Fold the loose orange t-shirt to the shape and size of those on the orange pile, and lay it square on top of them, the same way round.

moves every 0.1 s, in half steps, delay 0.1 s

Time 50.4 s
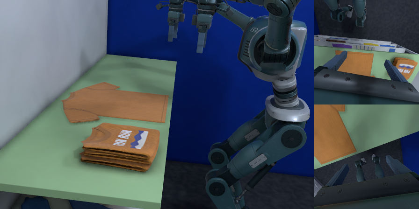C521 R525567644500600500521500598110e576524698 L547560556499600500479499402110e591507495

hold
B503503502
B511510505
B522519510
B529525514
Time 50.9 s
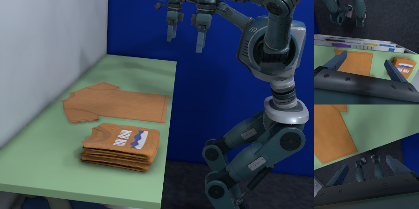C521 R522567641500600500520500598110e573524697 L545560553499600499480499402110e590507494

B530526515
B525522512
B516513507
hold
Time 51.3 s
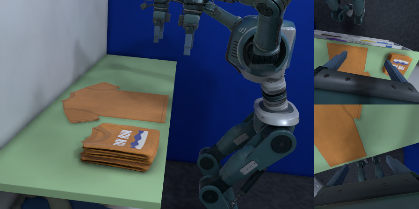C521 R507567629501600500516500599110e557524687 L533560542499600500484500401110e581507484

B500500500
B499500500
B501502501
B503502502
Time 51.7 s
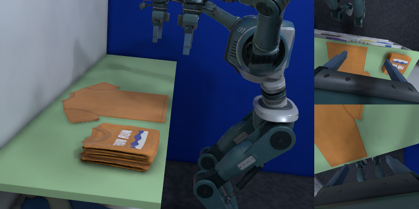C521 R507567628500600500516500599110e554524685 L532560542499600499484499401110e580507483

B504503502
B505504502
B505505502
B506505503
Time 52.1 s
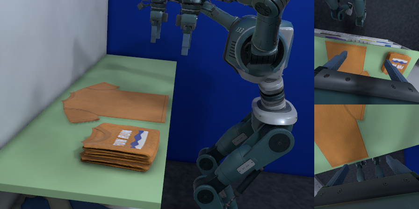C521 R505567627500600500516500599110e552524684 L531560540499600499485499401110e579507482

B506505503
B507505503
B507506503
B507506504
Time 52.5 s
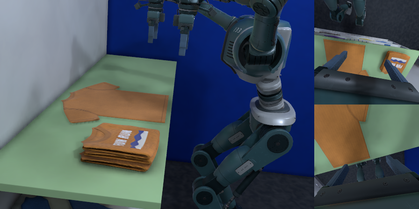C521 R501567624500600500515500599110e549524682 L528560538499600499485499401110e577507480

B507507504
B508507504
B509507504
B509507504
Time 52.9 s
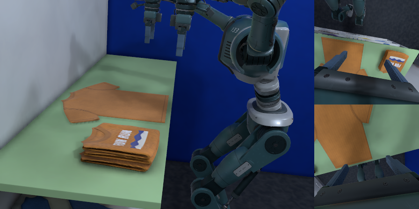C521 R497567620500600500514500599110e544524679 L525560534499600499486499401110e575507477

B509507504
B508508504
B508508504
B508507504
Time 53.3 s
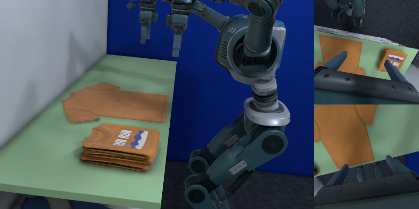C521 R493567616500600500513500599110e539524675 L522560531499600499488499401110e572507474

B509507504
B508507504
B508507504
B507506504
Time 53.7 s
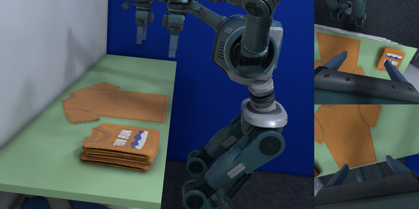C521 R489567612500600500511500599110e535524672 L519560527499600499489499401110e569507471

B507506503
B507505503
B506505503
B505505503
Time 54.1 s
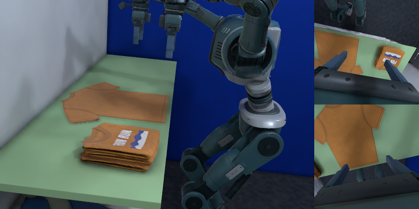C521 R486567609500600500510500599110e530524669 L516560524499600500490499401110e567507469

B505505502
B505504502
B504503502
B503502501
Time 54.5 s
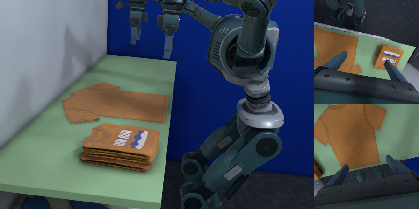C521 R483567607500600500510500600110e528524667 L514560522499600499490499400110e566507467

hold
B501501501
hold
hold
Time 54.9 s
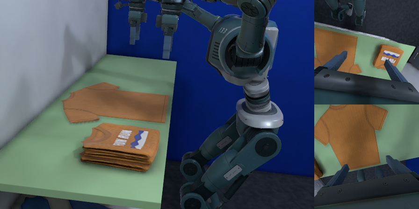C521 R482567606500600500510500600110e526524666 L514560521499600499491499400110e565507466

hold
hold
hold
hold
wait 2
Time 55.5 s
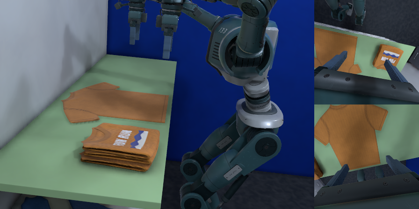C521 R482567606500600500510500600110e526524666 L514560521499600499491499400110e565507466

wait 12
L498500496502498502500
L491498489504496502500
L484494479506492503500
L477494470509488507500e519518482
L473494460513484509500e524524478
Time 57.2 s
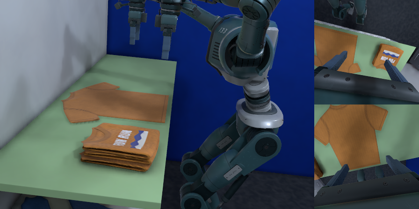C521 R482567606500600500510500600110e526524666 L512559519498600502494502400110e566509464

L468494451515480511500e526534472
L465498441517478511500e523548468
L462506433519476510500e523558466
L460514429521476510500e521566466
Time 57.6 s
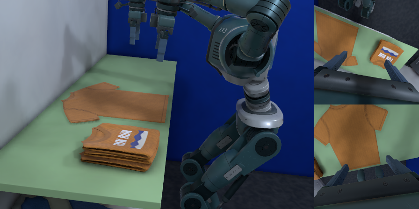C521 R482567606500600500510500600110e526524666 L506558509490599512507512401110e571516459

L458522427523476508500e515572467
L456536427523476508500e507582469
L454550432525478506500e500590474
L451564442524482504500e488594481
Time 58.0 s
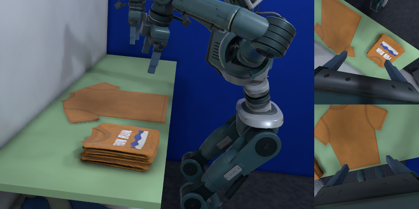C521 R482567606500600500509500600110e526524666 L497563494481595525522529407110e575532452

L446576456522484500500e475594488
L442586477520488498500e462594497
L438594497518494496500e448592504
L433598518514500495500e437584515
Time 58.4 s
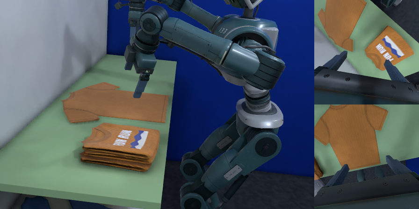C521 R482567606500600500510500600110e526524666 L487578484476589539532545416110e570551449

L429592540508504495500e424574527
L429588560502510496500e419562535
L430582574498514496500e413548543
L433570582492516497500e410530550
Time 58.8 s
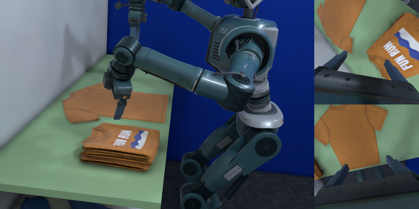C521 R482567606500600500510500600110e526524666 L472598491481587545532549419110e555568454

L435558588486518499500e408518556
L437544588482520502500e413504560
L441532585478522504500e417494563
L444526579476522506500e425484563
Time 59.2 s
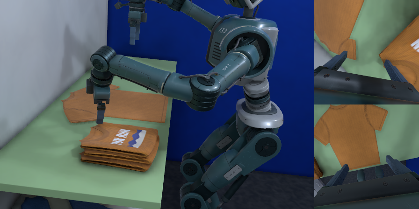C521 R482567606500600500510500600110e526524666 L459610509488591539521541411110e536572465

L450520570475520508500e435476560
L453504558473518510500e445470557
L456492550473516512500e449466557
L459486540475514512500e460468550
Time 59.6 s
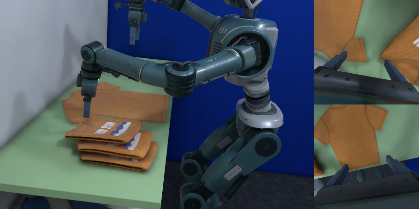C521 R482567606500600500510500600110e526524666 L448613523489597523506524403110e521567478

L464484531477512510500e468468545
L470484523479510510500e477470536
L475484518483508509500e484474527
L483486511487506507500e488480521
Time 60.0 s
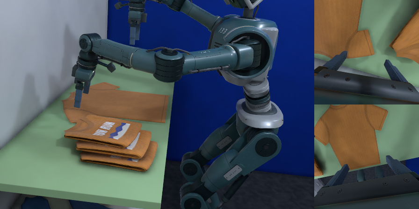C521 R482567606500600500510500600110e526524666 L440610530483598508495507400110e514560488

L489490507492502505500
L494496502496500502500
hold
hold
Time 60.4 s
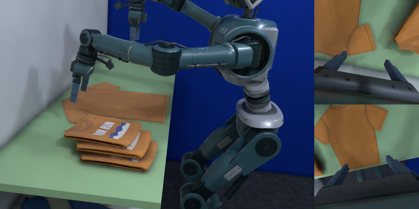C521 R482567606500600500510500600110e526524666 L437608532479598502493500400110e512557491

R500500498 L500500500
R505502492 L496500498502494498500
R511504485500500500496 L494500495504486498500
R514506479 L497500492504480498500
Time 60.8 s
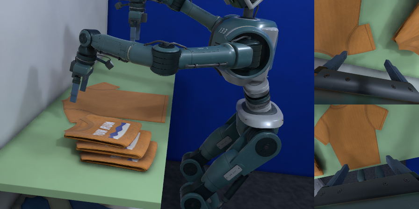C521 R483567605500600500510500600110e526524666 L437608532480598502496501400110e512557492

R516506477 L501502492504478498500
R518506474 L503502492504476498500
R518506472500500500495 L505502492506474498500
R518506470 L507500489506472498500
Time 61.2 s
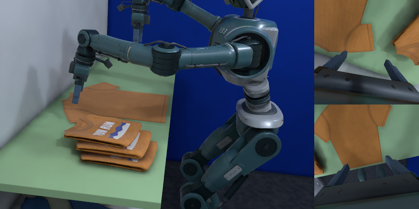C521 R486569600500600500510500600102e526524664 L437608530481598501512504401110e512558492

R520508470500500500497 L507500487506470496500
R520510470 L505500490504468496500
R520510470500500500497 L505502490504468496500
R521510468 L507502489506466496500
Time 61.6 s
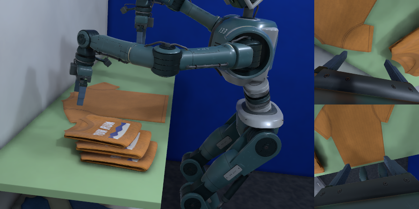C521 R490571594500600501510499600095e525524661 L438608528483599501534507406110e512558490

R521512466498498500497 L507502487506466496500
R521512466 L507500487506464496500
R521514466500500500496 L507500487506462496500
R521514466 L509500485506462496500
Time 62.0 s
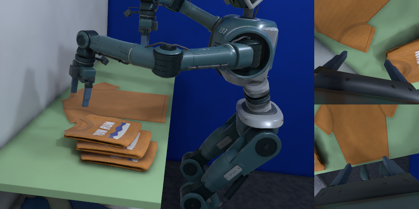C521 R495573587500600500509500600088e523524658 L440608525486599501557509418110e513558489

R519516464500500500496 L509502485504462496500
R519516466e496498476 L507502487504462496500
R521518466500500500497e496496476 L507502487504460496500
R521518466 L507500485504460496500
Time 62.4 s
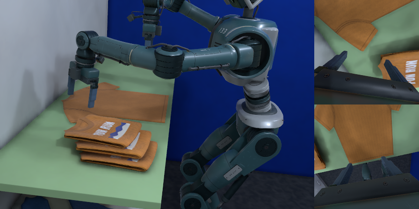C521 R499576580500600500509500600081e522524652 L441609522489599501577510437110e514559488

R519520466500500500496 L509500485504460496500
R517520468 L509502485504460496500
R517520468498498500496 L507502487504460496500
R517522468 L507502487502462496500
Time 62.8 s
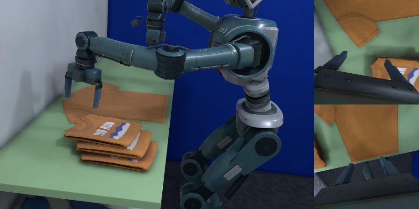C521 R503580573500600501509499600073e521524647 L443609519491600501592509463110e515559486

R517524468500500500496 L507502487502462496500
R515524469 L509502485502462496500
R515524469500500500496 L509502485502462496500
R514524471 L507500487502464496500
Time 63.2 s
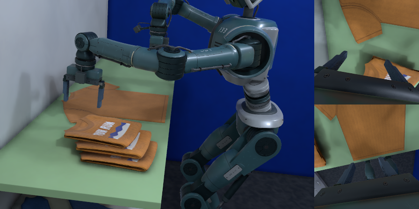C521 R507585567500600500509500600065e520526642 L445609517494600500599506490110e516559485

R514526473500498500497 L505500490502464498500
R514526473 L507500487502464498500
R512526475500500500496 L507502487502466496500
R512526475 L507500489502468496500
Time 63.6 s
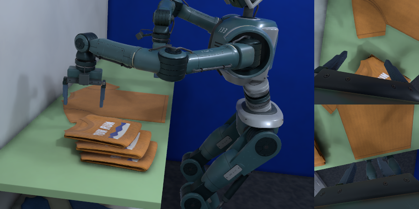C521 R510591561500600501508499600058e519529636 L446609514496600500599504516110e517559484

R510528477498500500496 L505500490500470496500
R510528477 L505500490500472498500
R508528477500500500497 L505502490500472498500
R508528479 L505502492500474498500
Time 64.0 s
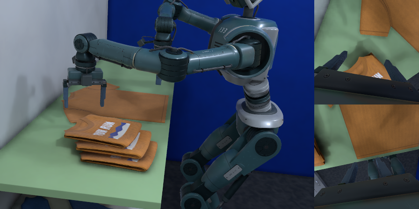C521 R512596556500600500508500600051e519531632 L447609512498600500593502537110e517559483

R506528481500500500497 L505502492500478496500
R506528481 L503500494500480498500
R504528482500500500497 L503502494500482498500
R505526484 L502514496500488498500
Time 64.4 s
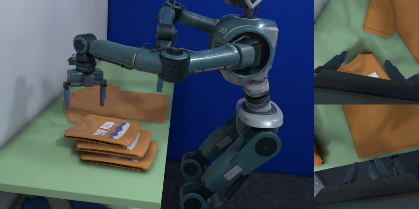C521 R513602552500600500508500600045e518535627 L448610510499600500586501551110e517559482

R505526486500500500497 L502530498
R505526486e503506486 L500540502500500500500
R503526488 L500540500
R501524488 L500538500
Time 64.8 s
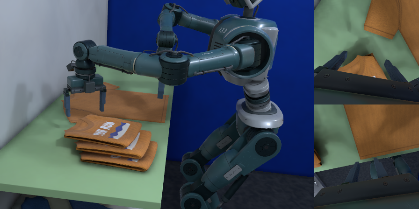C521 R514608549500600500508500600042e519537623 L448616510500600500584500554110e518562482

R503522488498498500496 L500536500
R501520490 L500532500
R501520492500500500500 L500526500
R501520492 L500516500
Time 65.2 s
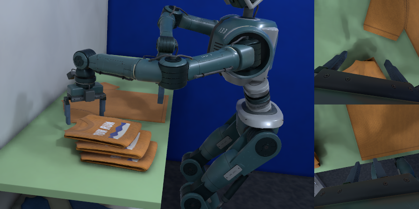C521 R514612547500600500507500600038e519539621 L449623510500600500584500554110e518565482

R501518492 L500508500
L500504500
R500504500500500500497
hold
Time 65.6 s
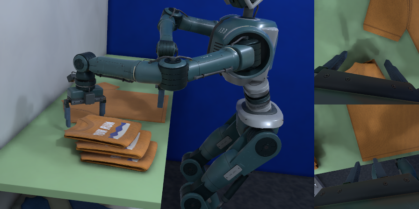C521 R515615546500600500508500600038e519541619 L449625510500600500584500554110e518566483

hold
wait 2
L505500492
L511500483
L512500479
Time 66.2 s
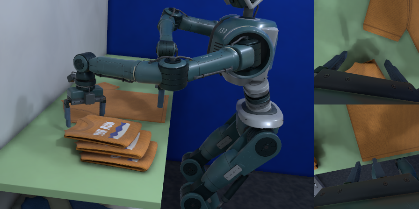C521 R515615546500600500508500600035e519542619 L449625510500600500584500554110e518566482

L512500481
L513500483
L513500483500498500500
L513500485
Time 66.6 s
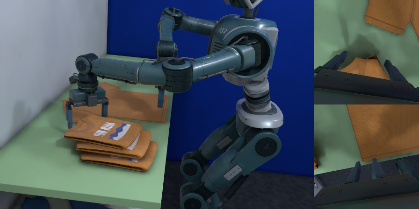C521 R515615546500600500508500600035e519542619 L451625506500600500584500554110e521566478

L513500487500498500500
L515500487500498500500
L513500487
L513500487500498500500
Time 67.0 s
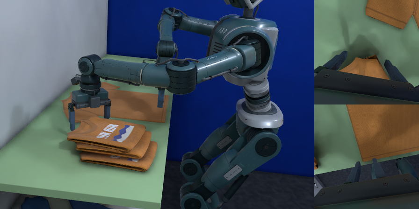C521 R515615546500600500508500600035e519542619 L454625503500600500583500555110e524566475

L513500487
L515500487500498500500
L515500485500496500500
L513500485
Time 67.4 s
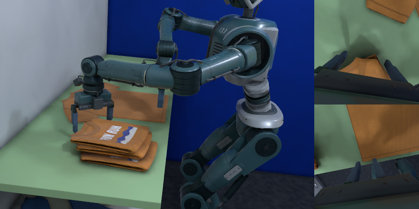C521 R514615546500600500508500600035e519542619 L457625500500600500583500557110e526565472

L513500485
L513500487500498500500
L515502487
L515502485
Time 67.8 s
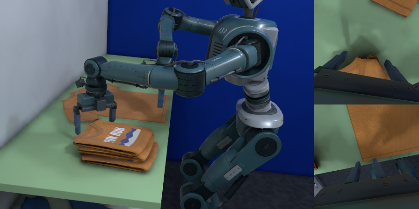C521 R515615546500600500508500600035e519542619 L460625497500600500581500558110e529565469

L513500487500498498500
L507500491
hold
hold
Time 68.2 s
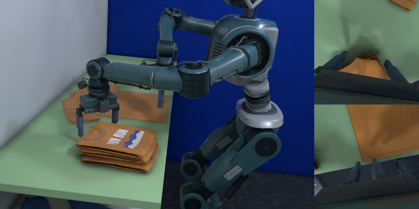C521 R515615546500600500508500600035e519542619 L462625495500600500580500559110e532565467

L504500496500498500500
L507500493500496500500
L509500491500494500500
L507500491500494500500
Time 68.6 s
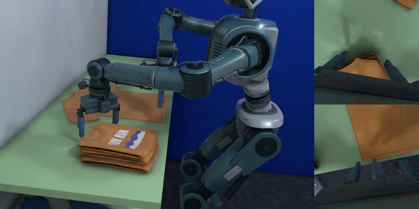C521 R515615546500600500508500600035e519542619 L463625494500600500579500561110e532565467

L507500491500494500500
L507500493500494500500
hold
L502500500500498500500
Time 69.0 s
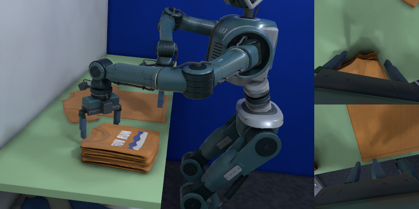C521 R515615546500600500508500600035e519542619 L465625492500600500577500564110e534565465

hold
hold
L493498509
L486492519
L475484532
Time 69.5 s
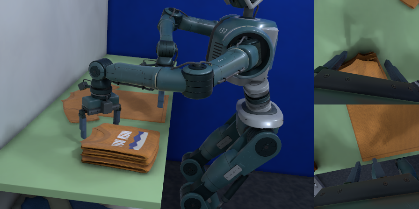C521 R515615546500600500508500600035e519542619 L464624493500600500576500564110e534565465

L471476537500498500495
L473478532500494502500
L478484526500490504494
L478486526502484504500
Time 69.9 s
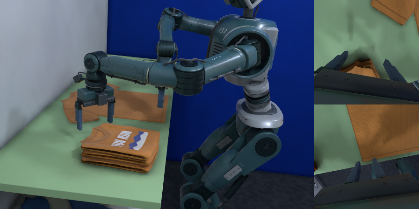C521 R514615546500600500508500600035e519542619 L458620500499600500575500567101e528564470

L474486530502482504493
L473486534502480506500
L473486536502478506492
L471486537504476506500
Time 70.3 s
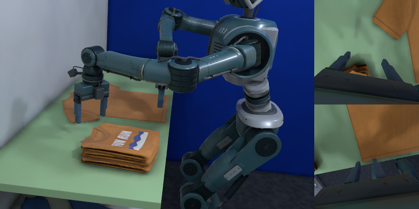C521 R514615546500600500508500600035e519542619 L453617506496600501565502576088e524564474

L469488539504474506491
L469492541502474506500
L471494541502472506491
L471498539503472508500
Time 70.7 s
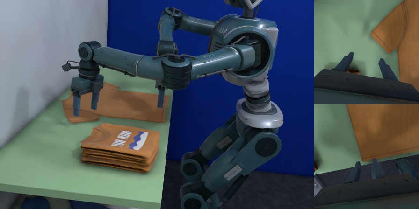C521 R515615546500600500508500600035e519542619 L447615514492600503550502587071e520564480

L471500537503474508491
L473504536505474508500
L475506536504474506493
L477508532502476506500
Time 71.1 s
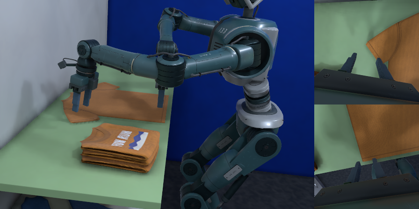C521 R515615546500600500508500600035e519542619 L441615522486599503532502595053e516564485

L479508532502478506494
L480510528502478506500
L482512526502480506495
L486512521502482504500
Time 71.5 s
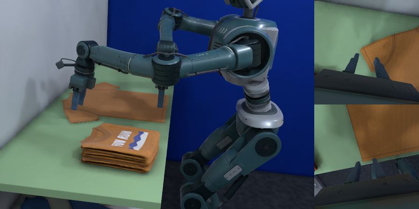C521 R515615546500600500508500600035e519542619 L437617528481598502516501599041e513565491

L487510517502486504500
L493506511
hold
hold
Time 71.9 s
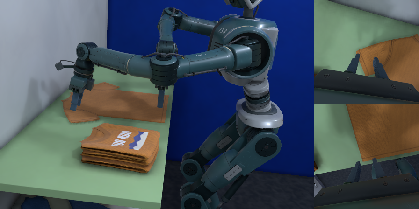C521 R515615546500600500508500600035e519542619 L435619531479598502508500600040e512566494

R502514500 L500508498
R504530500 L498518498
R506542501 L498528498
R506544501 L498530498
R506542501 L500532498
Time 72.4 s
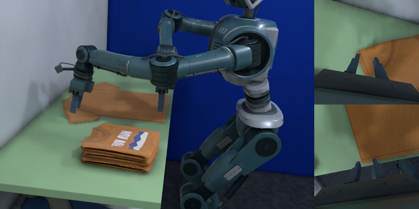C521 R515620546500600500508500600035e519544618 L434622531479598502508500600040e512568494

R504538502 L498530498500498500500
R504530502 L498524498
R502524502 L500518500
R500516500 L500514500
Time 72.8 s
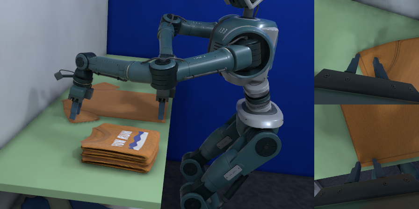C521 R516628546500600500508500600035e518548617 L434628531479598502507500600040e512570495

R500512500 L500510500
R500508500 L500506500
R500506500 L500504500
hold
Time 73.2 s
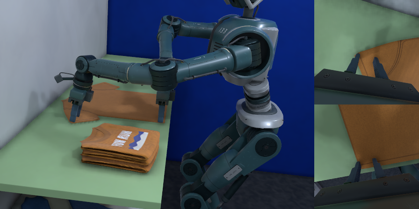C521 R516631546500600500508500600035e518550617 L434630531479598502507500600040e512571496

hold
R498504502500500500496 L500504502500500500495
R498504504500500500490 L500504504500500500490
R499504506500500500490 L501504506
R500504504498500500496 L501504508500500498494
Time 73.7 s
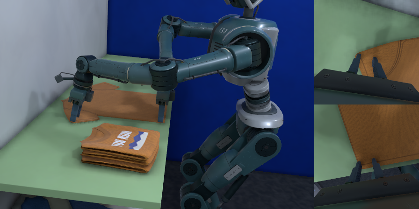C521 R516631547500600501508499600027e518550617 L434630531479598501507500600030e512571496

R500504504 L501504508
R500504504500500500496 L501504508500500500495
R501504506 L501504510
R501504506500500500495 L501504508502502500495
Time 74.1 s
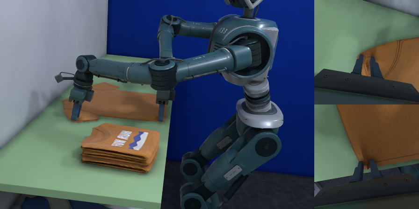C521 R516631548500600500508500600020e518549618 L434630532479598501507501600020e511571497

R501504506 L501504510
R500504504500500500495 L501504510502500500495
R501504506 L501504510
R501504506500500498495 L501504508500500500495
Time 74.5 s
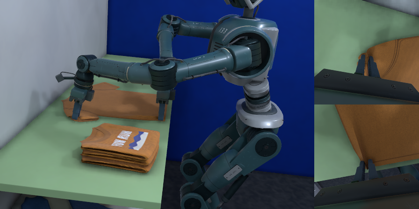C521 R516631549500600500508500600010e518549619 L434630533479598502508500600010e511571497

R501504508500500498495 L501504510500500500495
R501504508 L501504510
hold
hold
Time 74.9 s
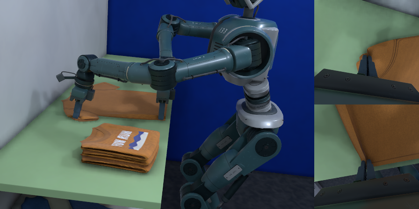C521 R516631549500600500508500600004e518549620 L434630534479598501507500600002e511571497

R500504504502500500490
hold
hold
hold
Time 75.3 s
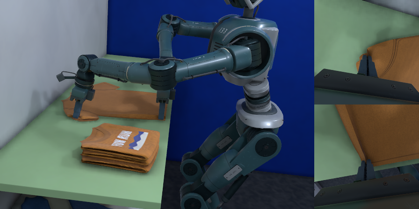C521 R516631550500600500508500600004e518549620 L434630534479598501507500600002e511571497

hold
R498498504496500500500 L498492504500500500500
R498492504494500501500 L499480506498500502500e496480498
R500490504490500501500 L499470508496500504500e498480496
R502488502488500501500 L502466506496500504500
R500488504488500501500 L503466510496500504500
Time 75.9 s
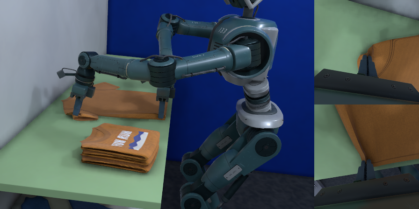C521 R516630550500600496508504600004e517548623 L434627536477597500507502600002e511569497

R498488504486500501500 L501462514494502504500
R500488504486500501500 L502462522494502504500
R501488506484500501500 L502460528495500506500
R501486508484500501500 L503462532495500506500
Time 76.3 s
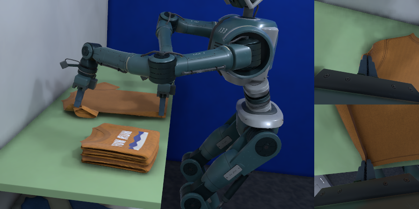C521 R516627551499599487508513599004e516547629 L435619538474597497508506600002e510565497

R501486510484500499500 L503462536495500506500
R501488512482500502500 L504466544495500506500
R501490514482500502500 L504468550493502507500
R501490516482500502500 L505472556493502507500
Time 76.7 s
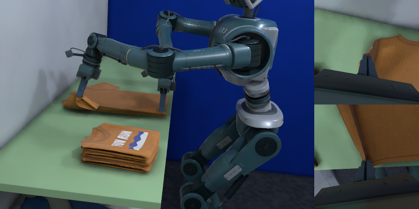C521 R516624553498597475508525596004e515546638 L435611546469595493507510599002e508562501

R501490516482500502500 L505476560493500507500
R503492516480498502500 L505482562493500507500
R502492518480498502500e506502550 L505486564493502507500
R502494518482500502500 L508494566493502507500
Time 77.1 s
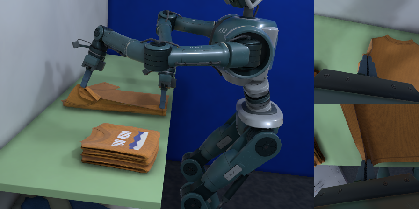C521 R517622556497593462507538592004e516547648 L436606558465593488507516599002e506559510

R502496518482500502500 L508498566495500508500
R504500518482500500500 L505506564495502508500
R501500516480500500500 L505512560493502507500
R501502514482500502500 L505518558493502507500
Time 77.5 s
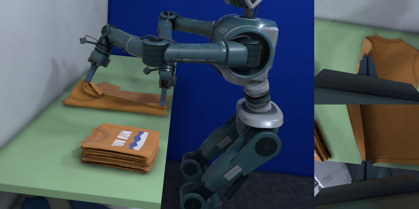C521 R517621560496587450506550587004e517549658 L437606571460590484507521598002e504559520

R501504514482500502500 L505522554495502506500
R501506514482500502500 L504528546495502506500
R501506512482500502500 L506530542495502506500
R501508510484500501500 L503532536495502506500
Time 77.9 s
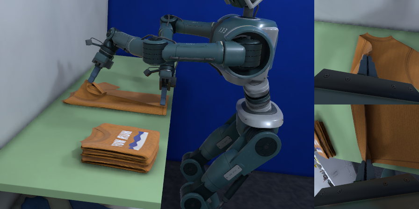C521 R517622563496579439506561579004e520554668 L438610583456587480508526596002e504560531

R503508508484500501500 L503534530495502506500
R501508506486500501500 L502536522495502506500
R501508506486500501500 L504536518495500506500
R500510504488500501500 L501534512496500504500
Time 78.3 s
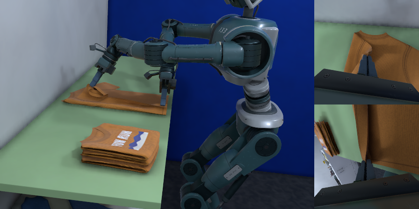C521 R518624565495572431506569572004e523559674 L439617589451584477508530595002e506564539

R500510502488500501500 L501530510496502504500
R500508500490500501500 L500528504496502504500
R500508502490500501500 L500524502
L500514502498500502500
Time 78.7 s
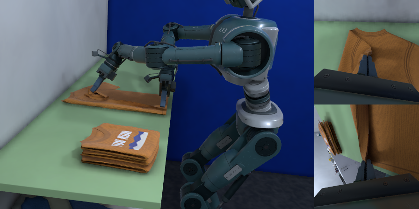C521 R518625565495566425505575566004e525564677 L439624591449582475507533594002e507567542

hold
hold
hold
hold
hold
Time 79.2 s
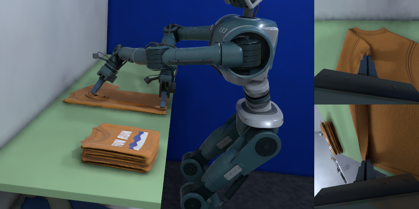C521 R518626565494564424505577564004e526565678 L439625591448581474507534594002e507568543

L499504494
L499506488
L499510484
R500502500 L499510484
L499508484
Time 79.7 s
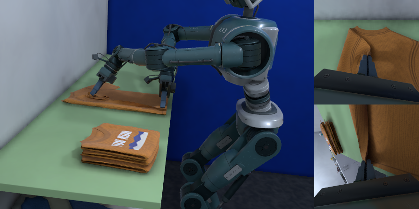C521 R518626565494564424505577564004e526565678 L439626589448581474507534594002e507568541

L499506486
hold
hold
hold
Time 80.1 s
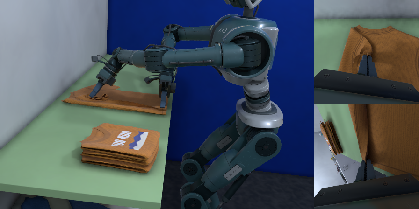C521 R518626565494564424505577564004e526566678 L439628587448581474507534594002e506569539

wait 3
R500498502500500500513 L498498500500500500516
R500496502 L498496502
R500496504 L500496504
R501496506500500500505 L502496506500500500506
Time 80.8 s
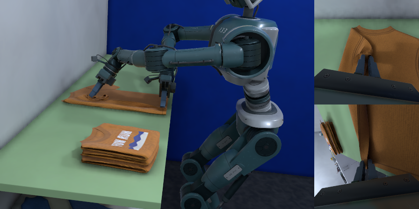C521 R518626566494564424505577564015e526565678 L438627587448581474507534594016e506569539

R501496512 L503496512
R502496520500500500504e505480514 L504494518500500500504
R503494532504500500500 L506490528
R503488540508500499504 L509482535500500500504
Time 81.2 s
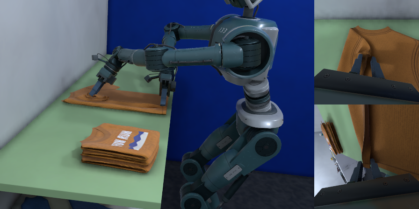C521 R518625568494564424505576564024e527563680 L439626589448581474507534594026e507568541

R504482550514500499500 L513472539506500498500
R505474558522500498504 L521462538512500495505
R502464568528500500500 L532448527517498491500
R499456578532502499504 L546440516521496484500
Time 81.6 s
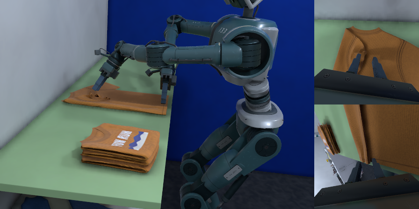C521 R518622578494572430506570571032e530552685 L442621597449583477507530595035e507566545

R493452589534502501500 L556434497524496480500
R490454595536502501504 L565434482526496476500
R484456600536502501500 L568440468522496474500
R480458594532502501500e547454528 L565450462518498474500
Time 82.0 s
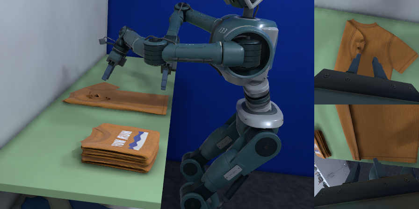C521 R517612596493586449506551586040e538538692 L453608597461592491508513599035e505561534

R485474561520502500500 L542472474511500483500
R492490525 L517490489
hold
R498500500502500500500
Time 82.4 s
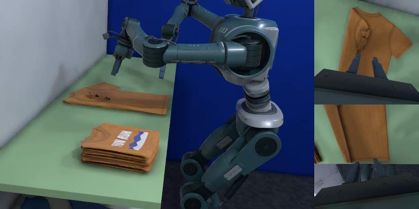C521 R515606609492592462507538592040e545532696 L462601593472596499508503600035e504560524

hold
hold
R496500504 L489508485500506502500
R495500508502500500500 L478514472502514504503
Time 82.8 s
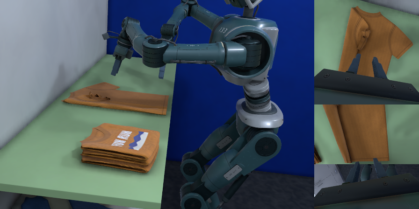C521 R514606609492593463507537592040e544531696 L462601592472596499508503600035e504560524

R493500511 L469520461504520504500
R493500511504500502500 L466522459504524506500
R493500513504500502500 L464526457504528506500
R493500515504500502497 L462528459505530508500
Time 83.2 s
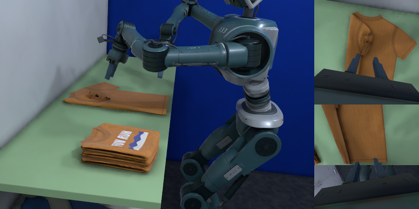C521 R513606611492593465507536593040e545532697 L456605585470595505521502598038e505562516

R491500515504500500497 L463530463507532507500
R491500515504500500500 L467534467507534507504
R489498515504500502500 L469536470507534507500
R489498517504500502500 L472538476505532508503
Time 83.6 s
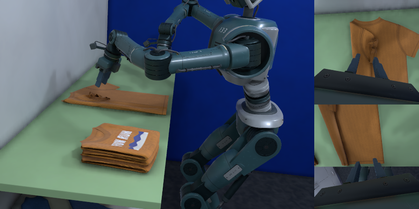C521 R512606614492594467507533594037e546531697 L449611577467593516543500591041e507567506

R490500519504500500500 L475536484505532508500
R490500519506500499500 L479536490507532507500
R490500519 L484536495507530507500
R490498519506500501500 L488534499505526508500
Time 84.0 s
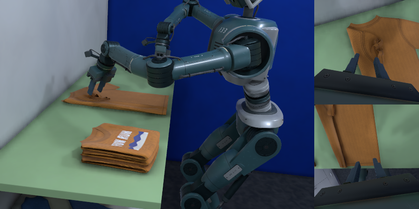C521 R509606618491595470507530595037e547532698 L444619574468591527562499578044e510571502

R490498519506502501500 L492530503504522506500
R488498519506502501497 L492524505502518504503
R488500521506500501500 L497520508502512502500
R488500521506500501500 L501514516
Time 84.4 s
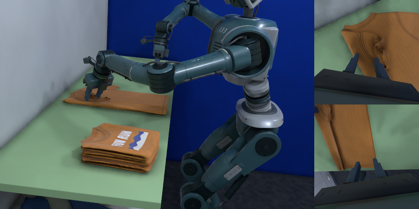C521 R507606621490596474507526596037e548531699 L442625574469589535575500567047e511575501

R488500521506500499500 L504506524
R488498521506500499500e504492500 L505502530
R488500523506500501500 L507500534
R488498521506500501500 L507500534500500500497
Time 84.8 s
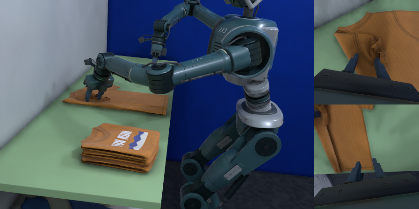C521 R504606626490597478507522597034e548531699 L442627578470588536576500565047e510576504

R488498521506500501500 L507498534
R488498521506500501497 L507500536
R488500523 L507500534
R486500521506500499500 L507500534
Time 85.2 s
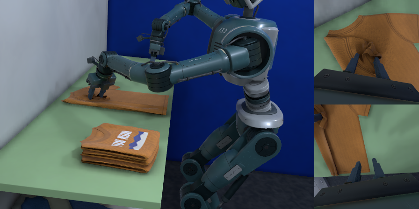C521 R502605630489598482507518598031e549530699 L443627585470588536576500565044e509576509

R488500521506502499500 L507500534
R488498521506500501500 L507500536500500500503
R488498523506500501500 L507500534
R488498521506500501500 L507500536
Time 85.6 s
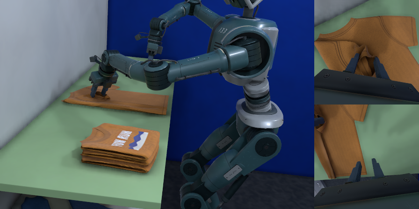C521 R499605635488598486507515599031e550530700 L445627592470588536576500565046e508576514

R488500519506502499500 L507502534500500500497
R488500521506500501497 L507502534
R490500521506500501500 L507502534
R490498519 L507502534
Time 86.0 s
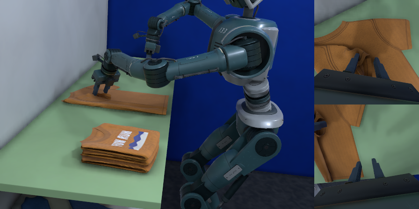C521 R497605639488599490507511599028e550530700 L446627600470588536576500565044e507576520

R490498519504500500500 L507500534
R490498519506500499500 L505500534
R489498517506500501500e500490496 L505500536500500500503
R489498517504500502500 L507498534
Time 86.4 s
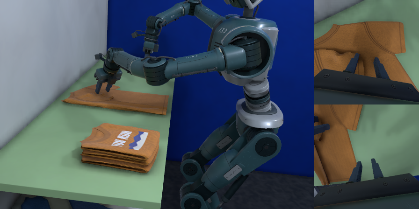C521 R494605643488599494507507599028e550530700 L447628607470588536576500565044e507576526

R489498517504500502500 L510488527
R491500517504502500500 L514478519498498500497
R491500515504502500500 L523460508496488496500
R493500513504500500500 L532444495491478493495
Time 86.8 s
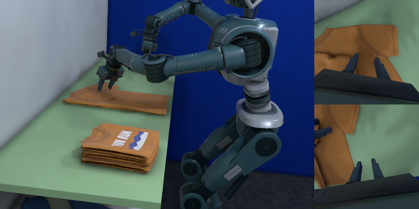C521 R492604647487599497507504600028e551529700 L449626612470589535576500565045e507575530

R493500513504500502500 L544436478489470489500
R493498513504500502497 L553436463487466485496
R493498511 L560442453489466483500
R495498508502500500500 L560450451489468485500
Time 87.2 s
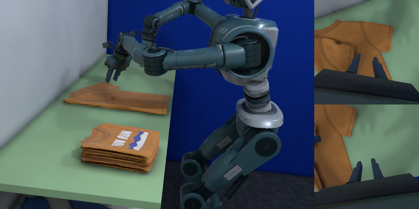C521 R491604649486599500508501600025e550529700 L458613609470593523562500579036e505568528

R497500506502500500500 L541472464493480489500
hold
L502500498
hold
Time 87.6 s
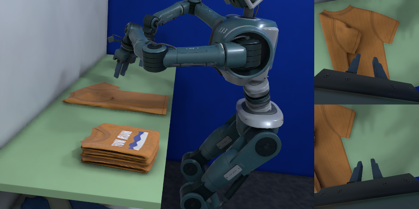C521 R490604651486599501508500600025e550529700 L466606602474595515549500587036e505564524

L500500500498500500500
hold
R492502499 L510500499500498500500
R478502498 L528498496500496498500
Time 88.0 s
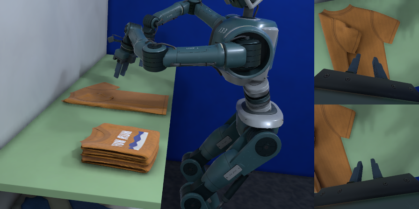C521 R490604651486599501508500600025e550529700 L466606602474596514549500587036e505564524

R466502497500500502500 L546498494500494496500
R458504498 L556500493498494494500
R454506498500500502500 L560500495498492494500
R450506496500500502500 L562500495497490492500
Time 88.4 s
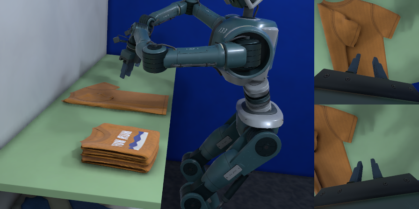C521 R484604650485599501508500600025e546530697 L474606601476596513546500589036e505565522

R448508496500500504500 L566502496497490492500
R446508497e470504472 L568502498497490492500
R448510498500500504500e469504470 L568504500497490492497
R448510496 L566504502497488492500
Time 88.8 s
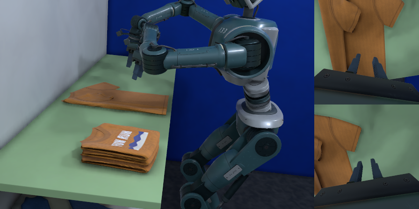C521 R473606649484599501508500600025e540531692 L488606601480597510539499592036e505566522

R448514496500500504500 L563508505497488492500
R448514496500500504500 L561510509497488490500
R451516496 L557512509497488490500
R455516496500500504500 L553512512497488490500e502506526
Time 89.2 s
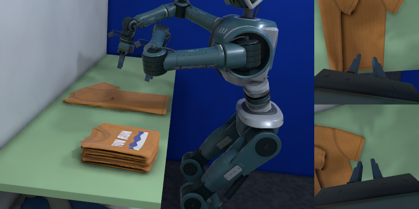C521 R462609648482598501508500600025e534534686 L501608602485599507531498595033e505568525

R457518496 L550514516497488492500e500492526
R461518495500500504500 L544516518497488492500e498484522
R465518495500500504500 L538518519497488492500e500496526
R468520497 L532518519497488490500
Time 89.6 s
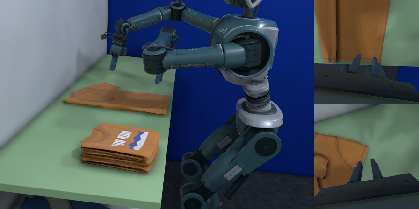C521 R453612647480598501508500600025e528538680 L511611605490599504522499597033e505567530

R472520496500500504500 L530518522497490492500
R476520496 L524520522497490492500
R480518496500500504500 L520520522498490494500
R482516498 L516518523499492494500
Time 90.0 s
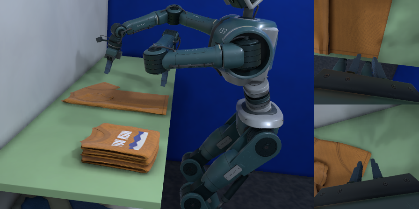C521 R447616646478597501507500600025e525542676 L517615609495600501514500599033e506569536

R484516497 L512516521499492494500
R488514497500500502500 L508516519500494496500
R492510497 L505512514500494498500
hold
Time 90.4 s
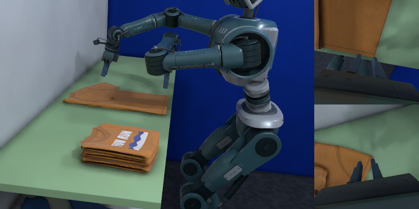C521 R444620646476597501507500600025e523545673 L520618614499600500509500600033e507572540

hold
hold
R500508502 L498510502
R500518502 L498520504
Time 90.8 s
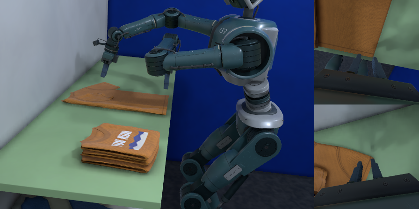C521 R443620645476597501507500600025e523546673 L520619615500600500507500600033e508572541

R502526502 L498528504
R502526500 L498530504
R504526500 L498532504
R504526500 L498530504
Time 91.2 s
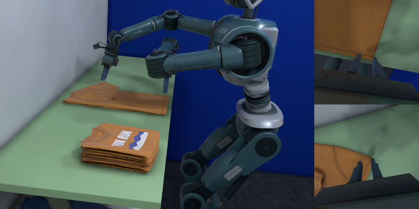C521 R444625646476597501508500600025e523548673 L520625615500600500507500600033e508575541

R502522500 L498526502
R500516500 L498520500
R500512500 L498514500
R500510500 L500510500
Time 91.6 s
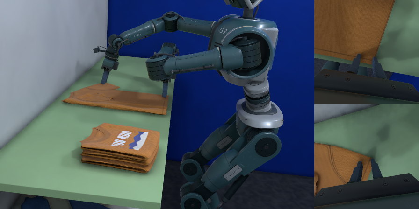C521 R444629646476597501508500600025e522550672 L520630616500600500507500600033e509577542

R500508500 L500506500
R500508500 L500504500
hold
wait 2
L500502498500500498495
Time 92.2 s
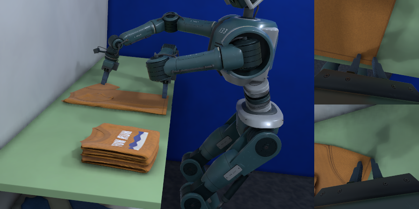C521 R444630646476597502508500600025e522551672 L520631616499600500507500600033e509578542

R500508500500500500497 L500502496500500498490
R500508498 L500502496
R500508496500500500496 L500502496500500500497
L498502496
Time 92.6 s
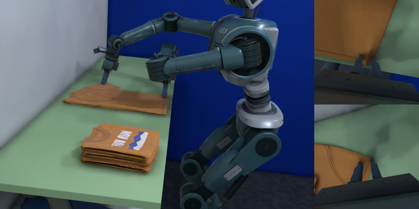C521 R444630646475597502508500600020e522551672 L520631615500600500507500600021e509578541

R501508494500500498496 L498502494500500500496
L498502494
R501508494500500498496 L498502494500500500496
R501508492 L499502494
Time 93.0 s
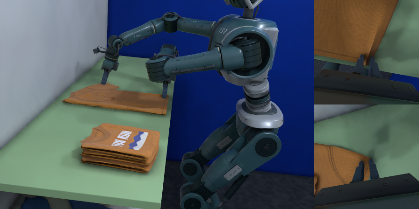C521 R444630645476597502508500600013e522551672 L520631614500600500507500600013e509578540

R499508492498500500494 L499502494500500500494
R501508490498500500494 L499502492500500500494
R501508492 L497502492
R501508492500500498495 L498502494
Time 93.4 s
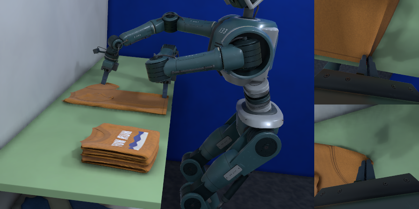C521 R444630644475597502508500600002e522551671 L520631613500600501508499600005e509578539

hold
hold
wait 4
R500498496498498498510
R500490496498498496525
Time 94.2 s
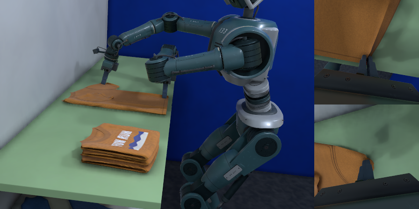C521 R444630644476597502508500600000e522551671 L519631612500600501507499600005e509578538

R500482496499500494500
R497478492499500494534
R497482488500500496500
R497488490500500496500
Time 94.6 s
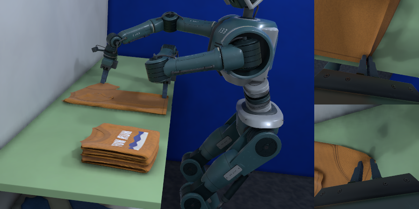C521 R444627642479598501507500600026e521550669 L519631612500600501507499600005e509578538

R497496490500500496500
R497502492500500496500
hold
R500500498500500498500
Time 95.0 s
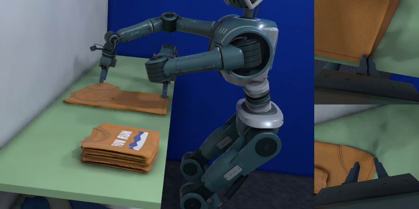C521 R443626640482598501507500600042e520550667 L519631612500600500507500600005e509578538

hold
hold
R500510498
R502518496
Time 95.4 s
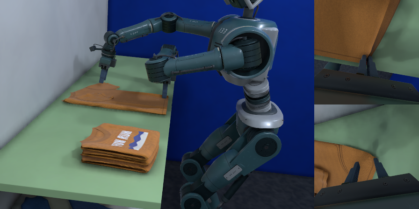C521 R443626640483599501507500600042e520551666 L519631612500600500507500600005e509578538

R502520496
R500516498
R500514500
R500510500
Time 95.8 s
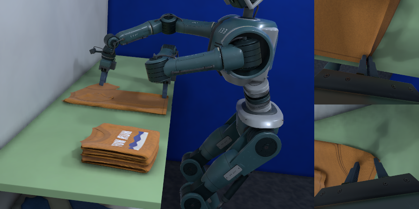C521 R443629639483598501507500600042e519552666 L519631612500600500507500600005e509578538

R500506502
hold
hold
R500506500500500500494
R500506498
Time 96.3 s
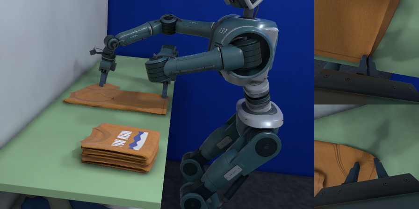C521 R443630639483598501507500600042e519553666 L519631612500600501507499600005e509578538

R500506496500500500490
R499504494
R499504494500500500494
R499504492
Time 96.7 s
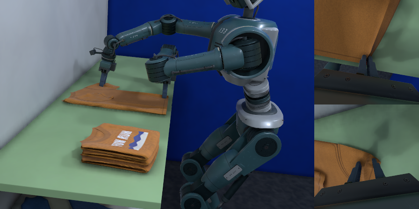C521 R443630639482598501507500600029e519553665 L519631612500600500507500600005e509578538

R499504494500500500495
R499506492
R499506492500500498495
R499504490
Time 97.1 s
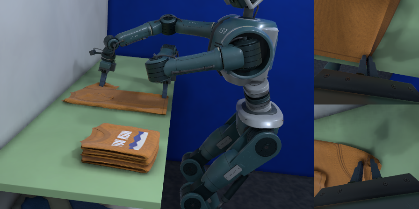C521 R443630638482598501507500600018e519553665 L519631612500600500507500600005e509578538

R499504492500500500494
R499504492
R499504494500500500494
R499506490500500500494
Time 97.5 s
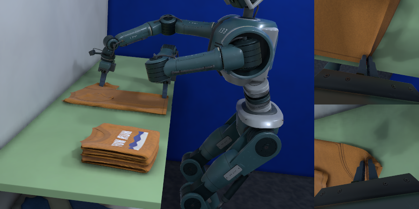C521 R443630636482598502507500600007e519553663 L519631612500600500507500600005e509578538

R499504492
hold
hold
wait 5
R500496496500500504500e504486506 L500496498502500500500
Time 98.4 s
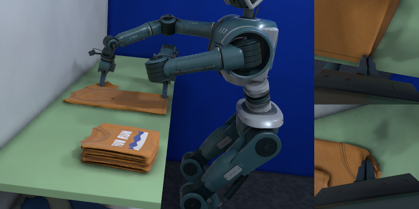C521 R443630635482598502507499600003e518553663 L519631612500600500507500600005e509578538

R499488494503500508500e505474508 L500490498506500499500
R499480494505500510500 L500488498510500499500e498504480
R499476494 L500488498512500499500
R499476492504500504500 L500490498512500499500
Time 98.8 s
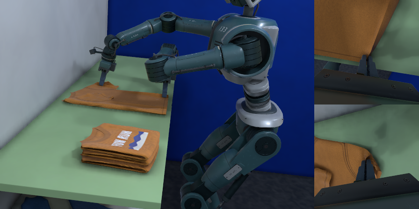C521 R443628634478597504507498600003e519550664 L519629612500600504507496600005e508577536

R497470488506500505500 L500486496514500499500
R498472482506500505500 L499488494514500499500
R498472478506500505500 L499488492516500499500
R498472474506500505500 L499488490516500499500
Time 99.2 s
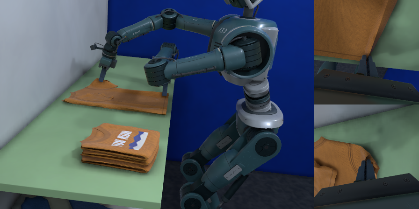C521 R443622632475596507508494600003e519546663 L519627611501599514507486599005e508579530

R497472470506500505500 L499486488516500499500
R497472464506498505500 L499488486516500499500
R497474460508498505500 L499490484518500496500
R498478454508500505500e492484458 L498490482518500496500
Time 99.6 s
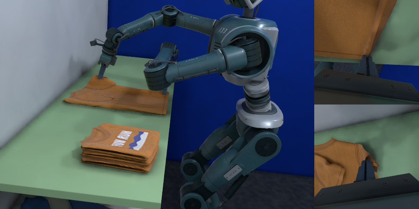C521 R442616626471595512508490599003e518542659 L519624609501597525507475597005e509580521

R496480452506500505500e492484455 L498490482518500498500
R496484452506498505500 L498492482518500498500
R496488450508498505500 L498492480520500498500
R496494448508500505500 L498496478520500498500
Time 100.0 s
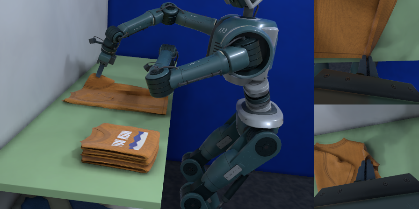C521 R442612617467593517507485599003e517539650 L519622605503593537507463592005e511583511

R495498446509500507500 L498496480518500498500
R496502450509498507500 L498498482518500498500
R496506452508498505500 L498500482518500498500
R496512454506498505500 L498502482518500498500
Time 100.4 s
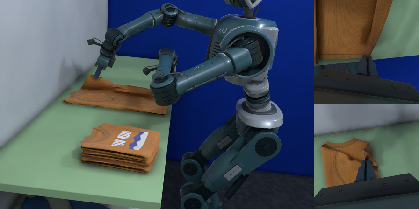C521 R441612606463590522508479597003e516539640 L518621601504587549507450587005e515585500

R496516456506498505500 L499504484518500498500
R497516462506498505500e499530464 L499506486518500498500
R497520466506498505500e497538468 L499508486518500498500
R498522472506498505500e498538472 L499506488516500499500
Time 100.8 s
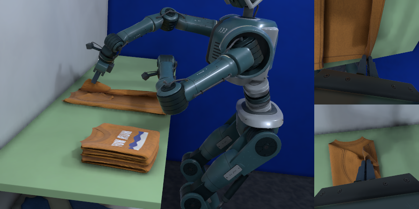C521 R440614597459587526507474596003e516544630 L518622597504580560506440579005e521588490

R498524478506498505500e500532474 L499506490516500499500
R498524482506498505500e502526476 L499508494514500499500
R499522486506498505500e500526478 L499510494514500499500
R499522488506498505500e503526484 L498510496512500499500e515506487
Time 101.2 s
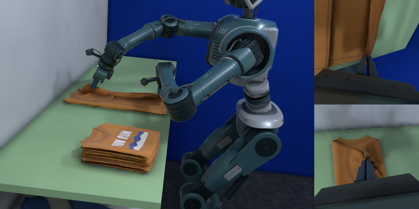C521 R440619592456585530507470595003e516551625 L518624595505572569506431572005e527590484

R499524494e503526488 L500510496512500499500e517506485
R500520496504500504500e501522492 L500506498512500499500e517504487
R500516498504500504500e501520492 L500506500510498499500
R500510498 L500506500
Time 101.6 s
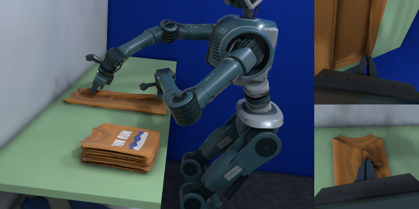C521 R439624590453582532507467594003e517556622 L518625595506566575505425566005e531591480

hold
R500500502
hold
hold
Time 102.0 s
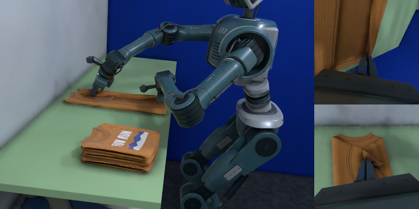C521 R440625590452581533508466594003e517557622 L518626595505564576505423564005e532592480

R500500500
R500500500500500500515 L500500500500502500511
R500502498 L500498498
R500502496 L500496496
R499502494 L500496496
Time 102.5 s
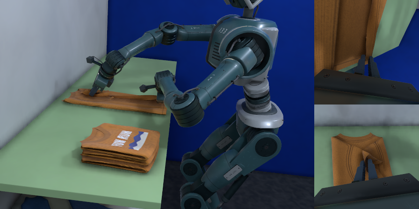C521 R439625590452581533508466594014e517557622 L518626595506564576505423564015e531592480

R499500494500500500504 L499496494500500498504
R499496490 L499496488
R501492486500500498504 L498494480500500500504
R500482482 L497494470496500502500
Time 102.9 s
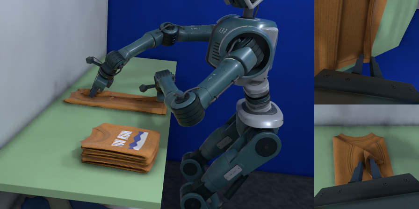C521 R439625589452581533508466594022e517558620 L518625593506564576505424564020e532591478

R501474484500498500503 L497492462492498501500
R501474492498496500500 L497492466490496499500
R504478504494492499503 L498490474488492497503
R505480512492490499500 L496492476486488495500
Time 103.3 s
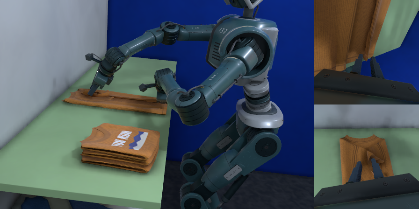C521 R440620586452582532506466594029e518556619 L517624586505568573504426568024e534587474

R503476516490488499505 L496490472483484493500
R506478518490486497500 L497488468481482494500
R506480522490484497505 L497484464479482494505
R508482525488482497500 L497484462477482492500
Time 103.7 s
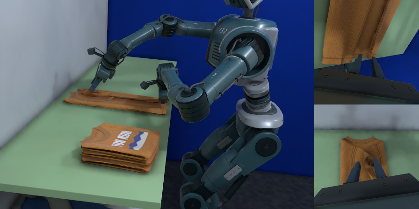C521 R441616589451584523498473596037e516549630 L517621580500575566493435575027e534584472

R508484527488482495505 L497482462477480492500
R509488533488482495500 L497482460477478492500
R511494535488482497505 L497482460477478492505
R511498539486482497500 L496482458475480490500
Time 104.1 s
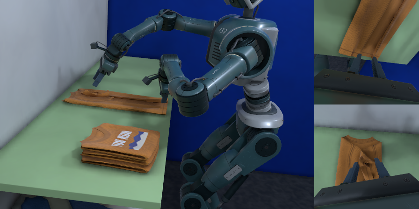C521 R442613594451587509484481597047e516545645 L516618572496585553479448583032e533579470

R512502541486482497504 L497480460475480492500e484470503
R510506543488484495500 L499480462477480492500
R510510543490484495504 L499482464479482492504
R510512543490484497500 L499482466481484494500
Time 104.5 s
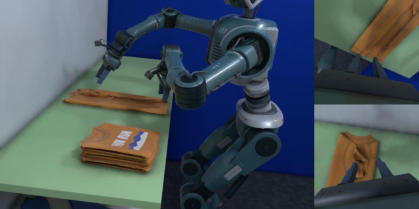C521 R445613603453588495472491596056e518545660 L516613564495593537463464586037e530574470

R510514541490486499500 L497482468481484494500
R509514537492488497500 L500484472484486495500
R509512529494490497500 L498488478488488495500
R504508520 L499494486492494497500
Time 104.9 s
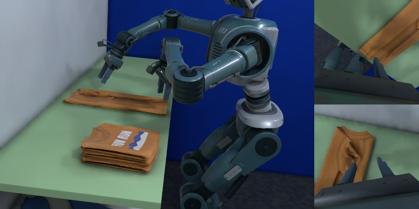C521 R447616611456588484462498592060e522548672 L515610557496597525452476584041e529570471

R501504508498498500503
R500500500
hold
hold
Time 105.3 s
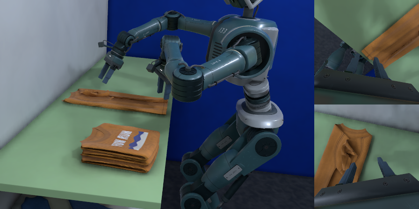C521 R447616614457588481459500591063e524549675 L515609556496598521449480584041e528569471

hold
R496516504
R495530508
R495538508
R493534507
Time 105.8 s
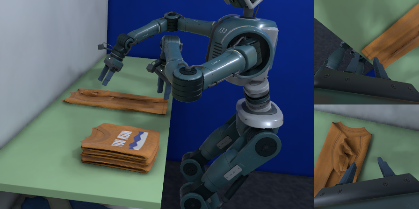C521 R446620615457588481460500591063e523550674 L515609556496598521449480584041e528569471

R496530500
R496524496
R496514482
R497508470
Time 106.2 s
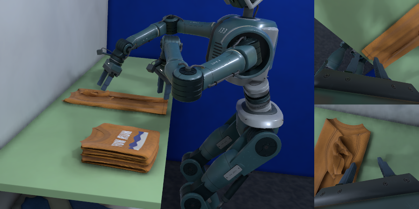C521 R445626614457588481460500591063e523554673 L515609556496598521449480584041e528569471

R497502462
R495500462
R495500462
R497500462
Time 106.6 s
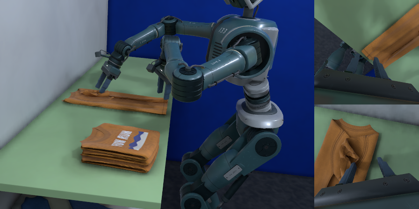C521 R445626607457588481459500591063e520555668 L515609556496598521449480584041e528569471

R497500462
R497500462
R495500462500500500497
R495500462
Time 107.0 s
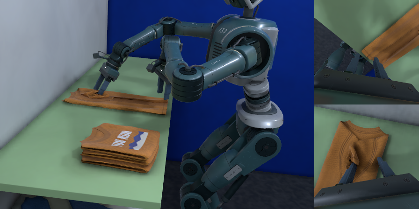C521 R444627599457588481460500591063e518555662 L515609556496598521449480584041e528569471

R495500462
R497500460
R497498462
R497498462
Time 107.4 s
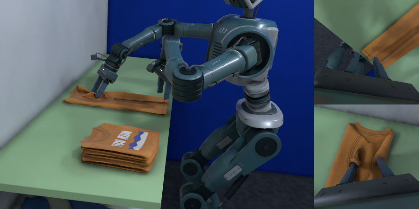C521 R443627591457588481460500591060e517556655 L515609556496598521449480584041e528569471

R497498462
R495500462500500500503
R495500462
R495500462
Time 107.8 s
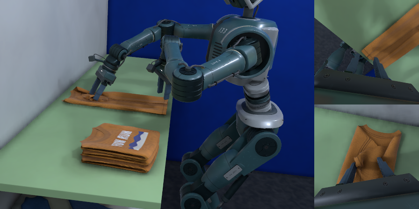C521 R442626583457588481460500592063e515557648 L515609556496598521449480584041e528569471

R497498462500500500497
R497498462
R497498462
R495500462
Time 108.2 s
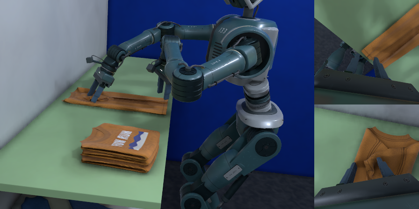C521 R441626575457588481460500592060e515559640 L515609556496598521449480584041e528569471

R495500462
R497500462
R497500462500500500503
R497498464
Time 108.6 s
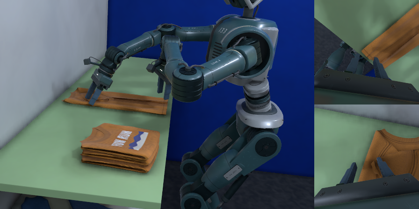C521 R441626567457588481460500591060e516560631 L515609556496598521449480584041e528569471

R500488474
R507474485500502500495
R518454502500514500500
R530442518502526498495
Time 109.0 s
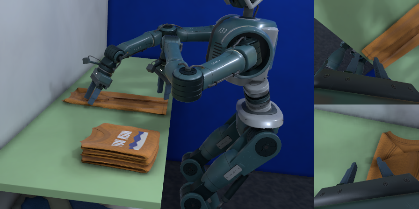C521 R442622563457589482461500592058e516560626 L515609556496598521449480584041e528569471

R540438541501536494500
R549442558501538490496
R559452577501538490500e502434570
R566462587501538490496
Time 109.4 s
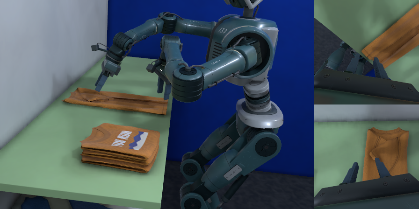C521 R450610572458590493485500599050e515548635 L515609556496598521449480584041e528569471

R568474589497538488500
R568484587495538488500
R573492582491538489500
R577498576489538489500
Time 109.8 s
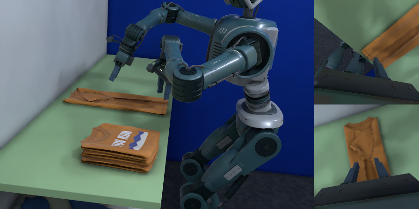C521 R464605590464593502512503599046e518537652 L515609556496598521449480584041e528569471

R573502562487538489500
R564502547487534491500
R540502527491522493500
hold
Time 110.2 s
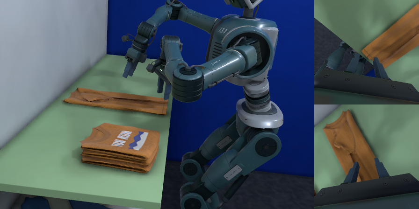C521 R478605602470595502536510593046e523535667 L515609556496598521449480584041e528569471

L500500500
hold
R502500500500502500496
R508500503496512500500 L500500500500506502500
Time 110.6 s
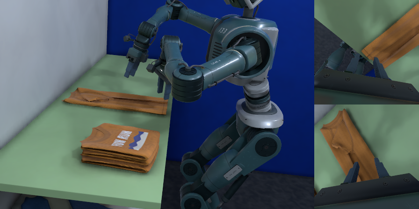C521 R479605602471596502538510592044e523535669 L515609556496598521449480584041e528569471

R512500505492524499500 L500500498500514504500
R517500507490530499500 L500500498498518504500
R516500505490532499500e507492509 L500500498498518504500
R516500505490532499500 L500500498498518504500
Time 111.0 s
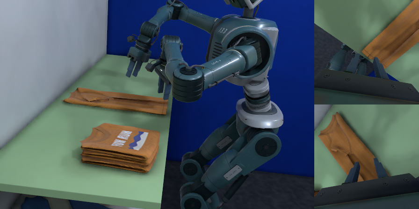C521 R482605603472596502553514584042e524535670 L515609555496598521458480588041e528569471

R516498505490532499500 L500500498500518504500
R518498504488532499500 L500500498498518504500
R519500506488532499500 L500502500498518504500
R516502505488532499500 L500502500498518504500
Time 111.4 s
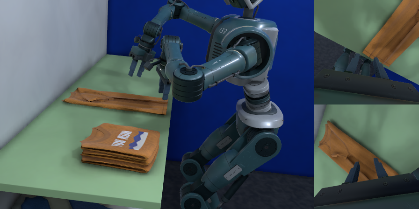C521 R485605604472596500571520568042e525534672 L515609555496598520470479593041e528569471

R516502505490534499500 L500502500500518504500
R516500505490534499500 L500500498501518506500
R518500504490534497500 L500500498499518506500
R518500504488534497500 L500502500498520504500
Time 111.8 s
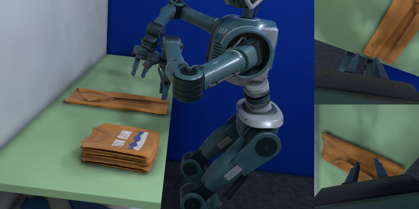C521 R489605605473596500585524547042e526534675 L515609555495598521484479596041e529569471

R518502504488536497500 L500502500498520504500
R516502503490536499500 L500502500498520504500
R516502503490536499500e504496506 L500502500499520506500
R516502503490536497500e505496508 L500502500499520506500
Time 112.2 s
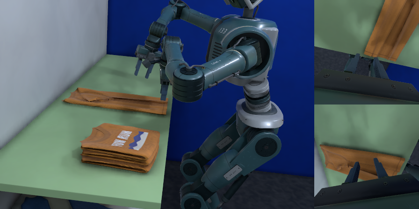C521 R492606606474597499594525522042e528535677 L515610555495598520498480598041e528569471

R516502503488536497500e505500508 L502502500498520504500
R516502503488536497500e505502510 L500502500498520504500
R516502503490536497500 L500502500498520504500
R518502500490536497500 L500502500499520506500
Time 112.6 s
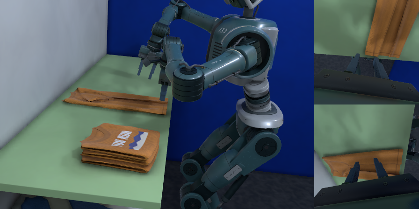C521 R496606607476597497597524494042e529535679 L515610555494598520513481597041e528569471

R516504501490536497500 L500502502499520506500
R516504501488538497500 L500502502498520504500
R516504501488538497500 L500502502498522504500
R516504501490538497500 L500502500498522504500
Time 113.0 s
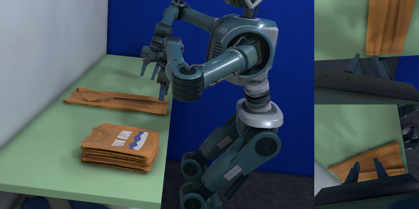C521 R499607607477597496592521467042e529535680 L515610555494598519528483595041e528569471

R516504499490538497500 L500504502498520504500
R516504499490538497500 L500504502498520504500
R514504501490538495500e502502502 L500504502499522506500
R514504501490538495500e502500500 L500502502499522506500
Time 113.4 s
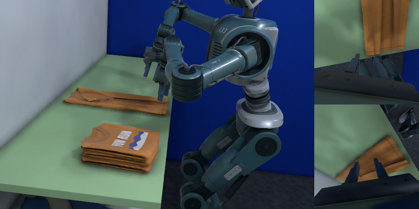C521 R502607607478597495580515442042e530537682 L515611556493598519543486589041e528569472

R514504499490536497500e502500502 L500502502498520504500
R510504499494522499500
R504502500
L500500500500500500500
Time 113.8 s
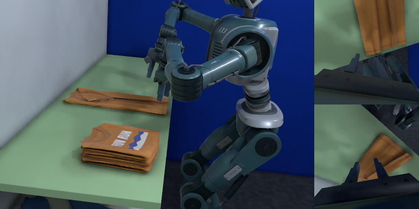C521 R505608607479597494567510426042e530537682 L515612556493598519553488584041e527569472

hold
R500500500500502500500 L500500500500502502500
R506502499496516498500 L500502502500508502500
R510504497492530497500 L500504502498516504500
R514506497490536495500 L500504504498520504500
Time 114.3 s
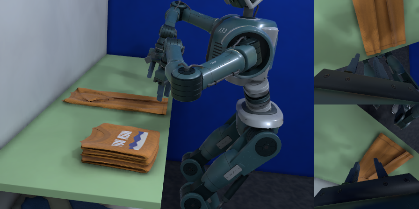C521 R506608607479598494561508421042e530537682 L515612556493598519556488582041e527569472

R514506497490538495500 L502504504498522504500
R514506497490538495500 L500504504498522504500e496494502
R514506497492538495500 L500504504496522504500
R512506497492538495500 L500504504499520506500
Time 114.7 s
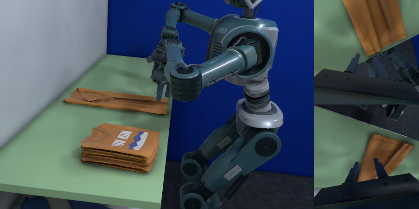C521 R508610606480598492538500407042e530539683 L515613557493598518569492572041e527569473

R512506495492538497500 L500504504499520506500
R512506495490538497500e500502500 L500506502498520504500
R514506495490538495500 L500504504498520504500
R512506495492538495500 L500504504498520504500
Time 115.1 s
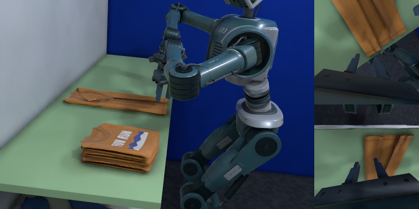C521 R511611605481598491511493401042e530540683 L515614557492598518579495562041e526569473

R512508495492536495500 L501504506498522504500
R510508495492536495500 L501506506496522504500
R510506495492536495500 L501506506496520504500
R511506493491536493500 L500504504498520504500
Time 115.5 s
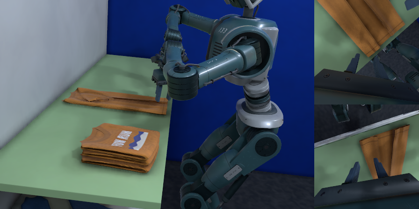C521 R513612604482598490484487402042e530542683 L516615559491598517587499549041e525570475

R511508493491536493500e498504496 L500504504498520504500
R509508493492536495500 L500506504498520504500
R509508493492536495500 L501506506498518504500
R509508493494536495500 L501506506498518504500
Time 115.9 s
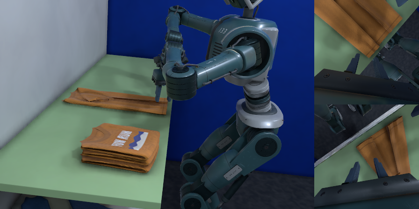C521 R515614603483598489459483411042e529543683 L516616560491598517593502536041e524570476

R509508493494536495500 L501506506498520504500
R507508491494534495500 L501506506498520504500
R507508491491534493500 L501504506498518504500
R507508493492534495500 L501504506496518504500
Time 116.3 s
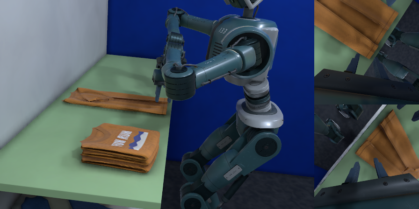C521 R517616601485598488437481425042e528545682 L516617561490598517597506522041e523571477

R507508493494534495500 L501506506496518504500
R507508491494534495500e496504494 L502506506498518504500
R507508489494532495500 L501506506498518504500e496498502
R507508491494532495500 L501506506498518504500
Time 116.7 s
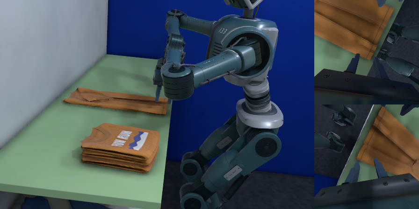C521 R518617600485598487420480444042e527548681 L516618562490598517599509509041e522571478

R507510491493532493500 L501506506498518504500
R507510491493532493500 L502506506498518502500
R505508492496528494500 L501504506498516502500
R504504496498518496500 L500502504498510502500
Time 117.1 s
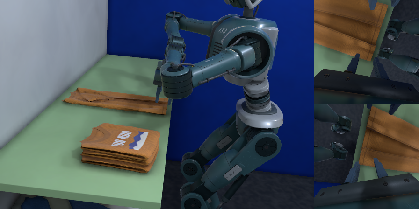C521 R520619598487598486408482464042e526550680 L516619563490598517599511496041e521571479

L500502502
R500500500
hold
R500502500500500500504
R500508502502500498500 L500510500498500500500
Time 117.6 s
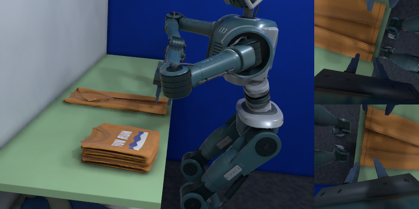C521 R520619597487598486406483469042e526551679 L516620564489598516599512493041e521571480

R502518502504500496500 L500520500496500498500
R502526504504500496500 L500528502494500499500
R504530504505500494500 L498528502492500499500
R504528506505500494500 L500528502492500499500
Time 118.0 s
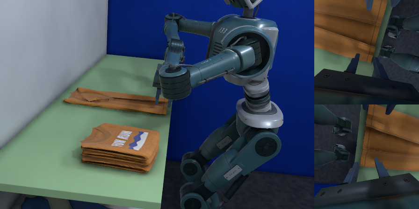C521 R521623598489599487406486469046e525553679 L516623564490599514599511493041e520573482

R502526504503498494500 L500526502494500499500
R500522502 L500522502
R500520500 L500518500
R500514500 L500514500
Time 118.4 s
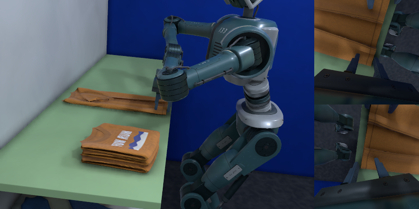C521 R521628599493599490406490468046e525556677 L516628564491599509599510493041e519575484

R500510500 L498512500
R500508500 L500508500
R500506500 L500506500
hold
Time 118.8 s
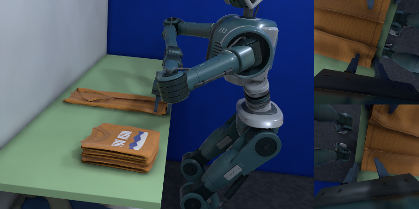C521 R521630599493599490406490468046e525557677 L516631564491599509599510492041e520576484

hold
hold
R498506498500500500496 L498504500500498498496
R496506498500500500491 L496504500500498498491
R494504497 L494504501500500500500
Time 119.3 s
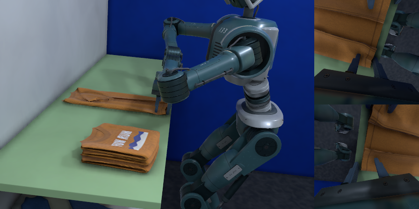C521 R521630599494599491406492468040e525557677 L516631564491599509599509493033e520576484

R490504497500502502493 L496502500500500500497
R490504497 L494502501
R492502497498500502495 L494502501500500500495
R492502497 L494502501
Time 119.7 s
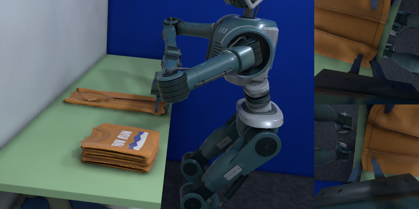C521 R520631598493599491405491469027e524557676 L515631564491599509599509493025e519576485

R494502499500500500496 L496502500500500500497
R494502499 L494502501
R494502499500500500496e498492498 L494502501500500500495
R494502499 L492502501
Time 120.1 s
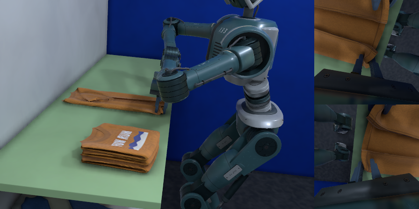C521 R519630598493599491406490468018e524557676 L514631564491599509599510493017e519576485

R496502498500500500495 L494502501500500500496
R494502499 L494502501
R494502499500500498494 L494502501500500500493
R494502499500500498494 L492502501500500500493
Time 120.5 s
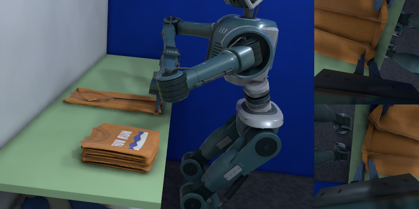C521 R518630597493599490406490468009e524556675 L513631565491599509599510493010e519576485

R496504500
L496504498
hold
hold
hold
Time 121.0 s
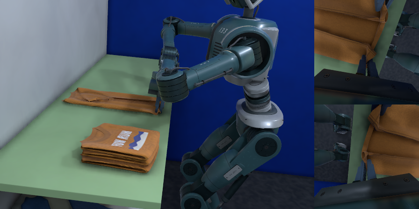C521 R517630597494599490406491468006e524556675 L513631565491599509599510493006e519576485

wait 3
R498492500500500502500 L496492498
R498482500 L496482498502500502500
R496474500498500502500 L496474498
R496472500498500502500 L496474500502500502500
R494470501498502504500 L494472502502500504500
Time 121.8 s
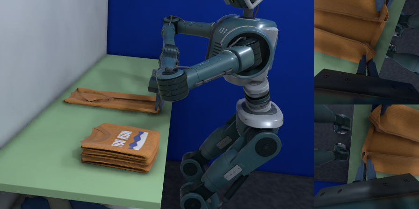C521 R516627597492599490406489468006e524555676 L512628564490599510599510493006e519574484

R492470501498502504500 L492470501e496478498
R488468501498500504500 L488466501502500502500
R486466503498500504500 L484466501502500502500
R482466502496500504500 L482466502502500504500
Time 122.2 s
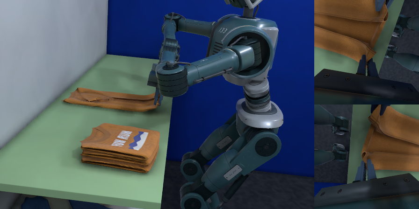C521 R515621597489599489406486469006e525551677 L510621565488599512599512493006e518570484

R478466502 L480466502502500504500
R474464502498500504500 L474464502502500504500
R470462505498502504500 L470464503502500504500
R466464505496502504500 L466464503502500504500
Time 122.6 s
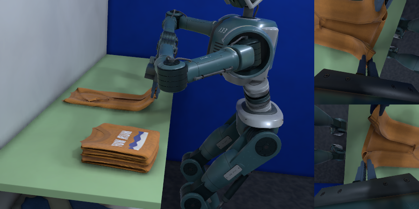C521 R511614598487598487406483470006e526548679 L506614565486598513599515493006e518567483

R462464505496500504500 L464464505502500504500
R458466504497500506500 L458466506502500504500
R454466504499502506500 L454466506502500504500
R450470506499502506500e502484498 L450468504504500504500
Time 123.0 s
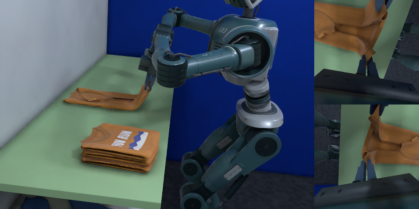C521 R503606598483597484407479471006e527545681 L498606566483597515598518494006e517564484

R446470507497500506500e502486498 L446470505504500506500
R442472507497500506500e500492496 L444474505
R440474507496500504500e498496494 L440476507502500506500
R438480507496502504500e495496490 L436480507504500506500
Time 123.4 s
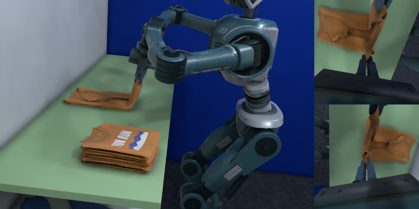C521 R492600600479596483407475472006e528543680 L488600567481597517598520494006e515561486

R434482508497502506500 L436482507504500506500
R434486506497500506500 L434486508
R434490506499500506500 L432488508502500504500
R432494508499502506500 L432492508502500506500
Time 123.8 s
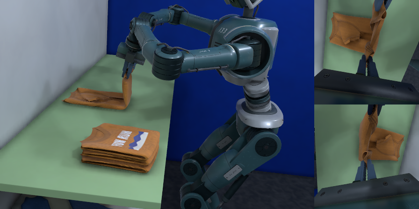C521 R479596601476595481408471473006e527542679 L474596568478596519597523494006e513560489

R432498508501502506500 L432496508502498506500
R434502508501502506500 L434502508501498506500
R434506508501502506500 L434506508501500506500
R436510507501502506500 L436510505501500506500
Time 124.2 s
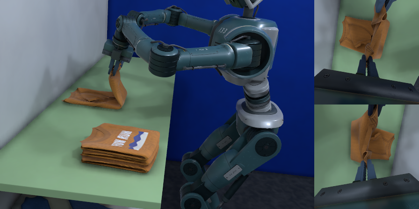C521 R465595602473594481409468474006e524544674 L460595569475595520596526496006e510559495

R438512507501502506500 L438512505501500506500
R442516507501500506500 L442516507501500506500
R446520507501500506500 L446520507
R448522506501502506500 L450524504500498504500
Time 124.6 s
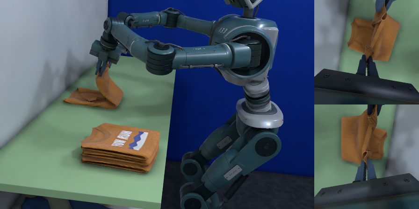C521 R452598603469593481410465475006e521547669 L447598571472594521595530495006e508560501

R452526504501502506500 L452524504501498506500
R456526504501502506500 L456526504
R460528505501502506500 L460528505501500506500
R464530503 L464530505501500506500
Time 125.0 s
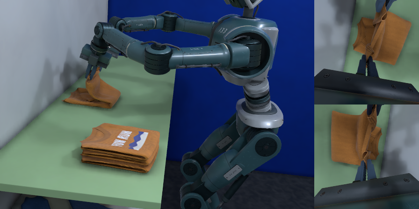C521 R442603604465592481411462476006e519550663 L437603571469593520594533496006e506561507

R468532503500500504500 L468530503
R474532502501500506500 L474530502500500504500
R478530504501502506500 L478532502500498504500
R482532502500502504500 L480532504500498504500
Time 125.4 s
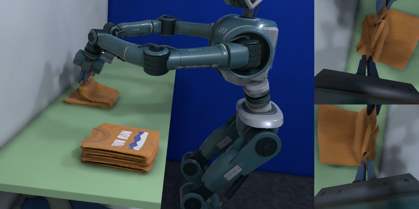C521 R435609605462591482412459476006e517555658 L431609572466592520594535496006e506564512

R484532501500502504500 L482532502500500504500
R486530501500500504500 L488530501500500504500
R490528501500500504500 L492528501500500504500
R492528501500502504500 L494528502500500504500
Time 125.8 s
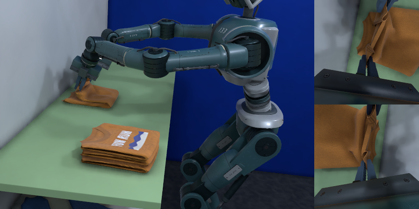C521 R432616605460590482413457477006e517558656 L427616572464591520593538496006e506567514

R496528502 L494526501
R498524500500500504500 L496524500500498502490
R498520500 L498520500500500502500
R500514500 L500514500500500502500
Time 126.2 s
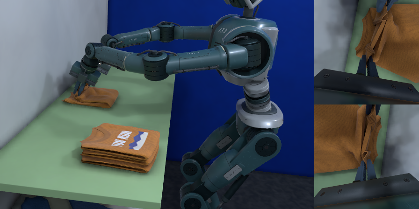C521 R430621605458589483414455477006e517561655 L426621572462590520592539497006e506569515

hold
L500500500
hold
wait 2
R492500501498504502500 L494500501500500504500
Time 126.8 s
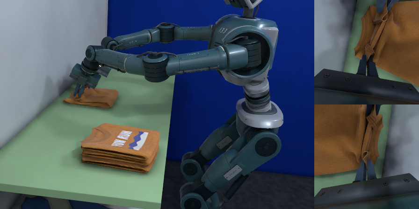C521 R430623605457589483414454477006e517562655 L426623573461590520592540497005e506570515

R486502501496508504500 L486502501501500506500
R484504501497510506500 L482504502501498508500
R482502502497510506500 L482502502501498508500
R482502502497510506500 L484502501501500508500
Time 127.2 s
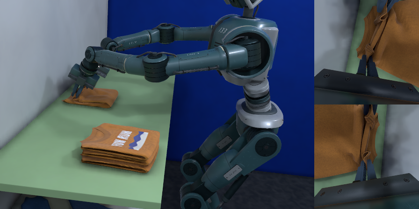C521 R428623606454587483415451483006e517563654 L423623573458588520590544497005e506571516

R484502501496508504500 L484502501501500508500
R490502501498504504500 L490502501
R496500500500502502500
L498500500
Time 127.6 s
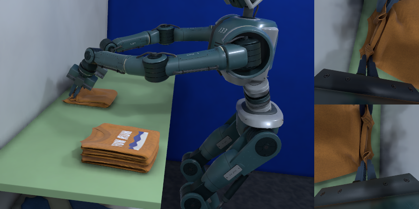C521 R425623606450585484415448487006e517564652 L421624573454587520588547497005e506571517

hold
hold
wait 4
R498500500500500500512 L498500500500500500513
R496498500500500502500 L496498500500500502500
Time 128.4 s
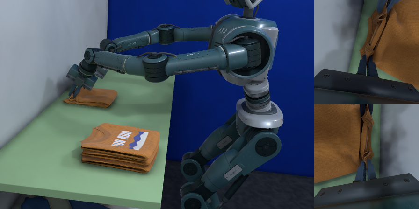C521 R425623606450585484415448488006e517564652 L421624573454587521588547498005e506571517

R494498501498502502500 L494496501500500504500
R492498501498504504500 L492498501501500506500
R486500501499506506500 L486500501501498506500
R480500502499504508500 L480500500499498508500
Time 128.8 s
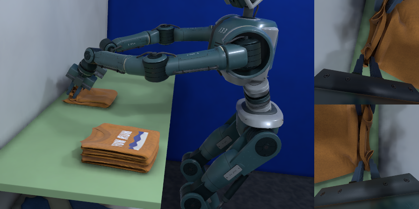C521 R424623606449584484416447489018e517564652 L420623573452585521587549498018e506571518

R476500502499504508500 L476498502499498510500
R474498502499506510503 L474498502501500510500
R474494502499506510500 L472494502501500510503
R474490502499506508506 L474490502501498510506
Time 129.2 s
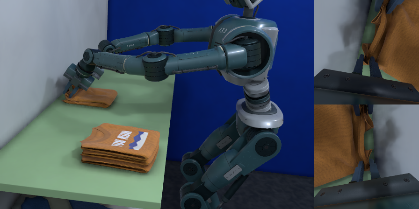C521 R419623606443581485419442493018e516565649 L415623573447582520584554498018e506571520

R480480504499504506500 L480480504501498508500
R488472499498504504500 L488474501
R496472500 L498472500
R506478499500502496503 L506478499500500498503
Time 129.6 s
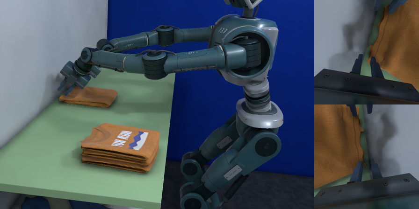C521 R415619606439578486422438496024e516564646 L411619574443579520581559499024e506570523

R510482501499502492500 L510482497498500494500
R514480499497502492500 L514480497497502492500
R518480498497502490500 L518478498499502490500
R520480498499500490505 L522480498499500490505
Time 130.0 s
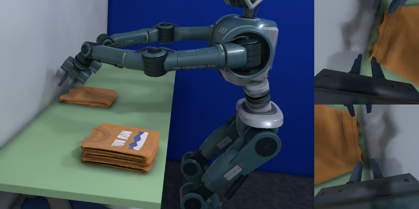C521 R417615606442580487419441498027e516561647 L413615574445581519583556498027e505567521

R524480498499500488500 L524482498499500490500
R528484498499502488503 L528484496499502490503
R532486497499502488500 L532484495497502488500
R536486497499502486503 L536486497497500486503
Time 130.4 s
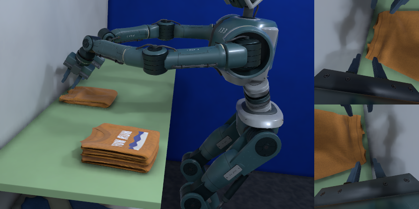C521 R422611606448584486415448499035e516558650 L418611573451585519587550498035e505565518

R540490497499502486500 L540490497497500486500
R544494494499502486503 L544494496499500488503
R548498496499504486500e504484526 L548498494499502488500
R550498496499504486500 L552500494499502488500
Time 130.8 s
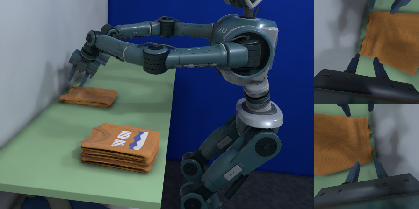C521 R430609605456589487410456500041e517555655 L426609572459589518591542497041e505563514

R554504495499502486500 L556504495497502486500
R556508495499502486505 L556508495497500486505
R556510495499502488500 L556510495497500488500
R558512495501502488500 L558512495499500488500
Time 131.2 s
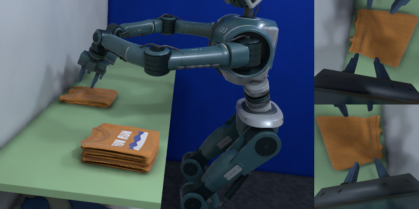C521 R441609604465593487406465503046e518553661 L437609571467593517594534495046e506563508

R558514493501502488500 L558514493499500488500
R556516495499502488504 L556516493499502490504
R552516496499502490500 L554518495497502490500
R550518496499502490500 L552518496497500490500
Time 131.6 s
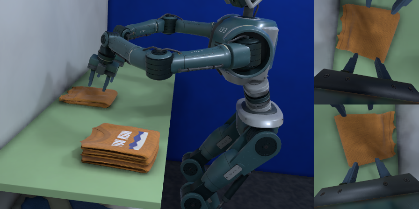C521 R453612603472595488404472504050e519553666 L449612570474595516596527495050e508565502

R546516494499502490500 L548516496497500492500
R540516497e505498510 L540514495499500494500
R524508498502500496500 L522508498
R508502499500500498503 L508504499500500498503
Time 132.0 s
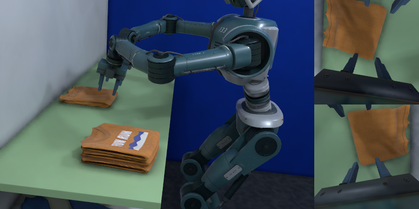C521 R462616603477597488403478506050e521553669 L458616570479597515597522494050e510566498

R500500500
hold
hold
hold
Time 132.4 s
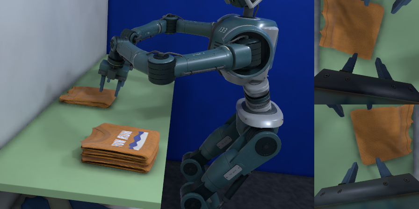C521 R464616603478597488402479506053e521553669 L460616569480597515598521494053e510567498

R498510498500502496500 L498510502500502498500
R496520496499504494500 L496522504499504494500
R496530496 L493532507
R496532496 L493532507
R496534498 L494532504
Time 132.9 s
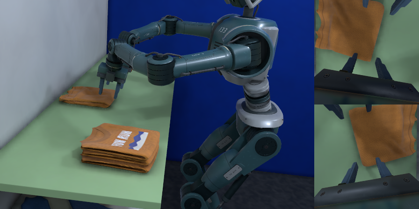C521 R463619602481597488402482508053e520555667 L459620570483597515598518492053e510568500

R496532498 L494530502
R498528500 L496528502
R498522498 L500524502
R500518500 L502518500
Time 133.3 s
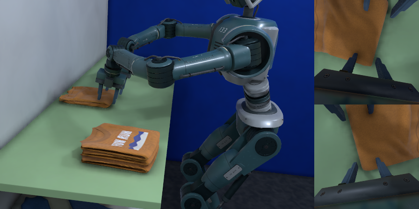C521 R462626602481597488402482507053e520558666 L458626571483597515598518492053e510571501

R500516500 L500514500
R500512500 L500512500
R500508500 L500510500
R500506500
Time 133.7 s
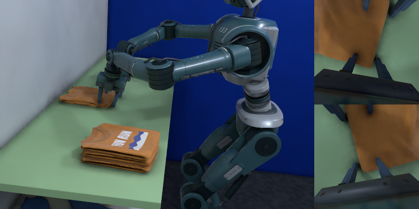C521 R462629602481597488402481507053e520560666 L458629571483597515598518492053e510572502

hold
hold
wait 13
R500506500500500500495 L500504500500500500495
R500506500500500500491 L500504500500500502491
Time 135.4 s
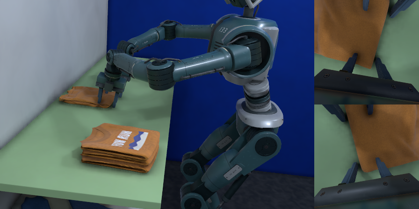C521 R462629602481597488402481507053e520560666 L458630571483597515598518492053e510573502

R500504500500500502500
R500504500500500504487 L500504500500500504495
R500504500501500506500 L500504500500500504500
R500506500501500506483 L500504500500500504496
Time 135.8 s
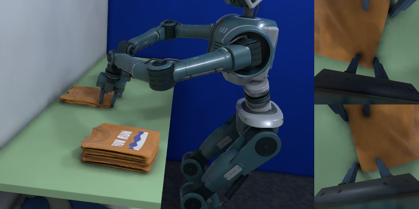C521 R462629602479597488402480507051e520560666 L458630571480597515597521492039e510573501

L500504500500500504500
R500504500498500504495 L500504498500500504497
R498504500501500506500 L500504498501500506500
R500502500501500506496 L498504498501500506495
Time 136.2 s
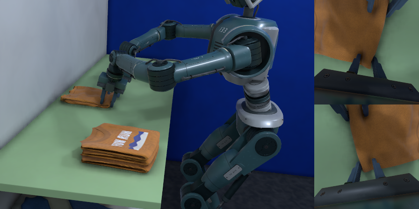C521 R462629602475596488403476507033e520560667 L458630571478596516597524492033e511573500

R498504500501500506500 L498504498501500506500
R498502500501500508496 L496504500501498508496
R496504500501500508500 L494504501501498508500
R494502501501500510495 L494504501501500508495
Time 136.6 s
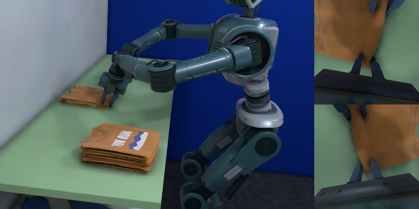C521 R462629602470595489405471507026e521560668 L458630571472595516595529493025e511573499

R494502501501500510500 L492504501501500510500
R494502501501500510495 L494502501501500512496
R494502501501500508500 L492504501501500510500
R494502501501500506492 L492504499501500506491
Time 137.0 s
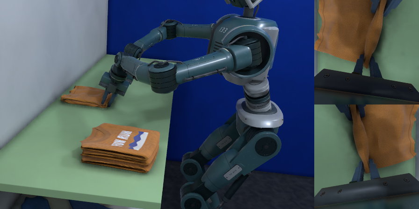C521 R461629602464593489407464507017e521560669 L457629571466593516593536493018e512574497

R492502501500500504492 L492504499500500504491
R492504503500500502495 L494504501500500500495
R494504502500500500495 L496504500500500500495
hold
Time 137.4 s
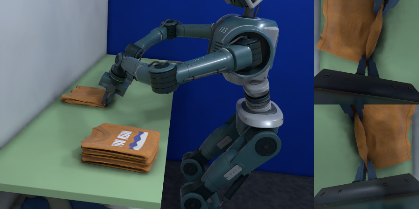C521 R460629602461592488408462507007e521559669 L456629571464592517592538493007e512574497

hold
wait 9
R492502505 L494498501500500498500
R488494505 L488490501
R484488505 L484484501
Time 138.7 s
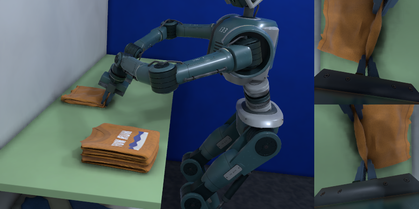C521 R459628602462592488408462507007e521559669 L455629571464592517592537493007e512574497

R484482503500500498500 L484480501502500498500
R484476501 L486476501
R484474501498500500500 L484474499
R486472501498500500500 L486472501500500498500
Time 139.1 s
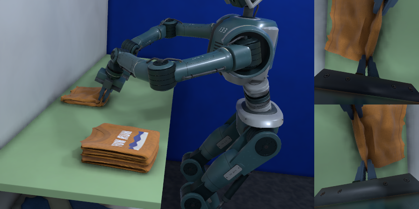C521 R456624602463592488407463507007e521558668 L452625571465592518593536493007e511572498

R486470501e498482496 L486468501
R488468501500500498500e498478496 L490466501502500498500
R492466501 L492466501502500496500
R494462501498500498500 L494462501
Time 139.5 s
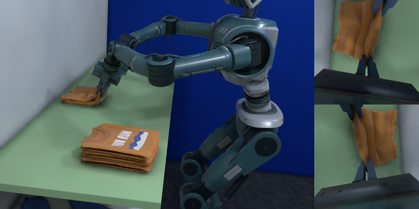C521 R454618603463592487407464507007e520555668 L450618572467593518593535493007e510569500

R494458501498500496500 L494458501500500496500
R494456502498500496500 L498456500499502494500
R496456500500498496500 L496454500501502494500
R496452502500498496500 L496454500501500494500
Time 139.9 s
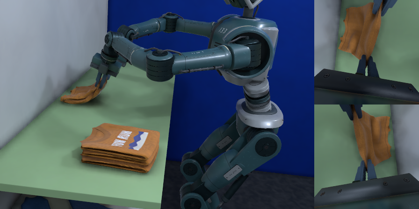C521 R453609603465593486406466507007e520551668 L449609572471594519595531493007e509565501

R498452500498500496500 L498452500499500494500
R498452500498500496500 L500452500499500494500
R498452502 L500452502499500494500
R500452502 L500452500501500492500
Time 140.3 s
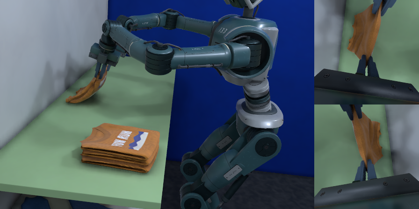C521 R452599603468594485405469507007e520547667 L448600572474595519596527493007e508560503

R500452502 L504452502501498492500
R502452504500498500500 L506452501499498494500
R504454504500496500500 L510454503499496494500
R506456505500494500500 L512456503499494492500
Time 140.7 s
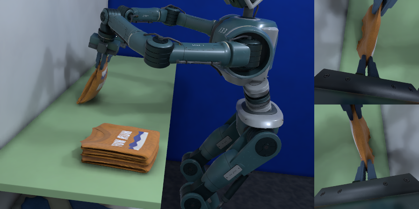C521 R452589603468594484405469506007e521543667 L449590572479596519597523494007e507555505

R508458503500494500500 L514458505499494492500
R508458505500494500500 L516458505501494492500
R508460505500494500500 L518460504501494494500
R508462505500492500500 L518462504501492494500
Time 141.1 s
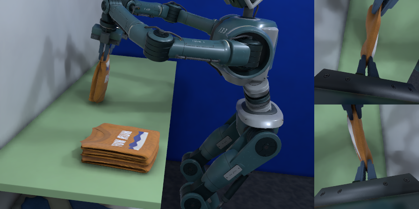C521 R454580604469594483405469502007e522539668 L452581573483597519598517498007e506551507

R510464505502492500500 L518464504499492494500
R510466505500492500500 L516466505499492494500
R510468503500494498500 L516468503499494494500
R508472503500494500500 L516472503499494494500
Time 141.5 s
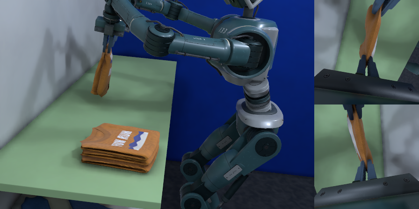C521 R456573605470594481405469497007e523536669 L456573574486597518599513504007e506547508

R506478503500494500500 L514476503501496494500
R504486504 L508486503
hold
L500500500500498500500
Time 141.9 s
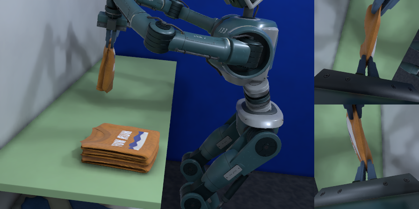C521 R457569606471594480405469494007e524534670 L458569575489598519599510506007e506544510

hold
hold
hold
hold
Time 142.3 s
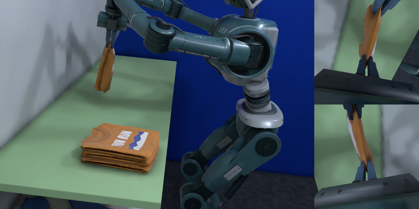C521 R457569606471594480405469494007e524534670 L458569575489598518599510507007e506544510

hold
hold
hold
hold
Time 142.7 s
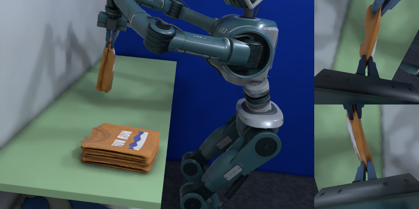C521 R457569606471594480405469494007e524534670 L458569575489598518599510507007e506544509

hold
hold
hold
hold
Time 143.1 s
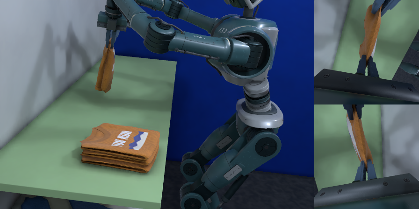C521 R457569606471594480405469494007e524534670 L458569575489598518599510507007e506544509

hold
hold
hold
hold
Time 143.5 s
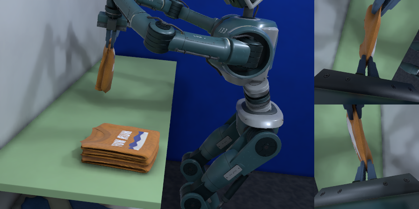C521 R457569606471594480405469494007e524534670 L458569575489598518599510507007e506544509

hold
R500498502502494500500 L506498501500494496500
R500496504502490500500 L512496505499490492500
R501494506502486500500 L517494507501486488500
R501494506502484500500 L517494507501484488500
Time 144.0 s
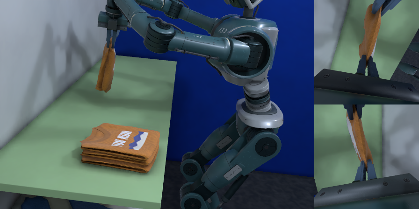C521 R457569606471594480405469490007e524534670 L459569575490598518599508510007e506544510

R501496506502482500500 L519494508501482488500
R501496506502482500500 L521494510503480486500
R499494508502480500500 L521492512503480484500
R499492508502480502500 L521494512503478484500e501488506
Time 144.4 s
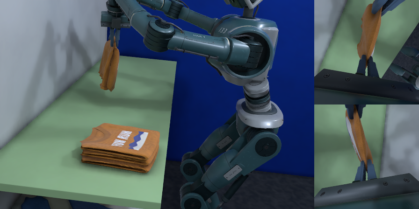C521 R457568607474594478407469479007e524534670 L463568577497598519597499522007e506543512

R499494508502478502500 L521492514503478486500e504480500
R501494510502478502500 L523492516505476484500e504486498
R499494510502476500500 L524492518507476483500
R499492508504476500500 L524494520506476481500
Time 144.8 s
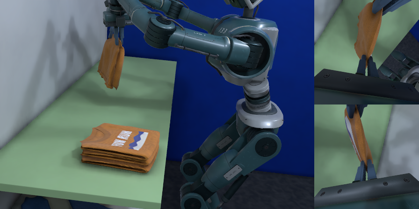C521 R457566609477594475412469464007e524535671 L468566580505598521592487537007e506541512

R499494508504476502500 L526494520506474481500
R501494508502474504500 L526494522507474483500
R499494510502474502500 L524494524509474483500
R499494510504474502500 L524494526511472483500
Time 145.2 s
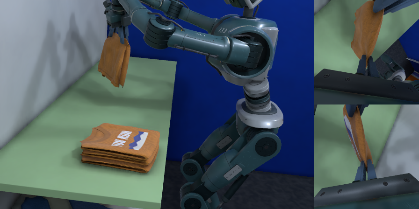C521 R457565611480594473420469449007e524535671 L473565585512595528581474552007e506541513

R499496510504472502500 L524494528513472483500
R499494510504472504500 L522494528513472483500
R499496510504472504500 L523494530513472483500
R501496510504472504500 L523494532513472483500
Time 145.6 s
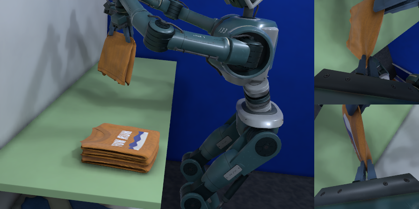C521 R457564613484595472432469433007e524535670 L478564591516591539566461564007e506544512

R501496510504472504500 L523496536515472483500
R501496512504472504500 L521496538515472485500
R503498512506472503500 L521496538515472485500e499526494
R503498514508472503500 L521496538517472487500e499528492
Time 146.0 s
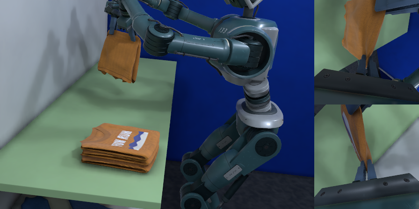C521 R457563615488595472448470420007e523535669 L482563598517584551547448571007e506547510

R503496514508472503500 L520496542519472486500e499524494
R503496514506470503500 L518496543519472488500e500520496
R505498514506470503500e502496500 L518498545517472489500
R503498516508472503500 L516498545517472491500
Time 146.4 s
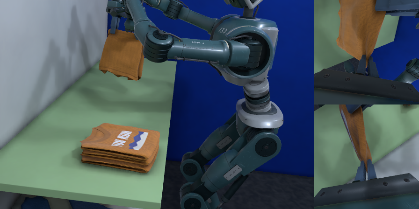C521 R458562617491596475466473410007e523535668 L486562607513576564527435571007e506552509

R503496516508472505500 L514496547517472491500
R503498516506470505500 L510498545517474493500
R501496516506470505500 L508498547518474494500
R501496516506472503500 L506498548518474494500
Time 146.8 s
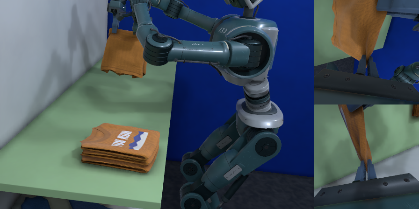C521 R459562621493597478486477404007e524534669 L488562616504567574509426566007e506554509

R501498516506472503500 L504498548518474494500
R500498518506474503500 L500498548518476496500
R500498520506474503500 L500498548516476499500
R500498518506474503500 L498498548516476501500
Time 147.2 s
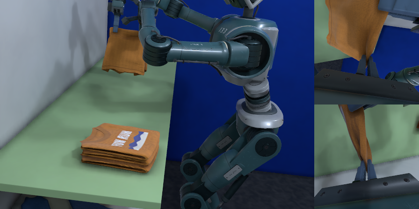C521 R459561624495598481506481402007e524533669 L489561626491557582496418557007e505555512

R500498518506476505500 L496498547516478501500
R498498518504476506500 L494498547514478501500
R498498520504478504500 L492498545512478501500
R498500520506478503500 L492498545512480501500
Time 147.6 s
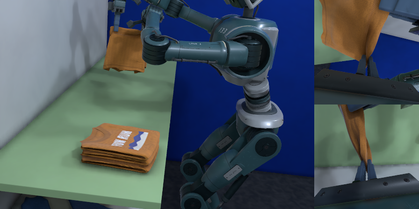C521 R459561628495599484524486404007e524533670 L488561636478548585488412546007e504556517

R498500518506480505500 L490498543512480501500
R498498518504480506500 L489498541512482503500
R498498518504482504500 L489498539510482503500
R498498518504482504500 L487500537510482503500
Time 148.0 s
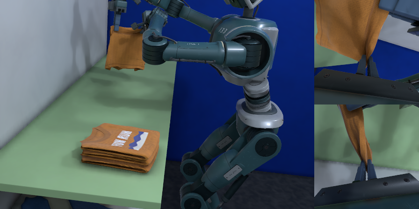C521 R458561632494599487538490408007e525532671 L486560645465540585483408537007e504558526

R497500516504484504500 L487498535508484503500
R498500518504484504500 L487500533508486503500
R497500516502486504500 L489498531506486503500
R497498514502488504500 L490500527506488503500
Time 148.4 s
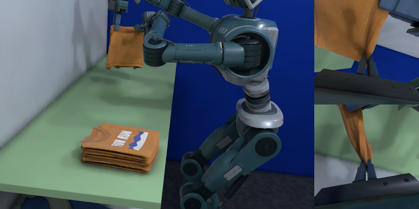C521 R458560636493599490549494413007e525532672 L484560652455534583482406529007e505562535

R499498508502492502500 L493500517
hold
hold
hold
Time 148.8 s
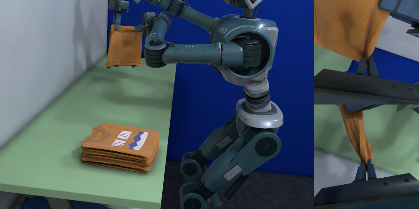C521 R458560638493599490554496416007e526532673 L482560656450531581482405525007e506564539

hold
hold
hold
hold
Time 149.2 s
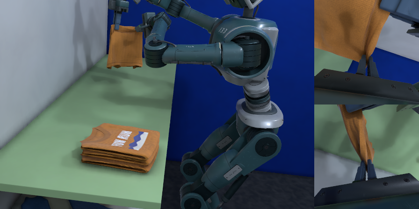C521 R458560638493599491554496416007e526532673 L482560656450531581482405525007e506564539

hold
hold
hold
hold
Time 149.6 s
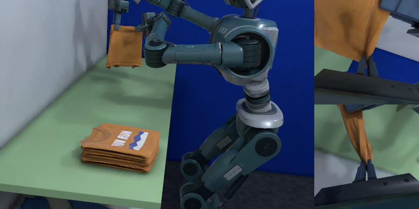C521 R458560638493599490554496416007e526532673 L482560656450531581482405525007e506564539

hold
hold
hold
hold
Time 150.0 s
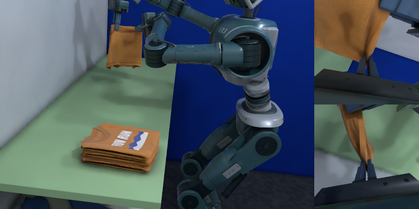C521 R458560638493599490554496416007e526532673 L482560656450531581482405525007e506564539

hold
hold
B496504506
B489511516
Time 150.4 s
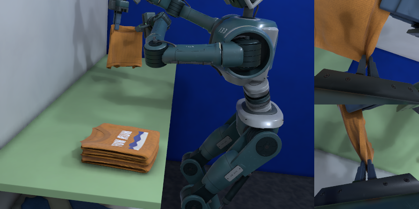C521 R458560638493599490554496416007e526532673 L482560656450531581482405525007e506564539

B480520528
B473526536
L502496498 B469529540
B470528539
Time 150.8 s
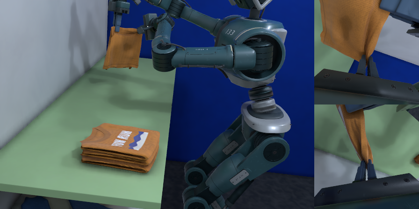C521 R460560620493599490560496420007e526532660 L484560640445531577480405524007e515564525

B475525534
B482518525
B491509514
B498504508
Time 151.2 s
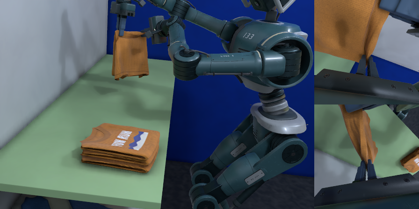C521 R467560595494599490567496426007e529532641 L489560617437531572478405522007e531564506

B503506513
R498502498 B506512525
B507519539
B508526550
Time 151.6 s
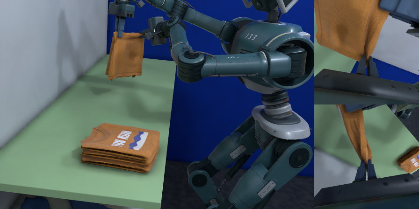C521 R466560586495599489570496429007e525532634 L486560609434531569477405521007e534564500

B509531559
B510534566
B511536571
B511538573
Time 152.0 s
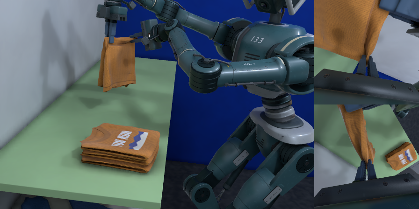C521 R462560549497599488581496442007e513532606 L478560575424531557474405517007e542564475

B511538573
B511536571
B510534567
B509530560
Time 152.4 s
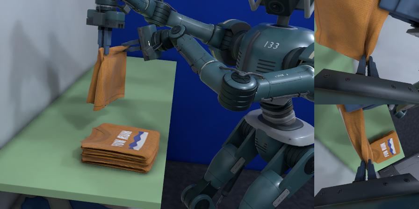C521 R465560500499599488591496460007e503532567 L476560529414531540471405511007e560564445

B508526551
B507520540
B505514528
B502507515
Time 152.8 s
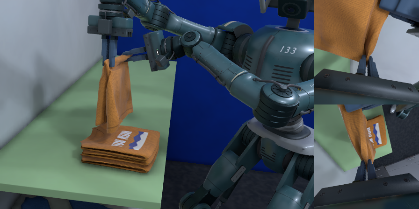C521 R474560466501599488597496474007e502532538 L481560496409531527470405507007e576564426

B503500505
B509493500
R496502500498498500500 B515489499
R496504498 B514490499
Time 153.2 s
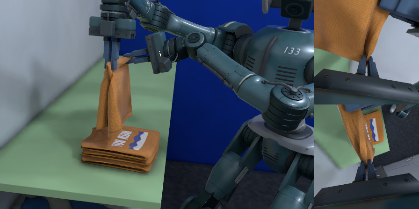C521 R475560461501599488597496477007e500532533 L481560491408531524470405506007e578564423

hold
R504496500498500500500
hold
hold
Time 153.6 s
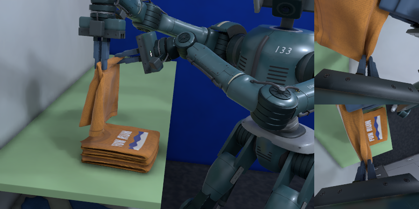C521 R470560461501599487597496477007e495532534 L475560491408531524469405506007e573564423

hold
hold
hold
R500500500
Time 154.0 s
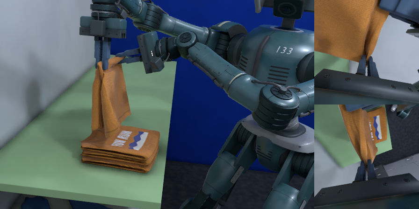C521 R470560461501599487597496477007e496532534 L476560491408531524469405506007e573564423

hold
hold
hold
hold
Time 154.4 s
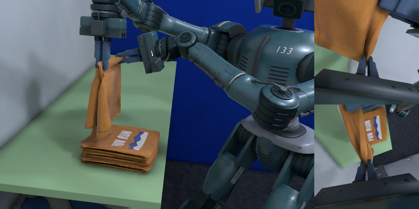C521 R470560461501599487597496477007e495532534 L476560491408531524469405506007e573564423

hold
hold
hold
hold
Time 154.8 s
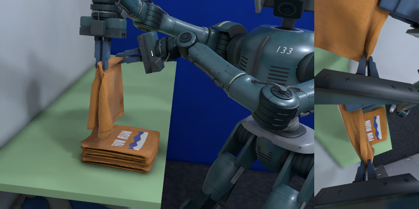C521 R470560461501599487597496477007e495532534 L476560491408531524469405506007e573564423

hold
hold
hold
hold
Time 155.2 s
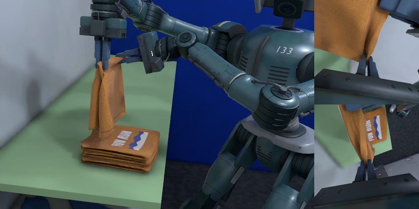C521 R470560461501599487597496477007e495532534 L476560491408531524469405506007e573564423

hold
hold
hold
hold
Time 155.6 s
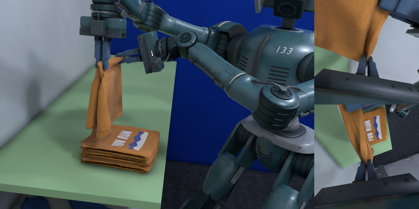C521 R470560461501599487597496477007e495532534 L476560491408531524469405506007e573564423

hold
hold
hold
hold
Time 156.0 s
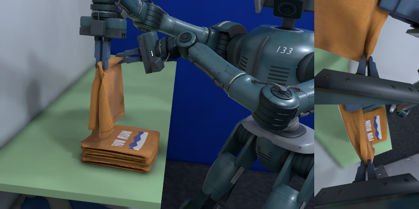C521 R470560461501599487597496477007e495532534 L476560491408531524469405506007e573564423

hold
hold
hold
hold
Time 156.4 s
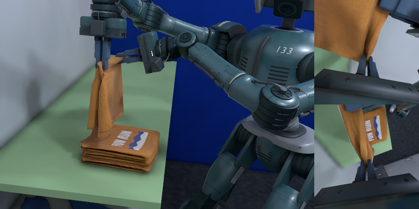C521 R470560461501599487597496477007e495532534 L476560491408531524469405506007e573564423

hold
R482500504498502502500 L482500506500504502500
R465502509496506502500 L463500509500506504500
R455502512494506502500 L455502512501506506500
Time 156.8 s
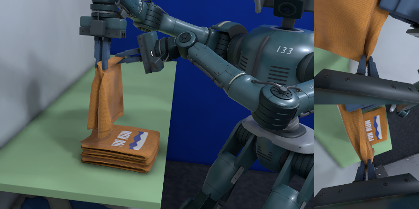C521 R469560461501599487597496477007e495532534 L475560491408531525470405506007e573564424

R459504512494504502500 L457504512501506506500
R463504509494502502500 L463504511500506504500
R465506509496502502500 L465504511500504504500
R469506509496502502500 L467504511498504504500
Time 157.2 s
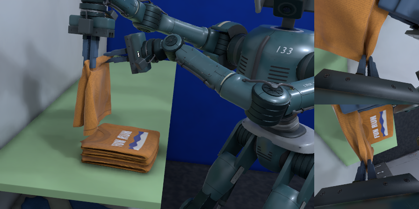C521 R461561463499599483596497473007e495533535 L466561493408528529473404508007e570564429

R473506508 L471506511498504504500e488492521
R472506506498502502500 L474506506e491492517
R474508504498502502500 L474508506500502502500e492498519
R476512504 L474512504500502502500e494504519
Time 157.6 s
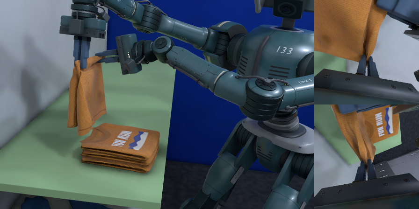C521 R454562465497598481596497472007e495534535 L459562495408526531476403509007e567563433

R476516506498500500500 L476514506e494504519
R478516504 L480514506502502502500e493504517
R482516504498500502500 L484516503e493504515
R490516501498500502500 L488518503500500502500e497504510
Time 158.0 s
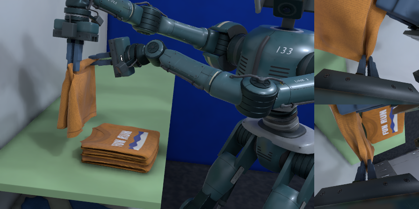C521 R449565466497598480596497471007e495535534 L454565496409525532477403509007e566563437

R496518500 L494518502e499508506
R502516498 L500516502500500500500
R506516498 L506514499
R508514497 L510514499500500498500
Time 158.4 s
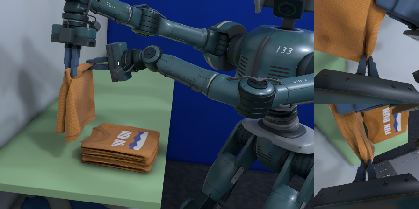C521 R448569466496598480596498471007e494537535 L453569497408524532478403510007e565565439

R510514497502500500500 L512514497
R514512497 L514512497502498496500
R518512496502498500500 L516510497
R518510496 L518510498500498498500
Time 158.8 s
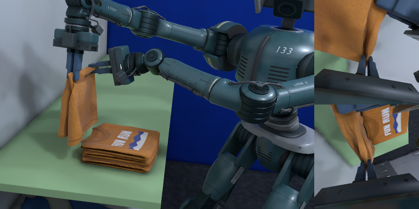C521 R450571466496598481596498471007e493538536 L455571496409526531476403509007e567567437

R520508494502498502500 L520510496500500498500
R524508494 L524508494500500496500
R526508494 L526508496500498496500
R526510496502500500500 L526510496499498494500
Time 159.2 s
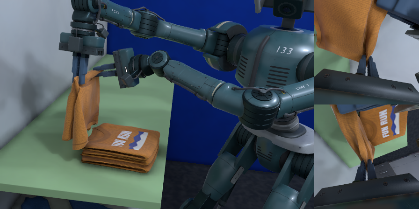C521 R454573465495598482596500472007e493539538 L459573495409528531474404509007e568569434

R524510494 L524510496
R524512494504498500500 L524510494500498496500
R524514494504498500500 L524514496499498494500
R526514494504498502500 L524514498499498494500
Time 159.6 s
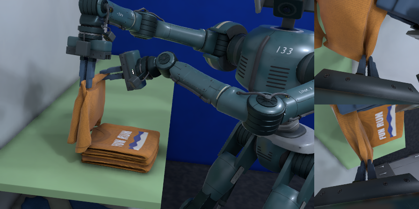C521 R459575464495599484596500472007e492540540 L464575494409531529471405509007e570572431

R526514496 L524516496501498494500e509502485
R524516496504498500500 L526516496501496492500
R522516496504498500500 L524514496
R514510495 L514510497500498496500
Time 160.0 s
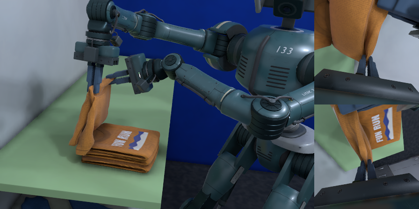C521 R465579463495599487596501473007e492541540 L470578493410535527466406508007e572572428

hold
L500500502
R500500500500500500500
hold
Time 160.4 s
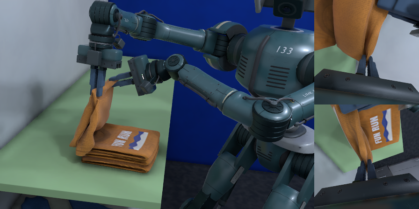C521 R466580463495599488596502473007e492542540 L471580493411537526464407508007e573573427

hold
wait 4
R508502497 L506504499500500498500
R514506497502500500500 L514508497500498496500
R520512496504498502500 L520512496499498494500
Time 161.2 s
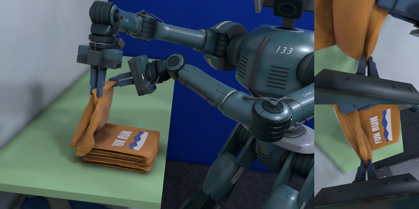C521 R467580463495599488596502473007e492542540 L472580493411537526464407508007e573573427

R524514494 L522512496499498494500
R526516494504498500500 L526514496499498494500
R526516494504500500500 L528518494499496494500
R528518494504498502500 L528520494499496492500
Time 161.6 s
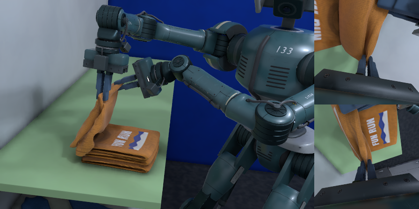C521 R471583462494599491597503474007e492542539 L476583492412540524460409508007e575575425

R530520493504498502500 L528520494499496492500
R530522493506498499500 L530520495499496492500
R530522493506498499500 L530522495499496490500e509504489
R532524493506498501500 L530524493499496490500e507500489
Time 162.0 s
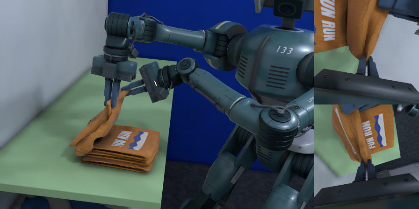C521 R477587461494600494597505475007e492544538 L482587491413545521455411508007e577577423

R532524493506498501500 L530526493499496490500
R530526493506498501500 L530528495499496488500
R528528494508498501500 L530528495499494488500
R528528494508498501500 L528528496497494488500
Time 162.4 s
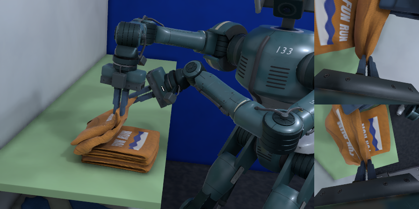C521 R484592459493600499597507476007e492545535 L488592490416551519449414506007e579578421

R528528494506498501500 L526528494497494488500
R526526494506498501500 L526528496497496488500
R524528494508498499500 L524528496497496488500
R522526494508498499500 L522528496499496490500
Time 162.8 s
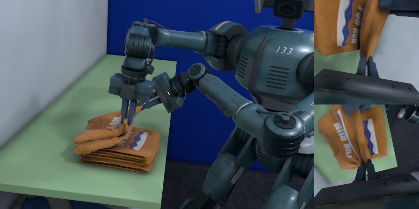C521 R489598458492600504597509478007e493547532 L494598489420558514442419506007e580579420

R522526496506498499500 L522526496499494490500e502500498
R518522496504500502500 L520524496497494490500
R516522497506498501500 L516520497497496490500
R514520497 L514520499499498492500
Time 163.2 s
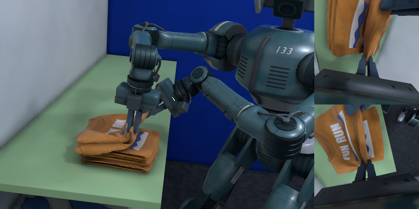C521 R493603458492599508597510479007e494549528 L498603488424564510436423505007e580580420

R512516497504498500500 L512516499499498494500
R508508497502500500500 L508510499498498496500
hold
hold
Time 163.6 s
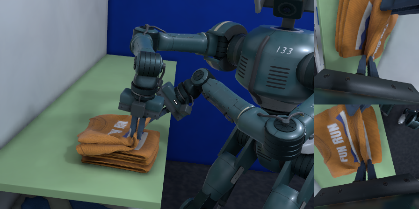C521 R496606457492599512597511480007e495551526 L501606487426567508433426504007e581581420

hold
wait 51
R502500498 L502500500
R506502498 L504500498500498498500
R508502495502498500500 L508502497
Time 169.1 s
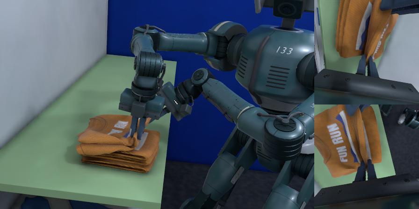C521 R496606457492599512597511480007e495551526 L501606487426567508433426505007e581581420

R510502495 L508502497500498496500
R510504495502498502500 L510504495500496496500
R512506495502498502500 L510504495500496496500
R511508493502496500500 L510506495
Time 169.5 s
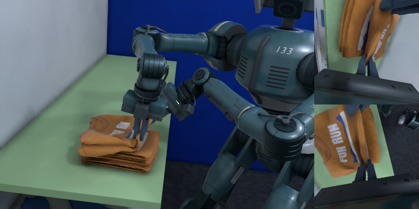C521 R498607456491599513597512481007e496551524 L503607486428569506431427503007e581581420

R511508493 L510508495500498496500
R512510495502498500500 L510510495500496496500
R512512495502498500500 L510512495500496496500
R508514495502498500500 L508512495
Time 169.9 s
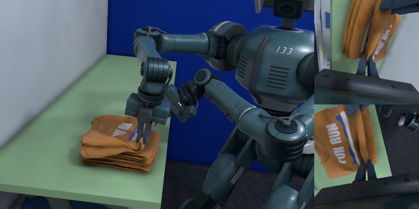C521 R501609455491599514598512483007e497551522 L505608485429570504430429502007e581582419

R506514496502498500500 L504512498500498498500
R504512498 L500512500500498498500
R502510498500498500500 L500510500500498498500
R500508498500498500500 L500506498500498498500
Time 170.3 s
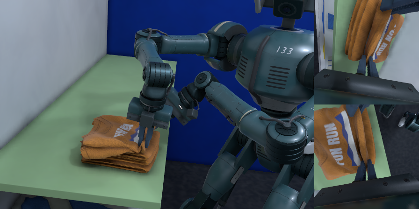C521 R501611454490598515598512484007e497553521 L505611485430571503429430501007e582583420

hold
hold
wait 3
R500500498500500500507 L500498500500500500507
R500498498500500500515 L500496500500500500515
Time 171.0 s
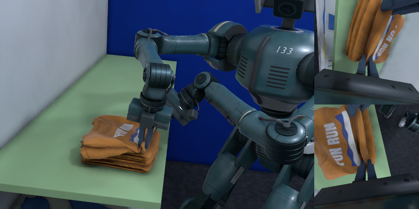C521 R501611454490598515598513484007e498553521 L505611485430572502428430501007e582583420

R500494500 L500494500
R502492500 L502494500
L504494500
R506498499 L506496498
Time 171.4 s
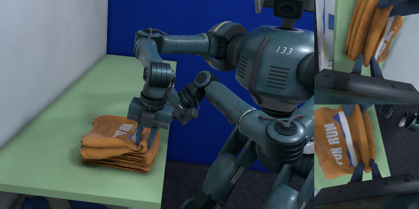C521 R502610454490598515598513484022e498552520 L506610485430572503428430501022e582583420

R512498499 L512498497
R522496496500500500503 L520498496
R528496494 L526498494500500500503
R530498493 L530498493
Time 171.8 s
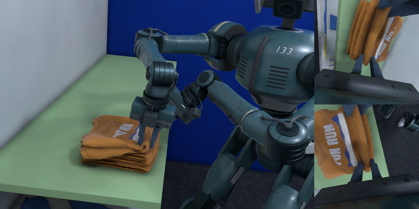C521 R504610454490598515598513484023e498552520 L508610484430572503428430501022e583583419

R530498493500500500497 L532496493e513494483
R532496493 L532494493
R536492493500500498504 L533488491
R538486493500500498506 L538486493500500500503
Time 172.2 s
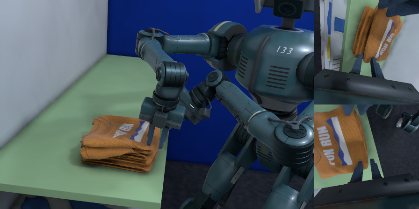C521 R510609452490598515598513484022e499552518 L514609483430571502429430501025e585582415

R540476493 L540476493
R539466491 L540470493
R537454491 L536458493
R532446493 L532452493
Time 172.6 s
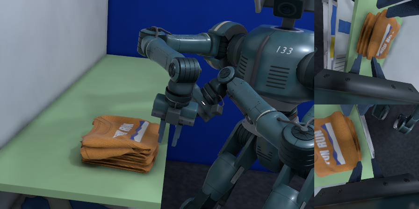C521 R518605451490598515598512484028e501550515 L522604481430571503429430500028e588581412

R522446496e511456491 L522448494
R514452497e512448495 L512454497
R506470498e508462499 L506472499
Re504488498
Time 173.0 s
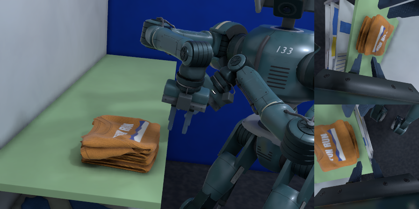C521 R523594450490598515598512484028e503541513 L527594480430571503429430500028e588577411

hold
L498500500
hold
hold
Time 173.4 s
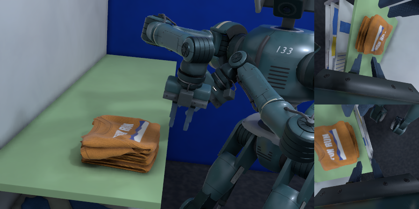C521 R524593450490598515598512484028e504540512 L527593480430571503429430500028e587576411

R490494501500496500500 L504500496500504500500
R480488502500494500503 L507500491500508502503
R474484502498492500500 L511500485502510504500
R472484504498492498504 L513500483502510504504e536500471
R470482507496490498500 L513500483502512504500e539498469
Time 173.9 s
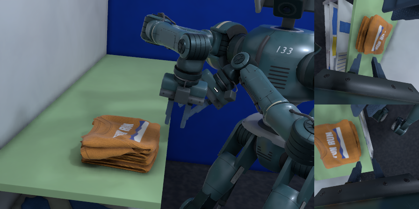C521 R520591450490598515599512488031e503539514 L529593479429570506430429503031e591577408

R470482507496488500500 L512500481502512506500
R470480507498488500500 L512500479502512506500
R470480507498488498503 L514500477502514506503
R469482511496488498500 L514500475502516506500
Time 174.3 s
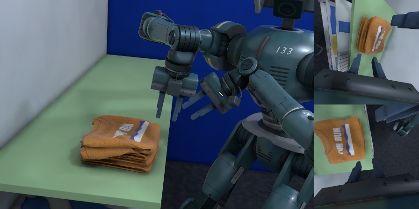C521 R514587451490599512599511496032e501538518 L531593475428568513433426508032e600577402

R469482513496486498500 L514500473504516506500
R471482514496486498500 L513500469505516508500
R471484514498486498505 L513500467505516508504
R473484518496486500500 L511500465502518506500e574486476
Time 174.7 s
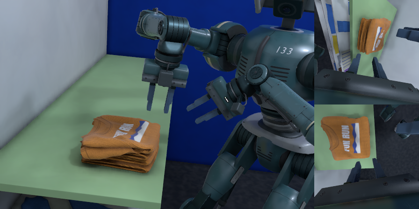C521 R508583454490599508599509505035e499537523 L534593469427564523437423513035e614578396

R476484520496484500500 L511500465502518506503e572480478
R478486524496484498500 L511500461504518506500
R480488524498484498504 L511500459505518508500
R480488526496484498500 L508498457505518508500
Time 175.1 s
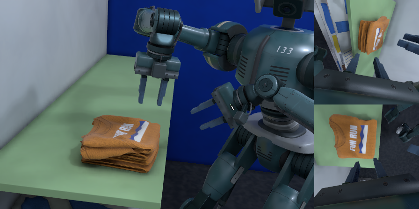C521 R503580458490599504598509516040e496536529 L537593462428560534443420519042e629575391

R484490529496484498500 L508498455505518508504
R487492533496486498500 L508498453505520508500
R489494533496484498504 L508498451503520508500
R491496535496484498500 L506498449503518508500
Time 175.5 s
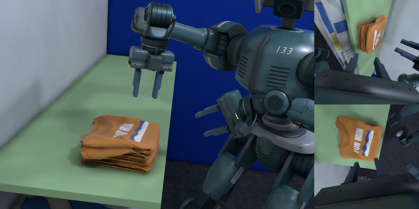C521 R499578464491600500596508526044e493536537 L539592452430555546450417524046e642571390

R495498537498484498500 L504498450503518508504
R497500536498484498500 L504498450505518508500
R499500538496484498505 L504498450505518508500
R501502540496486498500 L504496448505518508500
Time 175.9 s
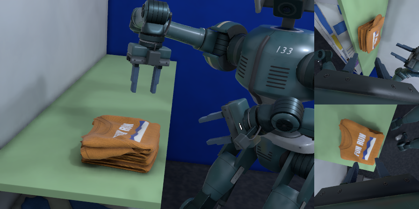C521 R498577471493600497592508537048e492538546 L540592441434550555458414527050e648571391

R504502542498486498500 L502496448503518508504
R506504542498486498500 L500496448502518506500
R508506542498486498503 L500498450502518506500
R510508541496488498500 L498498450503516508500
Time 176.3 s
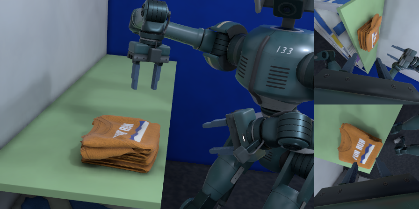C521 R499578479494600493588508547053e490540556 L541591430439545565466411530054e649574391

R511508539498488498500 L498498452503514508503
R511508539498488498500 L498496452502514506500
R511508537498488498503 L498498454502512504500
R511508537498490498500 L496498456502512504500
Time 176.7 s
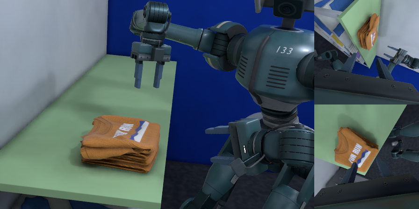C521 R501579488496599490584509554056e491542566 L540591420444541572473409531057e645576391

R513508535498490498500 L497498460502512504503
R513508531498492498500 L497498462502510504500
R510506527498494498500 L497498468502508504500
R507504515 L498500480
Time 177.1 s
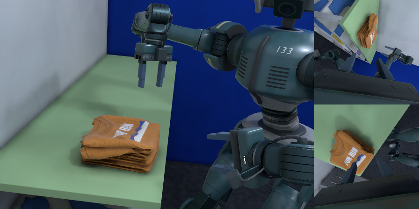C521 R503581495498599488580509560059e492544574 L540590412450538578478408531060e639577391

R502502506500498500500
R500500500
hold
hold
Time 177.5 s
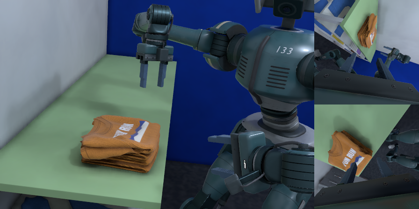C521 R504581497498599488579509561059e492545576 L540590409451537579480407531060e637577391

B502503494
B505509484
B508515472
B512521461
B515526452
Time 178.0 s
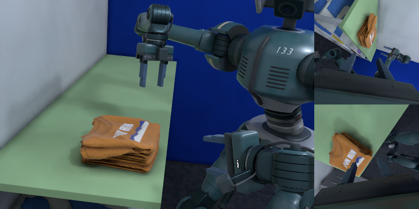C521 R504581498498599488581509558059e495545577 L536590409454537580481407532060e632577387

B518530444
B520533438
B521535434
B522536433
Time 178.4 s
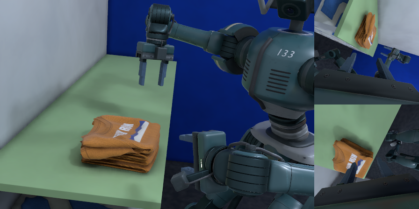C521 R504581501496599488589509545059e507545581 L521590408467537587486407535060e613577372

B522535433
L500500500 B521533436
B519531441
B516527449
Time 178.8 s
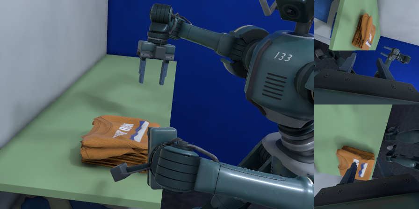C521 R503581505494599489596509527059e523545583 L503590410484537591493407537060e586577357

B513523458
B510517468
B506511478
B503505489
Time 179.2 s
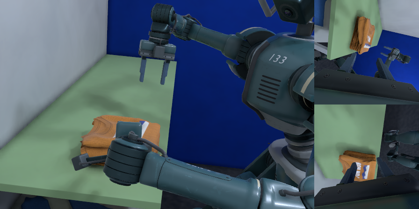C521 R504581508492599490599509514059e533545582 L491590414496537593498407537060e567577350

B505504488
B513509475
B523515456
B530519444
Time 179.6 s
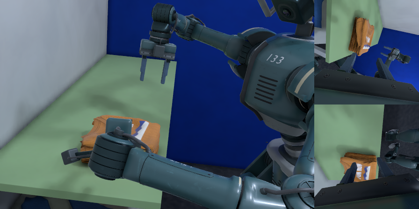C521 R504581510492599490599509509059e536545583 L487590417500537593500407537060e559577349

B531520442
B526517450
B517511467
hold
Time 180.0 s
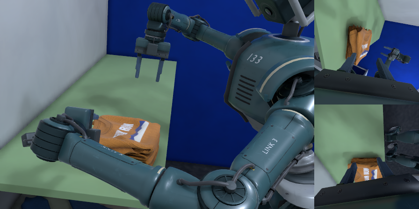C521 R499581517491599492599509494059e543545584 L468590427515537592506407537060e529577350

hold
hold
hold
hold
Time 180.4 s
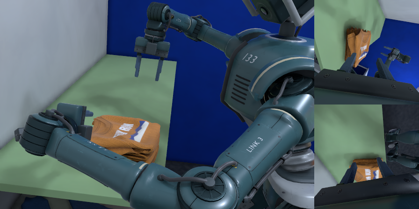C521 R499581518490599492599509492059e544545584 L466590429517537591507407537060e525577350

hold
L500506502502500500500
L498512504506500499500
L497516506508500497500
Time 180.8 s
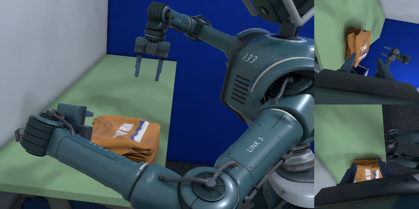C521 R499581518490599492599509492059e544545584 L466590429517537591507407536060e525578350

L497518508510500497500
L497520512512500499500
L495522514512498499500
L495522514512498497500
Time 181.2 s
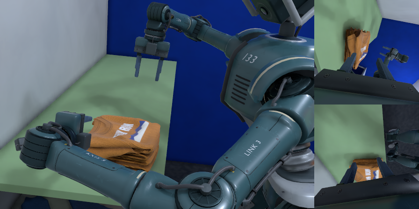C521 R499581518490599492599509492059e544545584 L465594431517530594505405530060e525581352

L497522516510500497500
L497522516510500499500
L497520516510500499500
L497516516510500499500
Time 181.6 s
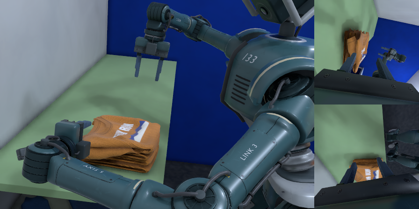C521 R499581518490599492599509492059e544545584 L464599434517523596504403522060e525585355

L497512514508500499500
L499508508
hold
L500500500
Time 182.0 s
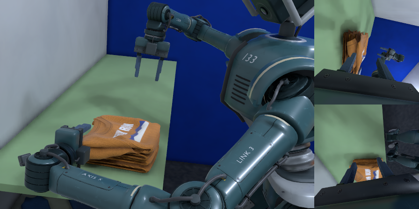C521 R499581518490599492599509492059e544545584 L464602437517517597504402517060e525589358

hold
L500502502
L499512506
L499524514
L500532520
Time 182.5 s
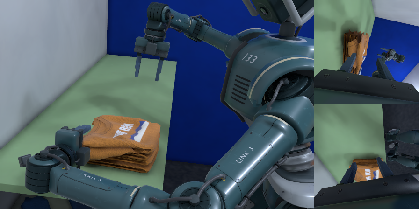C521 R499581518490599492599509492059e544545584 L464603438517518597504402517060e524589358

L500534524
L500528524
L500522526
L500514524
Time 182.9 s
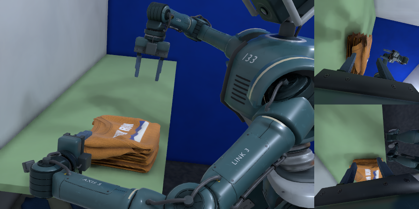C521 R499581518490599492599509492059e544545584 L464609443518517597504402517060e523592361

L500508524
L502502522
L502498518
L501494516
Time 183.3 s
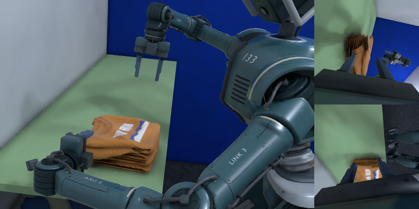C521 R499581518490599492599509492059e544545584 L464611448518518597504402517060e523593364

L503492514
L503490514
L501490512
L501488510
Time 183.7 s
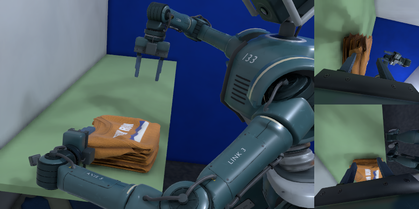C521 R499581518490599492599509492059e544545584 L464609450517518597504402517060e522593364

L503488510
L503488508
L501490508
L501492506
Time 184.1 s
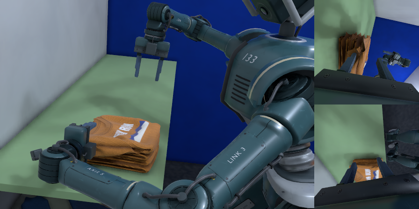C521 R499581518490599492599509492059e544545584 L465607452517518597504402517060e522593365

L501494506
hold
hold
hold
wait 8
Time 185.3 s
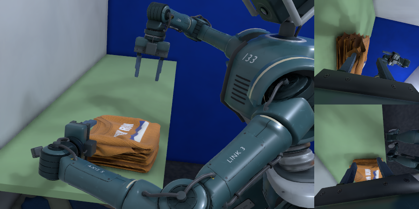C521 R499581518490599492599509492059e544545584 L465606453517518597504402517060e521592365

hold
L500498504
L501494508
L503492512
L503494512
L503496512
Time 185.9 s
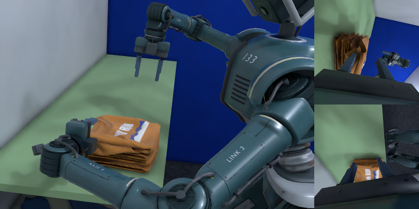C521 R499581518490599492599509492059e544545584 L465605455517518597504402517060e521592365

L501496514
L501496514
L503496514
L505498514
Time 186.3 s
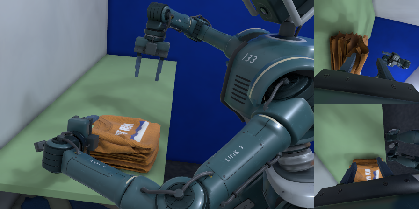C521 R499581518490599492599509492059e544545584 L465604458517518597504402517060e520592366

L505500516
L503500514
L501500512
hold
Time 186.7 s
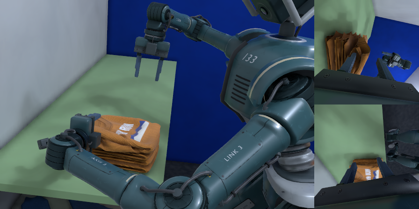C521 R499581518490599492599509492059e544545584 L466604461517518597504402517060e520593367

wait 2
L500500500
L500500504
L501500508
L501498512500500498500
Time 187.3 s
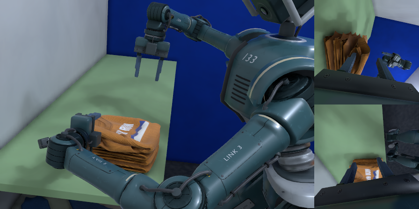C521 R499581518490599492599509492059e544545584 L466604461517518597504402517060e520593367

L501496512
L501498512
L501500512
L501500512
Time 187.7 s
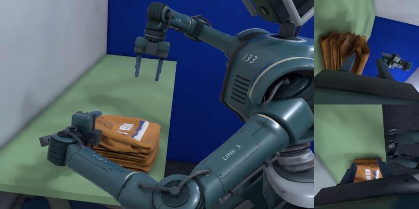C521 R499581518490599492599509492059e544545584 L466603464517518597503402517060e519593369

L501500512
L501500508
hold
hold
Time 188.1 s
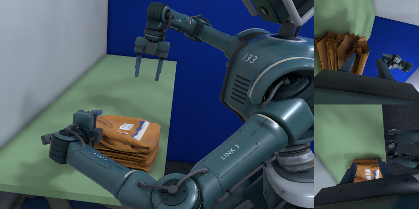C521 R499581518490599492599509492059e544545584 L467603466518517597503402517060e518593370

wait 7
L498500496
L497500490
L497500486
L497500486
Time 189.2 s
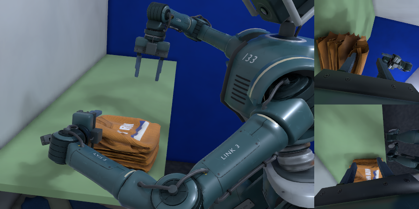C521 R499581518490599492599509492059e544545584 L466603465517518597503402517060e518593369

L495498486
L495496486
L497496486
L499498486
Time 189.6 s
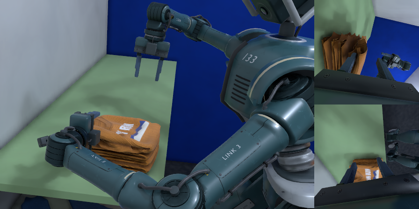C521 R499581518490599492599509492059e544545584 L465603462517517597503402517060e519592368

L499498486
L497498486
L497498486
L499498488
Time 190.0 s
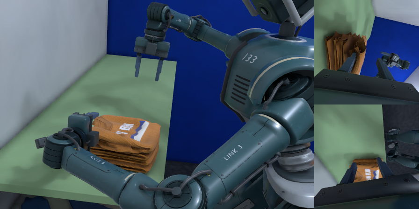C521 R499581518490599492599509492059e544545584 L465603459517517597503402517060e519592367

hold
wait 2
L500500500
hold
hold
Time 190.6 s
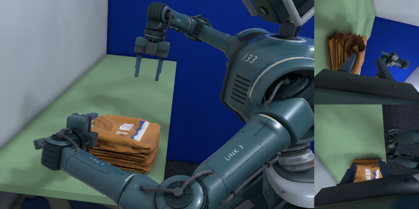C521 R499581518490599492599509492059e544545584 L465602458517517597503402517060e520592366

L499500494
L499500488
L498500482
L498500478
L498500474
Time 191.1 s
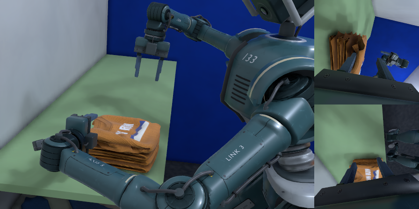C521 R499581518490599492599509492059e544545584 L465602456518517597503402517060e520591365

L498500472
L497500468
L499498464
L499498462
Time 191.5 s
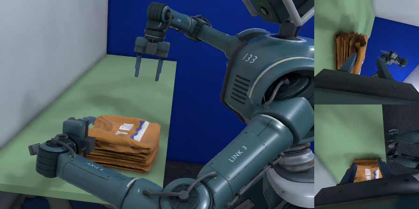C521 R499581518490599492599509492059e544545584 L464602450517517597503402517060e522591363

L499498462
L497498464
L499498466
L500498472
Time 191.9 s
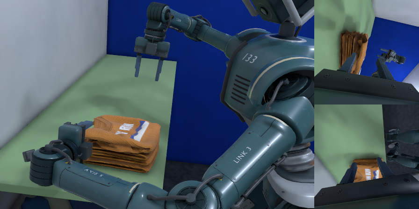C521 R499581518490599492599509492059e544545584 L464602442517517597503402517060e524589359

L498500476
L499500488
hold
hold
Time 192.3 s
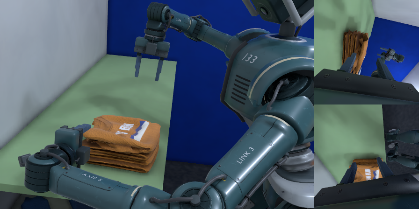C521 R499581518490599492599509492059e544545584 L464602437517517597503402517060e525589358

L501490508
L499480516
L498470526
L499468534
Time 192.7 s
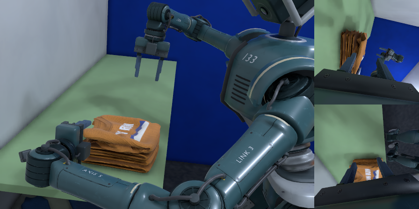C521 R499581518490599492599509492059e544545584 L464599439517517597503402517060e524588358

L500468546
L499474554
L499480562
L503488564
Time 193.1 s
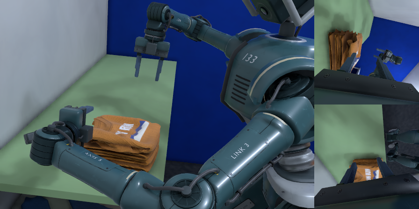C521 R499581518490599492599509492059e544545584 L463593449518518597503402517060e521587361

L503496564
L503504560
L502510550
L501516536
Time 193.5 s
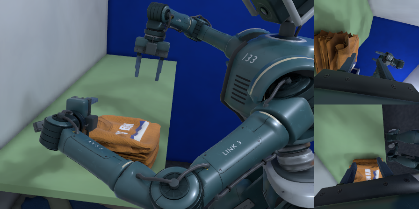C521 R499581518490599492599509492059e544545584 L464593462518517597503402517060e517588367

L502522522
L501526512
L501526506
L500524502
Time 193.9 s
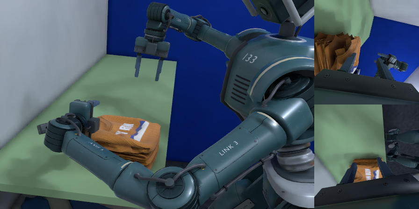C521 R499581518490599492599509492059e544545584 L464597466517517597503402517060e516590370

L500522502
L500520500
L500518500
L500514500
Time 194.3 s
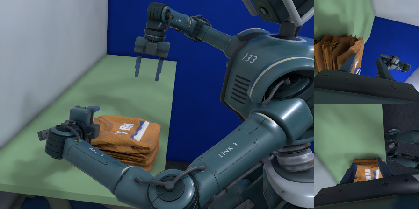C521 R499581518490599492599509492059e544545584 L464601467518517597503402517060e517592371

L500510500
L500506500
hold
L500502500
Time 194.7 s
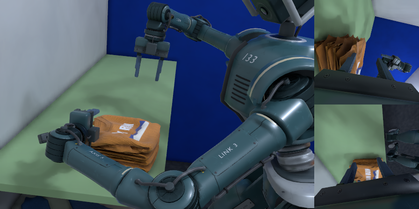C521 R499581518490599492599509492059e544545584 L464603467517517597503402517060e517593372

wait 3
L500496500
L500490500
L500482500
L500478500
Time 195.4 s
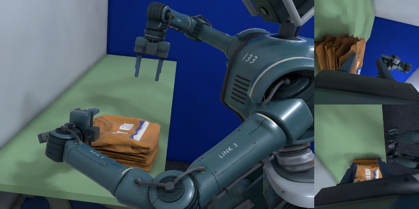C521 R499581518490599492599509492059e544545584 L464602467517517597503402517060e517593372

L500472498
L499468494
L499462486
L500462476
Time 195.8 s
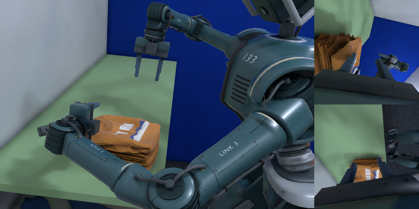C521 R499581518490599492599509492059e544545584 L464597466517518597503402517060e516591370

L499464460
L499468446
L498472432
L498478424
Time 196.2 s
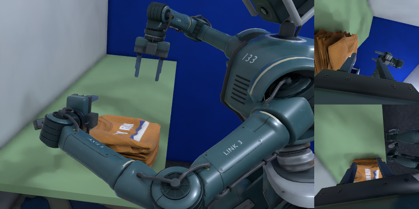C521 R499581518490599492599509492059e544545584 L464590458517518597503402517060e518587365

L497482420
L497486420
L498490426
L498492432
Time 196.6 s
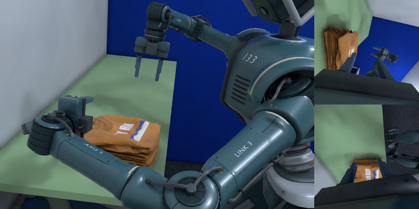C521 R499581518490599492599509492059e544545584 L464585442517517597503402517060e522584357

L497494446e512484479
L497498460
L498498478
hold
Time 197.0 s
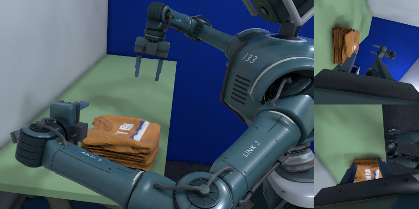C521 R499581518490599492599509492059e544545584 L463584430517517597503402517060e525581353

L500500500
hold
hold
hold
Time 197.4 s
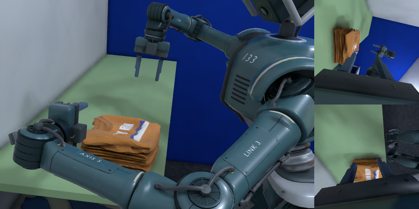C521 R499581518490599492599509492059e544545584 L463584429517517597503402517060e525581353

hold
hold
hold
hold
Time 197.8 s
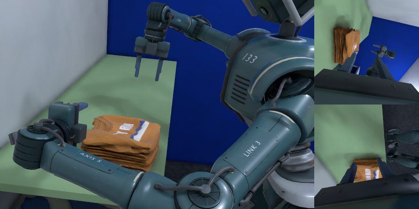C521 R499581518490599492599509492059e544545584 L463584430517517597503402517060e525581353

hold
hold
hold
hold
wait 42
done
